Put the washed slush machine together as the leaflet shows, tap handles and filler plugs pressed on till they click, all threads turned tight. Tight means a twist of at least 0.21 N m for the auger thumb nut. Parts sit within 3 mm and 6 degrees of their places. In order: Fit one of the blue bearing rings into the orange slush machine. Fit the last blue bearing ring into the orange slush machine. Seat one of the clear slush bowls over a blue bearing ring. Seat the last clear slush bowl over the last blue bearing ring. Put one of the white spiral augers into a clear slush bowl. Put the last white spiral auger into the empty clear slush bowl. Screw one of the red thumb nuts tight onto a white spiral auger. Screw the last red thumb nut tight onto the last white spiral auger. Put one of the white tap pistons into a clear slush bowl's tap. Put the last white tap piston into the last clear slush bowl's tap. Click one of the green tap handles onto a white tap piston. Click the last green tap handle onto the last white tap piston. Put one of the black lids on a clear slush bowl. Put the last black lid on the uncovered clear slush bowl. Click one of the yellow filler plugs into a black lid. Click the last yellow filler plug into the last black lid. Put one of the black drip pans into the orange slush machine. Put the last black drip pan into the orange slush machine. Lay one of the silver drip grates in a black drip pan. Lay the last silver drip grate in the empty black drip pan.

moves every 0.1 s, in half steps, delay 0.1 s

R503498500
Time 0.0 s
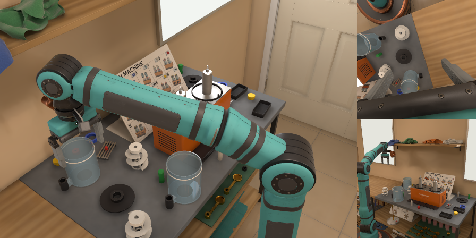C538 R433656417500600500434500425110

E510491
E536469
E569441
E598416
E610406
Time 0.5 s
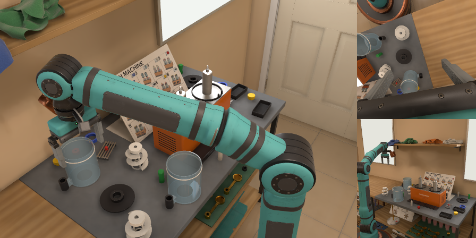C538 R433656417500600500434500425110

E600414
E570440
hold
hold
hold
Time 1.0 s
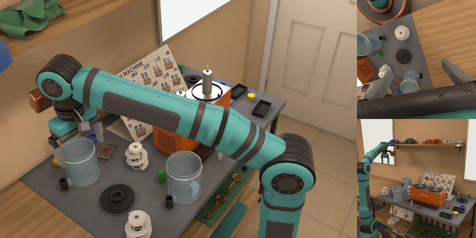C538 R433656417500600500434500425110

hold
hold
hold
R530496522500498500466
R559496547
R594496575500496500500
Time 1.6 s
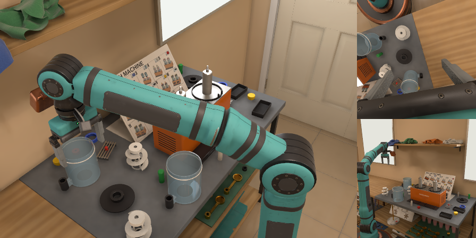C538 R434656418500600500435500424100

R612496591501494502500
R621496599501492502500
R624496602500490500500
R624496602500490500500
R625498603502488499500
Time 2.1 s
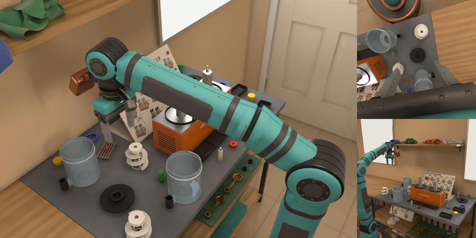C538 R458656438500600499439499421076

R626496603502488499500
R626498603502488499500
R626496605502488499500
R625498606502488499500
R626498604503486498500
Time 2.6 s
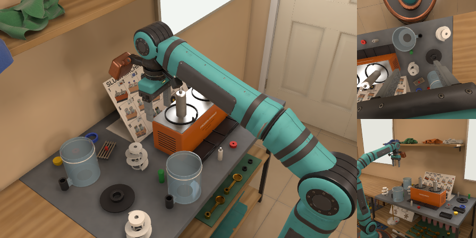C538 R484656460499600499446499416076

R626498603503486498500
R627496601503486498500
R626496603502486499500
R626498605502486499500
R624498604501486497500
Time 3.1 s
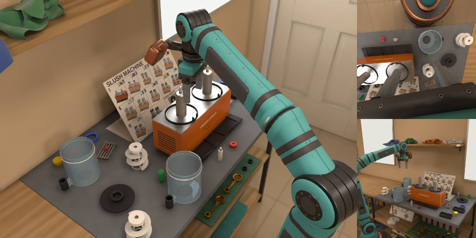C538 R511655482499600499455499411076

R625498603501486497500
R625498602501486497500
R627498603501486497500
R628498603501486497500
R625496605501488497500
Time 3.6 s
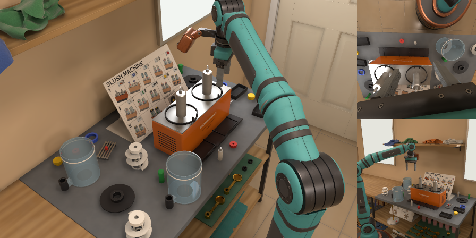C538 R537655505499600499464499407076

R626498605501488497500
R625498605501488497500
R624498602501486497500
R624498602501486497500
R623498602501488498500
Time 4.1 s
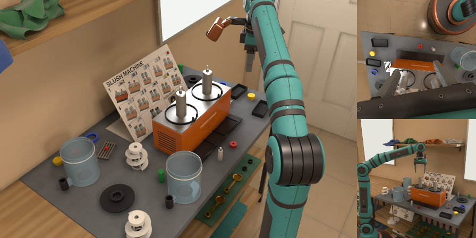C538 R563655527499600499473499404076

R625498604501488498500
R624498603501490498500
R624498603502490498500
R623498601500490498500
R619498597500490498500
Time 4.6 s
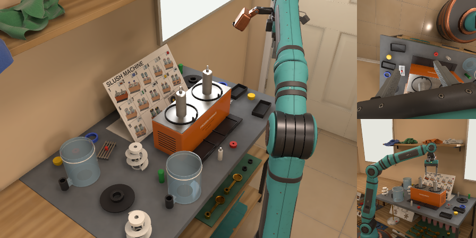C538 R590655549499600500481500402076

R612498592500492498500
R596498577
R576498563502496498500
R548498537
hold
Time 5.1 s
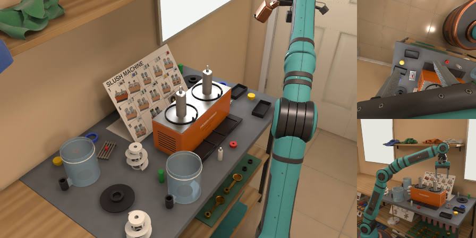C538 R611655567500600500486500401076

R504496501500500500500
hold
R500498498
hold
hold
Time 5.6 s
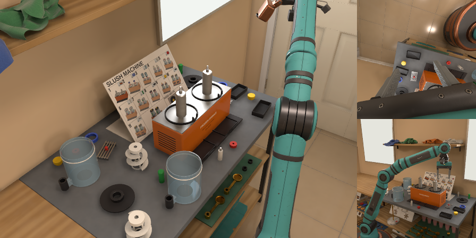C538 R612655569500600500487500401076

R501496494
R501494494
hold
hold
hold
R482522513500502502500
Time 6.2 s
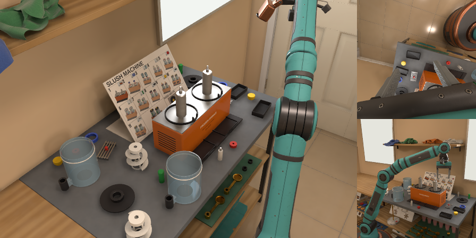C538 R612655568500600500487500401076

R464550533501506506500
R441582557502510514500
R430600571505514519500
R422608578506518525500
R419610578507522529500
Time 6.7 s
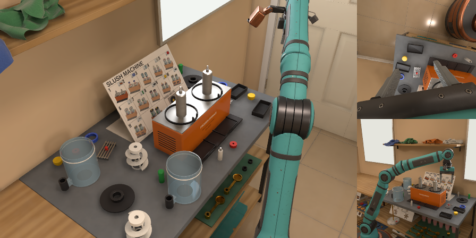C538 R603669578492600501480500402076

R417610581509524533500
R417612582512524532500
R418610584514526533500
R416610584515526533500
R416608584517528534500
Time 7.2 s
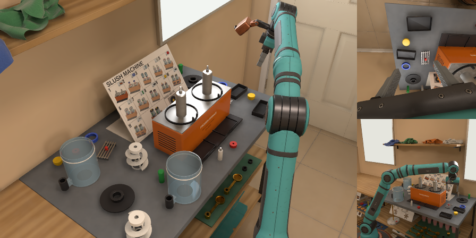C538 R585693596471595511463499407076

R419610586518526534500
R420608585520526533500
R420608586520526530500
R420608586520526528500
R421608586518524526500
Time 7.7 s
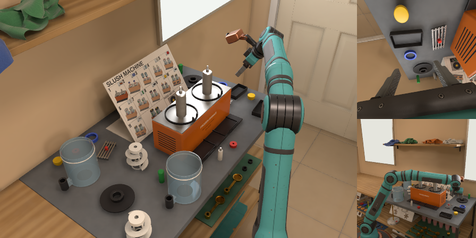C538 R567717615454584529446500416076

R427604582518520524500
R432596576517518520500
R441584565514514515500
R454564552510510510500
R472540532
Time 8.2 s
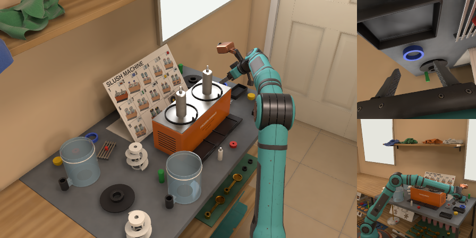C538 R553739632447572544435499424076

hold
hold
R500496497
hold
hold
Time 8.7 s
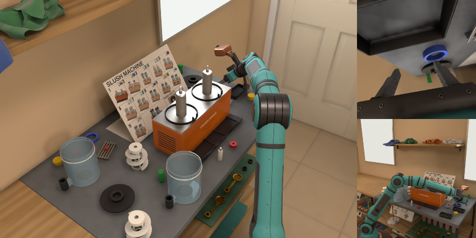C538 R550743635447571546434500425076

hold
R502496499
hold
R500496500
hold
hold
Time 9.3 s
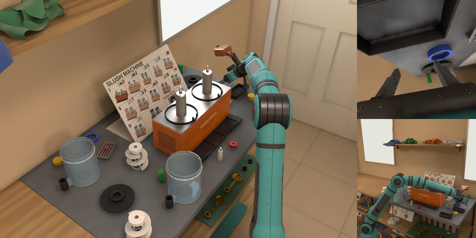C538 R550743635447571546434500425076

R473496478
R447494461
R427494447
R431494448
R453496464
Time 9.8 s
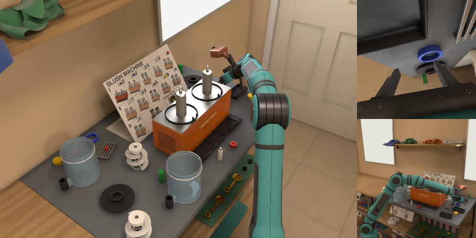C538 R543743630447571546434500425076

hold
hold
hold
R502512499
R502528499
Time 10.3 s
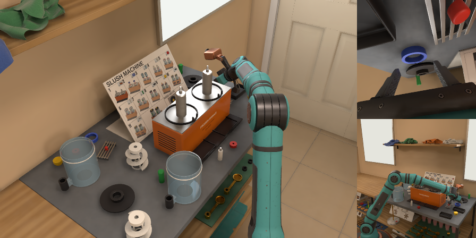C538 R537743626447571546434500425076

R502538499
R502534499
R500518497
hold
hold
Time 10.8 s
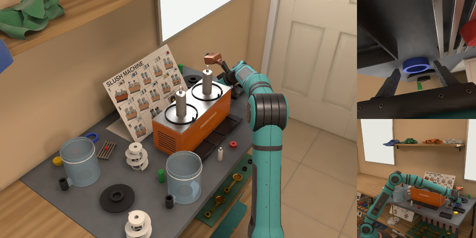C538 R537749626447571546434500425076

R500496497500500500460
R500496497500500500460
R500496497500500500460
R500496497502500499490
R500496497502500499490
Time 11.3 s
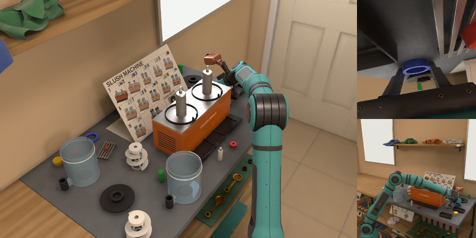C538 R537750626447571546434500425057

R500496497500500500490
hold
hold
hold
hold
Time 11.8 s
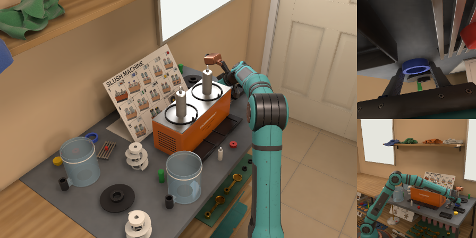C538 R537750626447571546434500425057

hold
R499464496
R498430491
R496388477
R494368463502498499500
R491358447
R489356438500496500500
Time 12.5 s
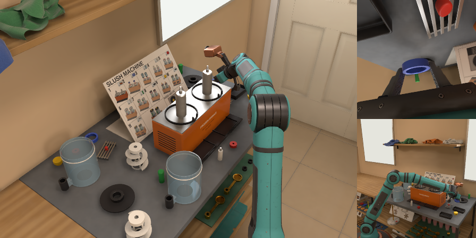C538 R537735624447571546434500424057

R487360430500496500500
R486364425498494501500
R484366419
R482368416500496500500
R481372410500496500500
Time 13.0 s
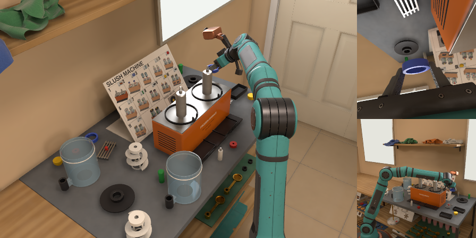C538 R534706609445571544437500423057

R480376403500494500500
R480386395
R478396392500496500500
R478412388500496500500
R479426387
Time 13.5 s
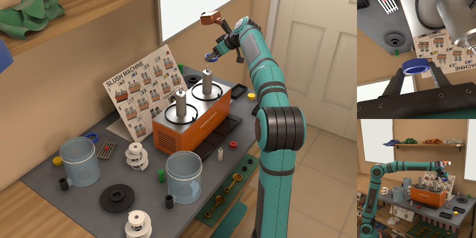C538 R530681589444571543439500421057

R479450390
R480476400498498501500
R484514429
R493542460
R498556487
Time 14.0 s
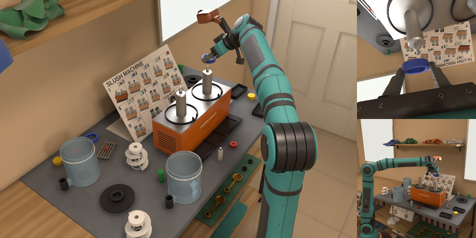C538 R525672567443571542440500420057

R502550496
R500532497
hold
hold
hold
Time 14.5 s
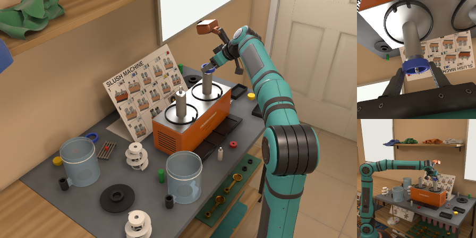C538 R525681566443571541441499420057

R500502497
R498508497502498499500
R498514497
R499520496
R500526497
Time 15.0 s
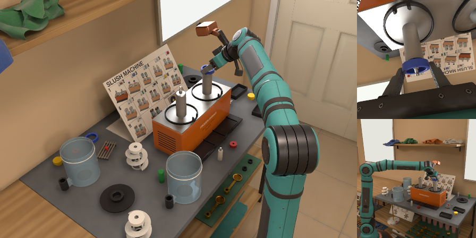C538 R525683566443571541441500419057

R500536497
R500556497
R502572496
R502578496
R502576496
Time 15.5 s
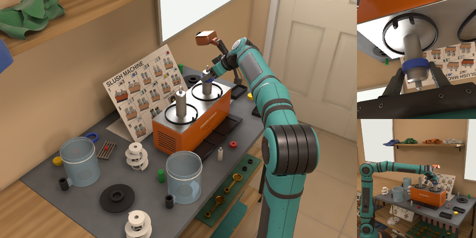C538 R525694566443571541441500419057

R502566496
R502558496
R502544496
R502532496
R502516496
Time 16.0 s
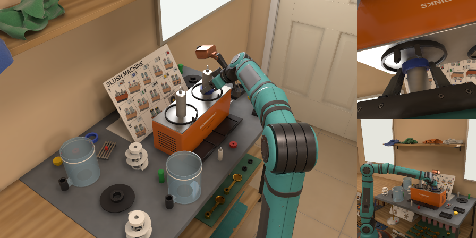C538 R525708566443571541441500419057

hold
R502500496
hold
hold
R500496497
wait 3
R500496497500500500513
hold
hold
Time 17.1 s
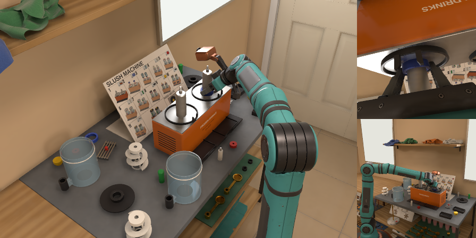C538 R525710566443571541441500419058

hold
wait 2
R500466497
R500432497
R498392494
R493374493
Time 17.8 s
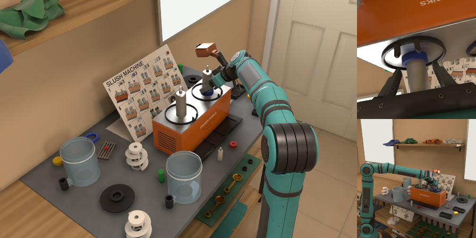C538 R525703566443571541441500419070

R481368491500498500500
R466372490501496502506
R439384485501494502500
R410396478501494502500
R381420469500494500500
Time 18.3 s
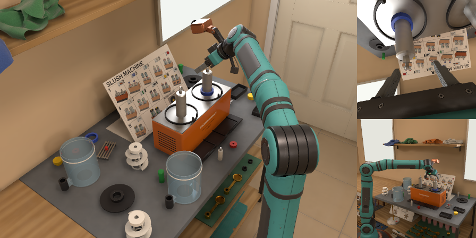C538 R518677564442571540443500418076

R361444464500494500500
R348472461500492500500
R342490461501492502500
R341504460501492502500
R339508460501492502500
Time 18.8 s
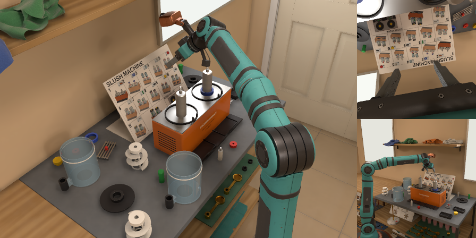C538 R487669557441571537447500415076

R341508460501492502500
R340508459501492502500
R339508460501494502500
R339508461501494502500
R340508459501494502500
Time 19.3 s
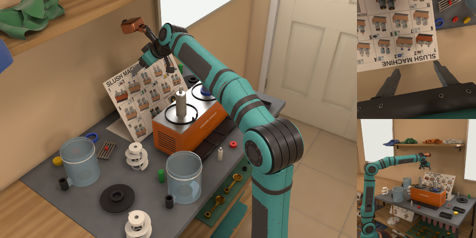C538 R453671550439571534451500413076

R341508460501492502500
R342516461
R344526463501494502500
R350548463
R363570464499496503500
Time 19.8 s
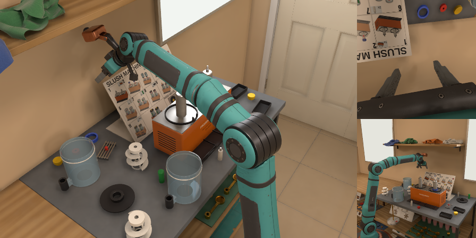C538 R419675542438571532455501411076

R385600472
R411624477
R442644486
R468652489
R488656495
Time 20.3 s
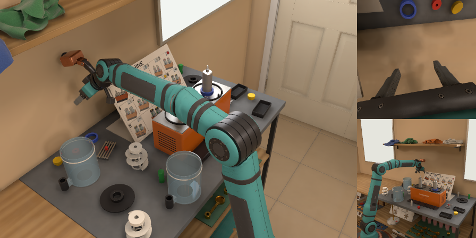C538 R397699537437571531456500410076

R496660497
R500656500
R502646499
R504624498
R504600498
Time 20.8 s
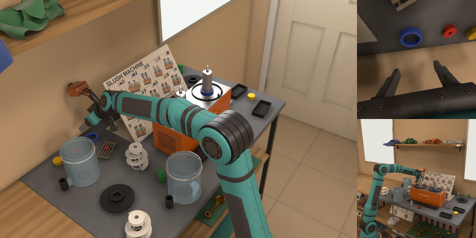C538 R396732537436570531456500410076

R502560499
R501526497
hold
hold
hold
R500512500
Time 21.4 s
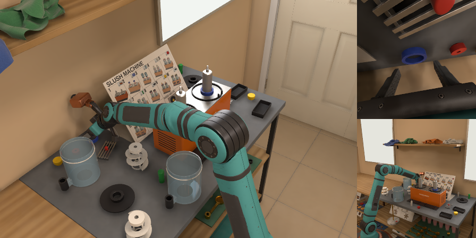C538 R396743536436571531456500410076

R499526503502500499500
R499534503
R498530501
R502518499
hold
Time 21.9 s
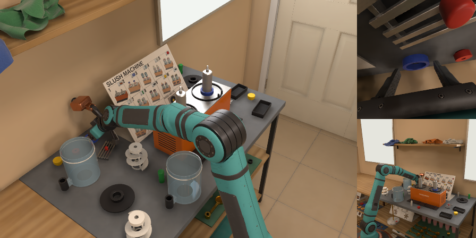C538 R396748537437571531456501410076

hold
R501496497500500500460
R501496497500500500460
R501496497500500500460
R502498499500500500490
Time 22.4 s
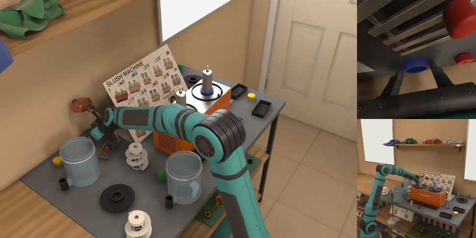C538 R396749537437571531456501410057

R502498499500500500490
R502498499500500500490
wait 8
R500464500
R500426500
R502380499500502500500
R504356498
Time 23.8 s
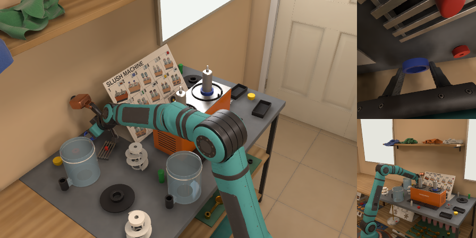C538 R396743537437571531456500410056

R504342498500504500500
R506336499501504502500
R513338500501506502500
R526340498501506502500
R545344495500506500500
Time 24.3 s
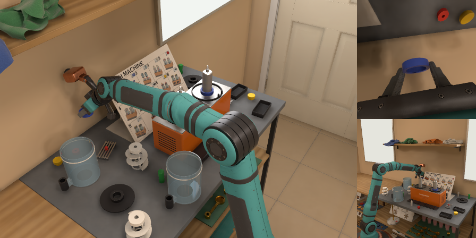C538 R397710537438571533453500412056

R564352493500506500500
R588364491500506500500
R608380488500506500500
R626398486500508500500
R637416485
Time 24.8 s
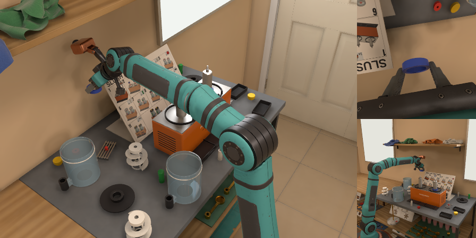C538 R414680535439571536449500414056

R647436485502508499500
R652448485502506499500
R657464483502508499500
R658476485499506498500
R658492483499506498500
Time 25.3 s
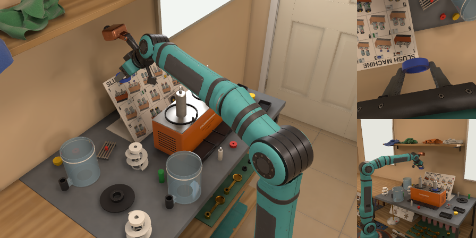C538 R446668532441570539445501416056

R658502484499506498500
R653512484
R644518484501506497500
R629522486
R616522487
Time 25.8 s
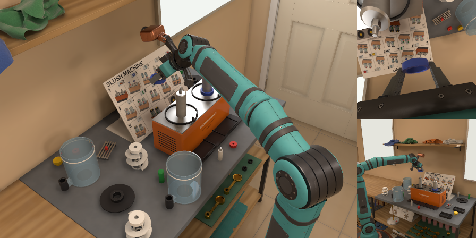C538 R478670529442570541442500418056

R598520489499502498500
R580520492
R553528494
R529536496
R510540497
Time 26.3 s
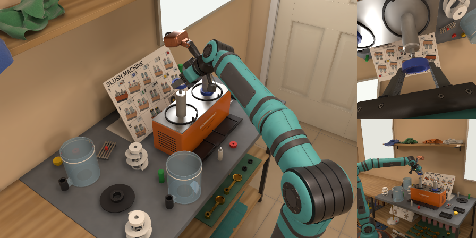C538 R496675528443571542441500419056

R503536498
R502524499
hold
hold
hold
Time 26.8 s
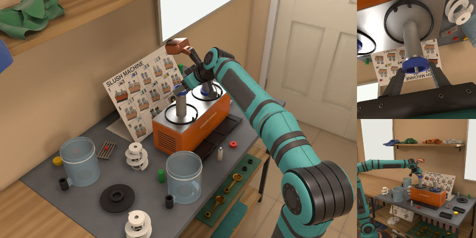C538 R497681528443571542441500419056

R500502497500502500500
R499506496
R499514496503502500500
R500520497
R500528497
R502536499500500500500
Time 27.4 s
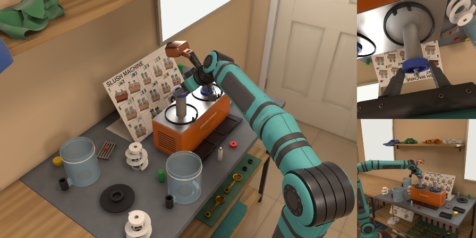C538 R497684528444570543440501420056

R500556497
R500572497
R500578497
R502576499
R503568498
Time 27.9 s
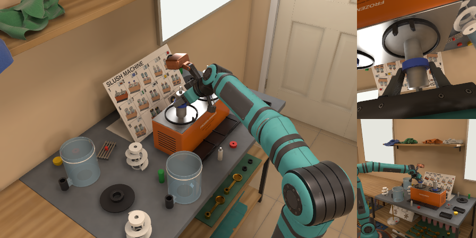C538 R496698528444570543440501420056

R503560498
R500546497
R500532497
R500516497
R500508497
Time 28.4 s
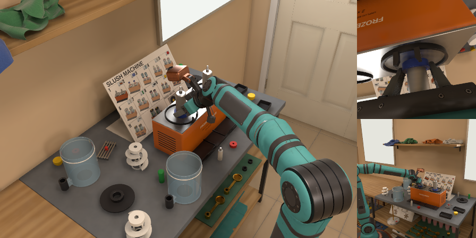C538 R496709528444571543440501420056

hold
hold
R500498497
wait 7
R500498497500500500514
hold
hold
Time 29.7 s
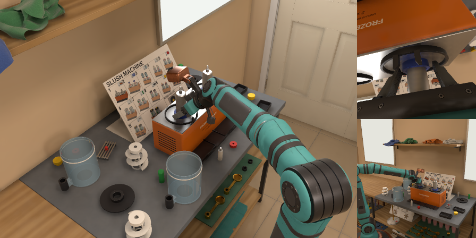C538 R496709528444571543440501420070

hold
R502496499
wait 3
R500464497
R500428497
R500382497
R498358497
R488344494
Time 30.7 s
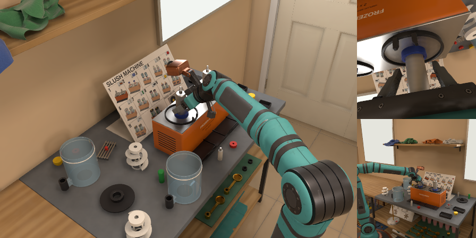C538 R496700527444571543440501420070

R472346486
R440366473
R409398458500500500500
R380448447498504497500
R367494442494508492500
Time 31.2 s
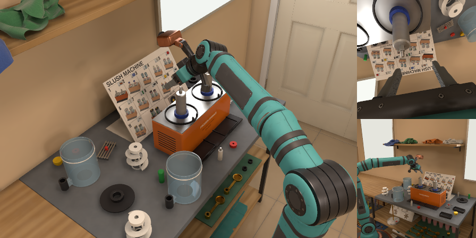C538 R490672525444571543440501420070

R363532438488512487500
R365552438484516482462
R369562437479520478500
R370566438478522477500
R370564438476524476500
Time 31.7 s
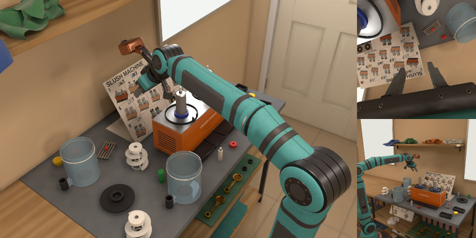C538 R459675512456580541433501426038

R372564438472526477500
R372564437470526477500
R372564436467528477500
R371564434466526478500
R370564434468526479500
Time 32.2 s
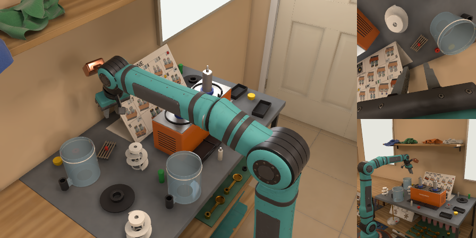C538 R431690499479593529420501440032

R369564433468524483500
R370562436470524484500
R374558439470520488500
R381554442474518489500
R399546451481512493500
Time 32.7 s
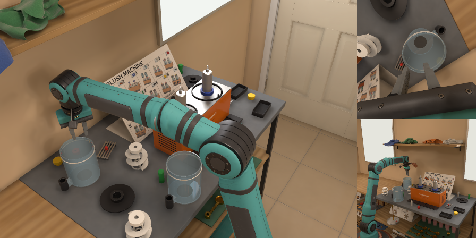C538 R403704485496599510410501456032

R419536461488508497500
R451520477494504499500
hold
hold
hold
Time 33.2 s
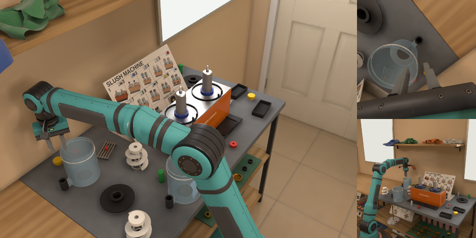C538 R387711477500600501407501462032

R502498501
hold
R502498501
R504498502
hold
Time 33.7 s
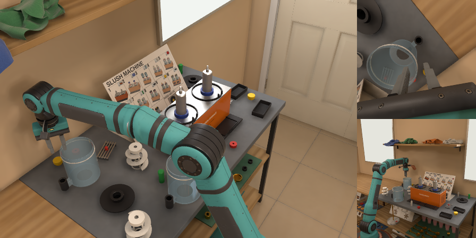C538 R387711477500600501407500462032

hold
hold
R504518502
R504540502
R504554502498502499500
R502550501
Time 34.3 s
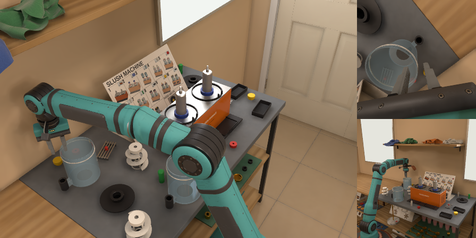C538 R387713478500600501407500462032

R503540499
R503530499
R503518499
hold
hold
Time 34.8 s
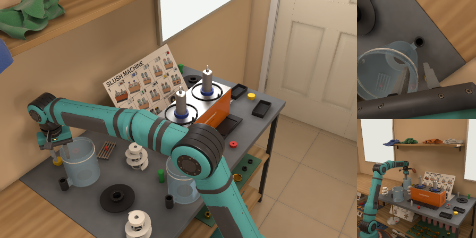C538 R387723478500600500407500463032

R502496501499500502468
hold
hold
hold
hold
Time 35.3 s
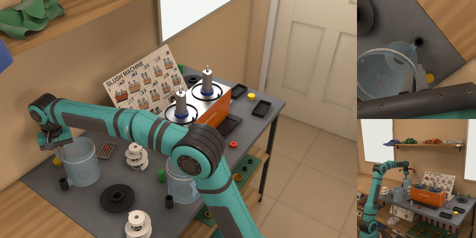C538 R387724478500600499407500463005

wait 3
R504496500
hold
hold
R508468497
R512440492
R524402484
R535384477
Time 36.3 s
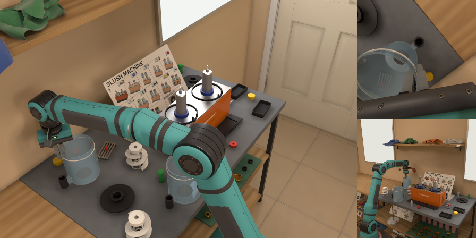C538 R388718477499600499407499463005

R542374471
R547372469
R548378467
R544388470
R532422478
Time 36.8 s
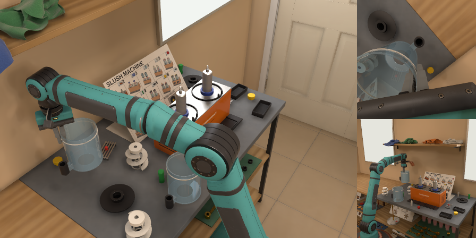C538 R396693471499600499407499463005

hold
R505488498
hold
R504494500501500498500
R504494500
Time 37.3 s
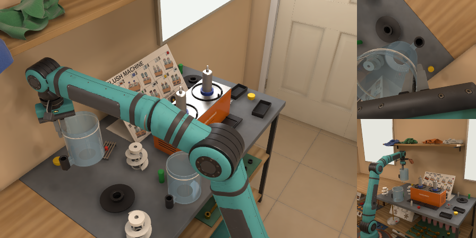C538 R399686469499600499407499463005

hold
B500499500
B501492500
B502480500
B503464500
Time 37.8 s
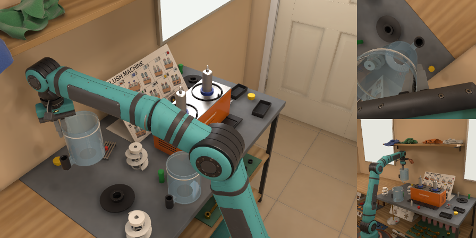C538 R400686470500600500407500463005

B504451500
B505441501
B505437501
B505435501
B505438500
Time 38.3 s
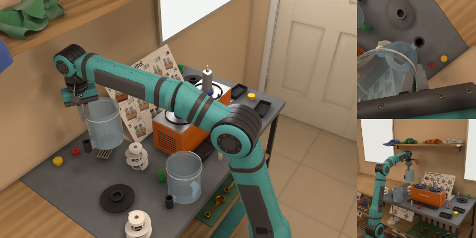C538 R416686491500600499407500463005

B505445500
B504457500
B502471500
B501486500
hold
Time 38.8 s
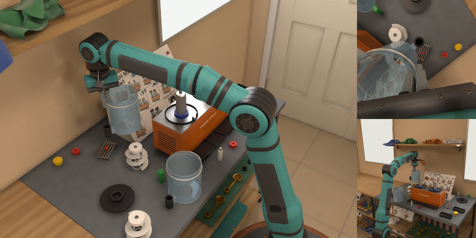C538 R429686510500600499407499463005

hold
hold
hold
R531488482504496501500
R555480460510492506500
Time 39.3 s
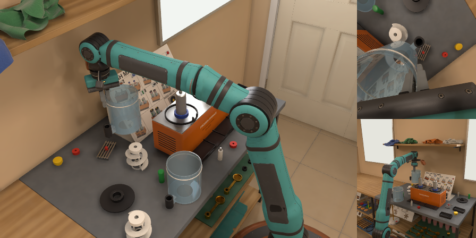C538 R429686509500600500407500463005

R573468422524484516500
R574456397533476525500
R585446400531458527500
R605434421524440523500
R629432455514434515500
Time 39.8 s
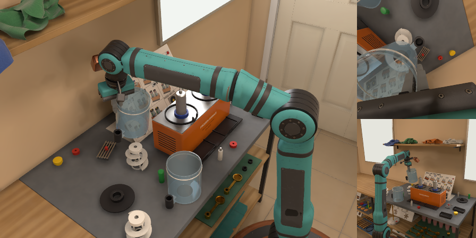C538 R444679492484597516416495446005

R644434476509436509500
R651438486504444504500
R652438486503450500500
R654436478502452496500
R653438468501452490500
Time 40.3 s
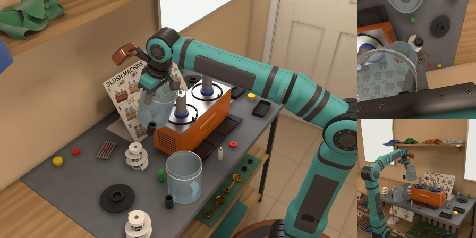C538 R474666487472595511449494414005

R652446457501450486500
R652452452504450480500
R648452466509448478500
R633444491512450476500
R576434543514454477500
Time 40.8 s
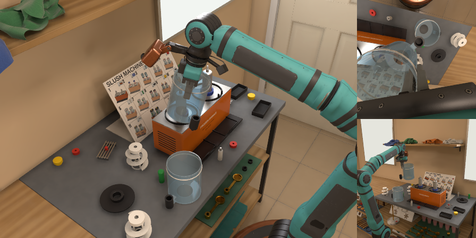C538 R506655479481598504484501401005

R515428591515458478500
R467436630509456477500
R451456644500450478500
R457492639492446479500
R468530623489448482500
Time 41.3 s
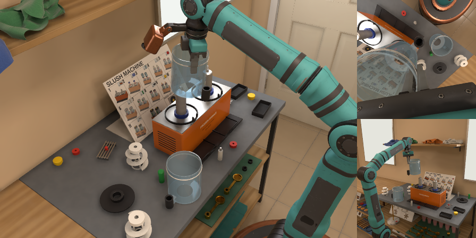C538 R507643500494600505520506402005

R482582580493466488500
R493620540498484493500
R499634508
R503626499
R501604498502500501500
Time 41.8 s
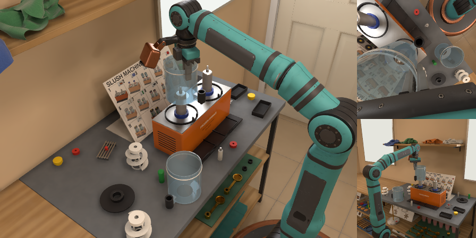C538 R504663513501600500539499408005

R500582500
R501548498
hold
hold
hold
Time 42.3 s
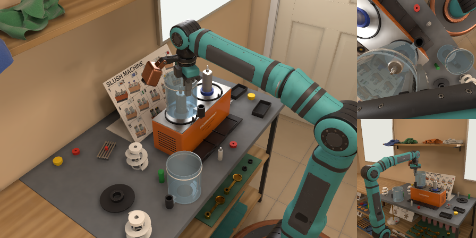C538 R504678513501600500539499408005

hold
R500498500
R498504499501500503500
R498508499
R499510497
R501508498
R501508498502500501500
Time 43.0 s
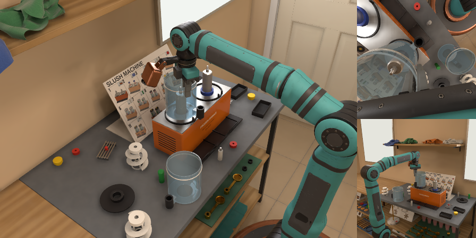C538 R504679513500600500539500408005

R503508499
R503508499
R503508499
R500508500
R501508498
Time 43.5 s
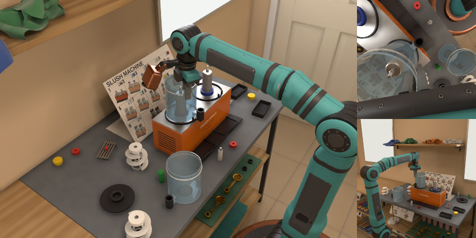C538 R504682513500600500539500408005

R501508498
R503508499
hold
R501496498
hold
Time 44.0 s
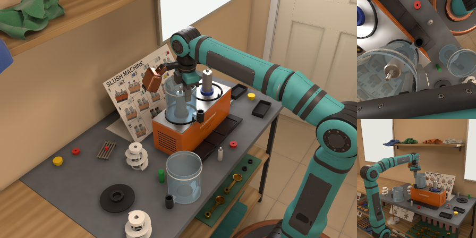C538 R504684513500600501539500408005

hold
R503496499
hold
hold
R503498499500500500517
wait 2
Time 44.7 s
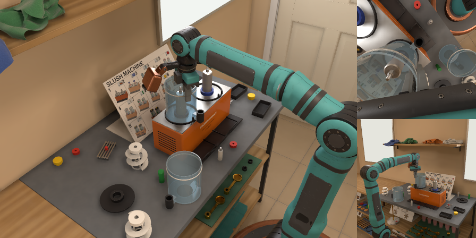C538 R504684513500600500539500408006

R500498500
hold
hold
hold
hold
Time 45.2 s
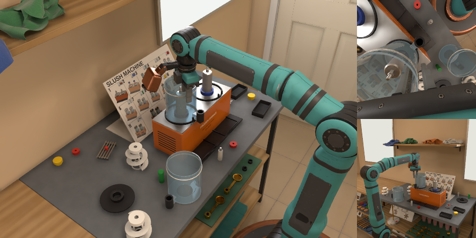C538 R503684513500600500539500408022

hold
hold
R502500496
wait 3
R501466498500500500510
R501432494500502500500
R496394479500510500500
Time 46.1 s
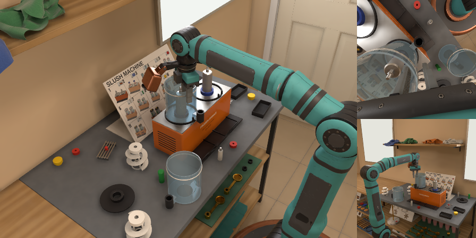C538 R503682513500600500539500408032

R490386457500522500500
R479414420500544500500
R468458390500562500500
R464510375500576500500
R466544378500580502500
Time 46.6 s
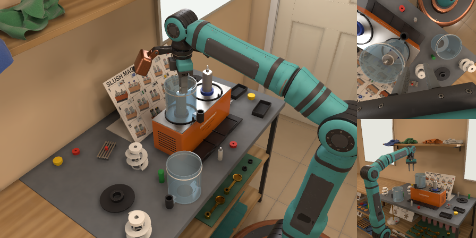C538 R499665499500600500513500401032

R470570392500582502500
R473582401498584502500
R474590409498584502500
R475596413499584502500
R477602416501584502500
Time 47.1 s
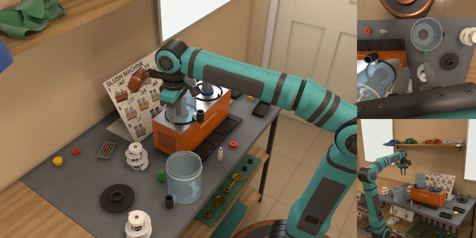C538 R492680477500600500453500412032

R476608419500582500500
R478608422498576501500
R479604427499564501500
R483590437499548502500
R487572449499530502500
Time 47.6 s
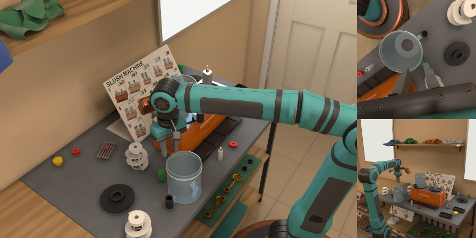C538 R487703460500600500413500451032

R492542469499516502500
R499518484
hold
hold
hold
R501520503
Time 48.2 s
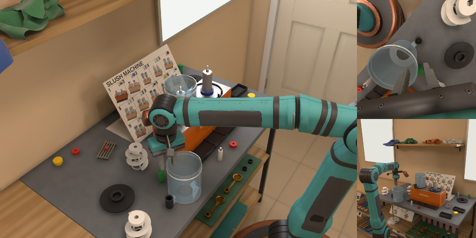C538 R486711455499600500408500460032

R501542503501498498500
R501558503
R502552501
R502544501
R502532501
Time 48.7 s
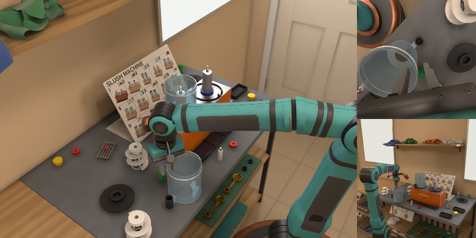C538 R486719456500600500409501459032

R503522499
hold
R503500499
R502498501500500500468
hold
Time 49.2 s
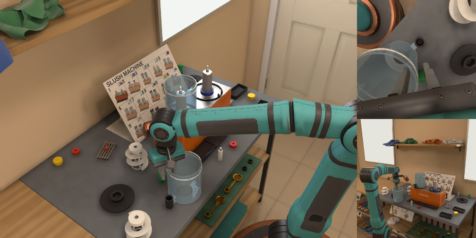C538 R486724456500600500409500459032

hold
hold
hold
hold
R501464498
R501428498
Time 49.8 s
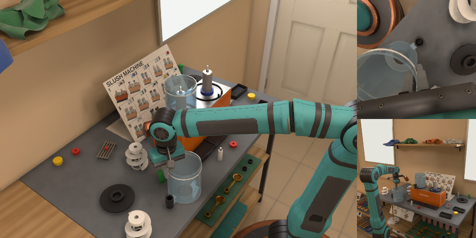C538 R486724456500600500409500459005

R503382499
R503358499
R503344499
R503340499
R504340500
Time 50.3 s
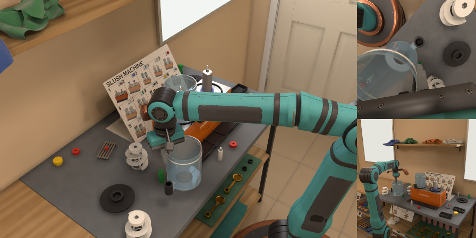C538 R486702456500600500409500459005

R505340502
R516342509
R528346517
R550358531
R570372544500498500500
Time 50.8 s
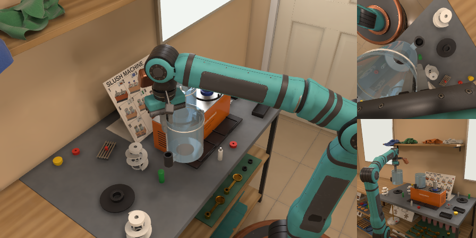C538 R488668457500600500409500459005

R593398561500486500500
R609424574500470500500
R620452588500452500500
R622468595501442498500
R612478607503434499500
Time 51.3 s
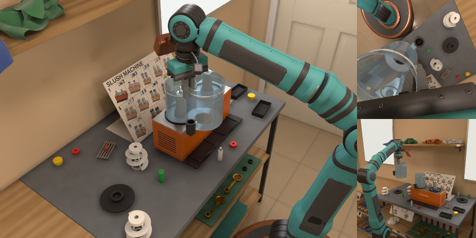C538 R506648470499600499416499446005

R597482616503432500500
R580484628503426500500
R567484637502424499500
R550486648502420496500
R539486653503422496500
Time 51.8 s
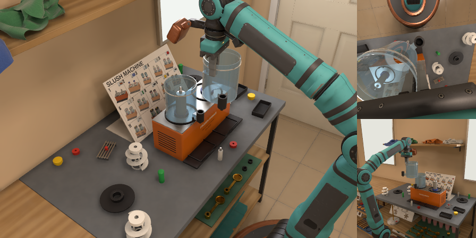C538 R526644495499600500454499411005

R525488657501422497500
R516488657502424500500
R510492658502428500500
R508500656502434498500
R508526643502446498500
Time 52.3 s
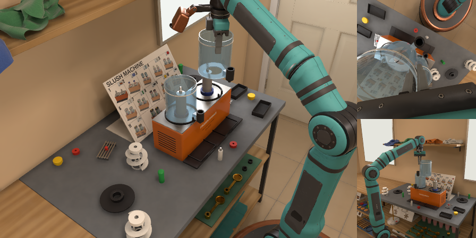C538 R531641528499600500510500400005

R506556622500456498500
R506596579502472499500
R503624539
R503632510
R501624498
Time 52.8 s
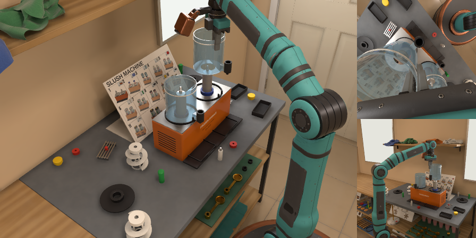C538 R532655551500600499539499408005

R499602497
R499580497
R500548496
hold
hold
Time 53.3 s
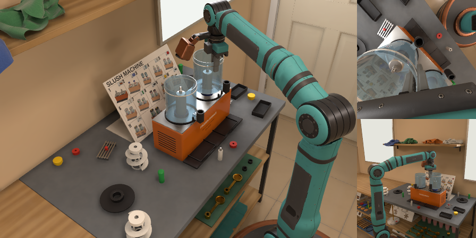C538 R532677551500600500539500408005

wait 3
R501498498
R499502497
R499506497
R499508497
R499508497
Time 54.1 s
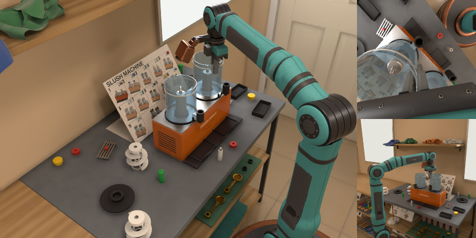C538 R532679551500600500539500408005

R501508498
R501508498
R501508498
R501508498
R501508498
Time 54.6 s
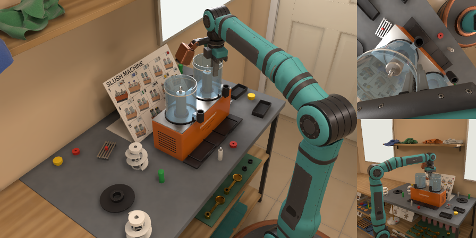C538 R532681551500600500539500408005

R501508498
R501508498
R501508498
hold
R501500498502500501500
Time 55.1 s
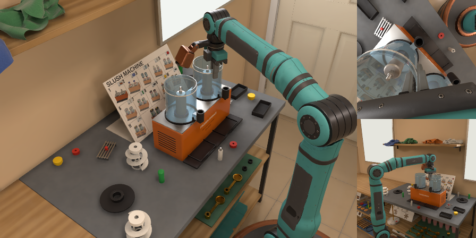C538 R532684551500600500539500408005

hold
hold
R501496498
hold
hold
hold
hold
R501498498500500500517
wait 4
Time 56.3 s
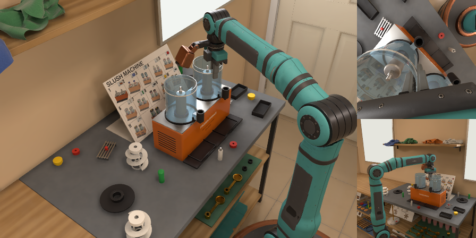C538 R532684551500600500539500408013

hold
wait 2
R500464496
R492430492
R471396477499506502500
R444390457499514502500
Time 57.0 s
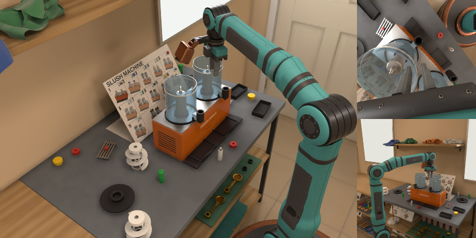C538 R531677551500600500539500408022

R411410433498526504500
R389438416500536506540
R374470406499544508540
R368490400497550510540
R366502400498552510500
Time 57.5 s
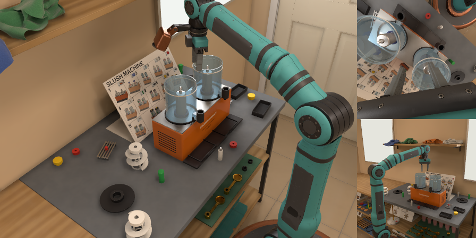C538 R511663536496600500517501401062

R366510401499556510500
R367512403501558510500
R367514402500560512500
R368520403501560512500
R370530405502560512500
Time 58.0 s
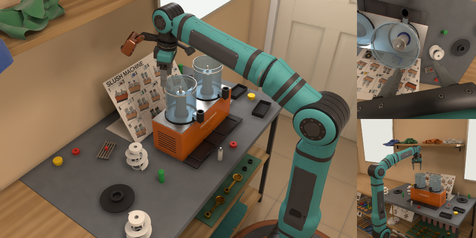C538 R482665516491600503475501403070

R376552410504560511500
R387574419505558511500
R407604433506558511500
R429624448506556510500
R453644465506554508500
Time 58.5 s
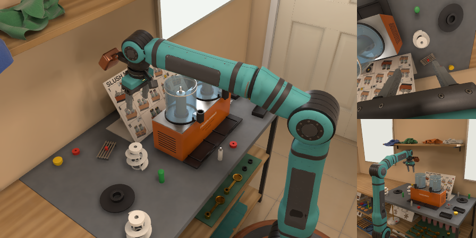C538 R457680499487598512436501423070

R474652480505550509500
R490654493506544505500
R498644499506536505500
R503624500503526502500
R503598499502518504500
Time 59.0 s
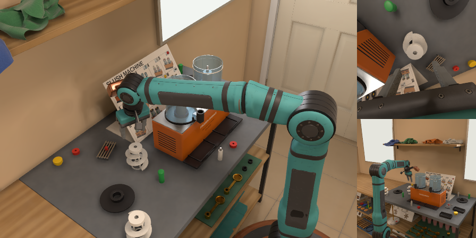C538 R452712496488597520414500449070

R503560499
hold
R503504499
R503498499500500500500
hold
R502500501
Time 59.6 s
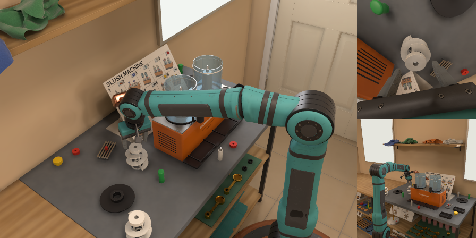C538 R452722496488597522411499454070

R502514501
R503530504501500498500
R503540504
R502536501
R503522499
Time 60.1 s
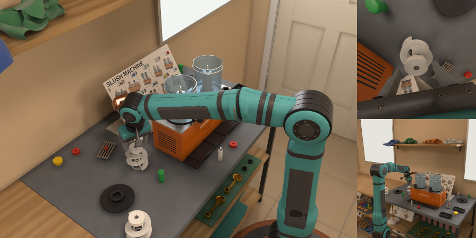C538 R452727497489597522411501454070

hold
hold
R503496499500500500460
R502496501500500500460
R502496501500500500460
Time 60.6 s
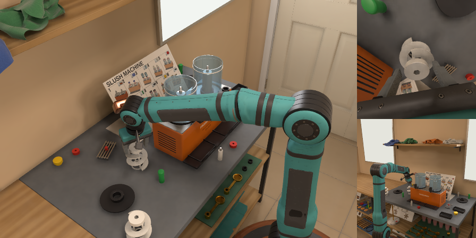C538 R453730496489597522411501454060

R502498501500500500460
R503498499500500500490
R503498499500500500490
R503498499500500500490
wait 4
R503464499
R505428498500502500500
R517384493505508503500
R531364489510514503500
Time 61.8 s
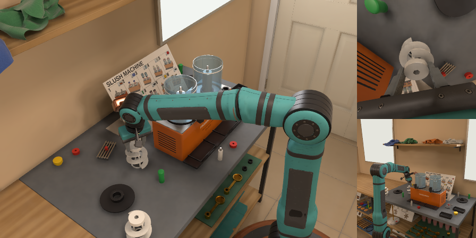C538 R452727496490597522411501454051

R536350491513514502500
R537346497511510501500
R531346505
R533346505501498498500
R550354499494494498500
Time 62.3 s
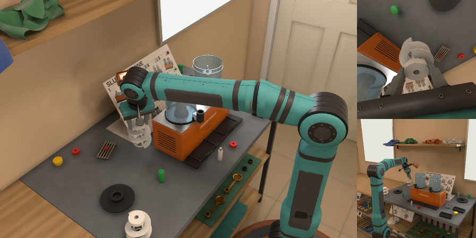C538 R459695495490595529408502462051

R573364491493492497500
R599382484
R616394480
R627408477500502500500
R633414480502508501500
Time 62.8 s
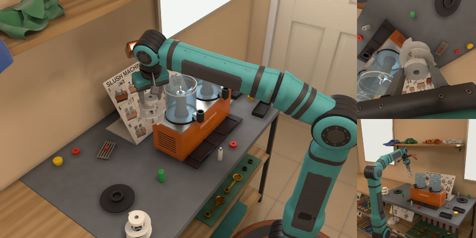C538 R474667493490596526409502458051

R636420487503512503500
R631420506505518504500
R601420545504520502500
R561424586502518501500
R512444621497510497500
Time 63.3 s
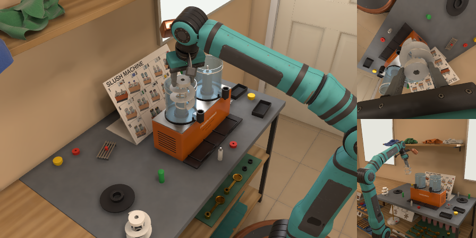C538 R502649493490595528406500466051

R484468640493500496500
R466498642493490496500
R461528637495484496500
R470562596496486499500
R483586551
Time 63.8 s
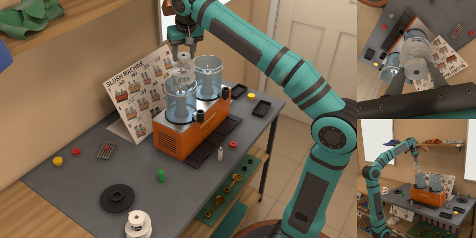C538 R500644520492597524406501466051

R494590515
R499576502
R500548500
hold
hold
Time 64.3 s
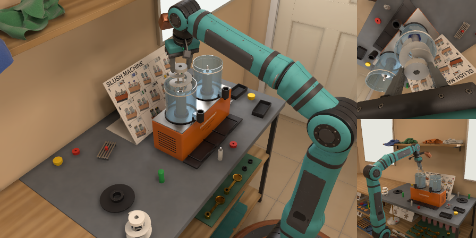C538 R498660527492597523407501463051

hold
R501504498502500501500
R501510498
R501518498
R501524498
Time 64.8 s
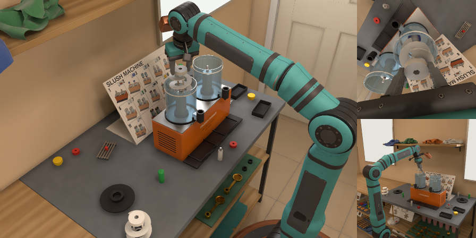C538 R498662527491597523407501463051

R500538500
R501550498
R501556498
R503556499
R503546499
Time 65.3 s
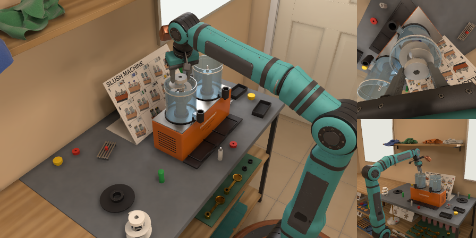C538 R497672527491597523407501463051

R503534499
R501518498
hold
R501500498
hold
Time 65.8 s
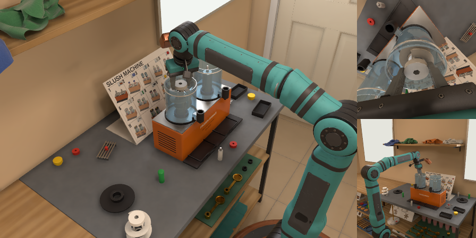C538 R497678527491597523407501463051

hold
R503500499
R503504499
R503506499
R501508498
R501510498
R501512498
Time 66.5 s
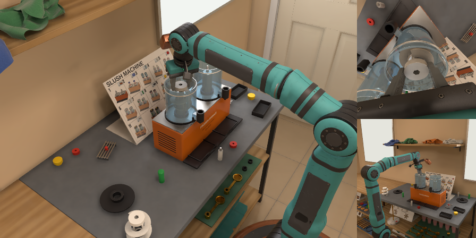C538 R497679527491597523407501463051

R503512499
R503510499
R503510499
R501510498
R501512498
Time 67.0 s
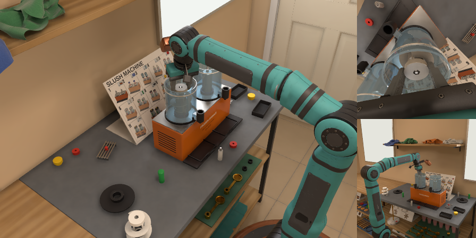C538 R497682527491597523407501463051

R501512498
R501512498
R501510496
R501508496
hold
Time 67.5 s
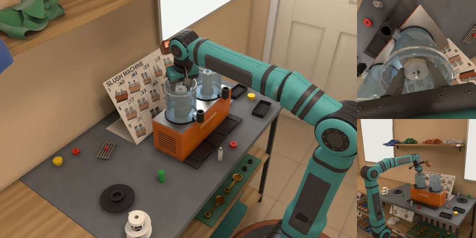C538 R497685527491597523407501463051

R501502498
R501498498
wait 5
R501498498500500500513
hold
hold
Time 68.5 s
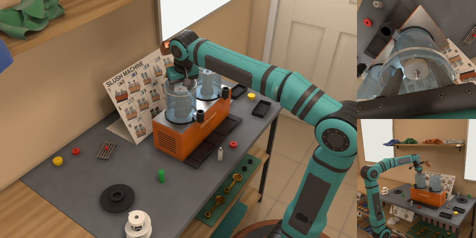C538 R497686527491597523407501463064

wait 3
R501472496
R501446496
R499416487500498500500
R493404474500496500500
R483410446500492500500
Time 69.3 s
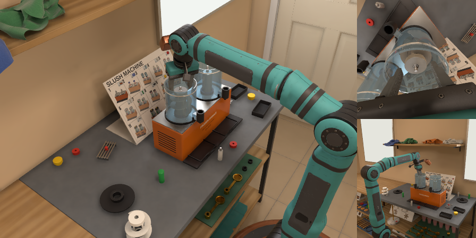C538 R497679527491597523407501463064

R475426418500492500500
R468456391500490500500
R462482372500488500500
R457508362500486500500
R456526359499484502506
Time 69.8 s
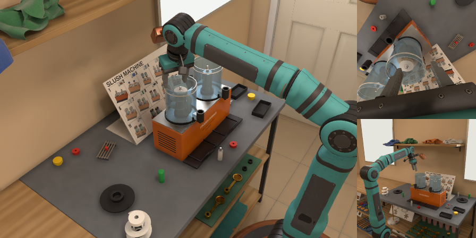C538 R492665509490597523410501457064

R457540359497484501500
R456548361497482501500
R456556362497482501500
R457564365497482501500
R461572368497482501500
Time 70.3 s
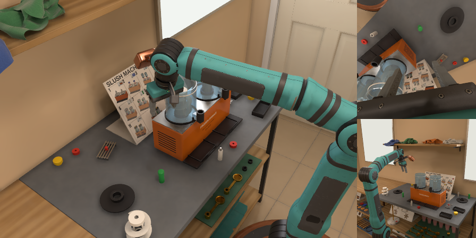C538 R482673480488597522416501446070

R461578372497482501500
R461584376497482500500
R462590378497482500500
R464594382497482500500
R464598384499482502500
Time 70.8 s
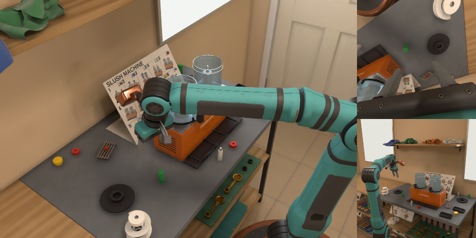C538 R473689453485597520423501436070

R465598386497484503500
R465598388497486503500
R468594393497488500500
R471588399497490500500
R474576414497492500500
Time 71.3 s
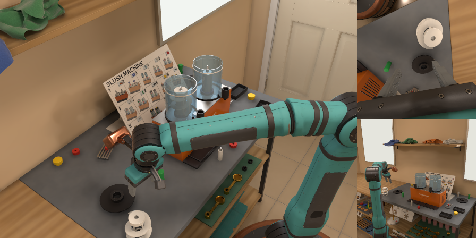C538 R465710429482597518431501427070

R480560431499494501500
R488538457
hold
hold
hold
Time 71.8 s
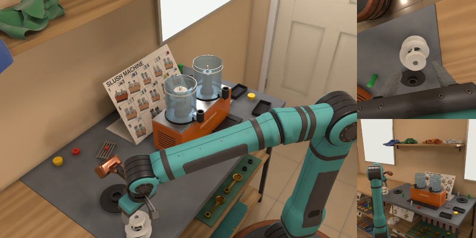C538 R461722415482597517434501425070

hold
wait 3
R503498503
hold
hold
R503496500
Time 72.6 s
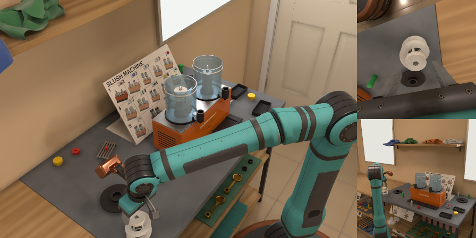C538 R461722416482597516434500425070

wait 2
R503514500
R501530502
R501540502
R501534502
R503522500
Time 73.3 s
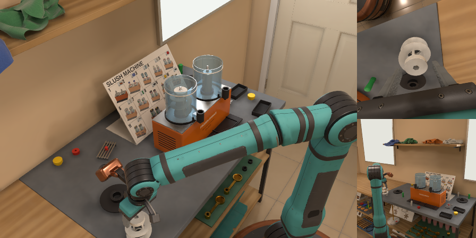C538 R461727416482597516434500425070

hold
R503500500
R503498500500500500460
R503496500500500500460
R503498500500500500460
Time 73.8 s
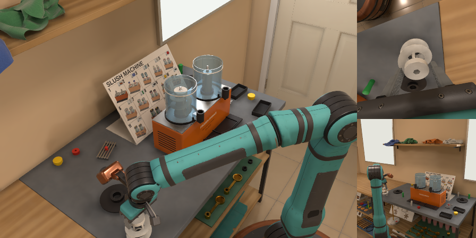C538 R461729416482597516434500425052

R503496500498500501490
R503498500498500501490
R503498500500500500490
hold
hold
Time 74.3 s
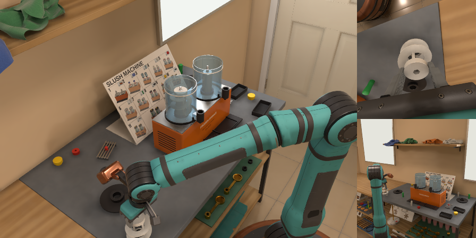C538 R461729416481597516434500425051

hold
hold
R504464505
R508430512498500501500
R517396535494498505500
R528386560489494509500
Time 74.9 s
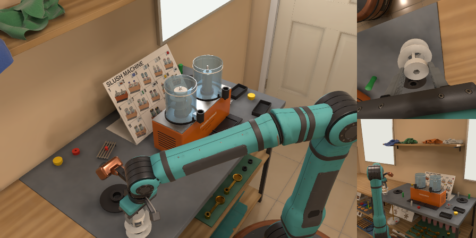C538 R462723417482597516434500424051

R538380581488492508500
R541380589488488502500
R543382594492486496500
R546386596495486491500
R551390600498486491500
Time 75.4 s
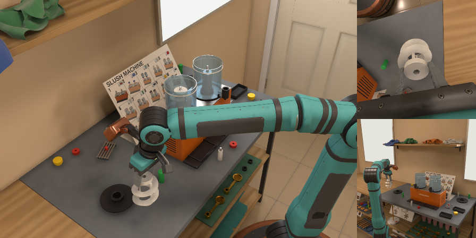C538 R469698434479598506441492420051

R554394602499488491500
R556396605500488493500
R558396605502490496500
R560396604504492500500
R562398603506492501500
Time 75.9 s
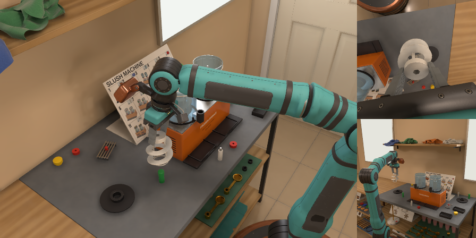C538 R480676456483598503448493415051

R562400605507492503500
R560404609508492505500
R560410613509492508500
R563418618511492508500
R566426623513492507500
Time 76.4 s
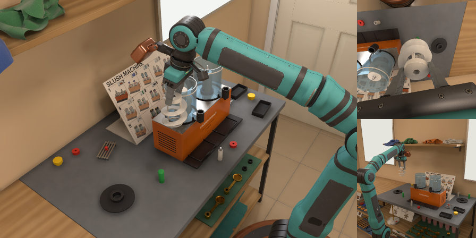C538 R493655479478597505454495412051

R569436629513492507500
R570446631513490504500
R572456634513488505500
R574466636511486499500
R577476636509482496500
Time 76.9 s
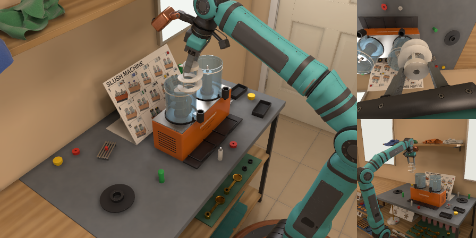C538 R508643507473596511461500408051

R580486636505478491500
R577494635503474490500
R566504638501474489500
R547514638497474490500
R523528632496478493500
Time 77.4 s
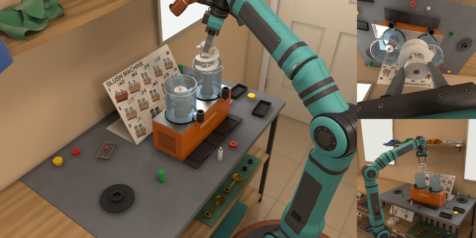C538 R523641535475596509478504403051

R503538624495482497500
R497538610496486499500
R500534597496490501500
R505534572
R509538547
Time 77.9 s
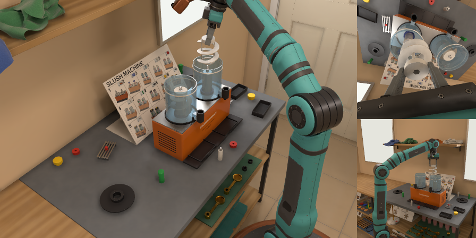C538 R525648561476597503490500401051

R506542521
R505546508
R502546500
R500540498
R500524496500500502500
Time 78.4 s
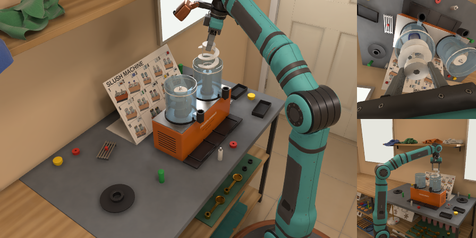C538 R526658565476597503490500401051

hold
R502500496
hold
hold
hold
hold
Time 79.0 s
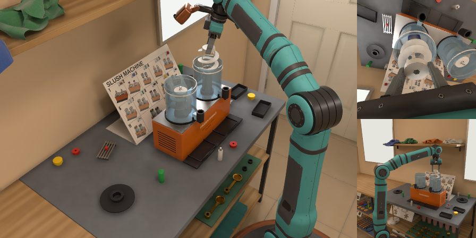C538 R526661565475597502490500401051

R500496496
R497496494
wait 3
R502504496
R502510498
R500518498
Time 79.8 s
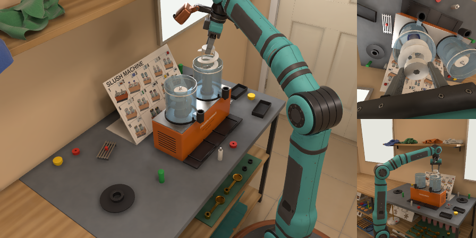C538 R525661565475597502490500401051

R500524498
R500538496502500500500
R502550496
R502556496
R500556498
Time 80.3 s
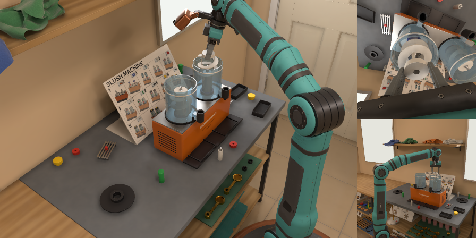C538 R525668565475597503490500401051

R500546498
R500534498
R502518496
hold
hold
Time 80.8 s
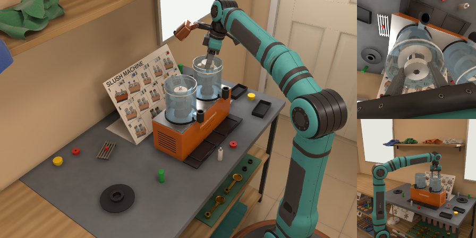C538 R525678565476597503490501400051

hold
R500496498
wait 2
R500500498
R502504498
R502508498
R502508498
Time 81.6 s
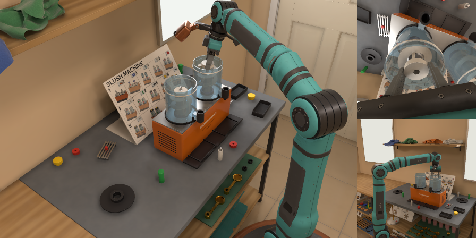C538 R525678565476597503490501400051

R500508496
R500510496
R500510496
R500512498
R502510498
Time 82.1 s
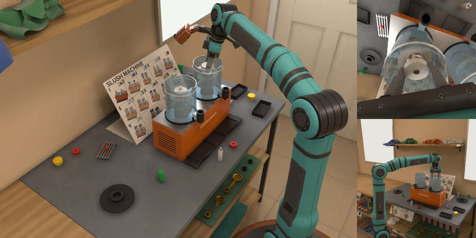C538 R525681565475597503490501401051

R502512498
R502510498
R500496498
R502494496
hold
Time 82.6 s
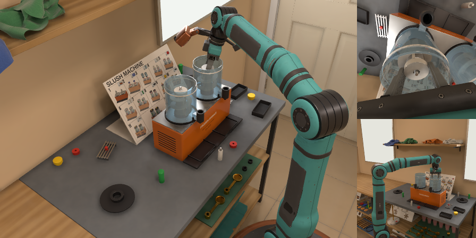C538 R525684565475597503490501401051

hold
hold
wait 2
R502500496500492500500
R502502496500486500500
R502504496500480500500
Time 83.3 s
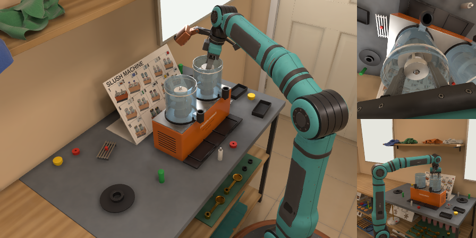C538 R525683565475597503491501400051

R502502496498480498500
R502498496498484498500
hold
R502498496500498500500
hold
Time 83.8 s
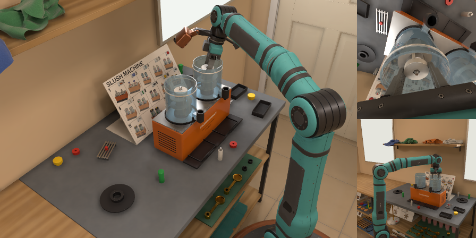C538 R525683565475597499503500400051

hold
R502498496500502500500
R502498496500514500500
R502500496500526498500
R502504496500524498500
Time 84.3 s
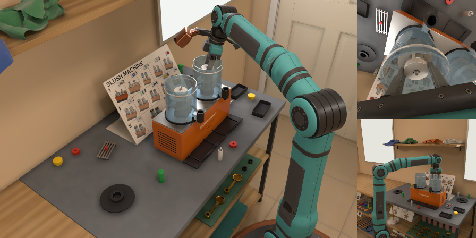C538 R525683565475597500501501400051

R502506496
R502510496
R502510496
hold
hold
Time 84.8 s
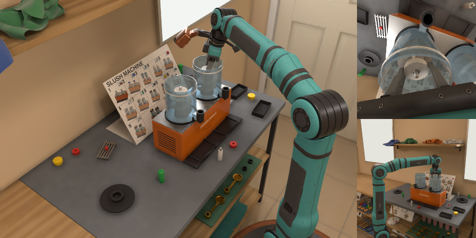C538 R525685565475597503490501400051

R500496498
hold
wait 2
R502498496
R502498496500500500513
hold
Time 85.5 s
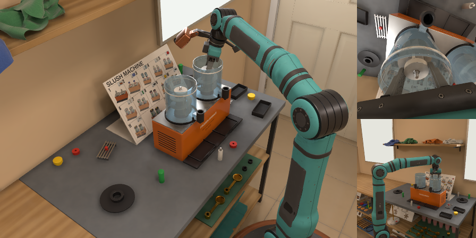C538 R525685565476597503490501400051

hold
R500498498
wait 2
R502474498
R500448496500500502500
R495416490501500508500
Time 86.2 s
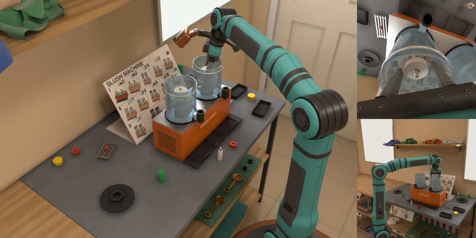C538 R525684565476597503490500400064

R482402482504500518500
R458402464504502524500
R430414445505502528500
R404436425504504524500
R388458415504502518486
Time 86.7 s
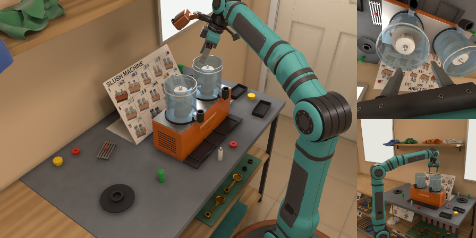C538 R517665559463593505489501401064

R379480409502500514500
R374498406501496510500
R372514408499492508500
R373524410498488504500
R373534415498482500500
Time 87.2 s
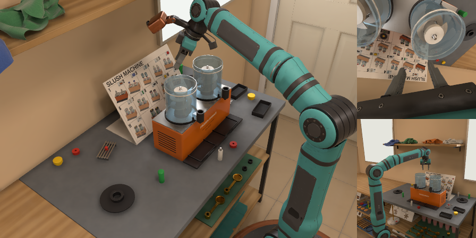C538 R491663540455589506491502400050

R373546419496476496500
R371556426494468492500
R374564431492460486500
R377570437492450480500
R378574442494444475500
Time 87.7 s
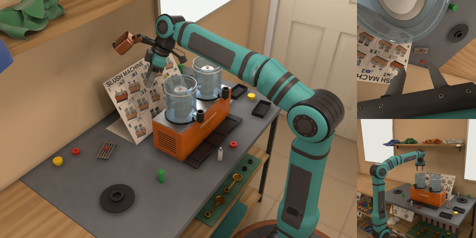C538 R464674524461592494512498401050

R377574446498444471500
R376572453501446469500
R374568460508452469500
R371566467514458471500
R368562473520464479500
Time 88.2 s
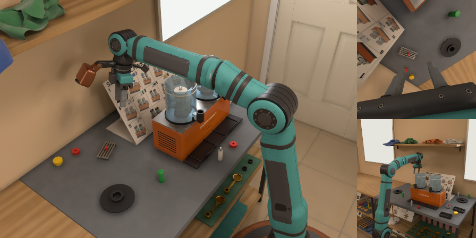C538 R438689515487598485548493412050

R366560480521470484500
R367566488520476491500
R370574493518478496500
R380588499514480501500
R389600503512482502500
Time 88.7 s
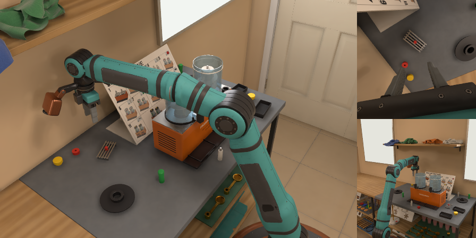C538 R409704511499600498565499424050

R406616508507484504500
R418626509504484504500
R434626511499486501500
R446618511497488497500
R463604510
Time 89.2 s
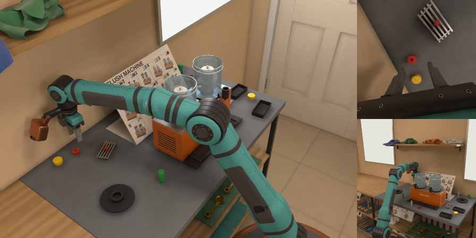C538 R389730513498600501573502432050

R480588505497496497500
R496554501
R501524499500498500500
hold
hold
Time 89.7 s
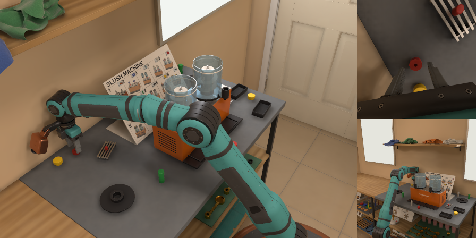C538 R385744513500600500575500434050

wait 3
R503496503
R504496505
hold
R504496502
hold
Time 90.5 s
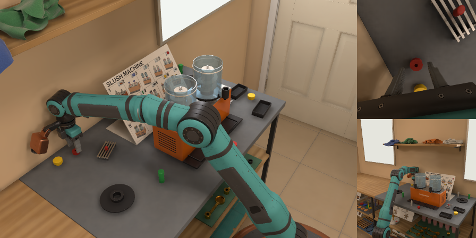C538 R385744514500600500575500434050

hold
R501512502
R501526502
R501536502
R503532500
R503518500
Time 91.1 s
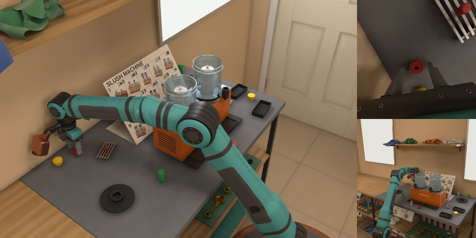C538 R385748514500600500575500434050

hold
hold
R503496500498500501460
R503496500498500501460
R503496500498500501460
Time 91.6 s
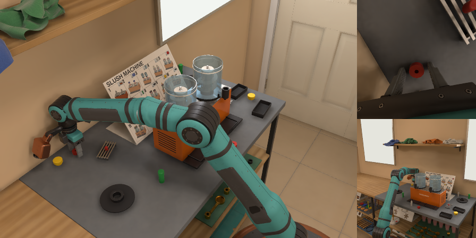C538 R385751514500600500575500434046

R503496500500500500490
R503496500500500500490
R503496500500500500490
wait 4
R502464499
R503428500
R503384500
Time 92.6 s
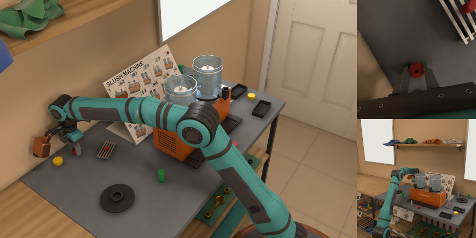C538 R385749514500600500575500434030

R507360499
R516350497500498500500
R530348495
R550354491
R572362486500498500500
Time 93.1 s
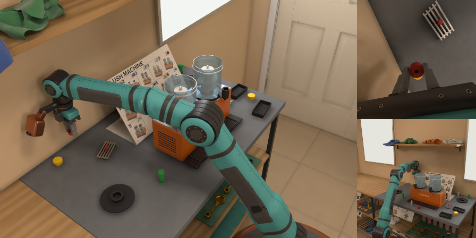C538 R388719514499600500576500435030

R597380481
R615396478
R631418476500498500500
R642434473
R647450470
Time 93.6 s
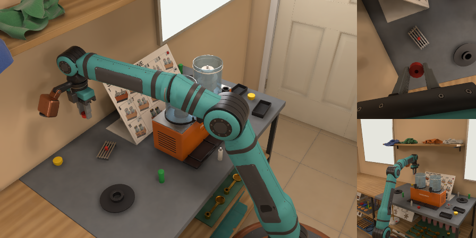C538 R410697509499600500577501436030

R651456469499498498500
R651460469
R651460469499496498500
R649458471
R649458472
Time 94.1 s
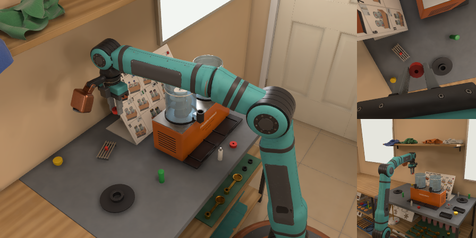C538 R442688503499600499578500438030

R650456473500498500500
R651454478
R648448488
R645440504500498497500
R632428529
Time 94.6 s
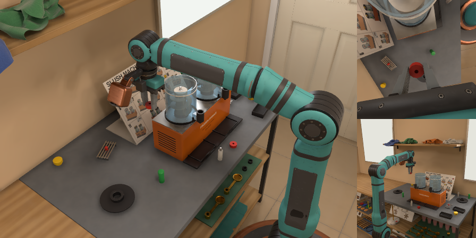C538 R473678498499600499579501439030

R614418553500498497500
R588412582
R566416603
R548442619500498497500
R536480621
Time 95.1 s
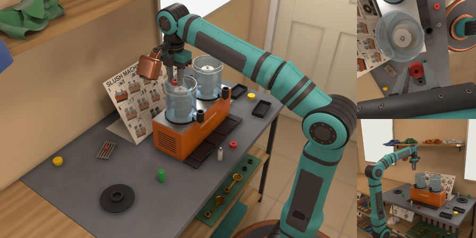C538 R494662512499600499580500440030

R524532592502498499500
R515570554
R507584520
R502574503
R500546500
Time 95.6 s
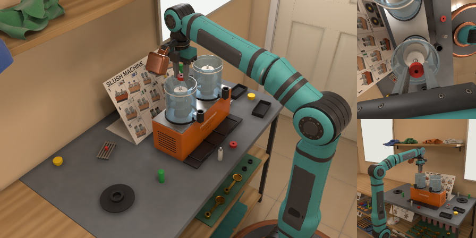C538 R498671527500600499580500441030

hold
hold
R500498500
hold
hold
hold
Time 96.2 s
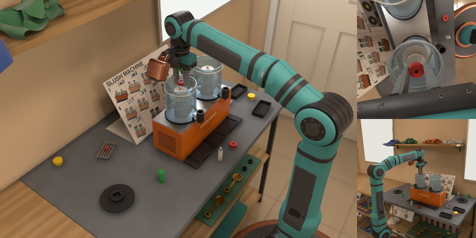C538 R498675527500600499580500441030

R500498497
R499498496
hold
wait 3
R502502499
R500506500
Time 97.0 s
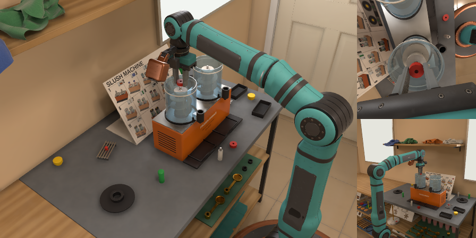C538 R498675527500600499580500441030

R500510500
R499510498
R500510497
R502508496
R503510498
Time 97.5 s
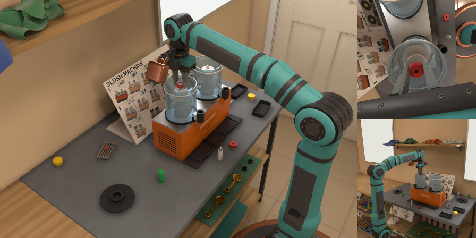C538 R498677527500600499580500441030

R502510499
R502510499
R502510499
R502510499
R502508499
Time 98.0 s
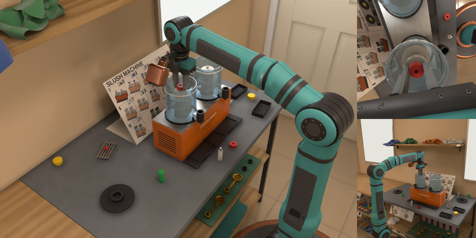C538 R498680527500600499580500441030

R502498499
hold
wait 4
R502498499500544500506
R502498499500590500500
R502498499500626500500
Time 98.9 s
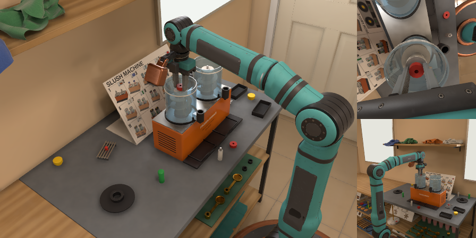C538 R498680527500600499573500431031

R503498500500634500500
R503498499500634500500
R503498499500634500500
R502498498500634500500
R502498498500636500500
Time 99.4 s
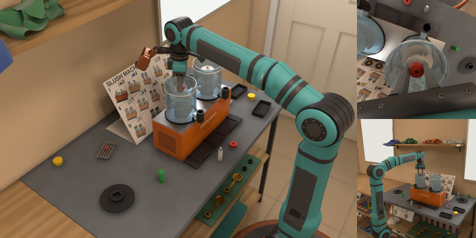C538 R498680527499600500482500402031

R502498499499636498500
R502498499499636498500
R502496499499634498500
R503496500500634500500
R503496499500634500500
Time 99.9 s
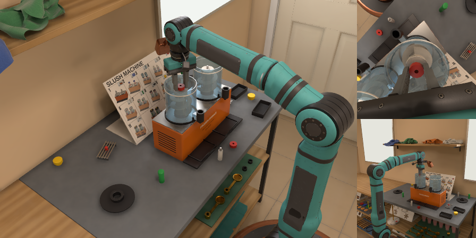C538 R498680527500600499407499463031

R502496499500636500500
R502496498500636498500
R502496500500636498500
R502496499499634498500
R502496499499634498500
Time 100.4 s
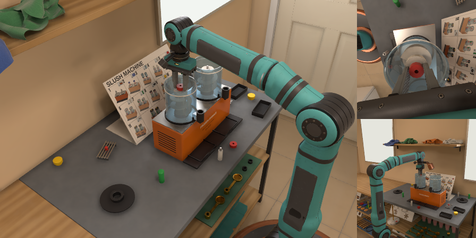C538 R498680527499600500420500560031

R501496499499634499500
R503496500498636499500
R503496499498636499500
R502496498498628500500
R502496498498590500500
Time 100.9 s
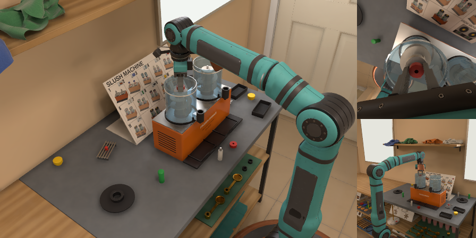C538 R498680527499600500508500600031

R502496500498546500500
hold
hold
hold
R502498499
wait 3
R502498499500500500510
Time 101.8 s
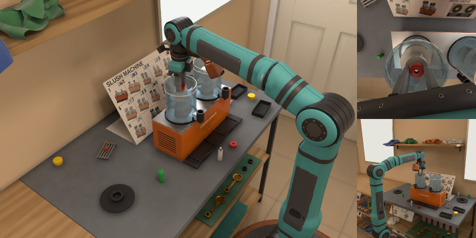C538 R498680527500600500537500593031

hold
hold
hold
R501498497500484500500
R501496497500444500500
R501496497500404500500
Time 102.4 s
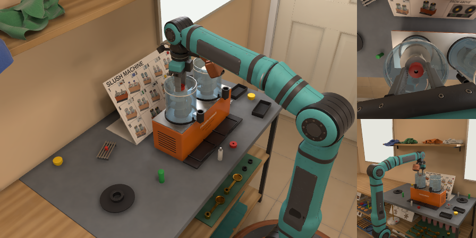C538 R498680527500600500533500594041

R502496499500378500500
R502498498500370500500
R502498498500368500500
R502498499499368502500
R503496499501370503500
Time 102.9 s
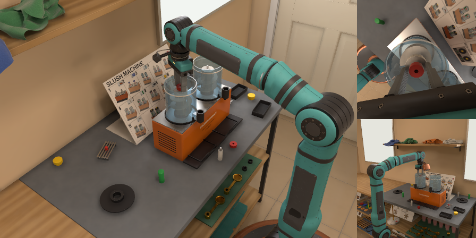C538 R498680527500600499447501585041

R501498498502370501500
R503496497501370502500
R501498497501368502500
R501498497501370502500
R502498498502370502500
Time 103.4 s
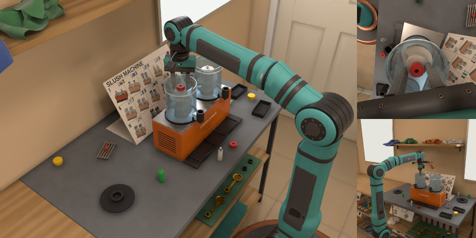C538 R498680527500600499400500502041

R502498498502370502500
R502498499501370502500
R501498498499370502500
R501498498500370500500
R502498499500368500500
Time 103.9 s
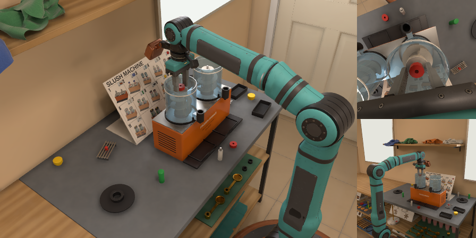C538 R498680527500600500442500419041

R502498499501368502500
R502498499499370503500
R502498500498370502500
R502498500500370500500
R501498498500370500500
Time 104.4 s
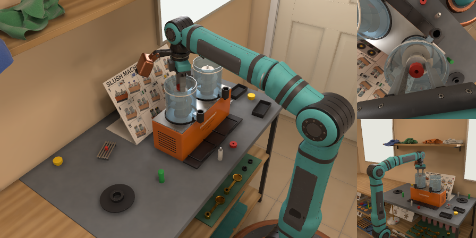C538 R498680527499600500536500407041

R501496498500370500500
R501498498500370500500
R502498499500368500500
R502498499500370500500
R501498497500370500500
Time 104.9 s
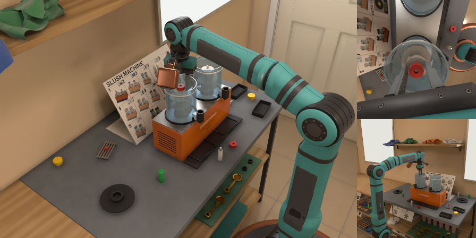C538 R498680527499600500598501478041

R502498498500386500500
R502498498500426500500
R502496499500466500500
hold
R501498498
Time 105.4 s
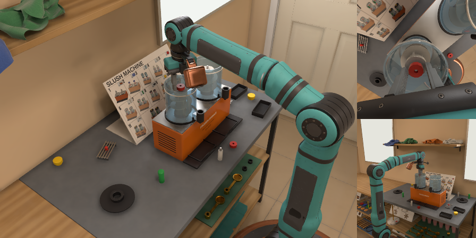C538 R498680527499600499592501539041

hold
hold
R501498498500500500486
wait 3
R503498499500504500500
R503498499500536500500
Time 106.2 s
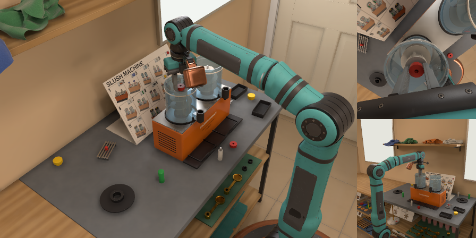C538 R498680527499600499592501539031

R503498499500578500500
R503498499501614498500
R502498498500628498500
R502498500500632498500
R502498500500632500500
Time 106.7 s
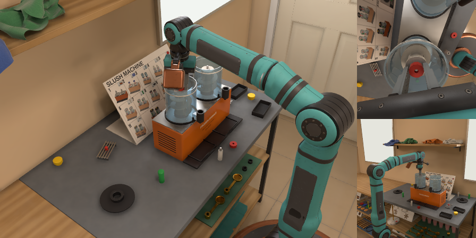C538 R498680527500600500597500475031

R502498499500632500500
R502498499500632500500
R503498500500632500500
R503498500500630500500
R503498499500630500500
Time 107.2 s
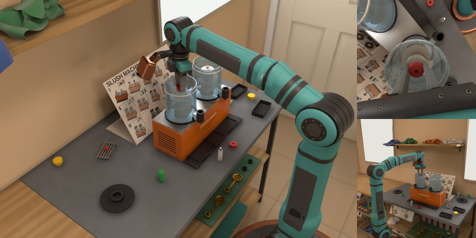C538 R498680527500600500532500405031

R502498499500630500500
R504496498500632500500
R504496499500632498500
R504496499499630498500
R503496498499630498500
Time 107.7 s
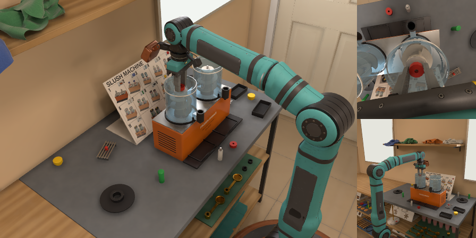C538 R498680527500600500439500421031

R503496497500630500500
R504496498500632500500
R503496499500632500500
R502496499498630500500
R502496498498630500500
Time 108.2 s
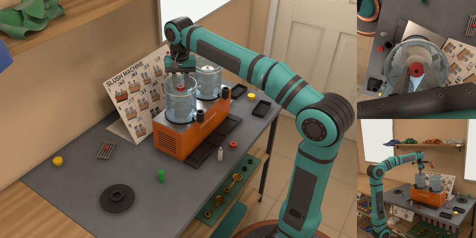C538 R498680527499600500400499507031

R502496498498630500500
R502496499499632498500
R502496499499632498500
R501496499499630499500
R501496498498630499500
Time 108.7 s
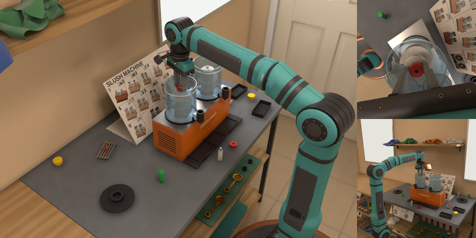C538 R498680527499600500450500587031

R503496499498630499500
R502496499498628500500
R502496498498596500500
R502496498498554498500
hold
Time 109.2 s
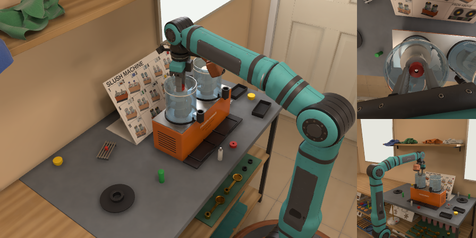C538 R498680527499600501535500594031

hold
R502496499
hold
hold
R502496499498500501510
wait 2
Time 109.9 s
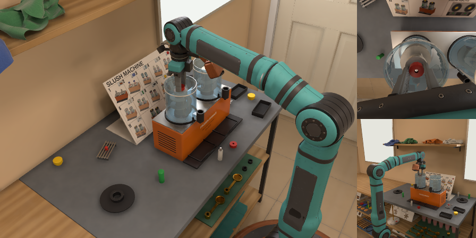C538 R498680527500600500539500592041

hold
R501498497501482502500
R501498497501442502500
R501498497501402502500
R502498499502378499500
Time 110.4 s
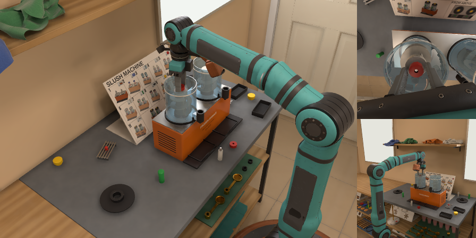C538 R498680527499600499529501596041

R502498500502370500500
R502498498502368500500
R501498498500368500500
R501498498502370501500
R501498498502370501500
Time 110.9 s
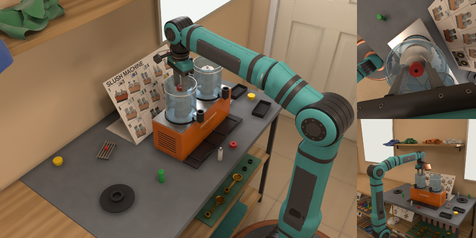C538 R498680527500600499439501579041

R503496497501370502500
R502496496501368502500
R501498497501368502500
R502498498500370502500
R502498498500370502500
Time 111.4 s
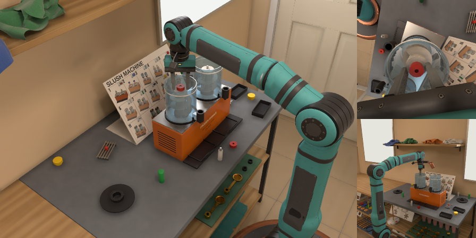C538 R498680527500600500400500493041

R502498499499370502500
R503498499501368503500
R501498498502370501500
R502498499501370502500
R500498500500370500500
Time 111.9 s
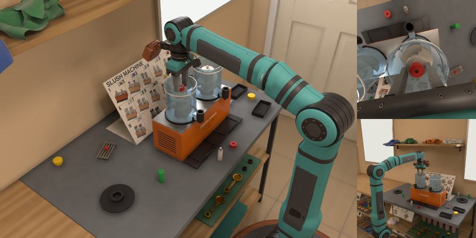C538 R498680527500600500451500413041

R502498499500368500500
R502498500500368500500
R502498498500368502500
R501498498499370502500
R501498498500370500500
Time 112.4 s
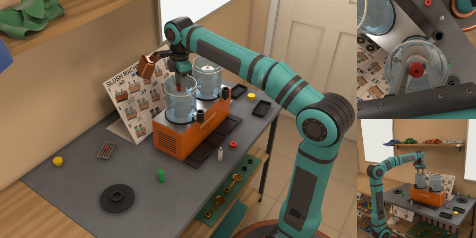C538 R498680527500600500545500411041

R501498498500370500500
R502498499500370500500
R502498499500370500500
R502498499500368500500
R502498498500384498500
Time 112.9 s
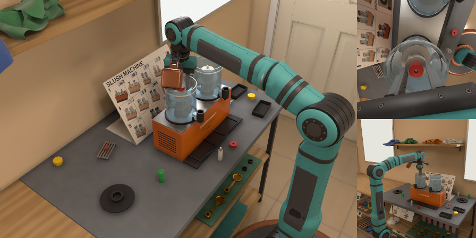C538 R498680527499600500599501488041

R500498498500426498500
hold
R501496498
R503496499500500500500
hold
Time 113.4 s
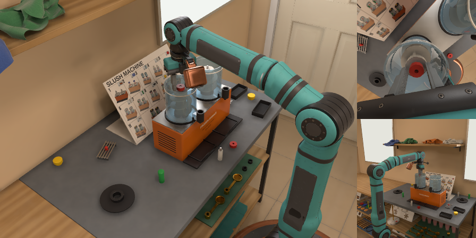C538 R498680527500600499592500539041

hold
hold
R501498498500500500486
hold
hold
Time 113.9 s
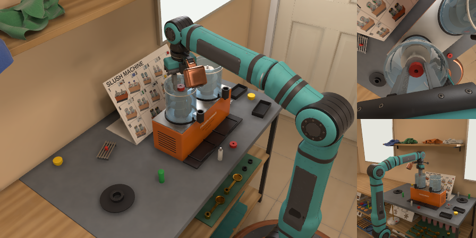C538 R498680527500600499592501539031

hold
R503498499500516500500
R503498499500556500500
R503498499500598500500
R503498499500622500500
R502498498500630500500
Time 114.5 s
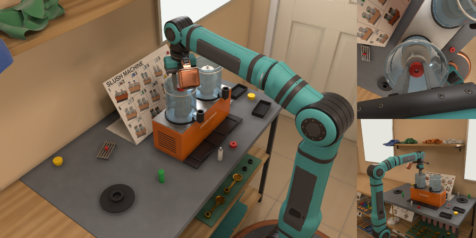C538 R498680527500600499599501514031

R502498498500630498500
R502498500500632498500
R502498499499632498500
R502498499500632500500
R501498499500630500500
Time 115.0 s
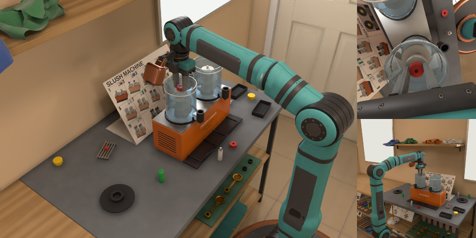C538 R498680527500600499567500425031

R503498499500630500500
R503498499500630500500
R502498498500632500500
R502498498500632500500
R502498500500632500500
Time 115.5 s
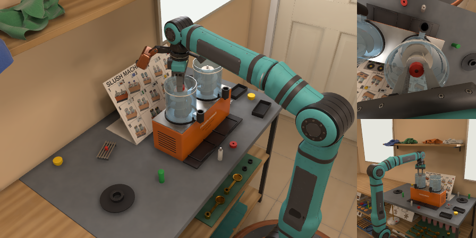C538 R498680527500600500475499403031

R502498499499630498500
R502498499499630498500
R503496500499630499500
R503496499501630498500
R503496499501630498500
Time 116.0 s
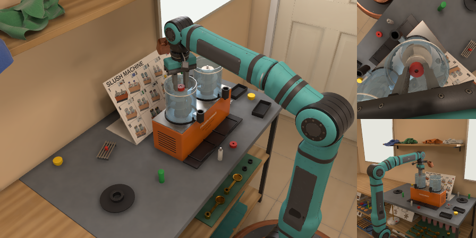C538 R498680527499600499406499467031

R502496498500632498500
R502496500500632498500
R502496500500632498500
R502496499499630498500
R502496499499630498500
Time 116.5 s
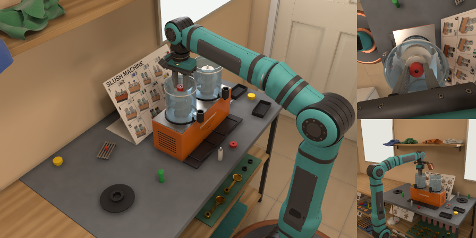C538 R498680527499600500420499561031

R503496500499630499500
R503496499497632498500
R503496499496632499500
R502496498496614499500
R502496498498574498500
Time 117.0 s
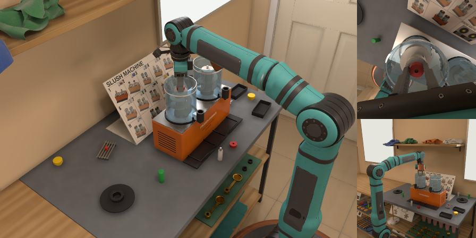C538 R498680527499600500506500600031

hold
hold
hold
hold
R504496498500500500510
hold
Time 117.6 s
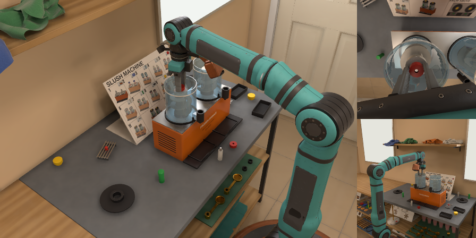C538 R498680527500600500538500593031

hold
hold
R500498500500484500500
R499498498501442502500
R501498497501398502500
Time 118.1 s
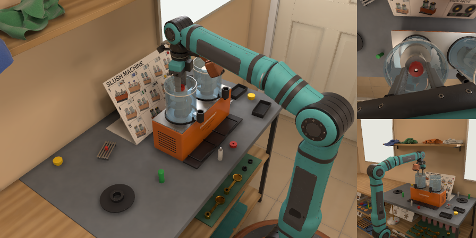C538 R498680527500600500534500594041

R501498498501370502500
R502498498500362500500
R502498500500362500500
R502498499502362501500
R503498499502364501500
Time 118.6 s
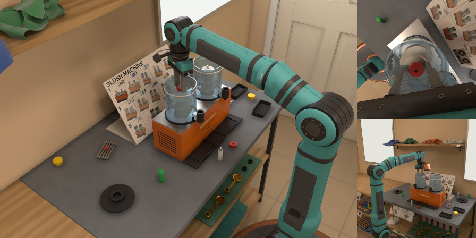C538 R498680527500600499443501582041

R503498497502364501500
R500498497501364502500
R501498497501362502500
R501496498500362502500
R502498498500362502500
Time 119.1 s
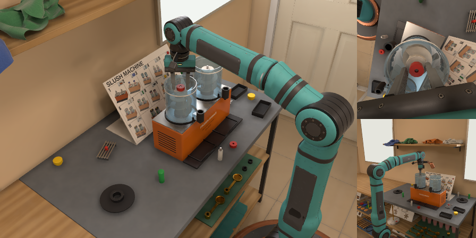C538 R498680527500600499400500493041

R502498498500362502500
R503498499501362503500
R501498498501364503500
R501498499501364501500
R500498500500364500500
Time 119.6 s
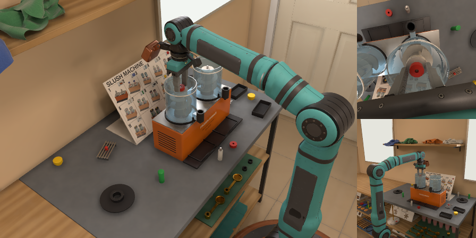C538 R498680527500600500454500411041

R502498499500362500500
R502498500500362500500
R502498498500380502500
R500496498500422502500
R501498498
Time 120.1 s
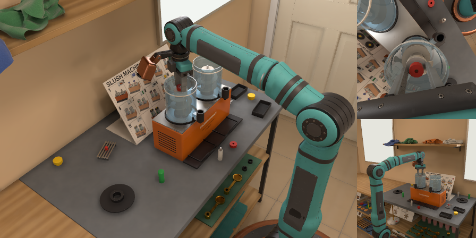C538 R498680527500600500549500413041

hold
hold
hold
R501496498500500500486
hold
hold
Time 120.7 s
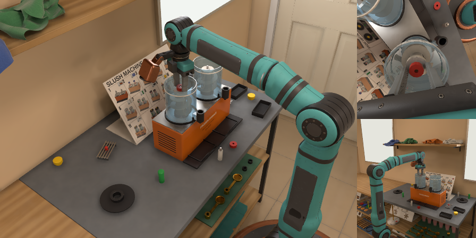C538 R498680527499600500556500417039

hold
R501498498500518500500
R501498498500558500500
R501498498498600499500
R501498498498626499500
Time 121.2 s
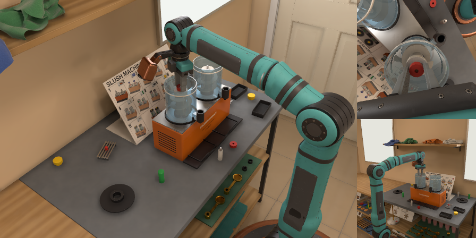C538 R498680527499600500540500408031

R503498499498632499500
R502498498500634500500
R502498498500634500500
R502498499500634500500
R502498499499634498500
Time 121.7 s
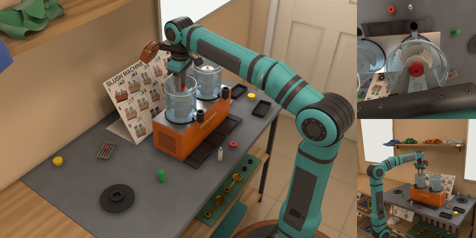C538 R498680527499600499445499416031

R502498499499634498500
R503498500498634499500
R503498499501634498500
R502496499501634498500
R502496500500634498500
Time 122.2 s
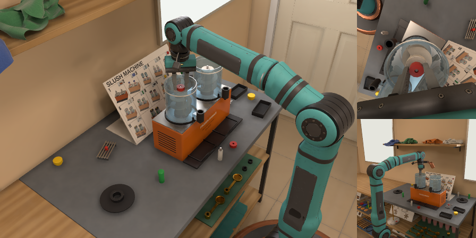C538 R498680527499600499400499502031

R502496500500634498500
R502496499499634498500
R502496499499622498500
R503496500499592498500
R503496500497562498500
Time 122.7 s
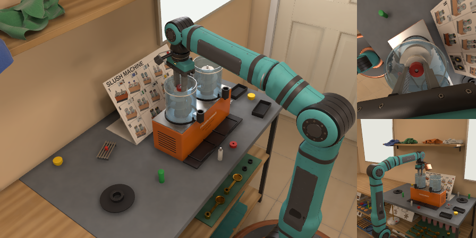C538 R498680527499600500445499584031

R503496499498544499500
R503496499498540499500
R503496499498538499500
R503496499498534499500
R502496499499526498500
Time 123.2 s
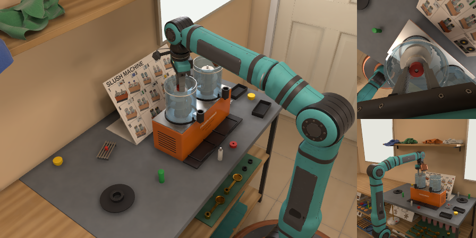C538 R497680527499600500476500597031

R504496499500520498500
R502496498500516500500
R502498498500500500500
hold
hold
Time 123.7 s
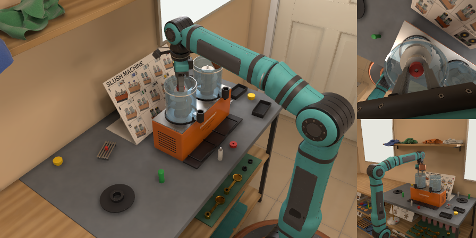C538 R498680527500600500487500599031

hold
hold
R500498498500498500490
hold
hold
R500498498500502500500
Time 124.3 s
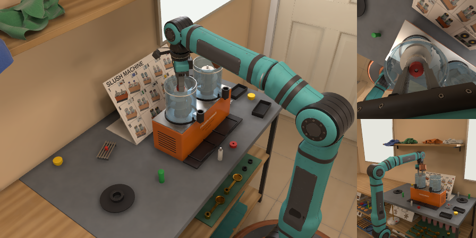C538 R498680527500600500485500599031

R500498498500506500500
R500498498500512500500
R500498498500516500500
R500498498500514500500
hold
hold
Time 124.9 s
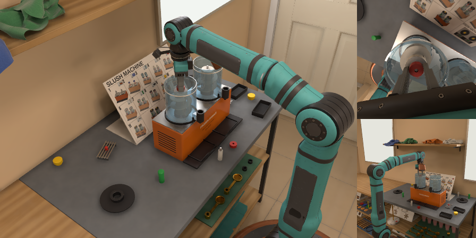C538 R498680527500600500492500600031

hold
R500498498500502500511
hold
hold
hold
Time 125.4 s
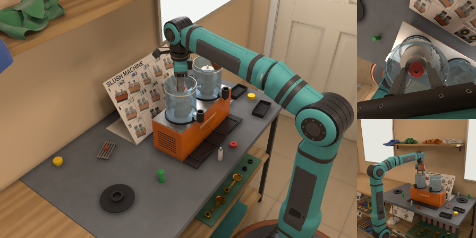C538 R497680527500600499493501600042

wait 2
R502464498
R506430496500494500500
R519394485500470500500
R536388473500444500500
R560414453500424502500
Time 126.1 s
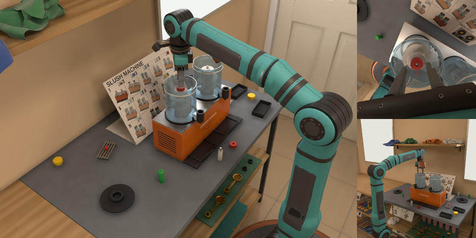C538 R498671526500600499489501599042

R579456437502416500508
R587500430500414500500
R587526432500414500500
R580542438500414500500
R574548443500414500500
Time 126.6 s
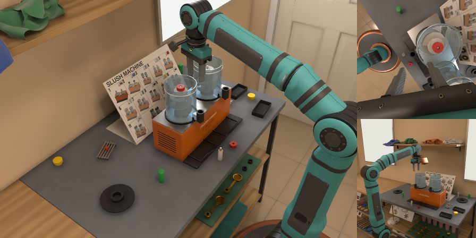C538 R513663514500600500434500575050

R571550445503414500500
R568550447502414499500
R567548446500414500500
R565546448500414500500
R563546450500414500500
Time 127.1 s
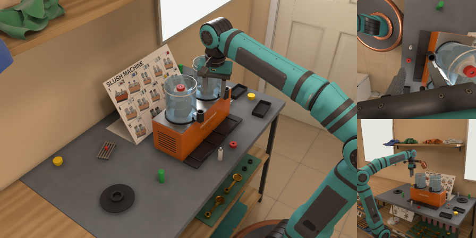C538 R528674503500600500402500520050

R563548453500414500500
R563550456500414500500
R560554461500416502500
R560560465501416503500
R558564472502414501500
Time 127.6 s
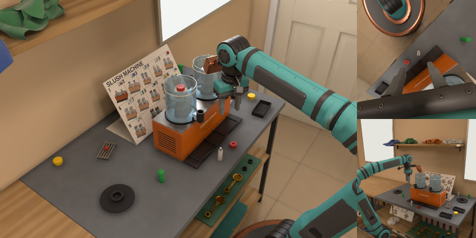C538 R542685493500600500410500457050

R552570481500414500500
R548576493500414500500
R539582508500414500500
R531584520500414500500
R521586532500414500500
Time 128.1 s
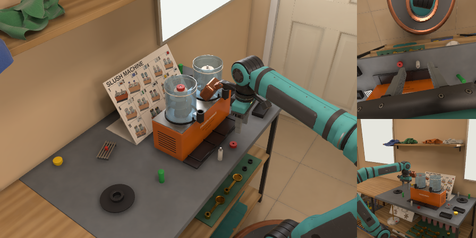C538 R552700490500600500454500411050

R513586542500414500500
R506586554500414500500
R500584562502414500500
R495586570502414500500
R491588576502416500500
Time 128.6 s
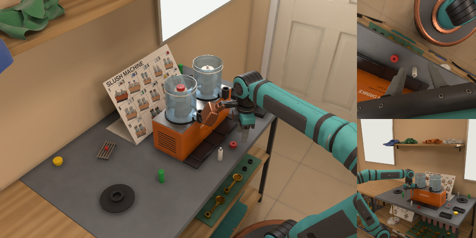C538 R555719499500600500517500401050

R491590579500418500500
R489590578500424500500
R490582571500440500500
R492568559501458498500
R495542537501478499500
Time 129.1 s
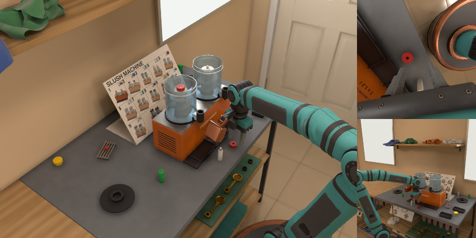C538 R553739516499600500569500427050

hold
R501502501
hold
hold
R500514500
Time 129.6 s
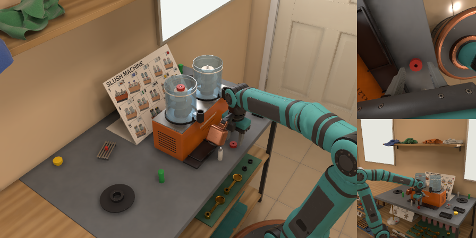C538 R552744520500600500575500434050

R497530500
R497538500
R499534498
R502520499501500502500
hold
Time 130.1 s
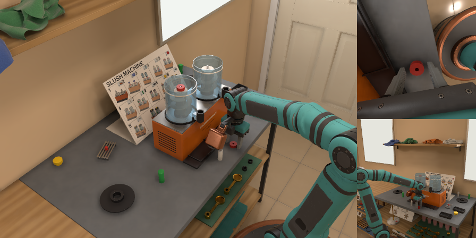C538 R552750521500600500575500434050

hold
R500496500500500500460
R500498500500500500460
R500498500500500500463
hold
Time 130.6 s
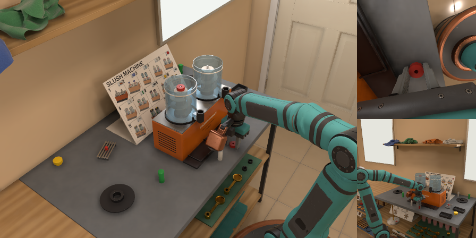C538 R552751521500600500575500434030

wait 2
R502462499
R502424499
R502378499
R500356497
R502340499500498500500
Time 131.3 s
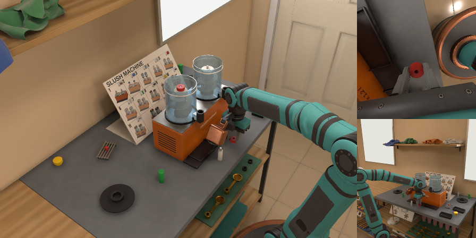C538 R552741521500600500575501434030

R500336500500496500500
R498334504
R492336512499496498500
R488338523499496498500
R480342535
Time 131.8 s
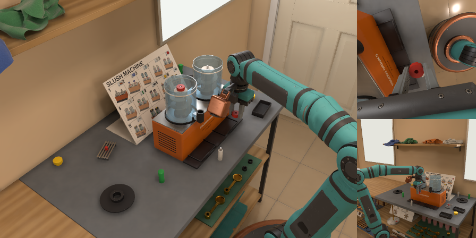C538 R551707521499600501577501436030

R472350551500496500500
R462360567500496500500
R449380590500496500500
R439404610500496500500
R428440625500496500500
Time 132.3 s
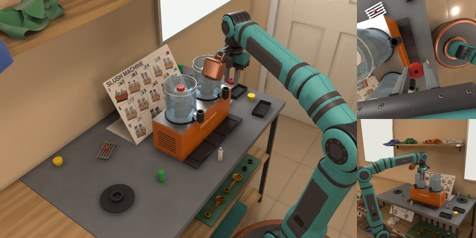C538 R545675533499600500579501438030

R423472633
R427500626502498499500
R436520611502498499500
R457538575
R475546544
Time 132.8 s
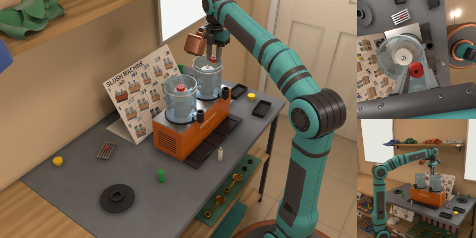C538 R530669559500600500580500440030

R491534514
R497516502
R499504498
hold
hold
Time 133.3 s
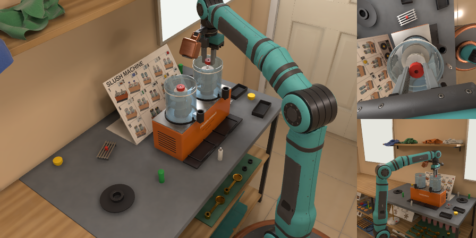C538 R526675565500600500580500440030

R500498497
R499502496
R498506497
R496510498
R497510500
R499510498
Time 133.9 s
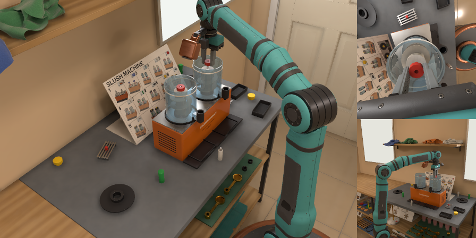C538 R526677565500600500580500440030

R500508497
R502508496
R500510497
R500510497
R500510497
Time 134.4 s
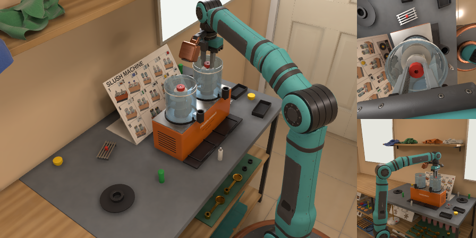C538 R526679565500600500580500440030

R500508497
R500508497
R500498497
hold
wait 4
R502498499500544500506
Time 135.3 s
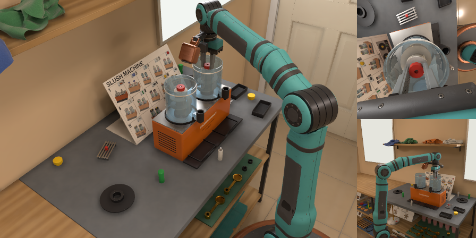C538 R526680565500600500580500440030

R502498499500588500500
R502498499500624500500
R501498499501630501500
R502498497500632500500
R501498496499632502500
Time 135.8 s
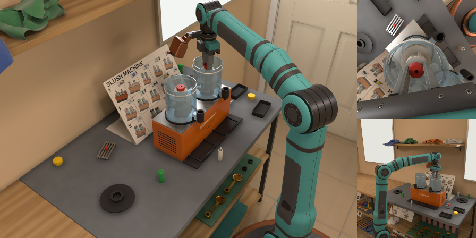C538 R526680565500600500533500405030

R503498496500632500500
R502498498500632500500
R501496498500632500500
R503496496500632500500
R502496496500632500500
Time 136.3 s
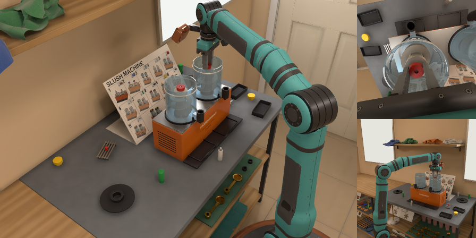C538 R526681565500600500439500421030

R501496496500632500500
R502496497500634500500
R501496496500634500500
R500496496500632500500
R502496496500632500500
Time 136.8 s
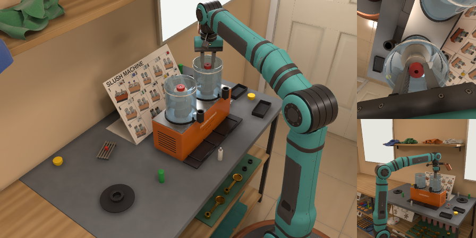C538 R526681565500600500400500509030

R501496496498632501500
R501496497498632501500
R500496497498632501500
R500496497500632500500
R499496497500634500500
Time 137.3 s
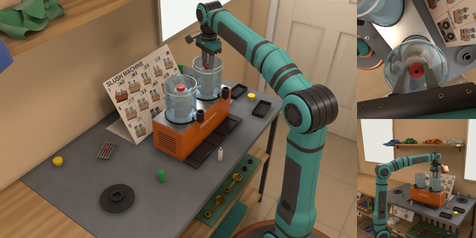C538 R526681565500600500453500588030

R501496496499634502500
R500496498500632502500
R500496498500624502500
R501496497498588501500
R501496497500546500500
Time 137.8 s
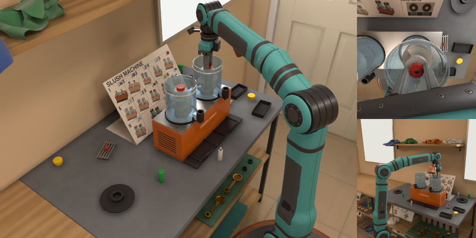C538 R526681565500600501547500588030

hold
hold
hold
R500496497500500500511
hold
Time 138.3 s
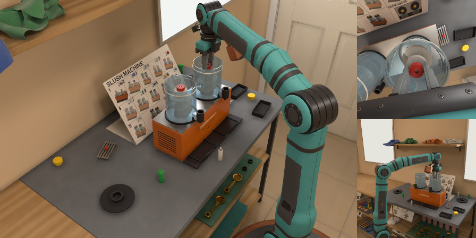C538 R526681565500600500564500577030

hold
hold
R500498497500492500500
R500498497500456500500
R500498497500414500500
R500496497500382500500
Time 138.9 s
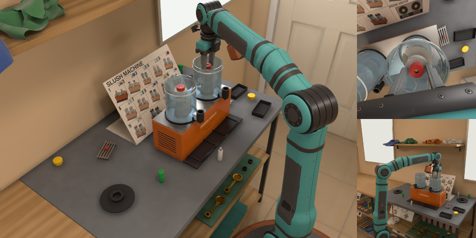C538 R526681565500600500559500581041

R501496497500372500500
R501496498502370499500
R502498498502370500500
R500498496502368500500
R501498496502368501500
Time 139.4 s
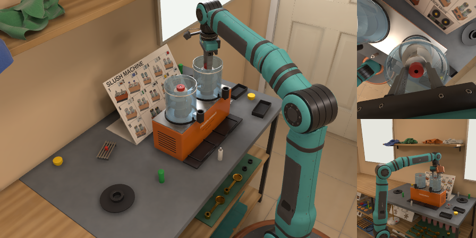C538 R526680565500600500472500596041

R499498497502370501500
R500496497502370501500
R500496497501370502500
R501498497502370499500
R501498498502370499500
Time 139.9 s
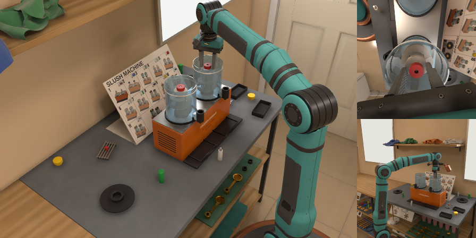C538 R526680565500600500404500529041

R502498498502370500500
R500496498500370502500
R501496496499370502500
R499498497500370500500
R500498497500368500500
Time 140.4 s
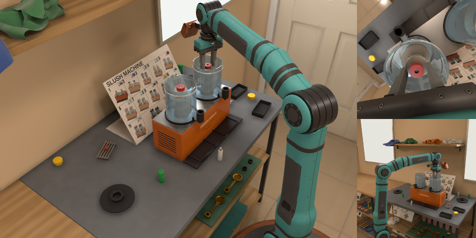C538 R526680565500600500422500437041

R500498497500368500500
R501498497500370500500
R501498498501370502500
R502498498500370500500
R500496498500370500500
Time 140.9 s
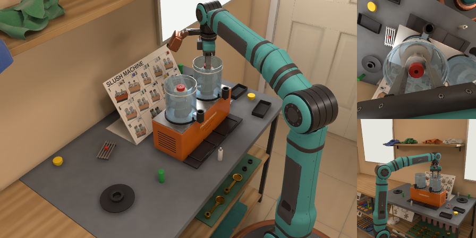C538 R526681565500600500509500400041

R501498498500370500500
R499498497500370500500
R501498498500370500500
R500496497502370499500
R501496497502376499500
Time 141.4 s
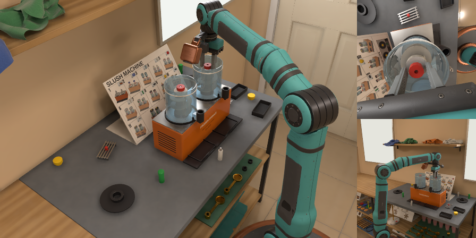C538 R526681565499600500583501444041

R501498497499412498500
R502498498500454498500
R500498498
hold
hold
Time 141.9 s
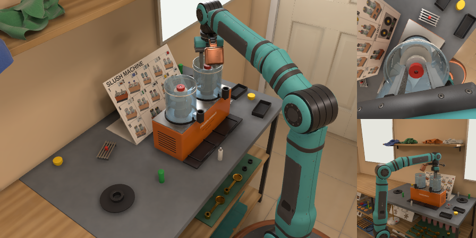C538 R526681565500600500600500509041

hold
hold
R500498498500500500485
hold
hold
hold
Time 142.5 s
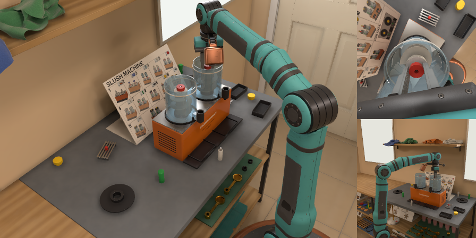C538 R526680565500600500600500509031

R500498496500524500500
R500498496500566500500
R500498496500606502500
R502498498500626502500
R502498498500630502500
R501498497500630500500
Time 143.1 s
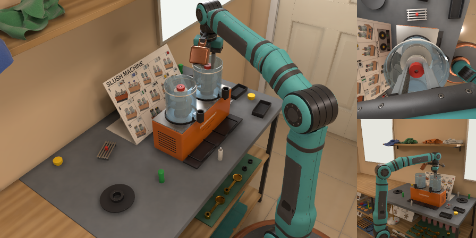C538 R526680565500600500591500460031

R500498497498630501500
R500498497500630503500
R501498498501630503500
R501498498500632500500
R500498498500632500500
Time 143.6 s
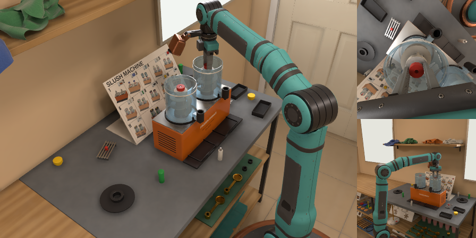C538 R526681565500600500518500402031

R502498498500632500500
R502496498500630500500
R501496497500630500500
R500496497500630500500
R500496497500630500500
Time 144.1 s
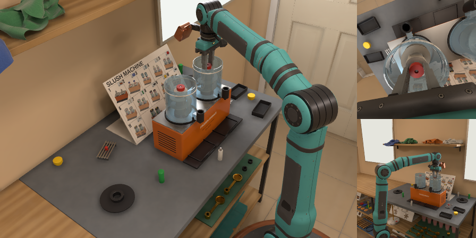C538 R526681565500600500428500431031

R501496498500632500500
R501496496500632500500
R500496498500632500500
R502496498500630500500
R502496498500630500500
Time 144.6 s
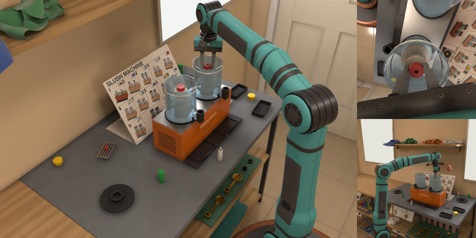C538 R526681565500600500402500522031

R501496497500630500500
R500496497500630500500
R500496497499632501500
R501496498499632502500
R501496498499632502500
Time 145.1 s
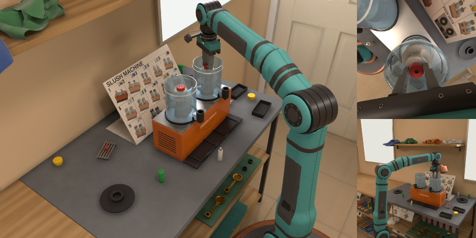C538 R526681565500600500464500593031

R500496498500630500500
R502496498500630500500
R502496498500606500500
R501496497500566500500
hold
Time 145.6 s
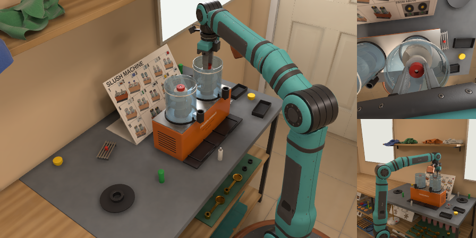C538 R526681565500600500556500583031

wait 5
R502494496
hold
hold
R502494496500500500510
hold
hold
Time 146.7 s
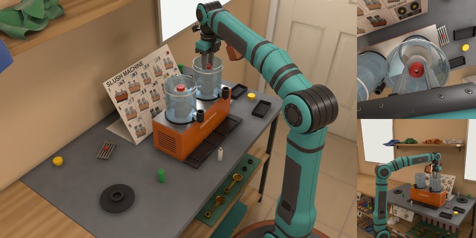C538 R526681565500600500565500576037

hold
R499498498500476500500
R500498497500434500500
R500498497500396500500
R501498497500376500500
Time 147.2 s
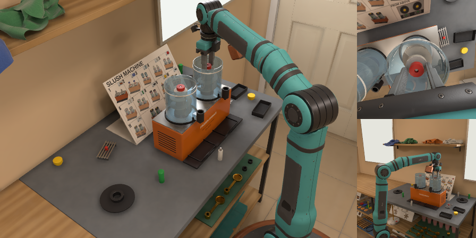C538 R526680565500600500555500584041

R501498497502370499500
R500496498502368500500
R500496496502368500500
R501496496502368500500
R501498496502370501500
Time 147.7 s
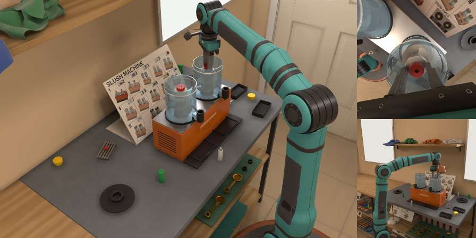C538 R526680565500600500463500593041

R502498497502370501500
R500498497501370499500
R501498497502370499500
R499498498502368499500
R502496498500368502500
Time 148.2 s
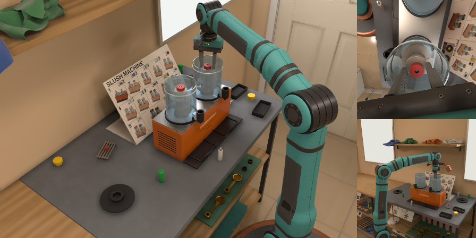C538 R526680565500600500402500521041

R500496498500368502500
R501498496500370502500
R500498496502370501500
R501498496502370501500
R501496499501370501500
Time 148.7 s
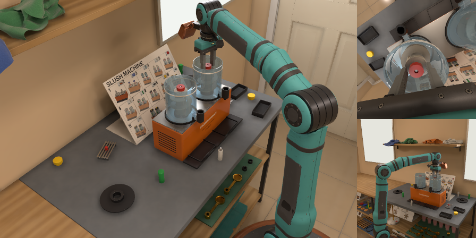C538 R526680565500600500429500430041

R502498499500370500500
R500498500500370500500
R500498498500368500500
R500498498500368500500
R501498496500370500500
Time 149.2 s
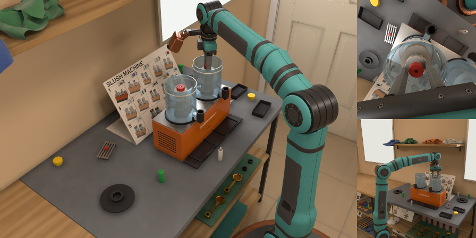C538 R526680565499600500519501402041

R502498496501370498500
R501496496501370498500
R500496497501368499500
R501496497500370500500
R499498498500392500500
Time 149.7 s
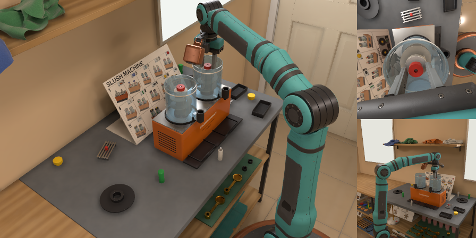C538 R526680565499600501592501461041

R500498498500434498500
R500498498500474498500
hold
hold
R502498498500502500485
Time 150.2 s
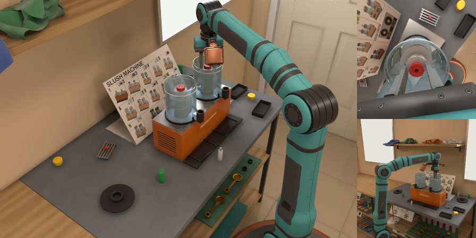C538 R526680565500600500600500509041

hold
hold
hold
R500498496500506500500
R500498496500544500500
R500498496500586500500
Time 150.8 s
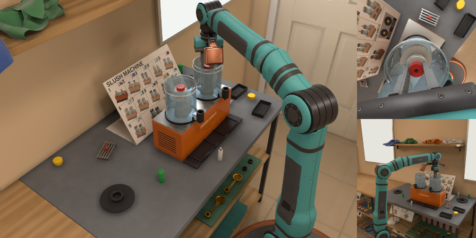C538 R526680565500600500600500508030

R500498496500618500500
R502498498500628500500
R501498497500630500500
R501496497500632500500
R502496496498632501500
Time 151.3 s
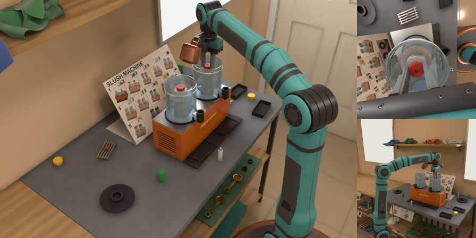C538 R526680565500600500576500435030

R502496497499632502500
R502496496499630502500
R501496496500630500500
R502496496500630500500
R502496496500630500500
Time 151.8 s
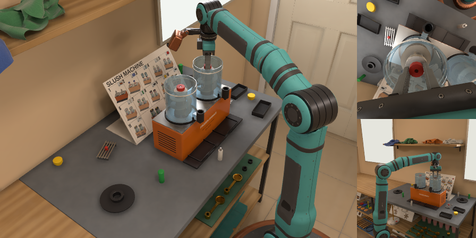C538 R526680565499600500488500401030

R503496495500632500500
R502496495500632500500
R502496496500632500500
R501496496500630500500
R503496495499630502500
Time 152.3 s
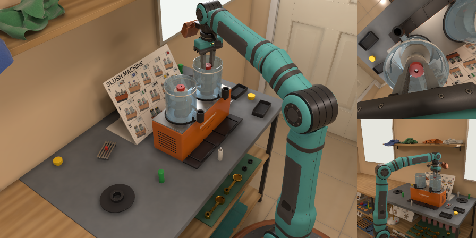C538 R526680565500600501411500455030

R502496494498630501500
R500496494498632502500
R501496494498632500500
R501496496498630501500
R500496496498630501500
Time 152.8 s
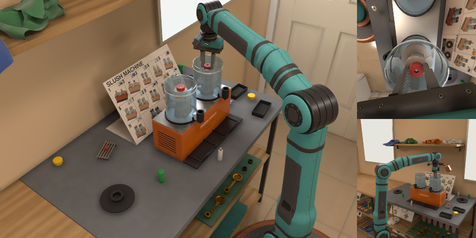C538 R526680565499600501413499550030

R500496494498630501500
R501496496498632499500
R500496496498632499500
R499496496498630501500
R500496496498630502500
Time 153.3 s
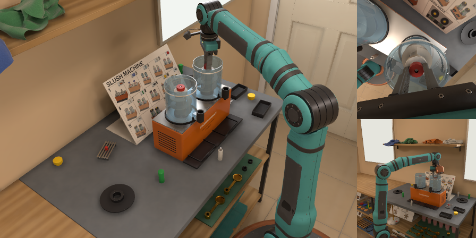C538 R526681565500600501493499600030

R499496496498624502500
R501496496498588501500
hold
R500494497498512501500
hold
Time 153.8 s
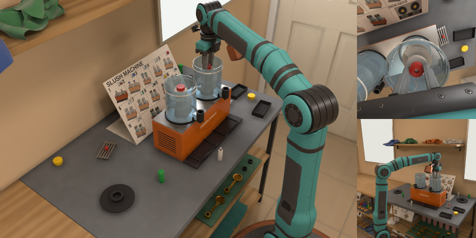C538 R526681565500600501564499576030

hold
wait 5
R500494497498500501511
hold
hold
R500496497500500500500
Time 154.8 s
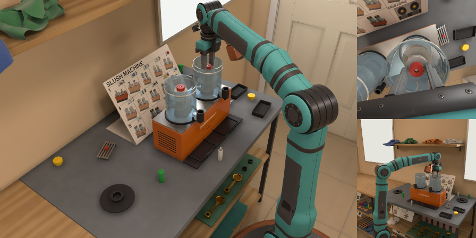C538 R526680565499600500565500576041

R500498497500478500500
R500498497500436500500
R500498497500398500500
R501498497502378499500
R500496496502374499500
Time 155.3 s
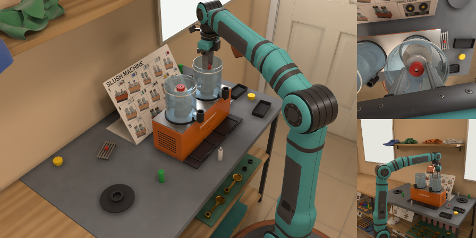C538 R526680565499600500540501592041

R501496496502372500500
R500498496502372500500
R500498498502374500500
R501498498502374501500
R501496498502374501500
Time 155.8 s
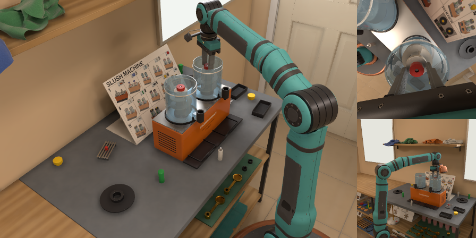C538 R526680565500600500449500586041

R500498497501372501500
R500498497502372499500
R500498496502374499500
R501498496502374499500
R502496496500374502500
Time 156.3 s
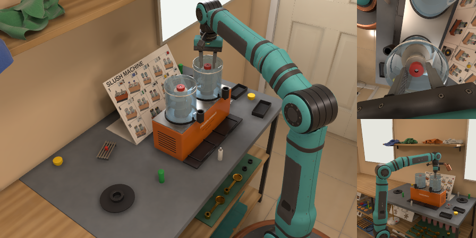C538 R526680565500600500400500508041

R500496498500372502500
R501496498500372500500
R501498498502374501500
R501498496502374501500
R500498497500374500500
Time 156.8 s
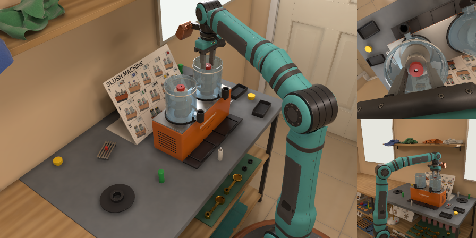C538 R526680565500600500436500423041

R499498498500396500500
R500498500500436500500
hold
hold
hold
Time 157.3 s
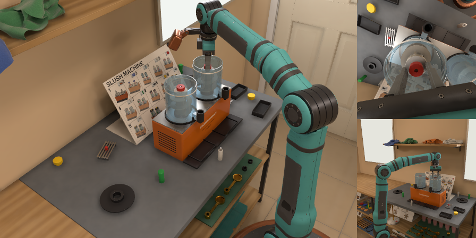C538 R526680565500600500497500400041

hold
hold
R500498496
R500500496
hold
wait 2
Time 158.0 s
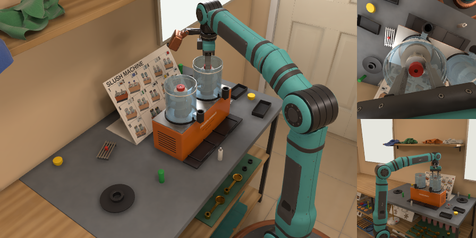C538 R526680565499600500496500400041

R502498498500500500485
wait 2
R500498496
R500498496500506500500
R500498496500540500500
R500498496500580500500
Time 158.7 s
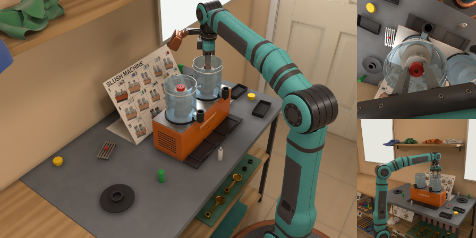C538 R526680565499600500496500400031

R502498496500610500500
R501498496500620500500
R500498496500622500500
R501498494500622500500
R502498496499622501500
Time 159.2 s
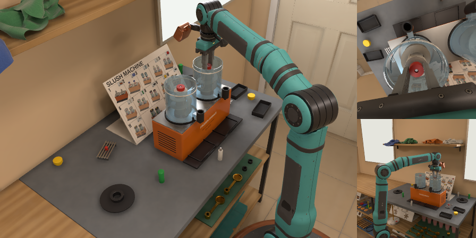C538 R526680565500600501431500428031

R501498496499622502500
R500498496499622502500
R501498496498622499500
R500498496498622500500
R500496496498622500500
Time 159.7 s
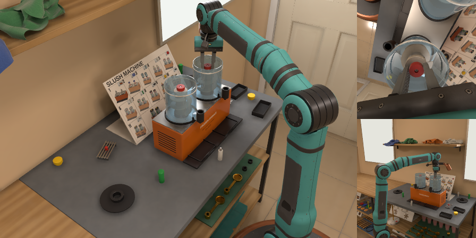C538 R526680565499600501401499510031

R501496496500622500500
R500496496500620500500
R501496494500620500500
R501496496499616501500
R500496496499594502500
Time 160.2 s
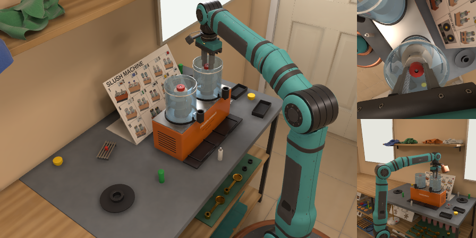C538 R526681565500600501447499585031

R500496496500566500500
R501496496498546500500
R501496496498538500500
R500496496498538500500
R500496496500536500500
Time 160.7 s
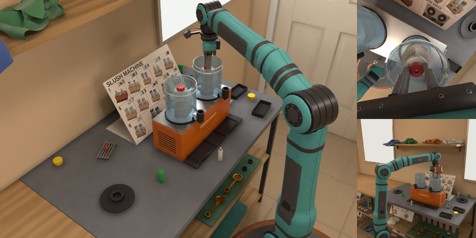C538 R526681565499600500497499600031

R500496496500530500500
R500496496500520500500
R501496496500514500500
R501496496500512500500
R501496496500514500500
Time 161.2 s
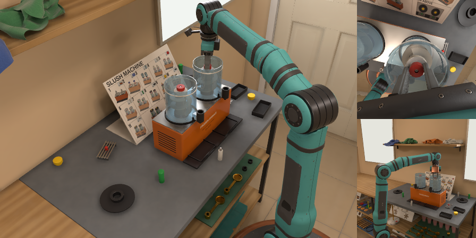C538 R526681565500600501517500598031

R501496496500514500500
R501496496500514500500
R501496496500512500500
R501496496500512500500
R501498498500498500500
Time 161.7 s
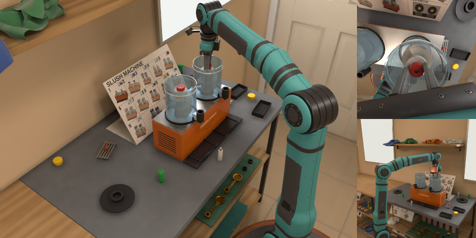C538 R526681565499600501526500596030

hold
hold
hold
hold
R499498496500498500490
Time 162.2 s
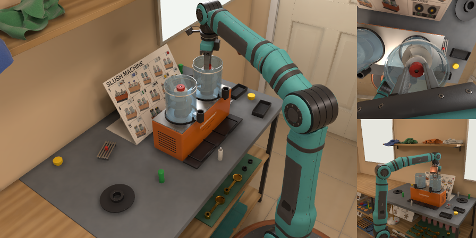C538 R526681565499600501526500596030

hold
R499498496500500500500
R501498498500504500500
R501498498500510500500
R501498498500514500500
R501498498500516500500
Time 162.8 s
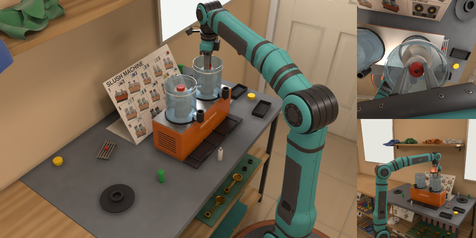C538 R526681565499600501528500596030

hold
hold
hold
R501498496500502500512
hold
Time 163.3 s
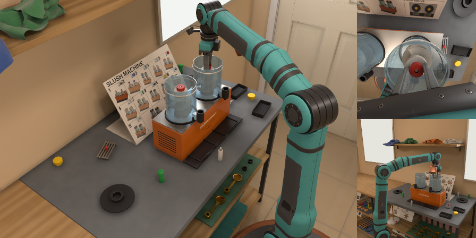C538 R526681565499600501533500594030

hold
R499496498
hold
hold
hold
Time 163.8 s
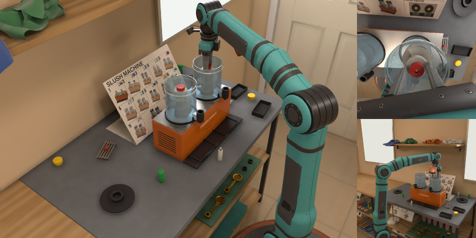C538 R526680565499600500534500594042

hold
R501474497
R501448497
R501420497
R501412496
R501432496
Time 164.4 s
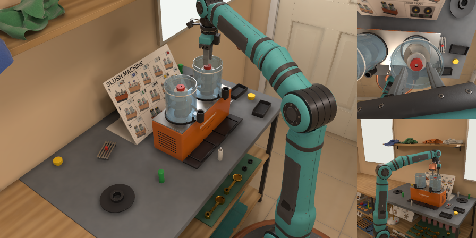C538 R526672565500600501534500594042

hold
hold
hold
hold
B501494500
B501483500
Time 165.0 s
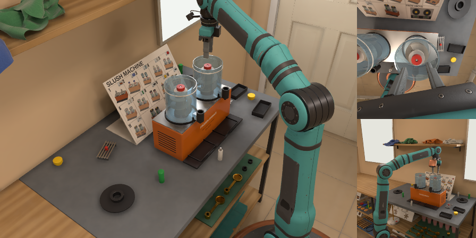C538 R526666565499600501534500594042

B502470500
B503458500
B505448499
R503498501 B505440499
B505434499
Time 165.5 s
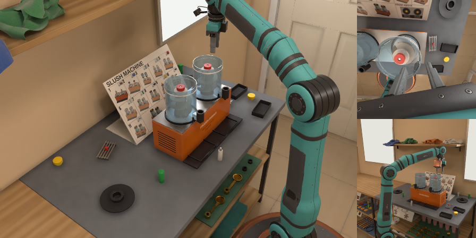C538 R535666578500600501534499594042

B505430500
B506429500
B506431500
B505435499
B505442499
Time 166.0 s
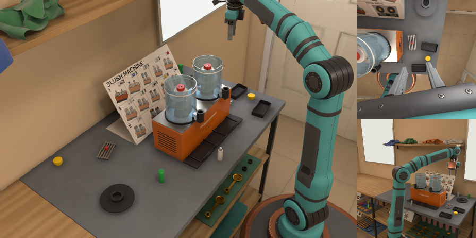C538 R556666606499600500534500594042

B504451499
B503461500
B502473500
B501486500
hold
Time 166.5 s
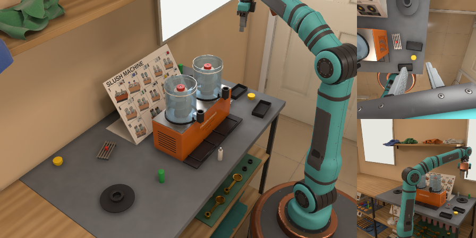C538 R570666624499600500534500594042

hold
hold
hold
R474518503501496502496
R442540511501492504500
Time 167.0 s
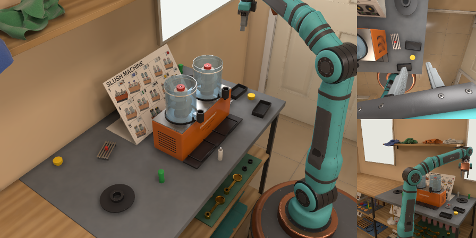C538 R570666625499600500535500594042

R405568520503486508500
R386582525504480511500
R374588526505476515500
R370592525504472520500
R369592527503468520500
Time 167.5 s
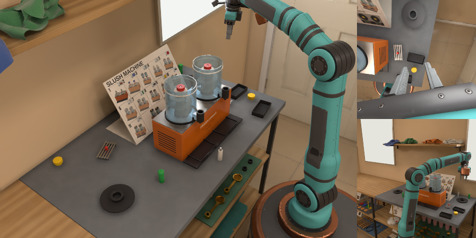C538 R552679629494600502524500597038

R368592525502466522500
R369592527503466522500
R368592525502466524500
R367592525501466524500
R368592526498466522500
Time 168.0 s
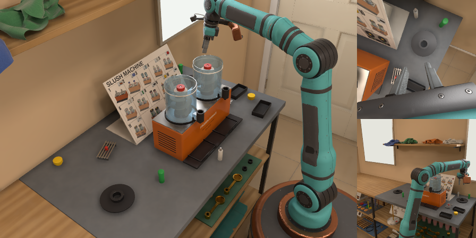C538 R523700636479598500500500600038

R369592525497468522500
R371590525498470520500
R375586523497474518500
R384582522497476516500
R400570521497482512500
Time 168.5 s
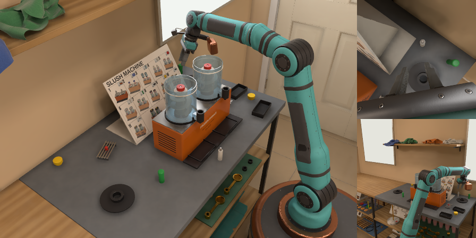C538 R495720641466594491476501597038

R421556515500488508500
R451532508
hold
R496500501499500502500
hold
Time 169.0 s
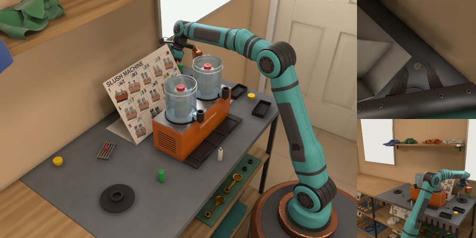C538 R480731644462592487468500595038

hold
R495520496
R492542493501502503500
R492556493
R495550496
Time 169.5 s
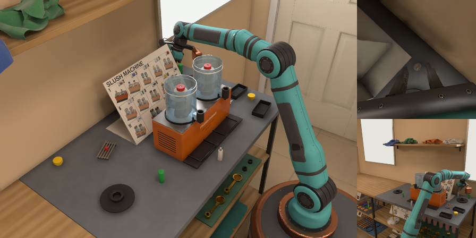C538 R479734644461591487468500595038

R501528498500500500500
hold
hold
R501498498500500500462
hold
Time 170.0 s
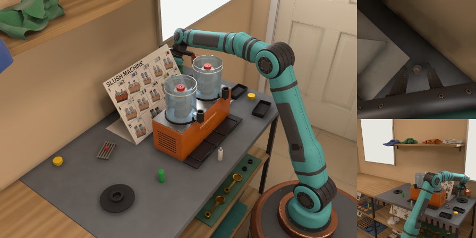C538 R478741644461591487468500595038

hold
hold
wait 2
R501464498
R507428498
R530390497497494503500
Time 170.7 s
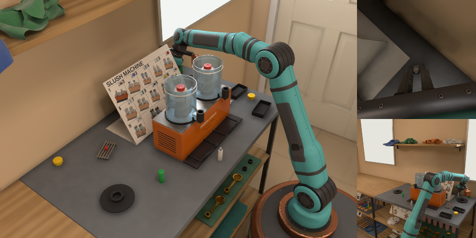C538 R478741644461591487468500595016

R559376494494490506500
R577372484495488509500
R580370467500490506500
R580376447506498502500
R579380432507504498500
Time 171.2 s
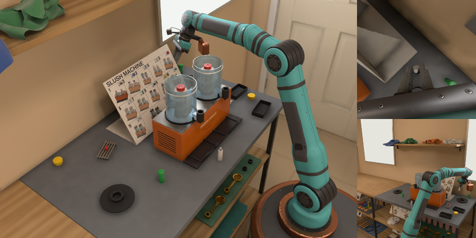C538 R489716642458589483463501593016

R580390420509514499500
R582400412508520497500
R585408403508526496500
R585412402508528496500
R585412399505528497500
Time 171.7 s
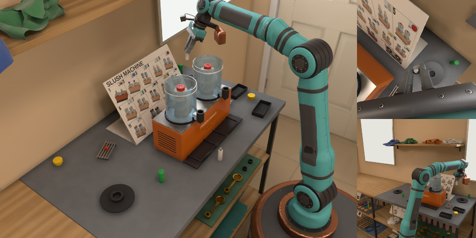C538 R507693626458590492473496596016

R584412399504526499500
R582408400502522498500
R579404403502520498500
R575398404502516498500
R571398404500516496500
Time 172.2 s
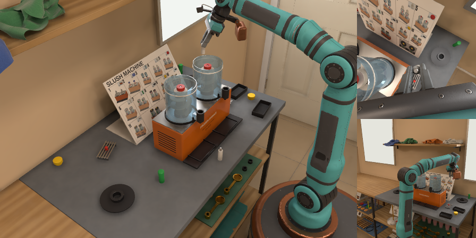C538 R524674604458591503491493599016

R568398400498512494500
R566402394494510492500
R566426383490502494500
R568458372486496496500
R563512370486488498500
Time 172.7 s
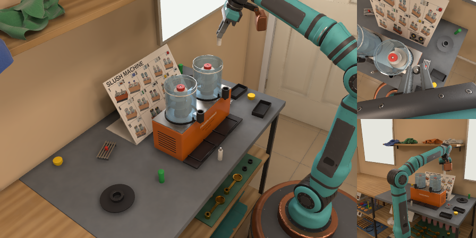C538 R539653583462592506501494600016

R552556376486484502500
R526596392490482504500
R500616410496480506500
R481618430500484506500
R475608449504488504500
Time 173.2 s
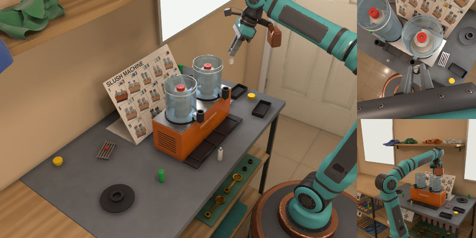C538 R548665558461592494490502600016

R480590469
R488572484
R497546495
hold
hold
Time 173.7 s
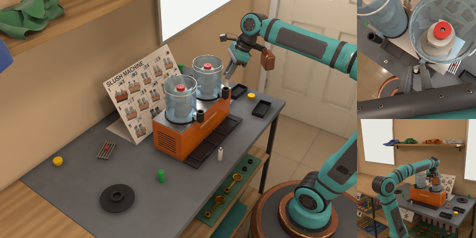C538 R543685551460591493485500599016

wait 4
R502498500
hold
hold
hold
R502498498
R502502498500500502500
R503506496
R503510496
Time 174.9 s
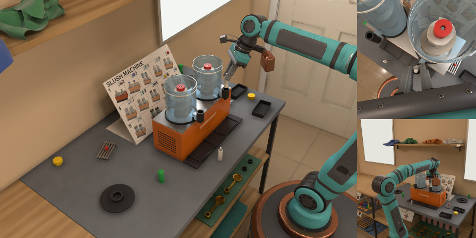C538 R544685552459591494485500599016

R503510496
R502512498
R502510498
R500510500
R500510498
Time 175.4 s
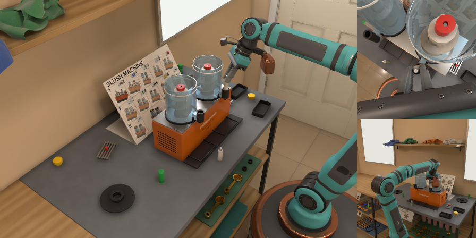C538 R544688551459591493485500599016

R500512498
R502512498
R502512498
R502512498
R502512498
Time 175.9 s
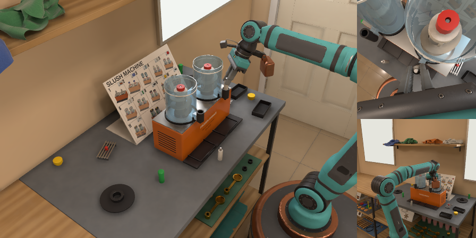C538 R544691551459591493485500599016

R502510498
R502510500
R500510500
R500512498
R500512498
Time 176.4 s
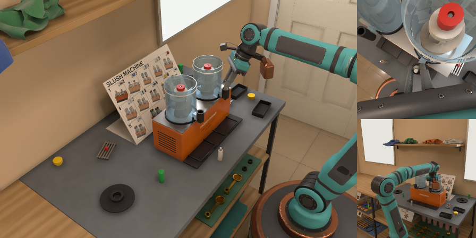C538 R544694551459591493485500599016

R502512498
R502510498
R502506498
hold
hold
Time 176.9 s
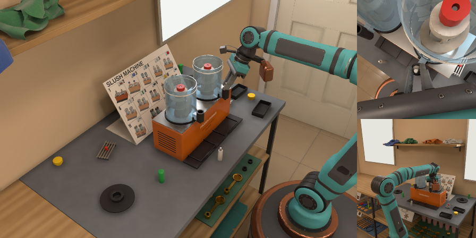C538 R544697551459591493485500599016

R502498500500500500515
hold
hold
hold
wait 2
R508468489
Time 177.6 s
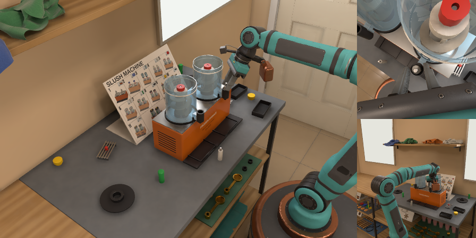C538 R544697551459591493485500599031

R515434478500496500500
R529404454503476496500
R542400438503452492500
R550406428505430487500
R550416429506418485500
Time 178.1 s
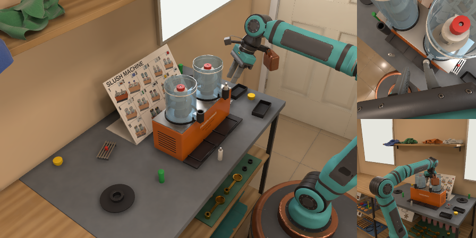C538 R549682544463592489469499595031

R549426433508412486500
R547434437509412487506
R546438437511412488500
R543444436512412490500
R538454435514412491500
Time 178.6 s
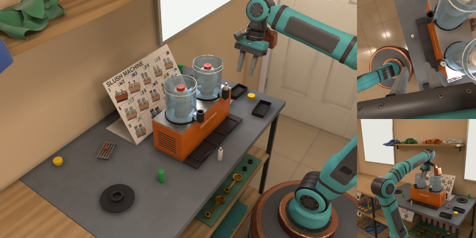C538 R559667530484596478419499558037

R532468433515412493500
R518488433515412495500
R506510436516414497500
R491534445516414501500
R481550456516414504500
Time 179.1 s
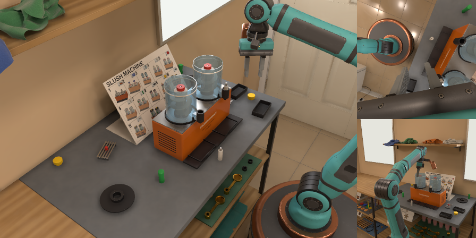C538 R563663517501599486400500496037

R473560467514414505500
R469566476513414507500
R467568481514416509500
R466570484514416512500
R462570485512416514500
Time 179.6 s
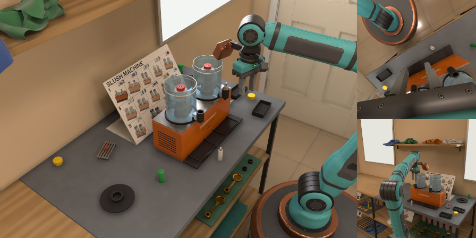C538 R557677510502600498423500437037

R460572484509414514500
R459574485506414516500
R459578483505414518500
R459582482502414519500
R456588480501416518500
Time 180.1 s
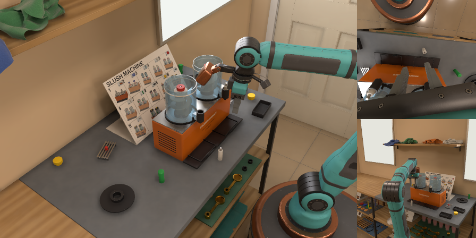C538 R548693507491600502477500403037

R454600477499418518500
R453612478497424518500
R458624480497446514500
R466626485
R478616489
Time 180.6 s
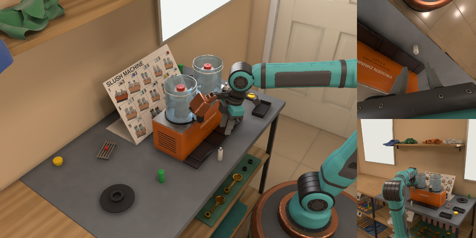C538 R538716503481598494531500405037

R489596494
R497558497
R501526498
hold
R503500499500500500500
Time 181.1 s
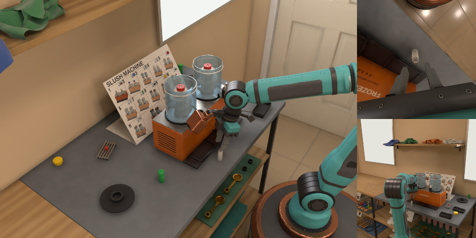C538 R536732502480598493532500405037

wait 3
R501522503
R501544503
R501558503
R500548500
R502530501
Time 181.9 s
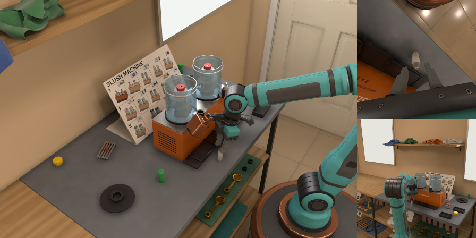C538 R536738502480598493532500405037

hold
hold
R503498499500498500463
hold
R501498498
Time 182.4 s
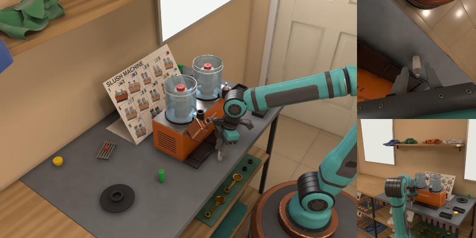C538 R536742502480598493532500405027

hold
hold
hold
R503466499
R500432500
R499392502
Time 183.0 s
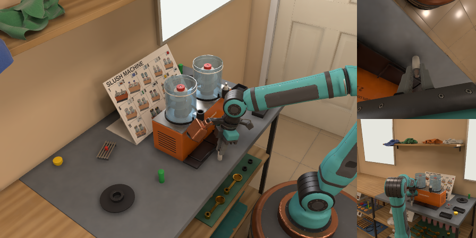C538 R536741502481598493533500405017

R495370502500502500500
R490356505500506500500
R485352507500516500500
R482356511500536500500
R475360513500558500500
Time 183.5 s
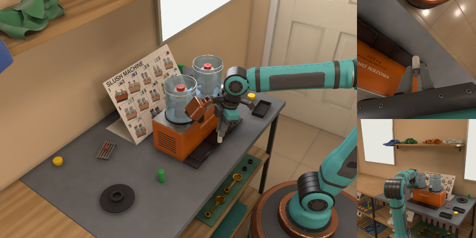C538 R535718503480598493531500405017

R471370517500574500500
R466378521500580500500
R457388525500582500500
R448400529500582500500
R437440532502574500500
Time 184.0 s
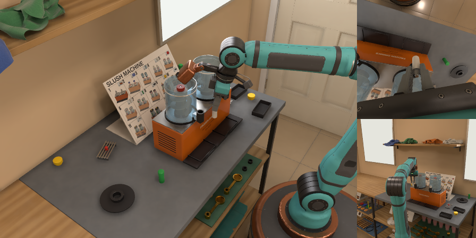C538 R528687507479598503479499402017

R435484533502560499500
R452526525502540499500
R476544514500522500500
R495536503
R503518500
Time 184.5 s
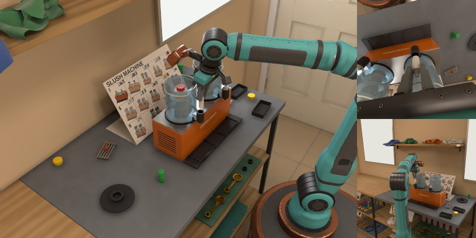C538 R516683513483598512442500419017

hold
hold
hold
R502500499
R500504500
R500508500502502499500
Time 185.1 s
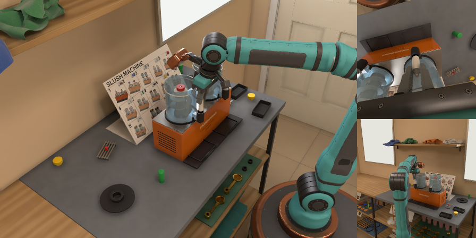C538 R516686513483598512441499419017

R500510500
R503510500
R503510500
R503510500
R502510499
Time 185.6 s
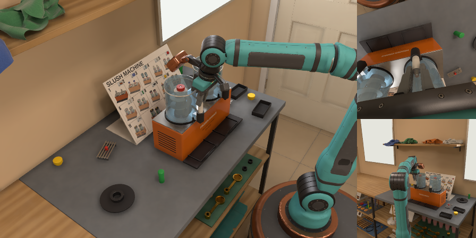C538 R516689513484598512440500420017

R502510499
R502510499
R503512500
R503512500
R503512500
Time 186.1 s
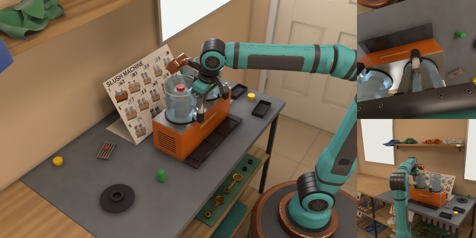C538 R516691513484598513440500420017

R502510499
R502510499
R502510499
R503510500
R503510500
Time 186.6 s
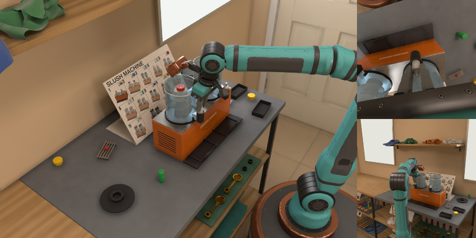C538 R516694513484598513440500420017

R503512500
R502512499
R502512499
hold
hold
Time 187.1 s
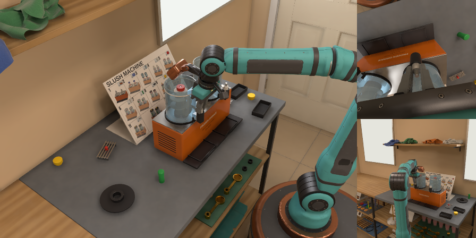C538 R516697513484598513440500420017

hold
R503500500500500500514
hold
hold
hold
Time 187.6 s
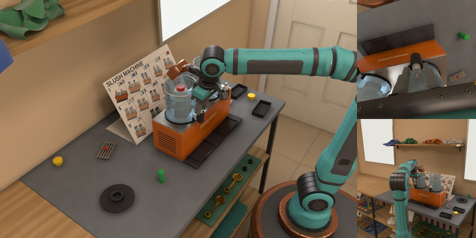C538 R516697514484598513440500420031

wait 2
R503462498
R500424497501500502500
R496380491508498504500
R489358488516498505500
R489342488519498506500
R494336492515502507513
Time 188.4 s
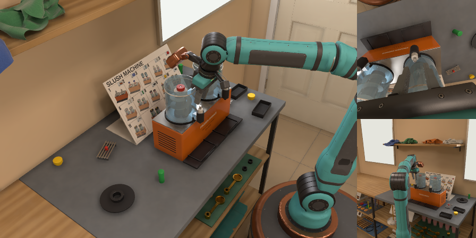C538 R515681512482597516441502419031

R502334499509502506500
R508336507504504505500
R516344521
R528362537
R551420567497496500500
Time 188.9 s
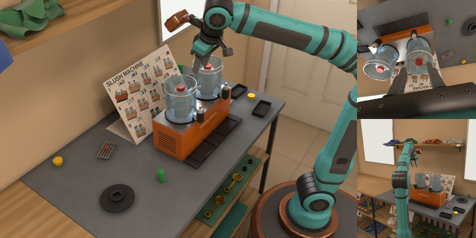C538 R515647513478595523439506421044

R570486595495486496500
R584540614492474493500
R585564618493464490500
R586572616493456490500
R585574615493452488500
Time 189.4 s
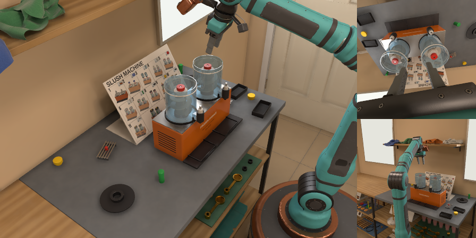C538 R528642532479596516450504414044

R587576613494446487500
R586576612495444487500
R580578615496440489500
R569576620497438488500
R539570630498434488500
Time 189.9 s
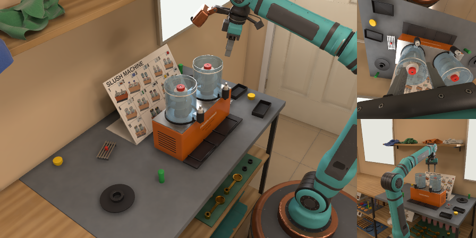C538 R546659556483599504487502401044

R506564640500430488500
R478556645501428490500
R462554646502426490500
R456550643502426492500
R449550643505426493500
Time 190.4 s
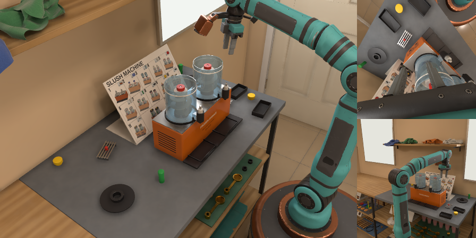C538 R547673585490599496538500408044

R444552643508426493500
R439554641512428494500
R434556637515428495500
R430556635519430497500
R430560632522432496500
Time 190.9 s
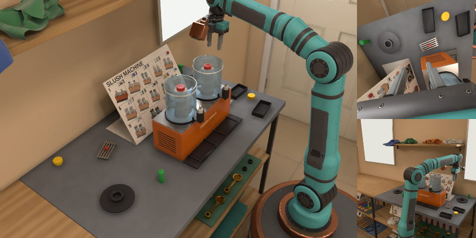C538 R535684616497600499581501442044

R427564631526434497500
R426568630529436496500
R427568631531436498500
R426568631533440499500
R426568629532442500500
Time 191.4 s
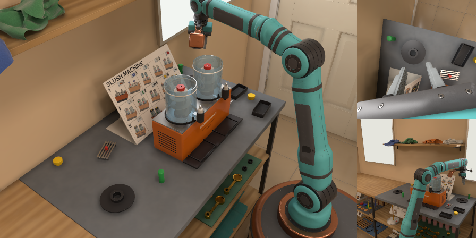C538 R519699645497599515599505489044

R428574623530452499500
R430584611528462500500
R436598579522472499500
R440606545518478500500
R453600515511484499500
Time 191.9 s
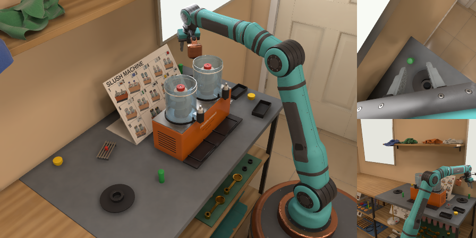C538 R504716671490594532597503524044

R466584503507490498500
R482554498
hold
hold
hold
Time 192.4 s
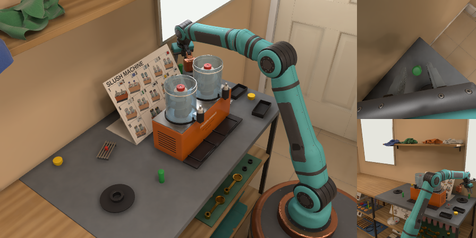C538 R496733673488593536595500532044

hold
R497522495499498502500
R496546494
R496560494
R497550497
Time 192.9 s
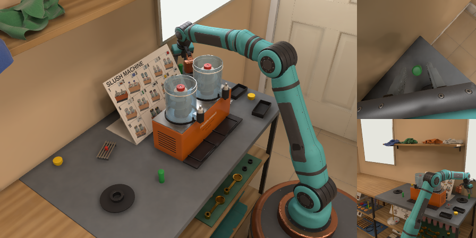C538 R496736673487593535595500533044

R499530497
hold
hold
R501498496500500500460
R503496499500500500460
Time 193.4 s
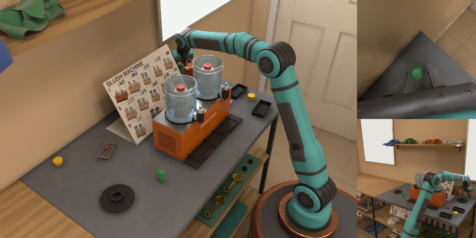C538 R496743673487593535595501533044

R501496498500500500460
R501496498500500500476
hold
hold
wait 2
R501462498
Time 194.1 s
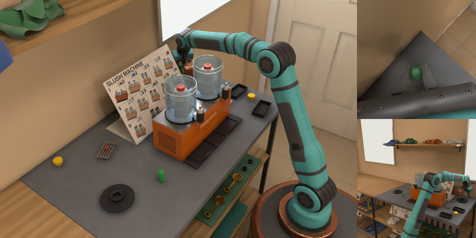C538 R496743673487593535595501533023

R501424498
R501378498
R503354497
R505342491
R512338483500498500500
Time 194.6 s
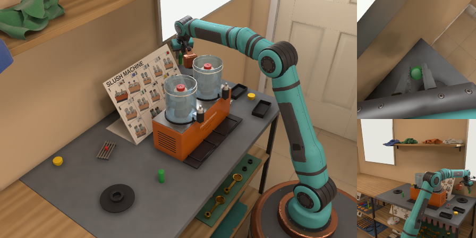C538 R496724673487593535595501533023

R523344465
R533352448
R548368424500498500500
R560386403
R570410387500498500500
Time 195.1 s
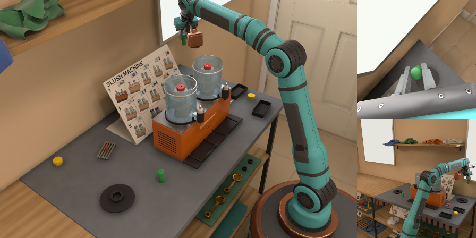C538 R502693663487593535594501534023

R577432375500498500500
R582448370
R584458365500498500500
R585462365
R585464363498498499500
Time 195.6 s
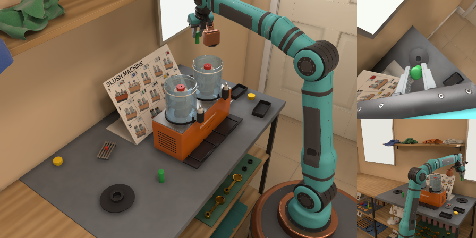C538 R519680636486592535594501535023

R585464365498498499500
R586464366
R587464364498498499500
R585464364
R584462363500498500500
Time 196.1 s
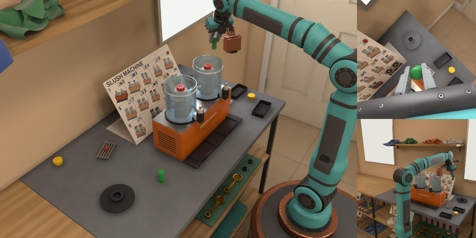C538 R537672608485593535593501537023

R578458363501498498500
R568448361
R553438362498498499500
R531424364
R508416369498496499500
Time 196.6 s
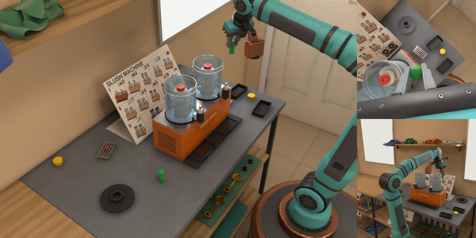C538 R552662578485592535593500538023

R475428377
R451460389
R448528417
R462590445497498501500
R481626473
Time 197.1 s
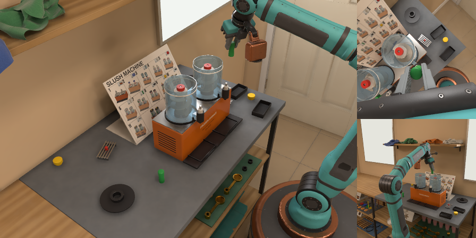C538 R546655555486593535592500539023

R493626486
R498606495499498502500
R501584498
R503550499
hold
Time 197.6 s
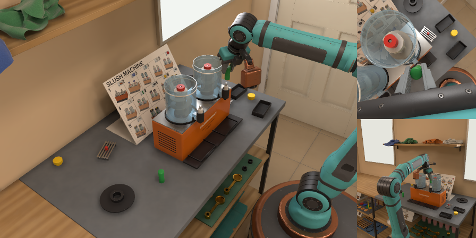C538 R544679553484593534592501540023

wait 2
R500498500
R498502499
R496506500
R498508499
R500510500
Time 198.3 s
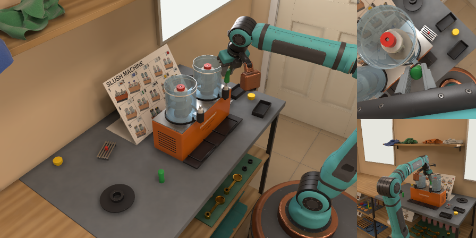C538 R544681553484593534592501540023

R503510499
R503512499
R501512498
R501512498
R501510498
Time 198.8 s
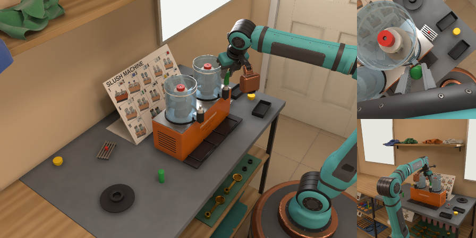C538 R544684553484593534592501540023

R503508499
R503506499
hold
R501500498501500498500
hold
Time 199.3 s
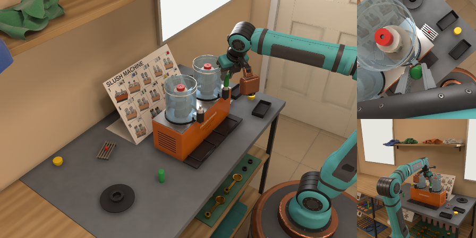C538 R543686553484593534592501540023

hold
hold
R503504499
R503510499
R503514499
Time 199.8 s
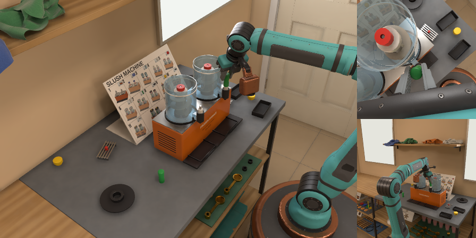C538 R543686553485593535592500540023

R500516500
R500518500
hold
R499518502
R499516502
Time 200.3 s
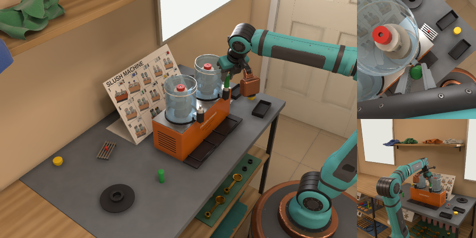C538 R544687552484592535592500540023

R497510503
R497504503
R497498503
R499494502
R502494501
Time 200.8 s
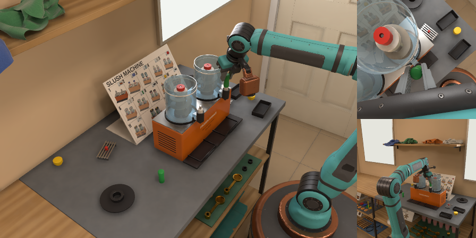C538 R543686553485593534592500540023

hold
R503496499
hold
hold
R501498498500500500514
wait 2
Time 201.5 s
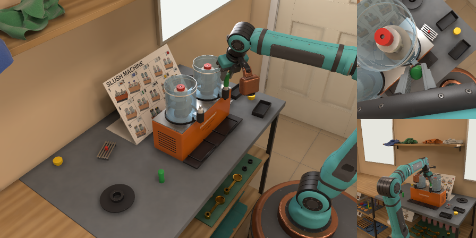C538 R543686553485593534592500540029

hold
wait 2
R502462496
R501426487500502500500
R502390461498516499500
R499380432496532498500
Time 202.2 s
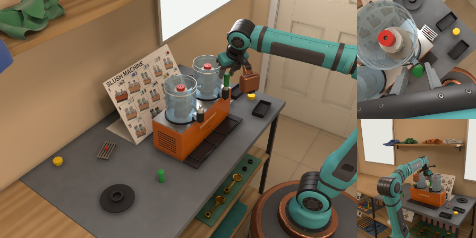C538 R543681552485593534592500540037

R498386400492552499500
R495402375490566499507
R489430356488576499500
R480454347488582500500
R462492352488586502500
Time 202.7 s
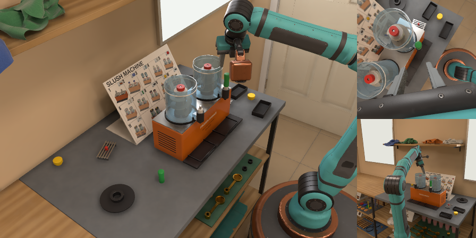C538 R542659532498595533600501504044

R447526364486590503500
R432560384486590503500
R425582404487590505500
R422596423489590508500
R421604436490590510500
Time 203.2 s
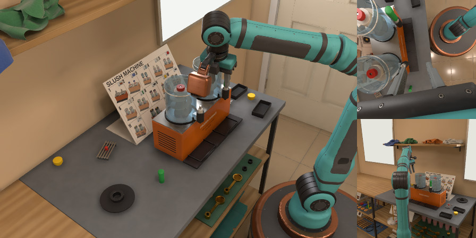C538 R531664505513597520582501442044

R422608445491590511500
R420610449493590512500
R417614451494590513500
R415614451495590515500
R411618449497590516500
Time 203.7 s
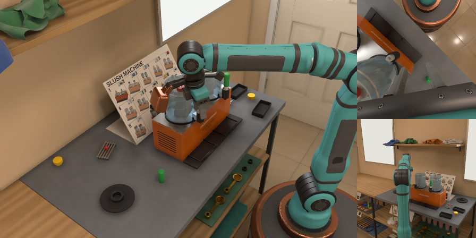C538 R513687492514599505528501404044

R409620449500590516500
R407624450502588514500
R408626450502582514500
R410622453503574512500
R416614455504564509500
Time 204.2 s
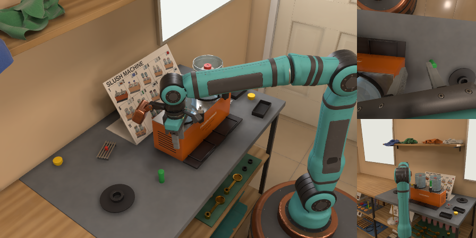C538 R493713482505600499464501407044

R428598461504548507500
R442578469503532505500
R466546481
R485522491
R499504498500502503500
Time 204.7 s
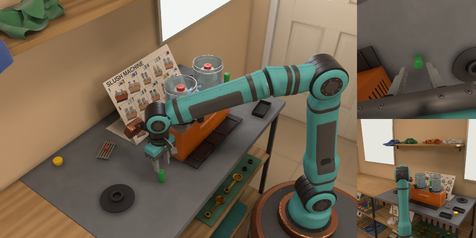C538 R478733474501600500435501424044

R503498500
hold
R503502500
R501524502
R503546503
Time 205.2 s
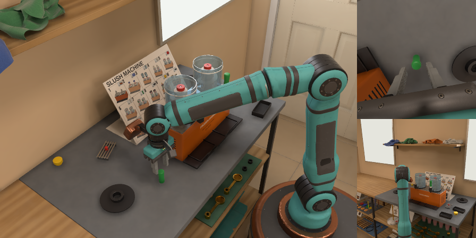C538 R478734474500600500434500425044

R501558502
R501550502
R503530500
hold
hold
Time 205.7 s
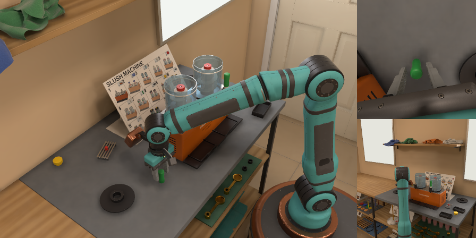C538 R478744474500600500434500425044

R503496500500500500460
R503498500500500500460
R503498500500500500468
hold
hold
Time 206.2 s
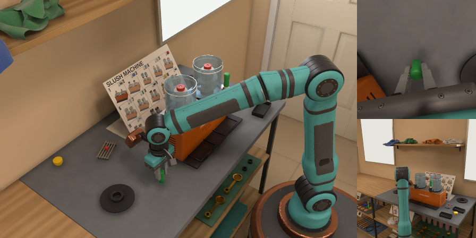C538 R478744474500600500434500425023

hold
R503466500
R503434500
R505392503
R511370509500498500500
R517358517500496500500
R527356524
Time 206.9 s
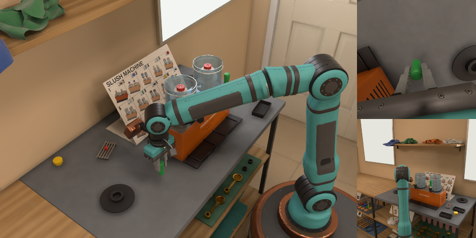C538 R478730474500600500434500425023

R537360534500496500500
R545366543500496500500
R556374555500494500500
R564382564
R575394573502494499500
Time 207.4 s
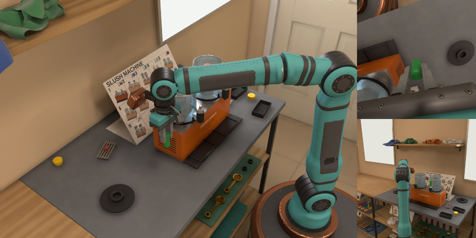C538 R486701482499600500437499422023

R583408582
R591428589502494499500
R595446593
R589466590500496500500
R580482580
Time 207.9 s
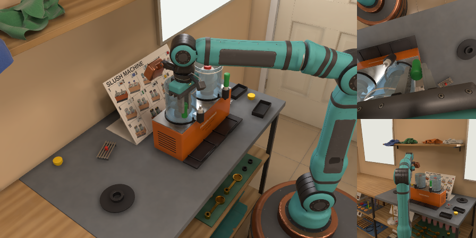C538 R503683499500600500440500420023

R564496562
R547506547
R527506527
R514504512
hold
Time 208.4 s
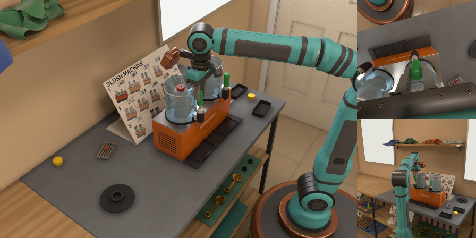C538 R516681513499600500441499420023

hold
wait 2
R503502500
R501506502499498498500
R501510502
R501510502
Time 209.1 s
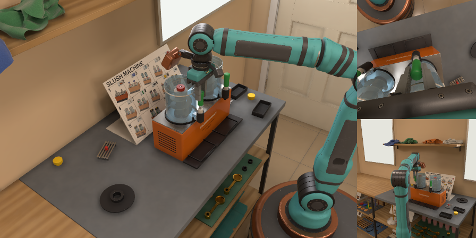C538 R516682513500600500441500420023

R503510500
R504510499
R504512499
R503512500
R502510499
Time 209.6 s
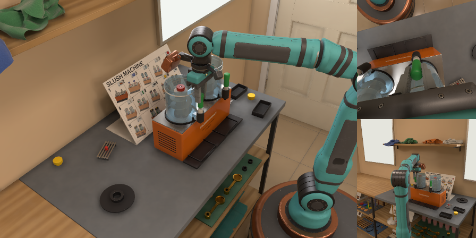C538 R516685513501600499441500419023

R502508499
R502506499
hold
hold
R503504500
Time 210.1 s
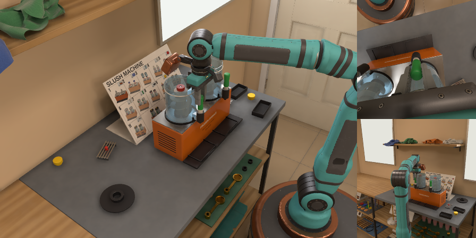C538 R516687513500600499441500419023

R503508500
R503514500
R503516500
R500518500
R500518500
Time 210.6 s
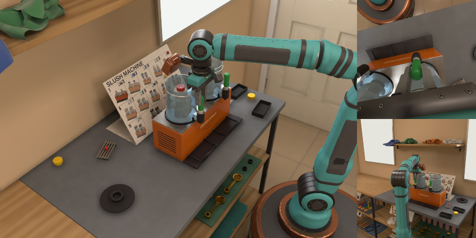C538 R516688513500600499441499419023

R500518500
hold
R498512501
R498504501
R498498501
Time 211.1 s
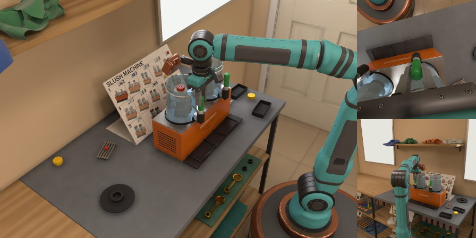C538 R516688513500600499441500419023

R500494500
R503494500
hold
R504496499
hold
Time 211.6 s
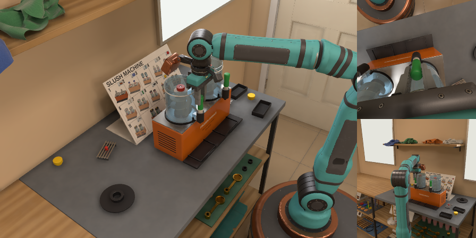C538 R516687513500600499441500419023

hold
R503498498500500500514
hold
hold
R503496500
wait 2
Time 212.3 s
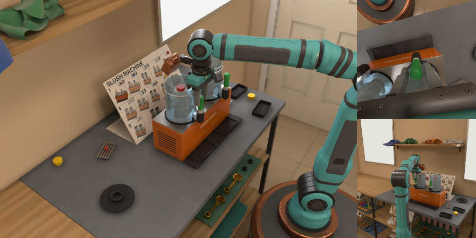C538 R516687513500600500441500419037

hold
R502466499500500500531
R498432497
R482398486
R462392468500502500500
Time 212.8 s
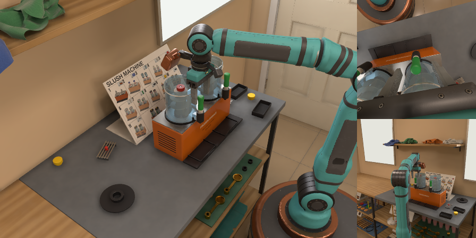C538 R516680513500600499441500419068

R432424443
R407466424
R394514414500502500500
R390544412500504500500
R394564414
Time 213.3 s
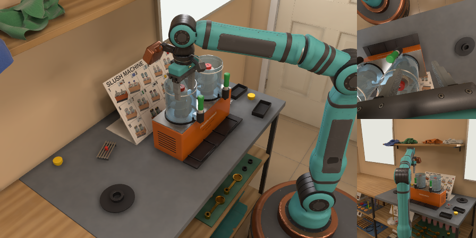C538 R499670500500600500440500420068

R397576417498504501500
R402582421498504501500
R406588423
R411594428498504501500
R413600428
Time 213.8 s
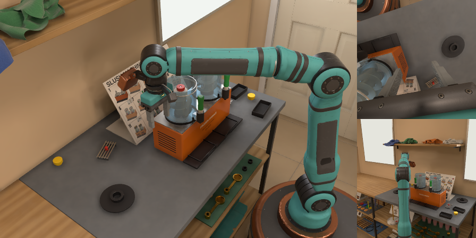C538 R477687483501600500438500422068

R417604433500504503500
R419608434
R421612438500504500500
R424614438500504500500
R425614440
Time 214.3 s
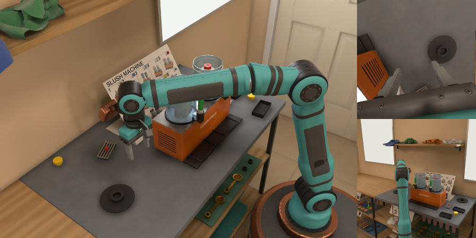C538 R459710468501600500436501423068

R429612440
R431606443500502503500
R435598448
R445584454498502501500
R456566464498502501500
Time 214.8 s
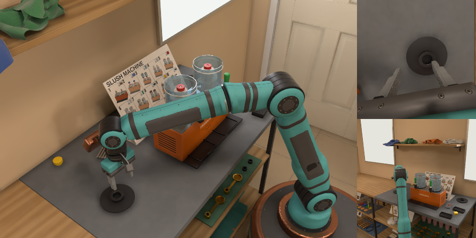C538 R443734456500600501435501424068

R473540478
hold
hold
hold
hold
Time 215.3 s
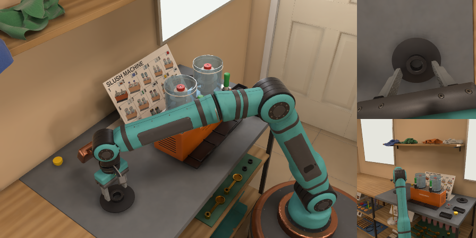C538 R438741452500600500434500425068

hold
R503512500
R503526500
R503534500
R503530500
R503516500
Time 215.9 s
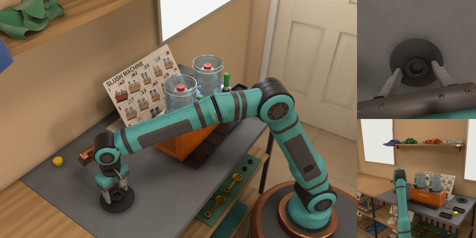C538 R438746452500600500434500425068

hold
hold
R503496500500500500460
R503496500500500500460
R503496500500500500460
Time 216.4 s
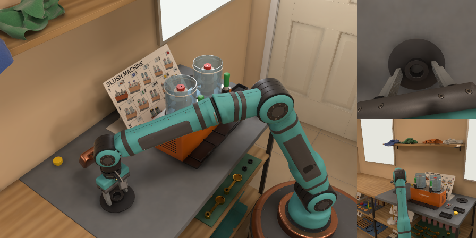C538 R438748452500600500434500425056

R503496500500500500460
R503496500500500500490
R503496500500500500490
R503496500500500500490
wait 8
R507464505
R511428512
R521388524
R532368536501498502500
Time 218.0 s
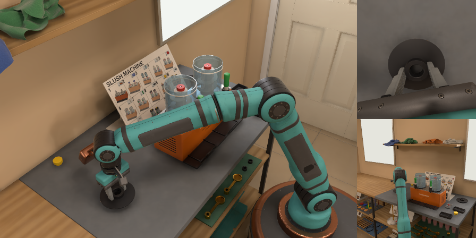C538 R439741454500600500434500425049

R541362549
R546358556500498500500
R549362560500498500500
R552364561500496500500
R553364562
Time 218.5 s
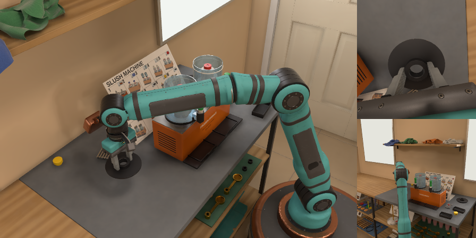C538 R448713464500600500435500424049

R553364563500496500500
R554364565
R555368566500496497500
R561374572
R567384580502496499500
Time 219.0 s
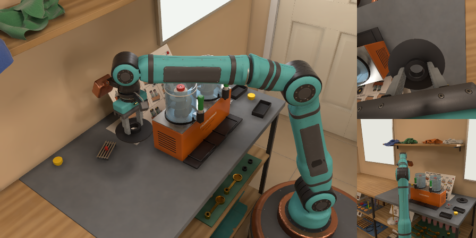C538 R459684478500600500437500422049

R575398591
R584412599500496500500
R590436608
R594456614
R598478619500498500500
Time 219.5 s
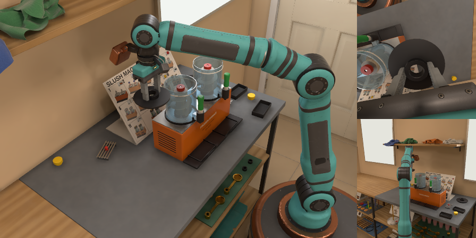C538 R475665498500600499439500421049

R598494619
R590506608503498500500
R578512594503498500500
R561518572
R544520552
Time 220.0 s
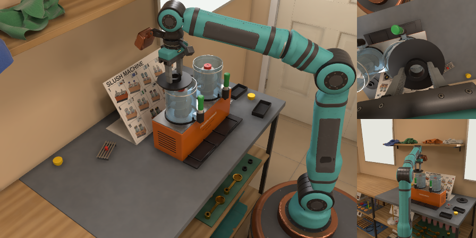C538 R494665521500600499440500420049

R527514530
hold
R505500504
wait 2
R503500500
R501504502
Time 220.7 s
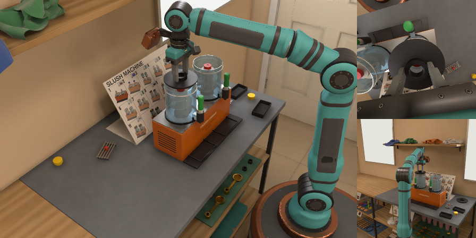C538 R498668527500600500440500420049

R501508502499498498500
R501510502
R502510499
R502510499
R503510500
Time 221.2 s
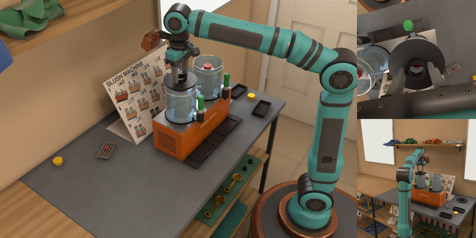C538 R498670527501600500441500419049

R503512500
R503512500
R504508499
hold
hold
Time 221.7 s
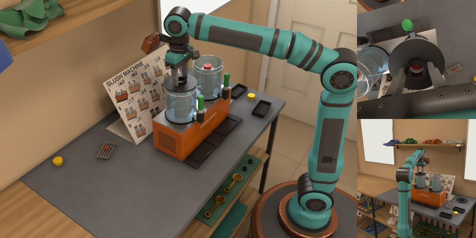C538 R498673527501600500441500419049

R503498500
hold
hold
hold
hold
hold
R503498500500500500513
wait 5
R506462501
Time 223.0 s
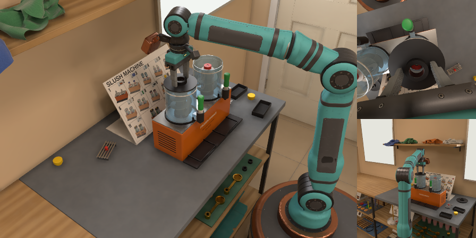C538 R498673527501600500441500419062

R512430506501504502500
R539416533502514506500
R569430563504526509500
R601452589505530514500
R618466597507530515506
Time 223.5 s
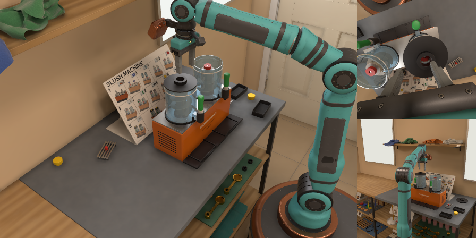C538 R504660534498600501434499425062

R625478600511526515500
R626484603513528513500
R615490614516530512500
R597498627517532511500
R567514643517534511500
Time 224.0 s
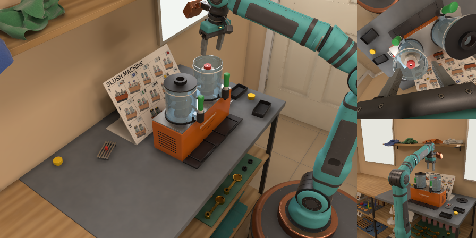C538 R529656556488599510420496441068

R536530650516534509500
R511550651512532507500
R495566648508530507500
R492578641504526506500
R491588636498524504500
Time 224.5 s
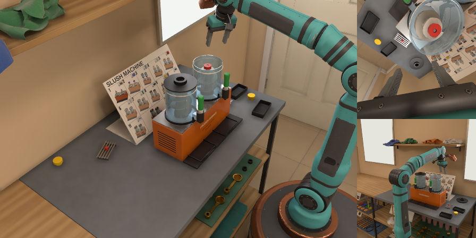C538 R535665587485597521408494461068

R492592633494524500500
R491592631490524498500
R483592629487522496500
R476592624483522493500
R467596618482522491500
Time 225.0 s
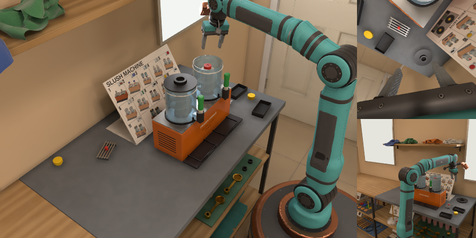C538 R532684615489598516403492478068

R461600610481520492500
R455608598483516493500
R452618584485512494500
R450630565487510494500
R451638550490510495500
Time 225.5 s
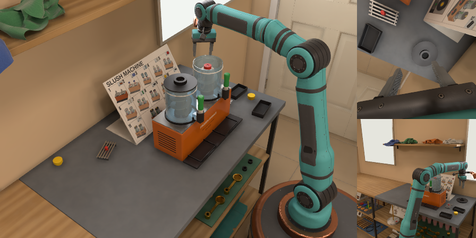C538 R523708638496600503400496492068

R455636537494506494500
R458628529498500494500
R469612518
R482592509
R494556502502498500500
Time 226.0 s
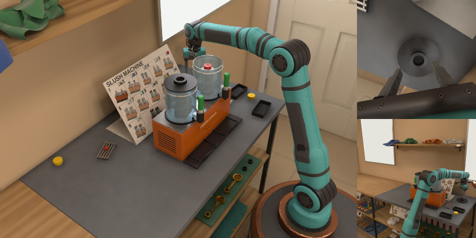C538 R514736645500600499400500494068

hold
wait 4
R500498498
R498498496
hold
hold
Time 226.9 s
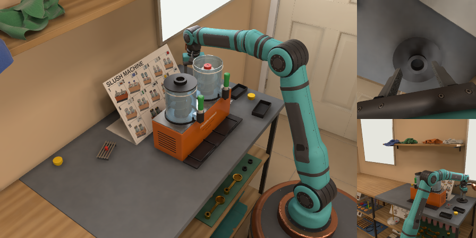C538 R514741645500600500400500493068

hold
R500512498
R498526498
R498534498
R500530498
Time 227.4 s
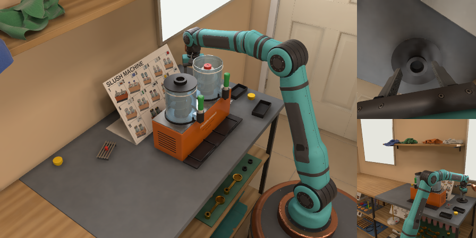C538 R513744645500600500400500493068

R500518498
hold
hold
R500496498500500500460
R502496498500500500460
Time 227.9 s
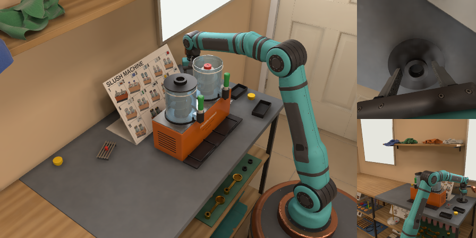C538 R513748645500600500400500493066

R502496498500500500460
R502498498500500500490
R500498498500500500490
R500498498500500500490
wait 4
R505466486
R512434473502500498500
R521396451506500494500
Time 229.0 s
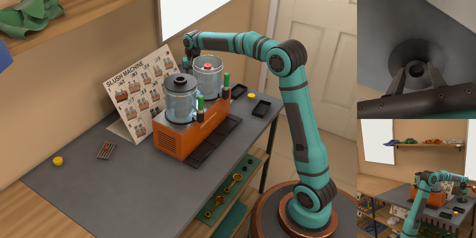C538 R513746645500600500400500493048

R531380434509498491500
R543370431511496491500
R553366434510496495500
R557364440508494503500
R555364440503492512500
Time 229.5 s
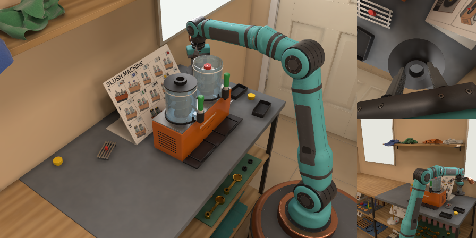C538 R521720632504600507400505492048

R554366439502488520500
R553368433501488524500
R557370430503492523500
R559372428505496519500
R558374426506502513500
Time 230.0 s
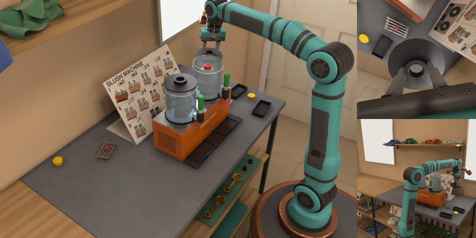C538 R533692618489599509402491484048

R556376420507506505500
R541380409503510496500
R526386395496508489500
R502400379488508486500
R486420367484504486500
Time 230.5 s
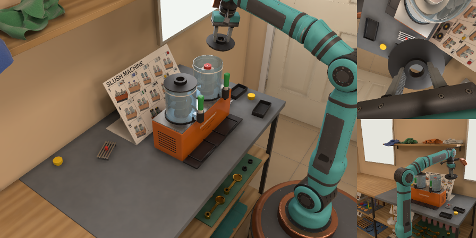C538 R542667599489599511401490489048

R461452361481500486500
R443482364481494486500
R431516385487490489500
R429538408493490491500
R444546433
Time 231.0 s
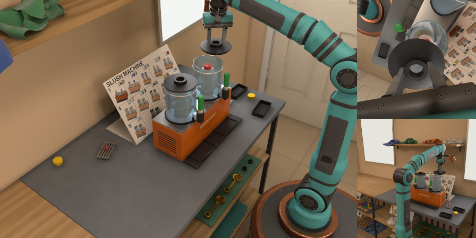C538 R533661573499600501401499487048

R460544452498496500500
R480530473
hold
hold
hold
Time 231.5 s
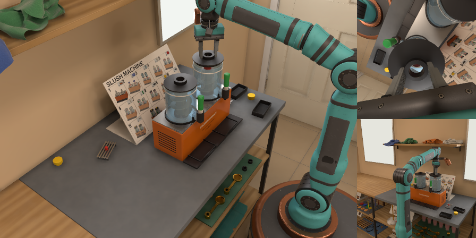C538 R526668565500600500401500485048

hold
hold
R502498500
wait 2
R502500500
R502504500
R502510502
R502512500
R504512501
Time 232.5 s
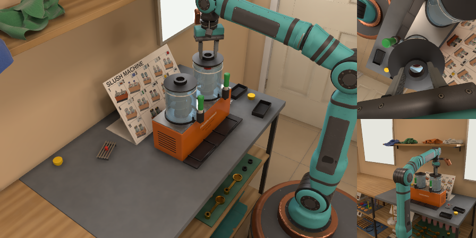C538 R526669565500600500401500485048

R504512499
R502510498
R500510498
R500510500
R502508500
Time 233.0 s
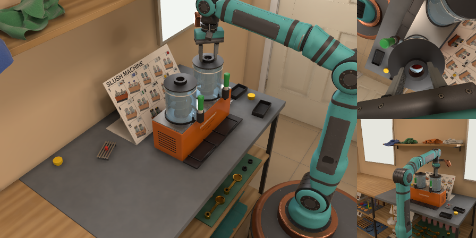C538 R526672565500600500401500485048

R502498498
hold
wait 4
R502498500500500500514
hold
hold
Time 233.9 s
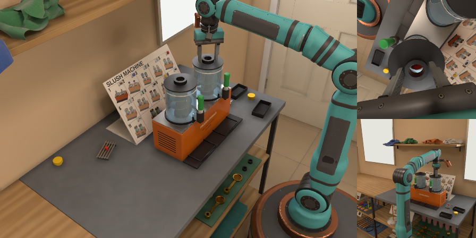C538 R526673565500600500401500485062

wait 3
R508466503
R519438509
R548420530500494500500
R579430552500488500500
R608458572500480498500
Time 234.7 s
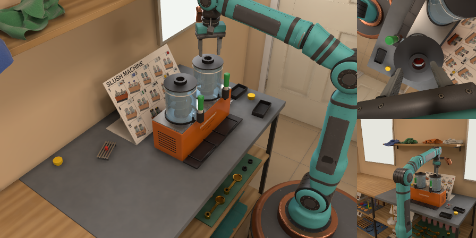C538 R528665567500600500401500484062

R619488581500478500494
R618530578500476498500
R609562575500474500500
R596590565501472498500
R582610557503470499500
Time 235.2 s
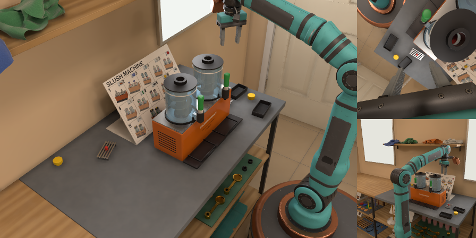C538 R551664583500600499405499469056

R572624547503470499500
R563632540503470499500
R558638537502470501500
R552640535500470500500
R550640533500470500500
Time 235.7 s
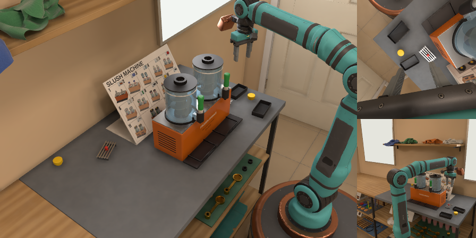C538 R567690594500600499414500449056

R551636532503472499500
R551638532503474500500
R552636531503476500500
R548630531500478500500
R545620528500482500500
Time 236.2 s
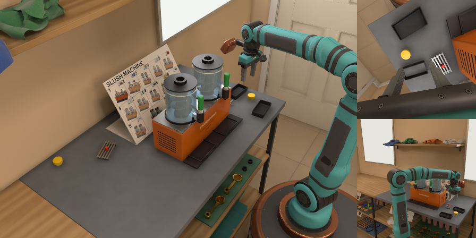C538 R577720601500600500427500432056

R538602524500486500500
R531582518
R519550509503496500500
hold
hold
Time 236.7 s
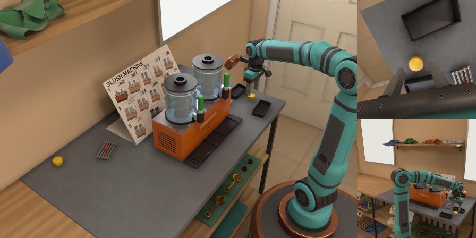C538 R585742607500600499434499425056

R502496499
hold
R500500500
R497512500
R497524500500498500500
R497532500
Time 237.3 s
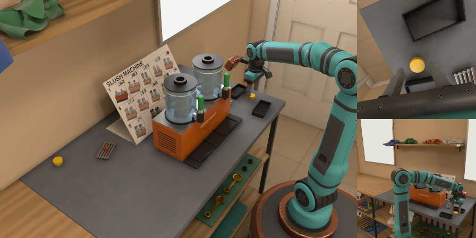C538 R585743607500600500434500425056

R499530498
hold
R500508497
hold
R500498500500500500460
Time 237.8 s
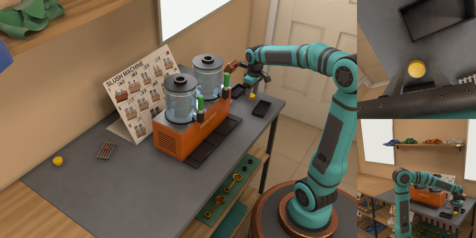C538 R585749607500600500435500424056

R500498500500500500460
R502498499500500500460
R500498497500500500490
R500498497500500500490
R500498497500500500490
hold
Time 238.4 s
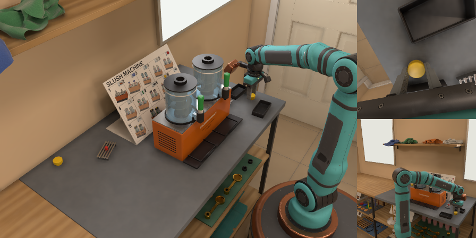C538 R585749607500600500435500424036

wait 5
R497466497
R493432495
R484390487
R473370478
R464358470500498500500
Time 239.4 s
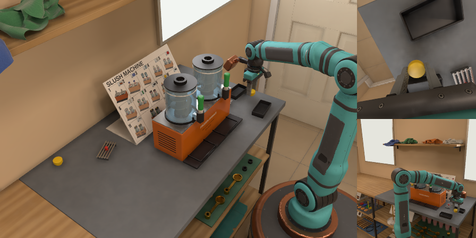C538 R584740607500600500435500424036

R458356467
R453356464500496500500
R450358463
R449360462497496500500
R450360461497496500500
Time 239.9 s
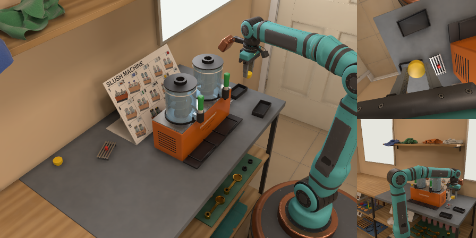C538 R575710600500600501436501423036

R447360461
R443362459500496500500
R437368453
R429378447498496501500
R415394437498496501500
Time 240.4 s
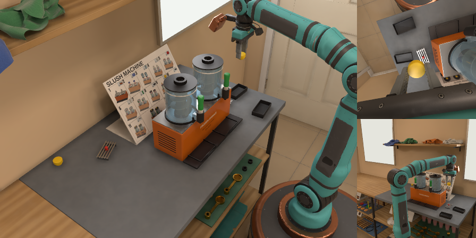C538 R563680592501600500438501421036

R402410430
R390436420
R386460416498498501500
R391486419
R404500430498498501500
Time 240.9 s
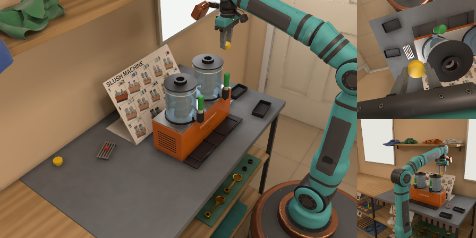C538 R542663577501600500440501420036

R424512445498498501500
R445516459
R467512475
hold
R498500497
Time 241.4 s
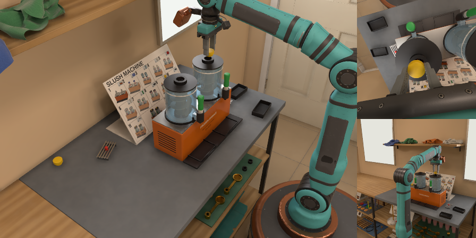C538 R526664566500600500441500419036

hold
hold
hold
R502502499
R501508502
R501512502
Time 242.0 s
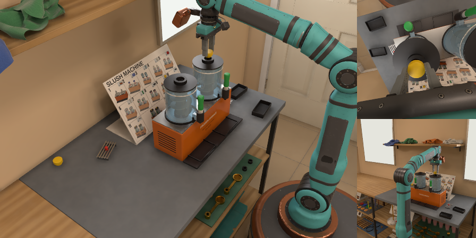C538 R526665565500600500441500419036

R503512500
R503510498
R503510498
R502512499
R502512499
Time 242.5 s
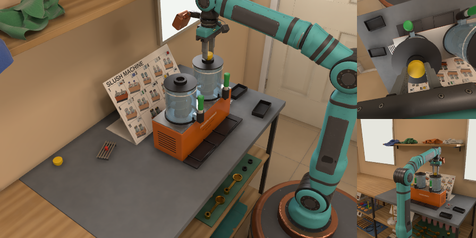C538 R526667565500600500441500419036

R502508499
hold
R502498499
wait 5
R502504499
R502512499
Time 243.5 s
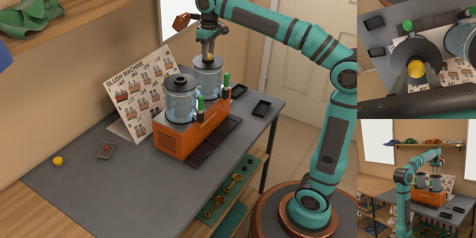C538 R526669565500600500441500419036

R502516499
R502520499
R502522499
R502522499
hold
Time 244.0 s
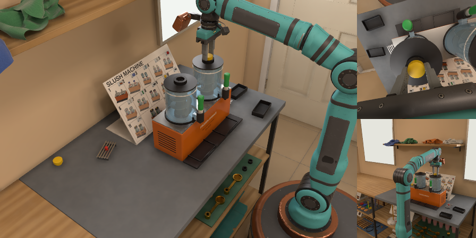C538 R526669565499600499441499419036

hold
R502516499
R502510499
R502504499
R502498499
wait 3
R503498498502500499514
hold
hold
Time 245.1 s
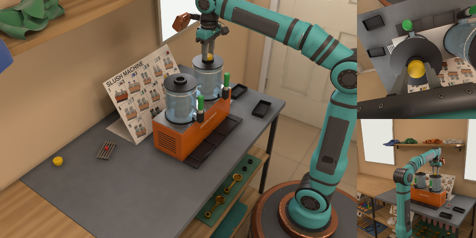C538 R526669565500600499441499419042

hold
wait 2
R503472500
R503448500
R503418500
R502412499
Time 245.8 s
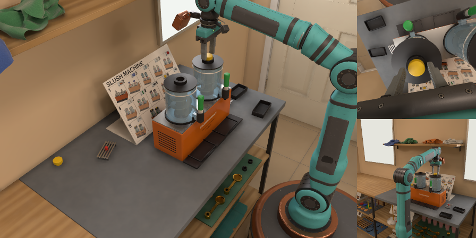C538 R526666565500600500441500419050

R502434499
R502466499
R502490499
hold
hold
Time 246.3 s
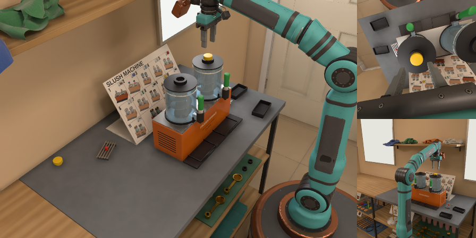C538 R526654565500600500441500419050

hold
B500505500
B499514500
B498526500
B497536500
B496545500
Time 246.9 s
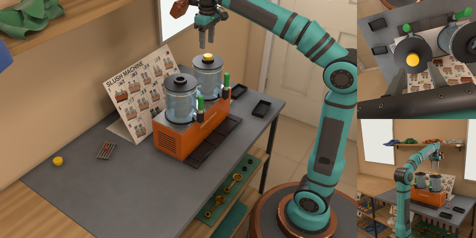C538 R523654562500600500441500419050

B495553501
B494561501
B494567500
B494571500
B494573501
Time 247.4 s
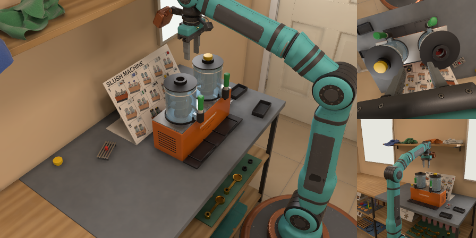C538 R507654539500600500441500419050

B494574501
B494573500
B494571500
B494566501
B495560501
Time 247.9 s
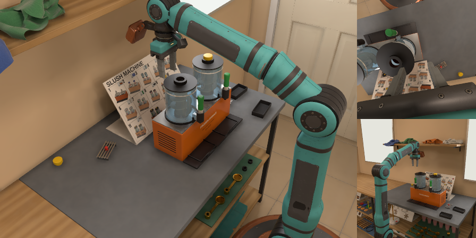C538 R485654510500600500441500419050

B495553500
B496545500
B497535500
B498524501
B499513500
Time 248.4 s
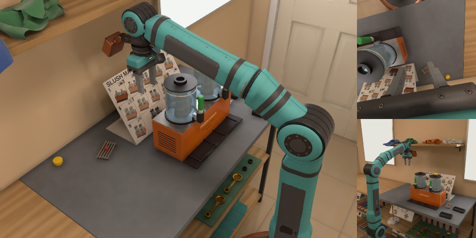C538 R470654488500600500441500419050

hold
hold
hold
hold
R486528495500492500506
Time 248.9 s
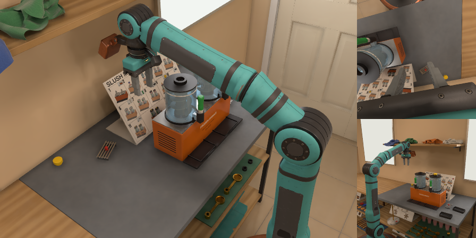C538 R468654486500600500441500419050

R469560491499482498500
R447600484498464497500
R433620482498448497500
R424630482498434497500
R418630487497426495500
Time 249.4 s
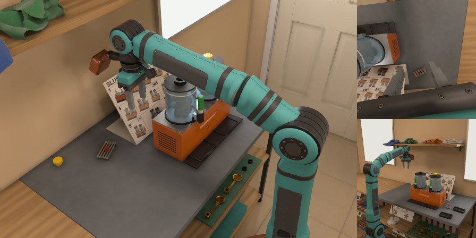C538 R460668484502600499456500410056

R412626492500420494500
R405620498500416492500
R400614506501414494500
R394606511500412494500
R390596516501412494500
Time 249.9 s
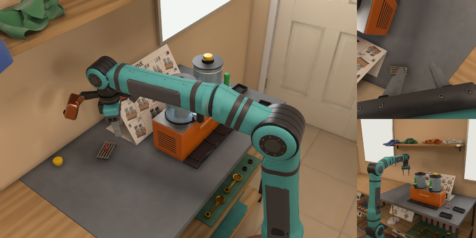C538 R441695483508600502514501401056

R386588520502412492500
R381582527505412493500
R378578531505412496500
R373576534505412497500
R370576535506414497500
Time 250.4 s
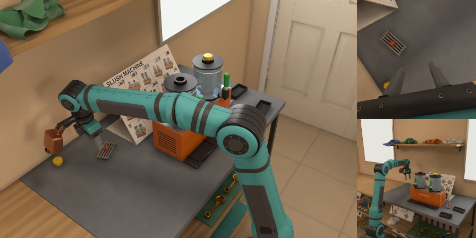C538 R416715488510599510572500431056

R365578536508418497500
R366578534508422498500
R371574533506430500500
R380568532506440500500
R397558528504456501500
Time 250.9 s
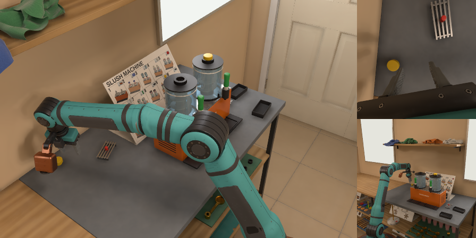C538 R387733495504598518599499485056

R417546521504470502500
R450528514
hold
hold
R504494500500500502500
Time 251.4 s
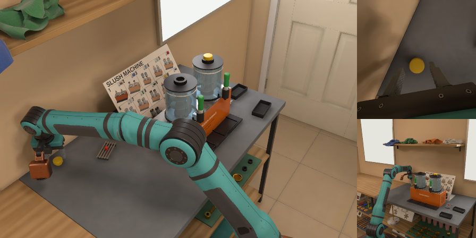C538 R370742500499598521600499507056

hold
R502500500
R502510502
R502524502
R504532504
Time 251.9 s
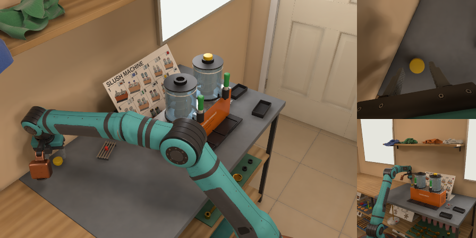C538 R370743500498598521600500507056

R504530502
R504518500
R502506500500500502500
hold
R502496500500500502460
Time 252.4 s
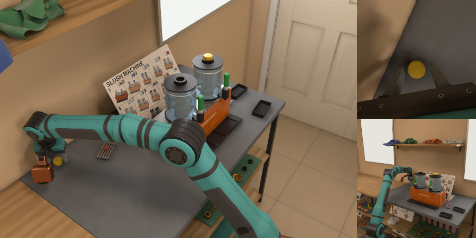C538 R370748500498598521600500507056

R502496500500500500460
R502496500500500500460
R502496500500500500463
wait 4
R504496500
hold
hold
R504460500
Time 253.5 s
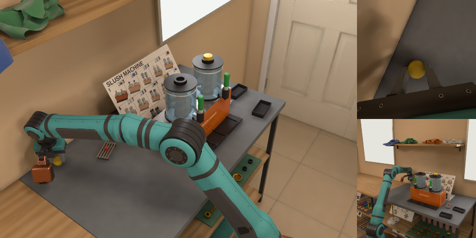C538 R370748500498598521600501507036

R506422500
R516376499500502500500
R530356500
R554352500500504500500
R578358499500504500500
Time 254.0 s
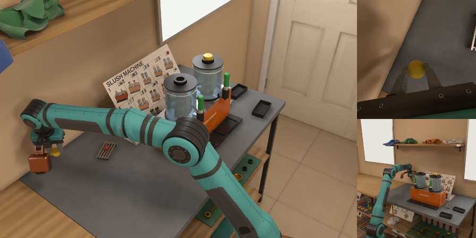C538 R372732500498598521600501506036

R606374499500506500500
R626390497500506500500
R640412497500506500500
R648424498500506500500
R652434497
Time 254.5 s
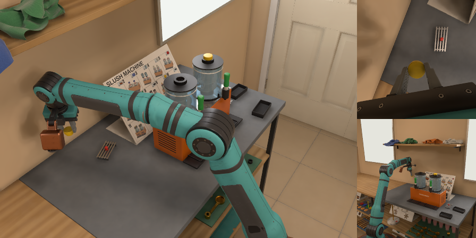C538 R394706500498598521600501503036

R656438497500506498500
R656440496500506498500
R656438500500508498500
R656436504
R654432510498506500500
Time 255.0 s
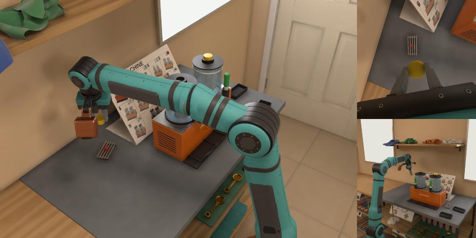C538 R426693499499598521600501499036

R650428519500506500500
R647424529500508498500
R641422539500508498500
R636418550500506498500
R630414561500506498500
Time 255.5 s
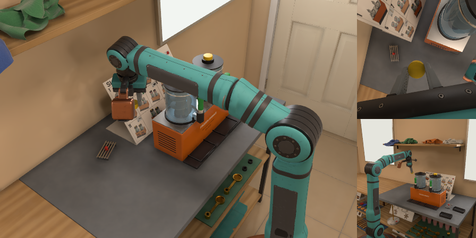C538 R458678503500598521600501495036

R625412568502506498500
R621414576502506498500
R619422581502506498500
R611448579
R597480569502504500500
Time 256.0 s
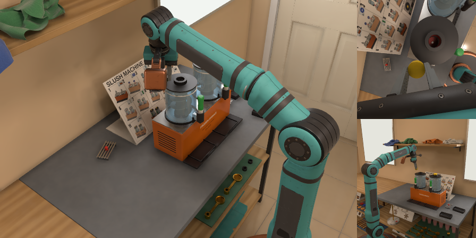C538 R485661518501598520600501491036

R567518546
R537542524
R513538509
hold
hold
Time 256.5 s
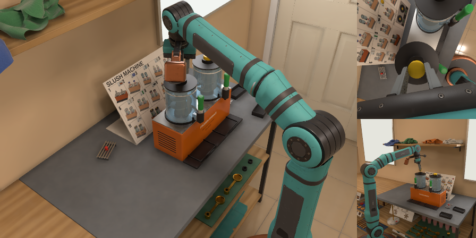C538 R498663527501598521599501489036

hold
hold
hold
R500500498
R500500496
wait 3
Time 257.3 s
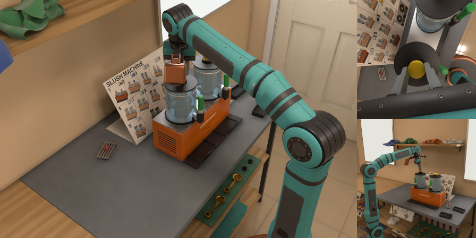C538 R498664527502598521599501489036

R500498498
R498502498
R498506500
R498510500
R500512498
R500512498
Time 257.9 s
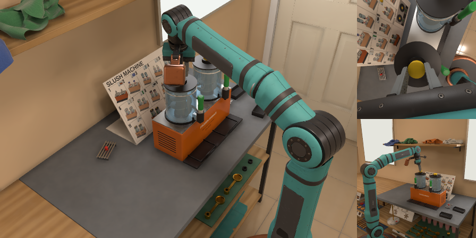C538 R498666528502598521599501489036

R502510498
R502510498
R502510498
R500508498
hold
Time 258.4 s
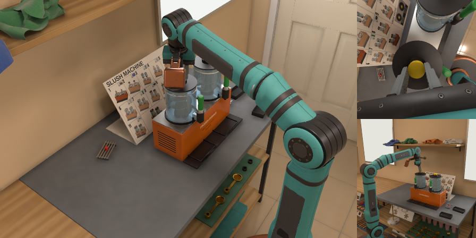C538 R498668527502598521599501489036

R502498498
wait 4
R500498498
R500500498
R500506498
R500512498
R500516498
R500520498
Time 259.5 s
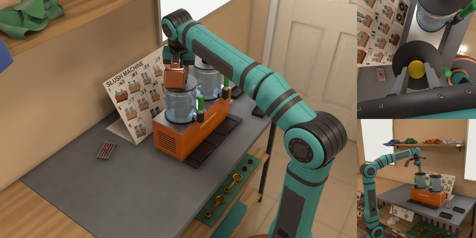C538 R498668527501598521599501489036

R500522498
R500524498
hold
R500522498
R500516498
R500510498
R500504498
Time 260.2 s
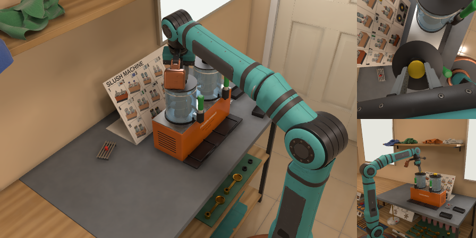C538 R498669527502597522599501489036

R500498498
hold
hold
R502498498
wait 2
R502498498500500500514
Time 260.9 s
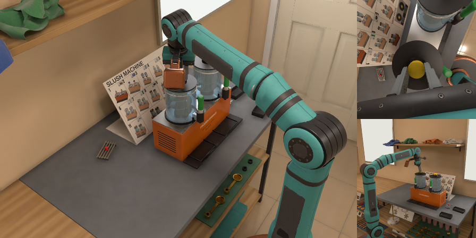C538 R497669527502598521599501489036

hold
hold
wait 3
R502462498500506500500
R506428497498514500500
R519404490498538502500
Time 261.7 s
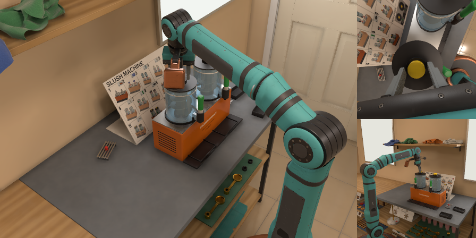C538 R497668527502598521599501488050

R540412480497562506500
R563444466498582509500
R580478453498588507476
R592508446497590503500
R595520445498590501500
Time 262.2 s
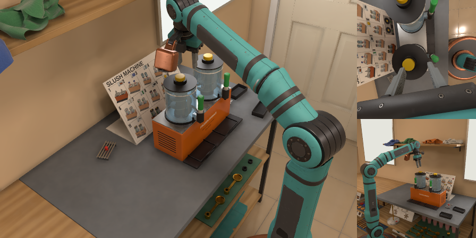C538 R506653523506598517585504447048

R599522447500590500500
R598522452499590499500
R597524455498590499500
R597526460498590499500
R597530464498590499500
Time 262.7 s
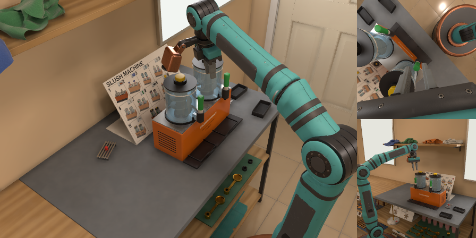C538 R527658512515599509533503406026

R598532469500590500500
R598540474500590500500
R599544477500590500500
R599550483500590498500
R599552492499590498500
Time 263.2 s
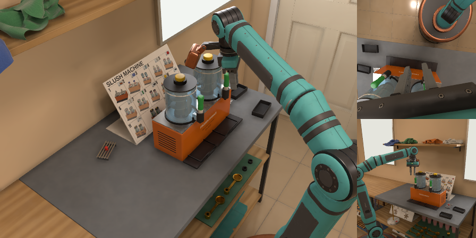C538 R548666506516599497466502406026

R593558514499590498500
R587560536499590498500
R576564560499590499500
R565564575497590497500
R557566583497590498500
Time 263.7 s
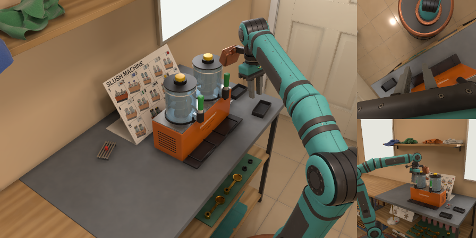C538 R567679510510598486414502449026

R552568587494588499500
R550570588494588500500
R548574591492588501500
R546576592492590502500
R545578593490590503500
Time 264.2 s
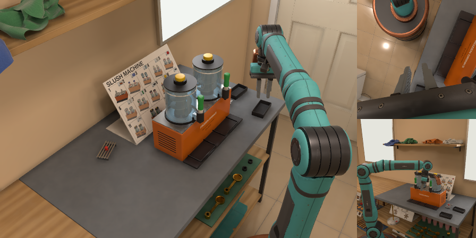C538 R578694528498597477401501513026

R543578594489588505500
R541578595490588507500
R540578597491588508500
R539574600490588510500
R538568602493588513500
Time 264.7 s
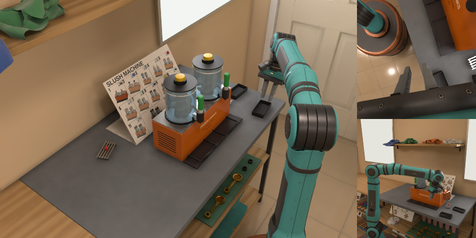C538 R587711549478595477431501572026

R536562603495588514500
R537554602499590511500
R536548602500590511500
R539538606504592509500
R538534606505590509500
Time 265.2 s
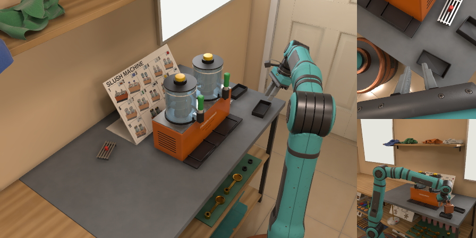C538 R595725572459591495491501600026

R528538597506580506500
R513550583505568505500
R499562559503550503500
R493564535502534504500
R494546514501518502500
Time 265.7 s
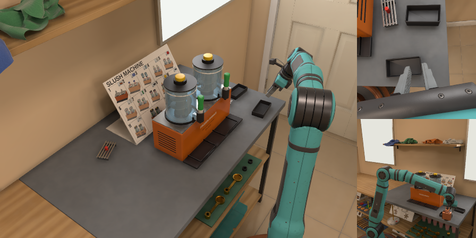C538 R601735592459589521546501589026

hold
R499504498502502499500
hold
hold
hold
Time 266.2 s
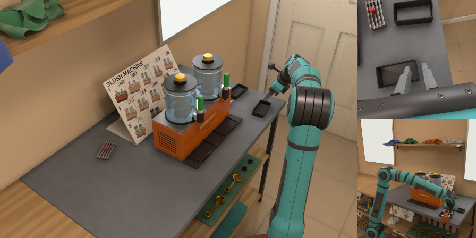C538 R600742594460588524553501585026

hold
R498514497
R497530495
R497542495
R498536497
R500522496
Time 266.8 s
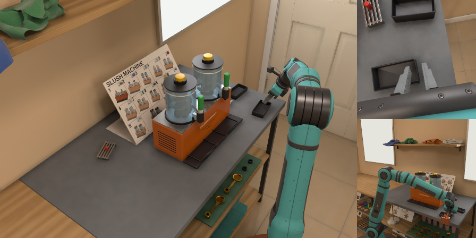C538 R599747594460588524553500585026

R501508497
hold
R501496497503500501474
hold
hold
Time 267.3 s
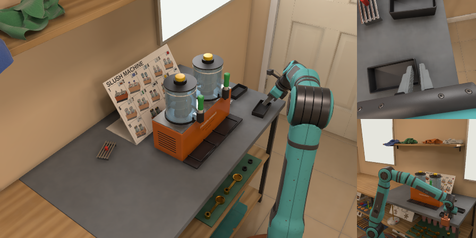C538 R599749594460588525553500585005

hold
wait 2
R485470488
R468440475
R438412454500502500500
R418406436
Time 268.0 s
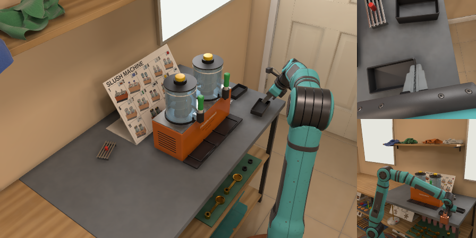C538 R596744592460588525553500585002

R396422421498504501500
R385444412500506500500
R377480408500508500500
R377510408
R389534416499506503500
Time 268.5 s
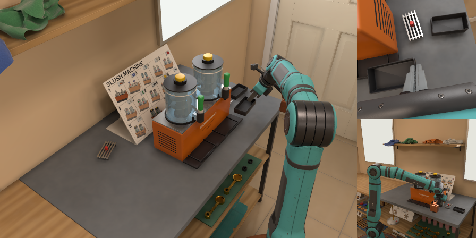C538 R573732575462588527557499582002

R405546427
R428546443
R447540457
R470526475500500500500
hold
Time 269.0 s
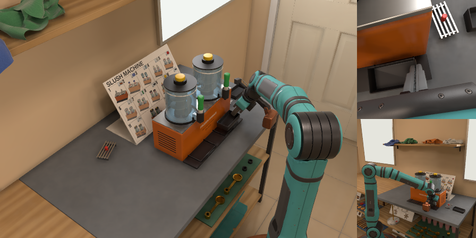C538 R556741562462588528559500581002

hold
hold
R496496501503502498500
R490498503506502495500
R488500504508502494500
R494504502506500495500
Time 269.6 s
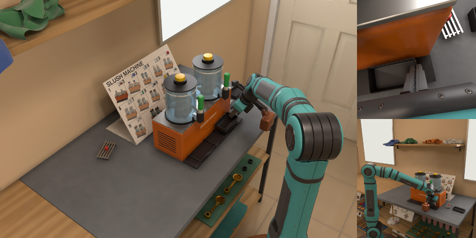C538 R554742561463588530559497581002

R497504500
R499504496
R498500494
R497498492
R498500494
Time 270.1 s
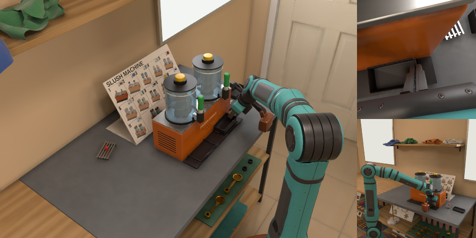C538 R553743562465588532559495580002

R499502496498500504500
R499508496495500506500
R500510497490500507500
R504508495
R505504494
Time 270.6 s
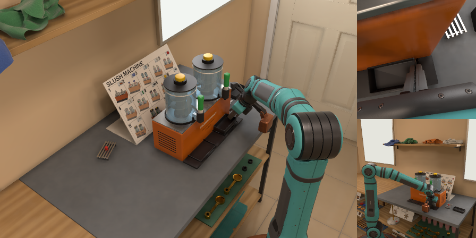C538 R553745561462588529559499581002

R505500494
R504500495
hold
hold
R500496497500500500500
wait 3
R500498497500500500515
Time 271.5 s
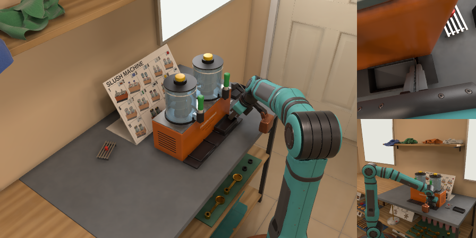C538 R553745561462588528559500580002

hold
hold
hold
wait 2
R500468497
R507438500
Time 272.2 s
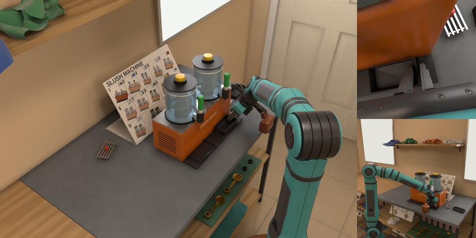C538 R554745561462588528559500580017

R527412510
R550416528500502500500
R568454562
R573498592500504500509
R563526620500506500500
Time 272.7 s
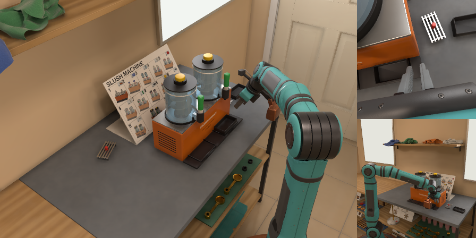C538 R562731567462588529560500580019

R551532634500506500500
R537524640500506500500
R531520643500506500500
R526518645502506499500
R524516645502506499500
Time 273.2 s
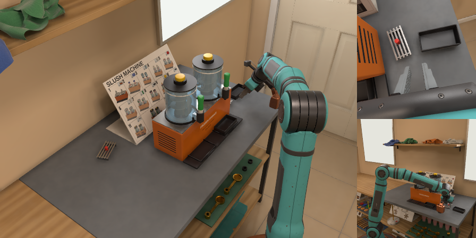C538 R572737597463588529563501578026

R523516639
R521512628500504500500
R517510611
R514508588503504500500
R508504553503502500500
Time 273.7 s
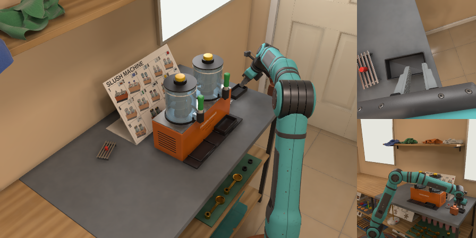C538 R576741625464589529565501576026

hold
hold
hold
hold
R499514498
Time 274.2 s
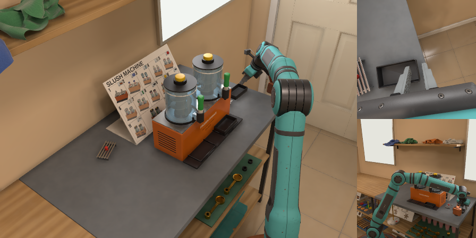C538 R577742630465588530565500576026

R499530498500502500500
R499540498
R499536498
R500522497
hold
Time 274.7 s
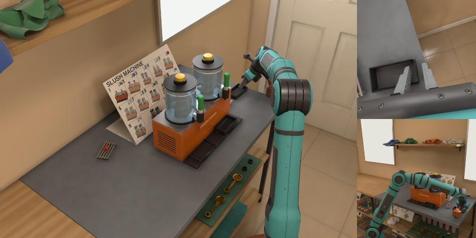C538 R577748630465588531566500575026

hold
R500496497501500502474
hold
hold
hold
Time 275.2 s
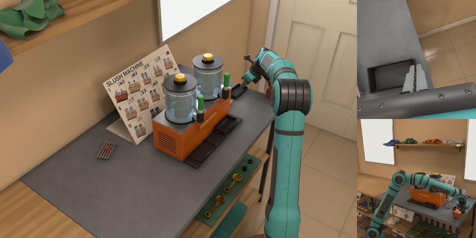C538 R577749630464588531566500575002

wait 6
R499462496
R499426496
R500380497
R500356497
R499344499
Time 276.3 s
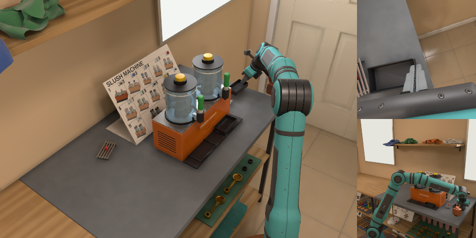C538 R577740630464588531566500575002

R499340499500498500500
R499340498
R502340499
R500340497
R500340497501498502500
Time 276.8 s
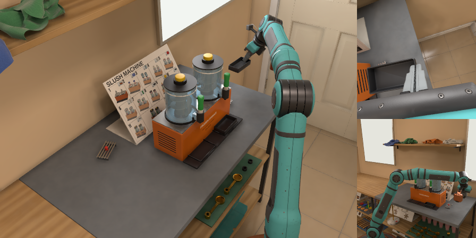C538 R577706630465588531566500575002

R499340498
R500340497
R499340493501498502500
R497342481
R492354457501496502500
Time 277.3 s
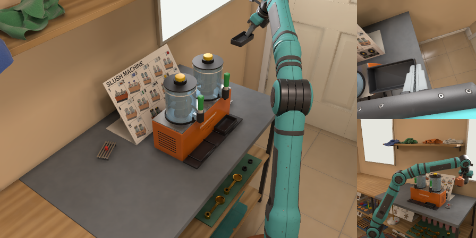C538 R577672630464588530565500576002

R487374427
R483416394
R481460368500498500500
R480506356
R480536353
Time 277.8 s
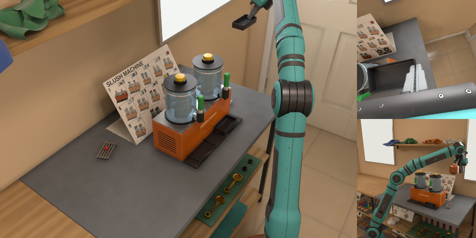C538 R574650614463588530564500577002

R479556354499498498500
R480562356
R479564354
R480562354500498500500
R480562354
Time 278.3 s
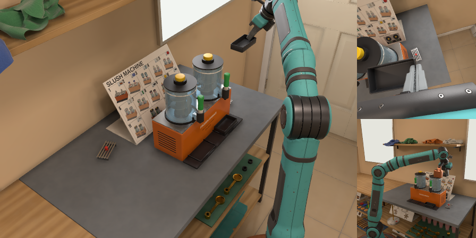C538 R569661584463588530563500578002

R480562354500496500500
R479564355
R478566357
R474570363497498500500
R468578368
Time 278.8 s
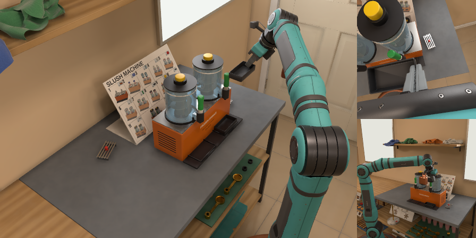C538 R565675553462588530561499579002

R459590382
R450600392499498498500
R440610412
R434618430
R426624453498498501500
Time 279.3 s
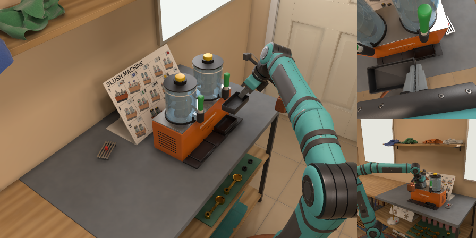C538 R555695529462588529561499579002

R421626469
R418626484498496501500
R417626493
R422616499
R431604501
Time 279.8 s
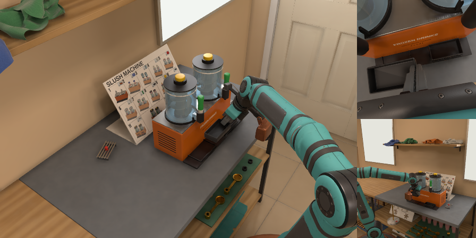C538 R538723522462588528559500580002

R446584500
R460568500
R477540499
R488518501
hold
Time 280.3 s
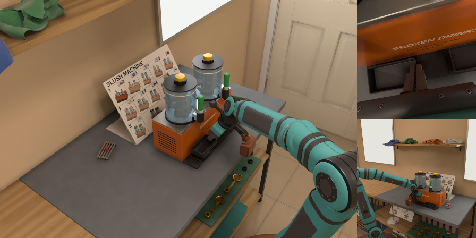C538 R527741522462588528559500581002

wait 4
R502498499
hold
R503498500
hold
R502498499
hold
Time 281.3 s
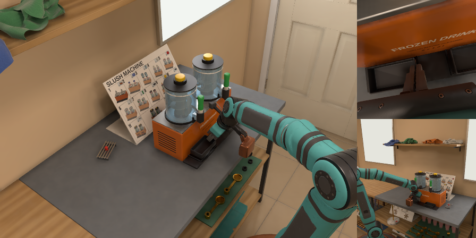C538 R527742522462588528559500581002

hold
R497498502505500496500
R492500506511500495500
R490502507511500495500
R492506503508500497500
R497504500503500498500
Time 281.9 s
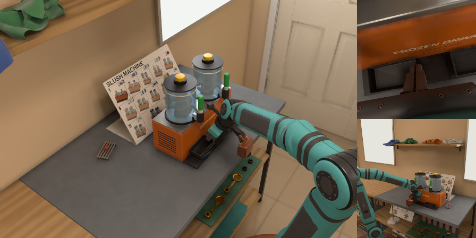C538 R525742523464588532559495581002

R500504497
R499500496
R498498494
R496500495498500501500
R499502496495500504500
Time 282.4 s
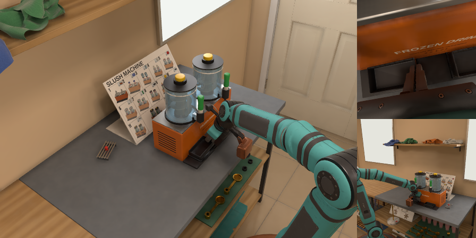C538 R525743523465588533559493581002

R500508497492500506500
R500510497490500507500
R505508496
R508504494
hold
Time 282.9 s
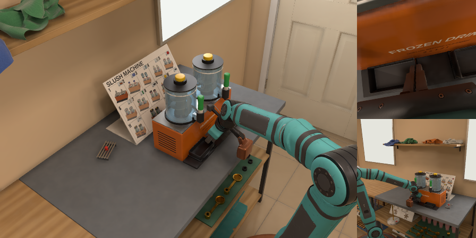C538 R525745523462588529559499581002

R504500495
hold
R502500496
hold
hold
R502498499500500500500
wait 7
R502498499500500500515
hold
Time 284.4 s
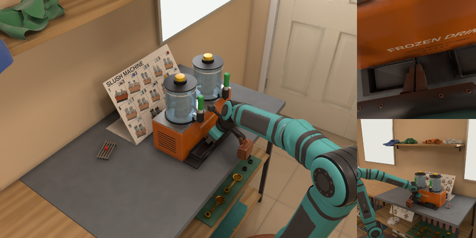C538 R525745523461588529559500581002

hold
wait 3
E503501
E517510
E542527
E575549
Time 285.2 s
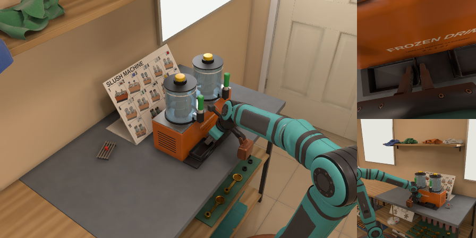C538 R525745523462588529559500581017

E608570
E635588
E654600
E663606
E662605
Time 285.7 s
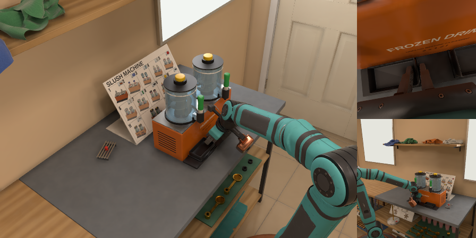C538 R525745523462588529559500581017

E651597
E629583
E599564
E563541
hold
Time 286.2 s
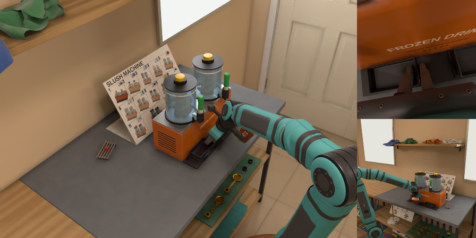C538 R525745523462588528559500581017

hold
hold
hold
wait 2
R503452497499500498500
R510406493497500497500
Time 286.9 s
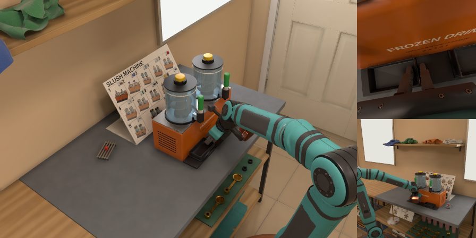C538 R525745523462588529559500581017

R531356483487502491500
R548336472477506485500
R547322467477506481500
R533312463482502483515
R516310455490496483500
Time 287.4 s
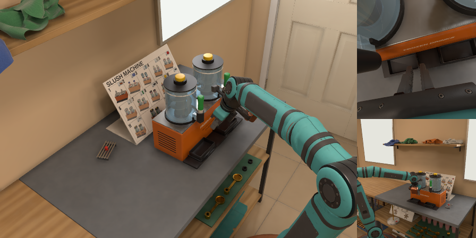C538 R532718519469593521561503579017

R506316443490494483500
R491344410489492483500
R479382379487486483500
R468446356488468482500
R463500352489446483500
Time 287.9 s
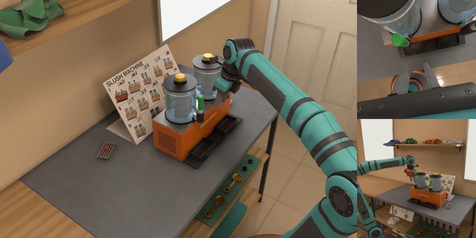C538 R532683505480597512558502581032

R462538370491420484500
R464550393491404488500
R464552417494394491500
R462552431494390494500
R458548444497388495500
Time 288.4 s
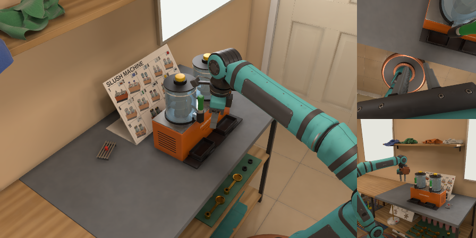C538 R525687479489599499508502600032

R456546452497390497500
R451544464498390498500
R450544470496390500500
R450542479496390501500
R449538486495392502500
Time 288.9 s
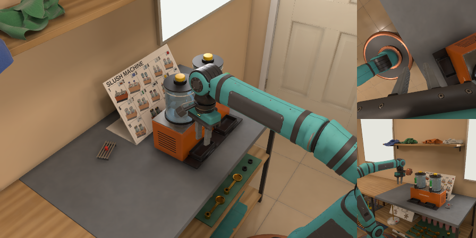C538 R515697469498600491432505573032

R448536492493392503500
R447534496492392503500
R448532501489392502500
R450528505487394502500
R451526510486394499500
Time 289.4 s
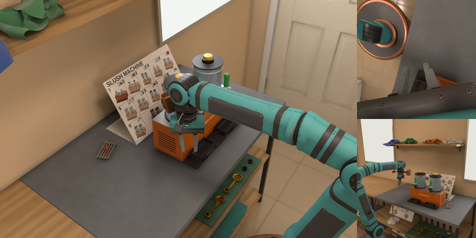C538 R503705467506599487400506500032

R451526513485394495500
R449526519485392492500
R447524522486394490500
R448524526487394487500
R447524531488394484500
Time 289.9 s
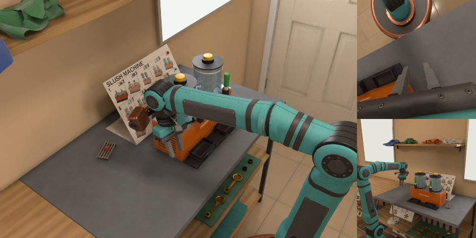C538 R492711471521597488431506428032

R443524535490394481500
R437524541492394480500
R432524544497396478500
R427524549500396478500
R421524554505396477500
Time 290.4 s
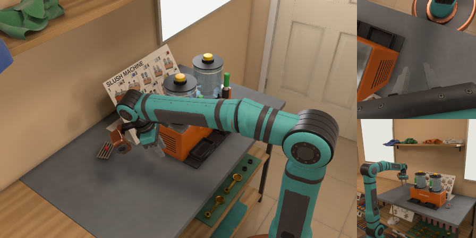C538 R479717479539592506504504400032

R414524559508396478500
R407526562512394480500
R401526564514394482500
R393526567517394486500
R387528569517394489500
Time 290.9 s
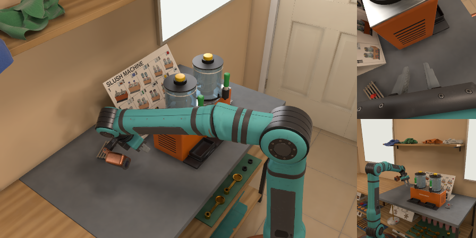C538 R460723492535584541574502432032

R384534572519394493500
R383540573518394496500
R386544570516394499500
R391550566512396500500
R398548555509406503500
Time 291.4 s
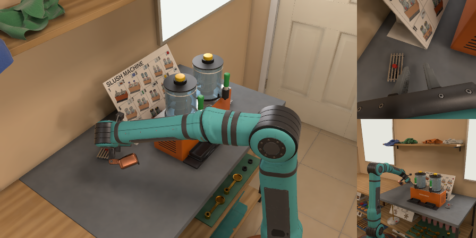C538 R435731507497576565600500505032

R409542544504422504500
R439526526502450504500
hold
hold
hold
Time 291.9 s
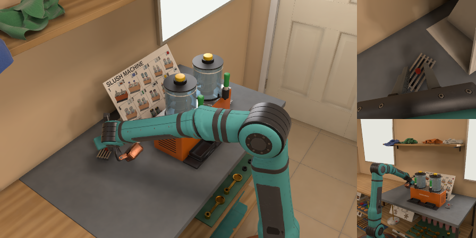C538 R418739515465574558585499553032

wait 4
R503498500
hold
hold
R500512503
R498524504
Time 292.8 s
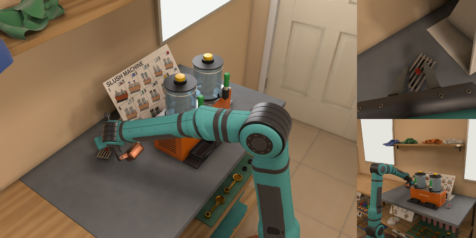C538 R418739515464573558585500553032

R498534504501500501500
R500530503
R503518500
hold
hold
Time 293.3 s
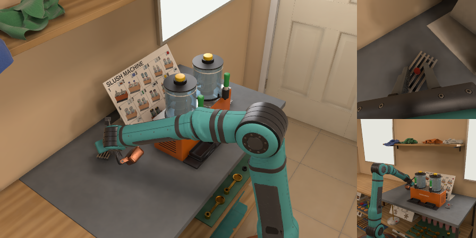C538 R417745516463573558585500553032

R501498499500500500468
hold
hold
R503498500
hold
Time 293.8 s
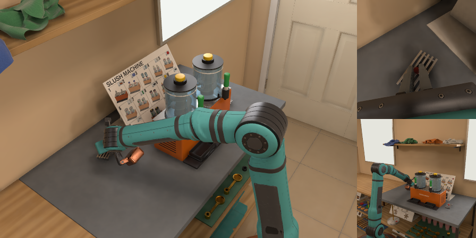C538 R417745516463573558585500553012

hold
R503464500
R503426500
R503378500500502500500
R503354500500506500500
R503340500500508500500
R503338500500508500500
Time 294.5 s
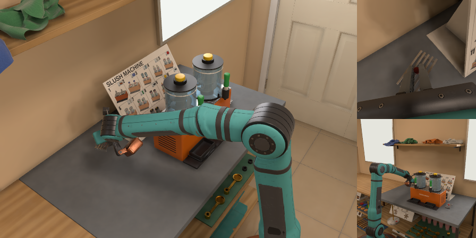C538 R418729516464573558585500552012

R503336500501508501500
R506336500501508501500
R516340496501510501500
R532346489500510500500
R564364475500510500500
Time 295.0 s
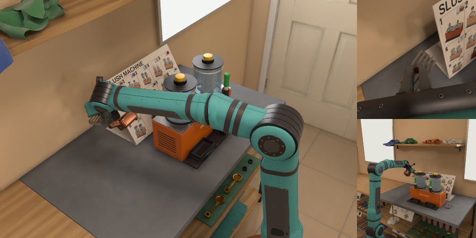C538 R418695516468573560588500547012

R596392462500510500500
R624438449502512501500
R640480443502512501500
R646516442500512500500
R647536440498512499500
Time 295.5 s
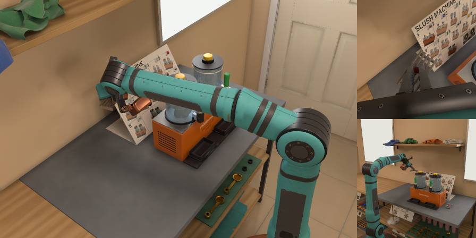C538 R438675508472572563592500540012

R646546441498512499500
R644550440498512499500
R645548441498512499500
R645550442498512499500
R645552445498512499500
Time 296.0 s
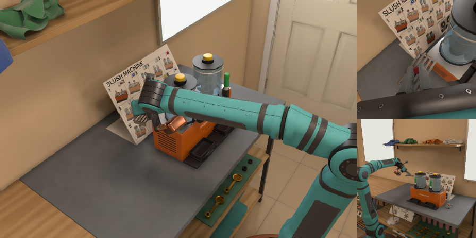C538 R469685495478572565595500532012

R643558451498512499500
R639570469498512499500
R634582489499512497500
R620596516501512498500
R606604540501510498500
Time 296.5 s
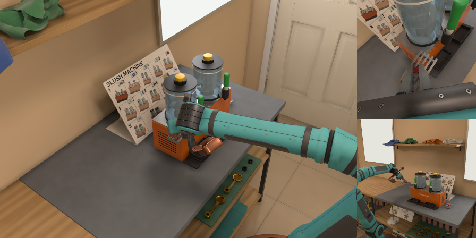C538 R499698487483573567597500524012

R583610566500510500500
R563612584498508499500
R544602591498508499500
R531590588501508498500
R520572574
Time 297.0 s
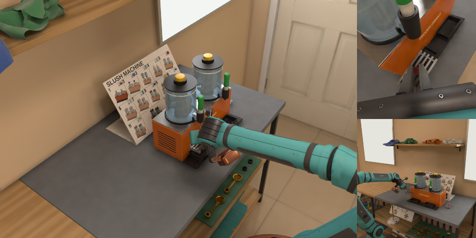C538 R517722500488573567598500518012

R514556555
R509534534
hold
hold
hold
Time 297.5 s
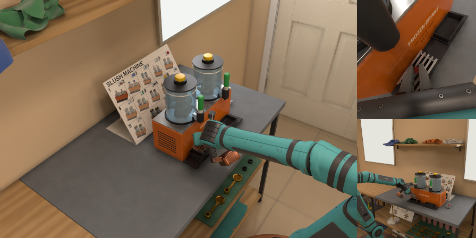C538 R520733512490573568599500515012

hold
hold
hold
R499496497
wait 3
R500498500501500503500
R497502501504500506500
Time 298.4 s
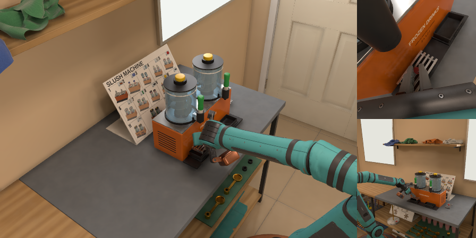C538 R520733511490573568599500515012

R495504502508500512500
R495508502510498513500
R497508503508498510500
R500510500
R504508497
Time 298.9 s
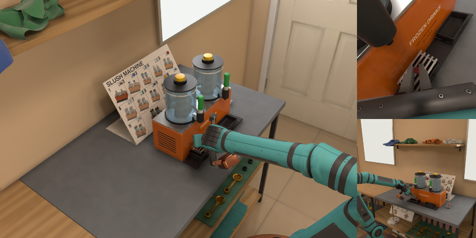C538 R518735512484568571599506516012

R504504495
R504502495498500499500
R501504498495500497500
R498508499489500495500
R495510502483500494500
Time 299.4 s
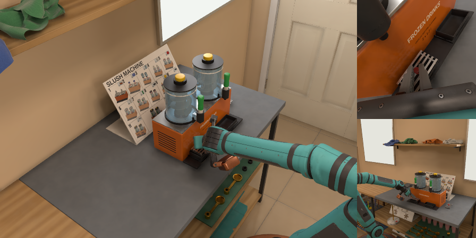C538 R519737512485569571599505516012

R496512500483500494500
R497512501
R502510501496500500500
R504506504
R504502504502500501500
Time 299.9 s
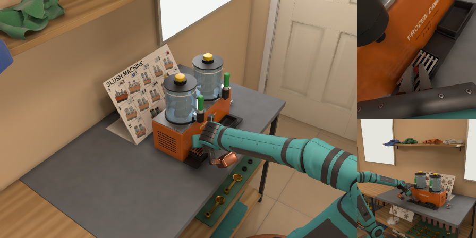C538 R518739512487576564599504515012

R504500502504500497500
R501502498507500495500
R499502497508500493500
R499504497
R501504498503500497500
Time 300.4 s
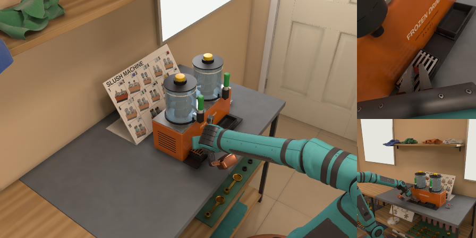C538 R518740513489573567599501516012

hold
hold
hold
hold
R501500498500500500514
hold
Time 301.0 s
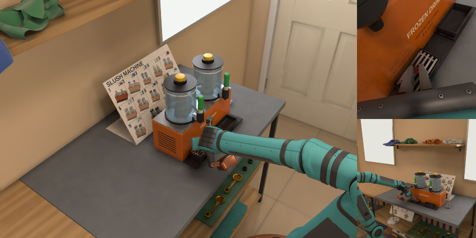C538 R518741513489573568599500516012

hold
hold
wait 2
R502460496500502500500
R501422487498506499500
R500392454494522499500
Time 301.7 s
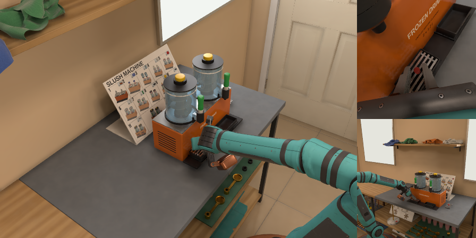C538 R518739513490573568599500515026

R497388420486538496500
R494376418486538499500
R490358440487526500506
R490340475
R489332495497500503500
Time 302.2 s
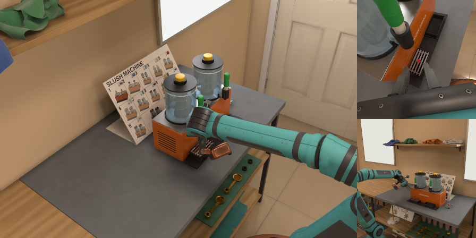C538 R517712500504578562600499495032

R487330511499494504500
R487330520501492504500
R492330525
R501334525501496502500
R538368520499498502500
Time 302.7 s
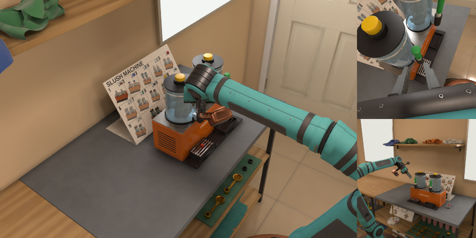C538 R514676502500579561600502498032

R580414512498500501500
R616480503491514501500
R632534500487534500500
R629566503483558501500
R625572505481578501500
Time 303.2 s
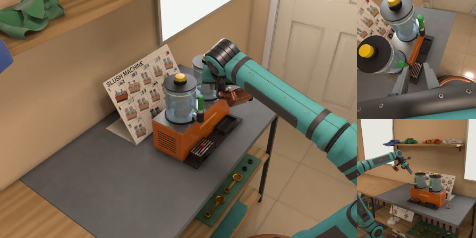C538 R533666504504583556599503489032

R618562512479590504500
R611554522480596504500
R603546530482598505500
R595540537485598505500
R586534542485598507500
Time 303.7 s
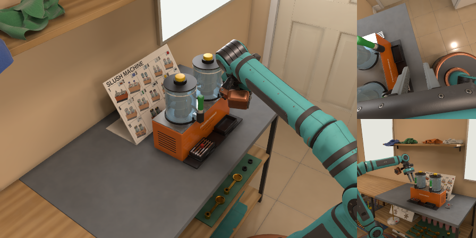C538 R557679508530590532572500430032

R581530548487598506500
R573526552489598505500
R568524557491598505500
R559524560491598505500
R552524563493598505500
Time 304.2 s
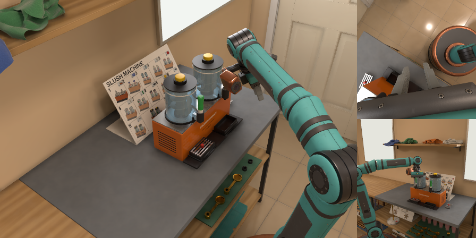C538 R573685519536593498507495400032

R544526567494596504500
R539528568495596505500
R532532570496594504500
R526536573497594505500
R518544576499594503500
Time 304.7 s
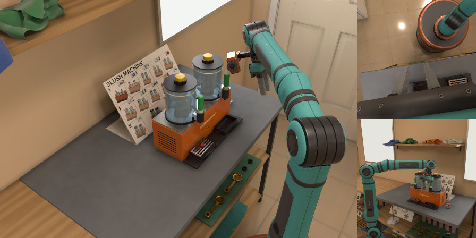C538 R581691534520594472440489421032

R513550579501594502500
R505556582500594500500
R500560586499594499500
R493566589498594499500
R488570593499592497500
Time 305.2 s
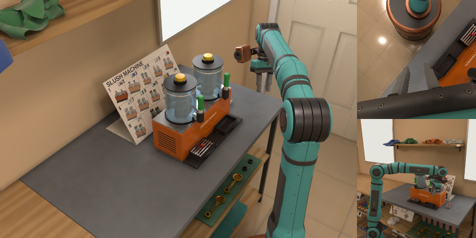C538 R583703552496593464403488479032

R479574596497592497500
R473576601495592497500
R461582603490590499500
R446582602486588501500
R417578593477576506500
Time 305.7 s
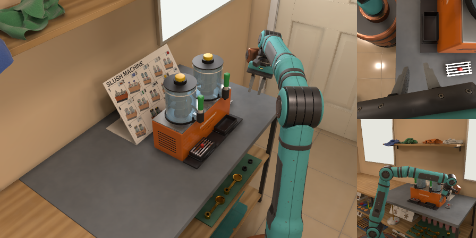C538 R578720573475592470412491546032

R387570582467562514500
R367562570462546523500
R364552565463540529500
R389544563472534524500
R422534562482528520500
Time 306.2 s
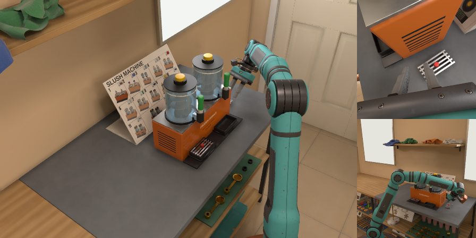C538 R554735591451579463439499579032

R457522546491518512500
hold
hold
hold
hold
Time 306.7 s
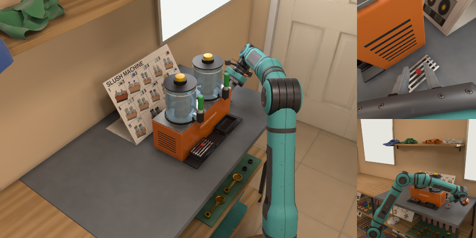C538 R546739599442573464448500585032

hold
hold
R499496496
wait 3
R499512499
R499526499
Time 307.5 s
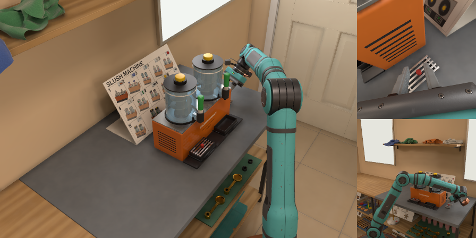C538 R546739598442573464448500585032

R497534497500502500500
R500530497
R500518497
hold
hold
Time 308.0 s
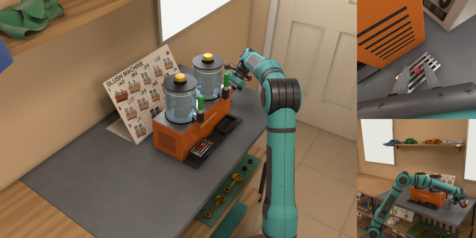C538 R546745598441573465449500586032

R500496497500500500468
hold
hold
hold
hold
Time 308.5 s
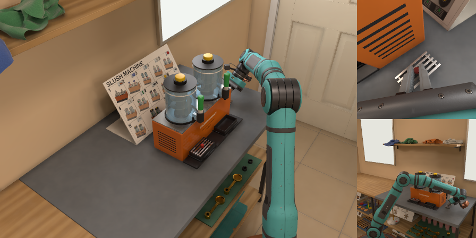C538 R546745598441573465449500586012

hold
R500462497501502499500
R501424501504506499500
R505380517511526495500
R510358533517546492500
R511346535515564490500
R512338524511572493500
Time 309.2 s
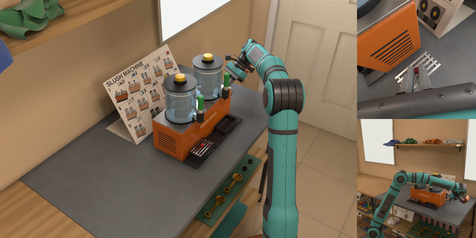C538 R547730601440576475459497591012

R510336511505576496500
R509334500501576498500
R508336490499574497500
R509338477498572498500
R508342463498568496500
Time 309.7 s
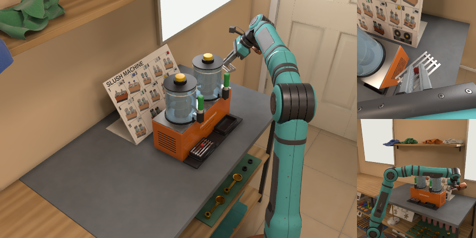C538 R549695604440579512513495599012

R510346446498566496500
R509354431498560498500
R508364415500556498500
R510374399502550499500
R511384387504548499500
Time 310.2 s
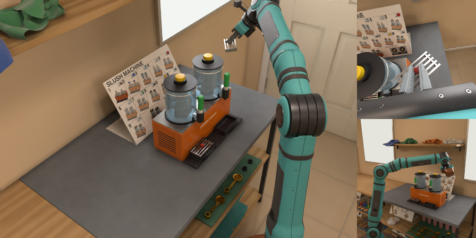C538 R551664593454581536557496582012

R513398374504544500500
R517416365504542500500
R520446356504534502500
R523482352501528502500
R528536366500516503500
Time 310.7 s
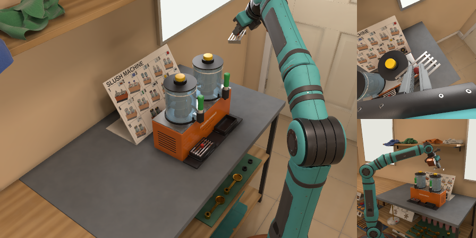C538 R554643567468579552581494559012

R531584390500508503500
R535624422500504506500
R534642446500504508500
R532650467501508510500
R528654480503510508500
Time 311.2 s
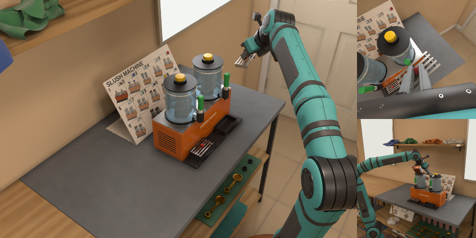C538 R560661545469577555585497552012

R520656492506512509500
R511656497509514508500
R500656503511514508500
R488654508510514507500
R461646516506512502500
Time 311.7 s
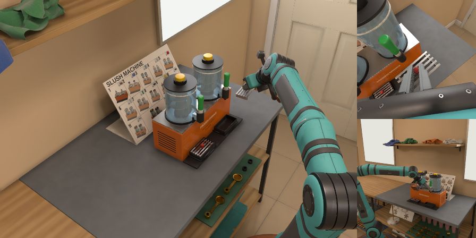C538 R563695543469572562590501544012

R437634525500510500500
R422616529497506497500
R426602526495502496500
R448586518495498496500
R471572508
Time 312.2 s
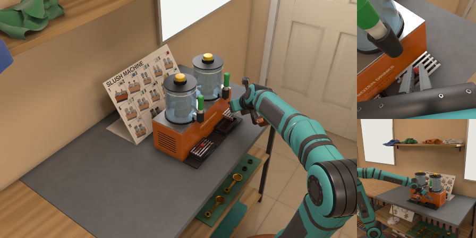C538 R551723549473572564592500538012

R488544503
R497520498
hold
hold
hold
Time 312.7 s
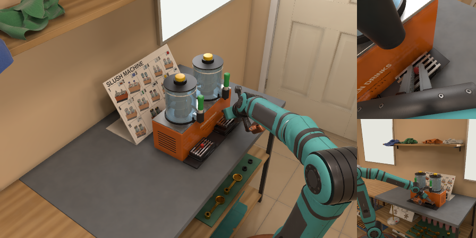C538 R547733550473573563592500539012

hold
hold
R502498501
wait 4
R498498499502500504500
R496502499505500509500
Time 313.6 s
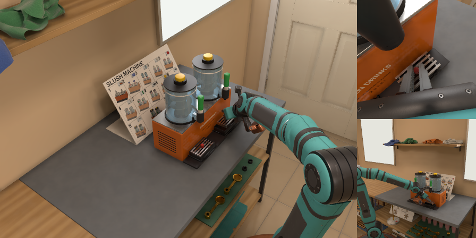C538 R547733550473573563592500539012

R494506501509500515500
R496508502508500512500
R497510500
R501508498
R504504495
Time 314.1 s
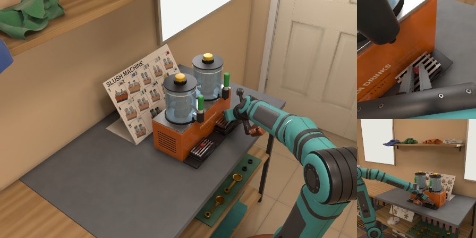C538 R546735551468568566592505539012

R505502494
R504504495500500497500
R500506497495500496500
R496510499487500494500
R494510501481500495500
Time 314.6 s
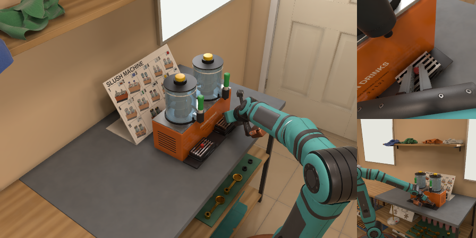C538 R547736550469568566592504539012

R496510502485500496500
R500510500491500498500
R503508500
R506504502
R504502504503500500500
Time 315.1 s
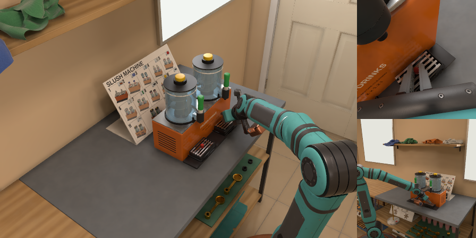C538 R546739551471575559592505539012

R501502501505500497500
R499502499507500495500
R498502496508500494500
R498502496
R499504494
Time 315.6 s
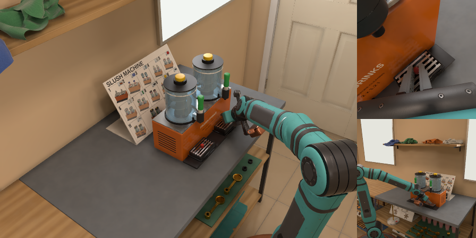C538 R546740551472574562592502539012

R500502497
hold
hold
R501498498500500500514
hold
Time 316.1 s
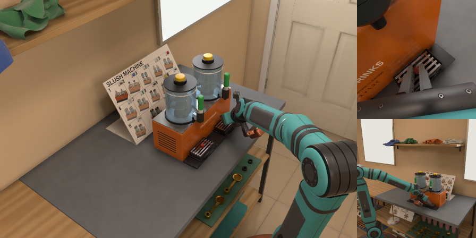C538 R546741551473573563592500539012

hold
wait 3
R505466491
R511432483503498500500
R521390470508494503500
R528368461513488506500
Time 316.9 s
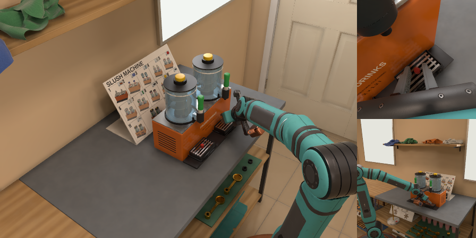C538 R547737550473573563592500539026

R532356454520484511500
R532350451524480512500
R533350449525478514500
R532348449526476515540
R532350448527476517540
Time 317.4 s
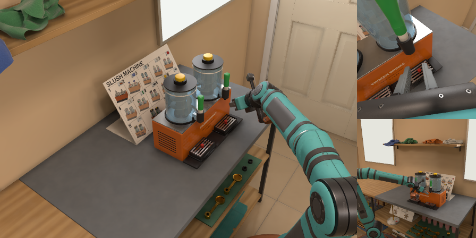C538 R553707541461562568587500550026

R532348448527476518540
R534350449526476519528
R534350448523476520500
R533358449520478517500
R531368452517482515500
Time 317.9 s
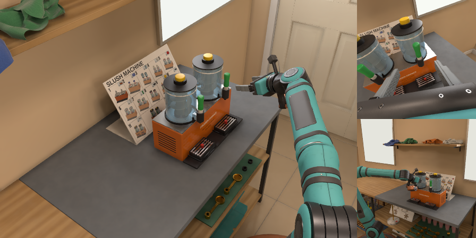C538 R560675530442542569576500565080

R529388459511488512500
R524410468509492509500
R515444480
R509474492
hold
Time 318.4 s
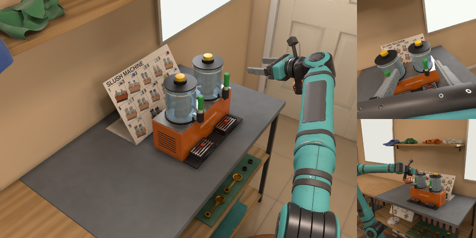C538 R565652521432532567570500571080

hold
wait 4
R504500499
hold
hold
hold
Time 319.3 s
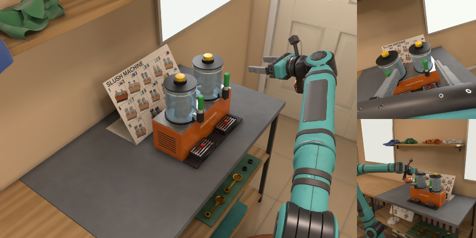C538 R566652521432531566570500571080

hold
hold
hold
hold
hold
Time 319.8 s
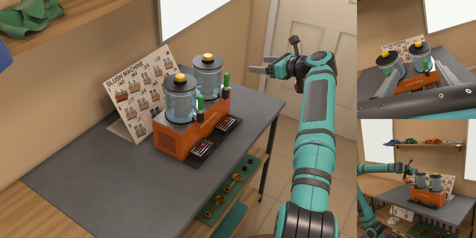C538 R566652521432531566570500571080

hold
hold
hold
hold
hold
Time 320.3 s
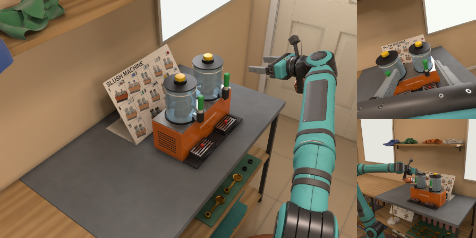C538 R566652521432531566570500571080

done
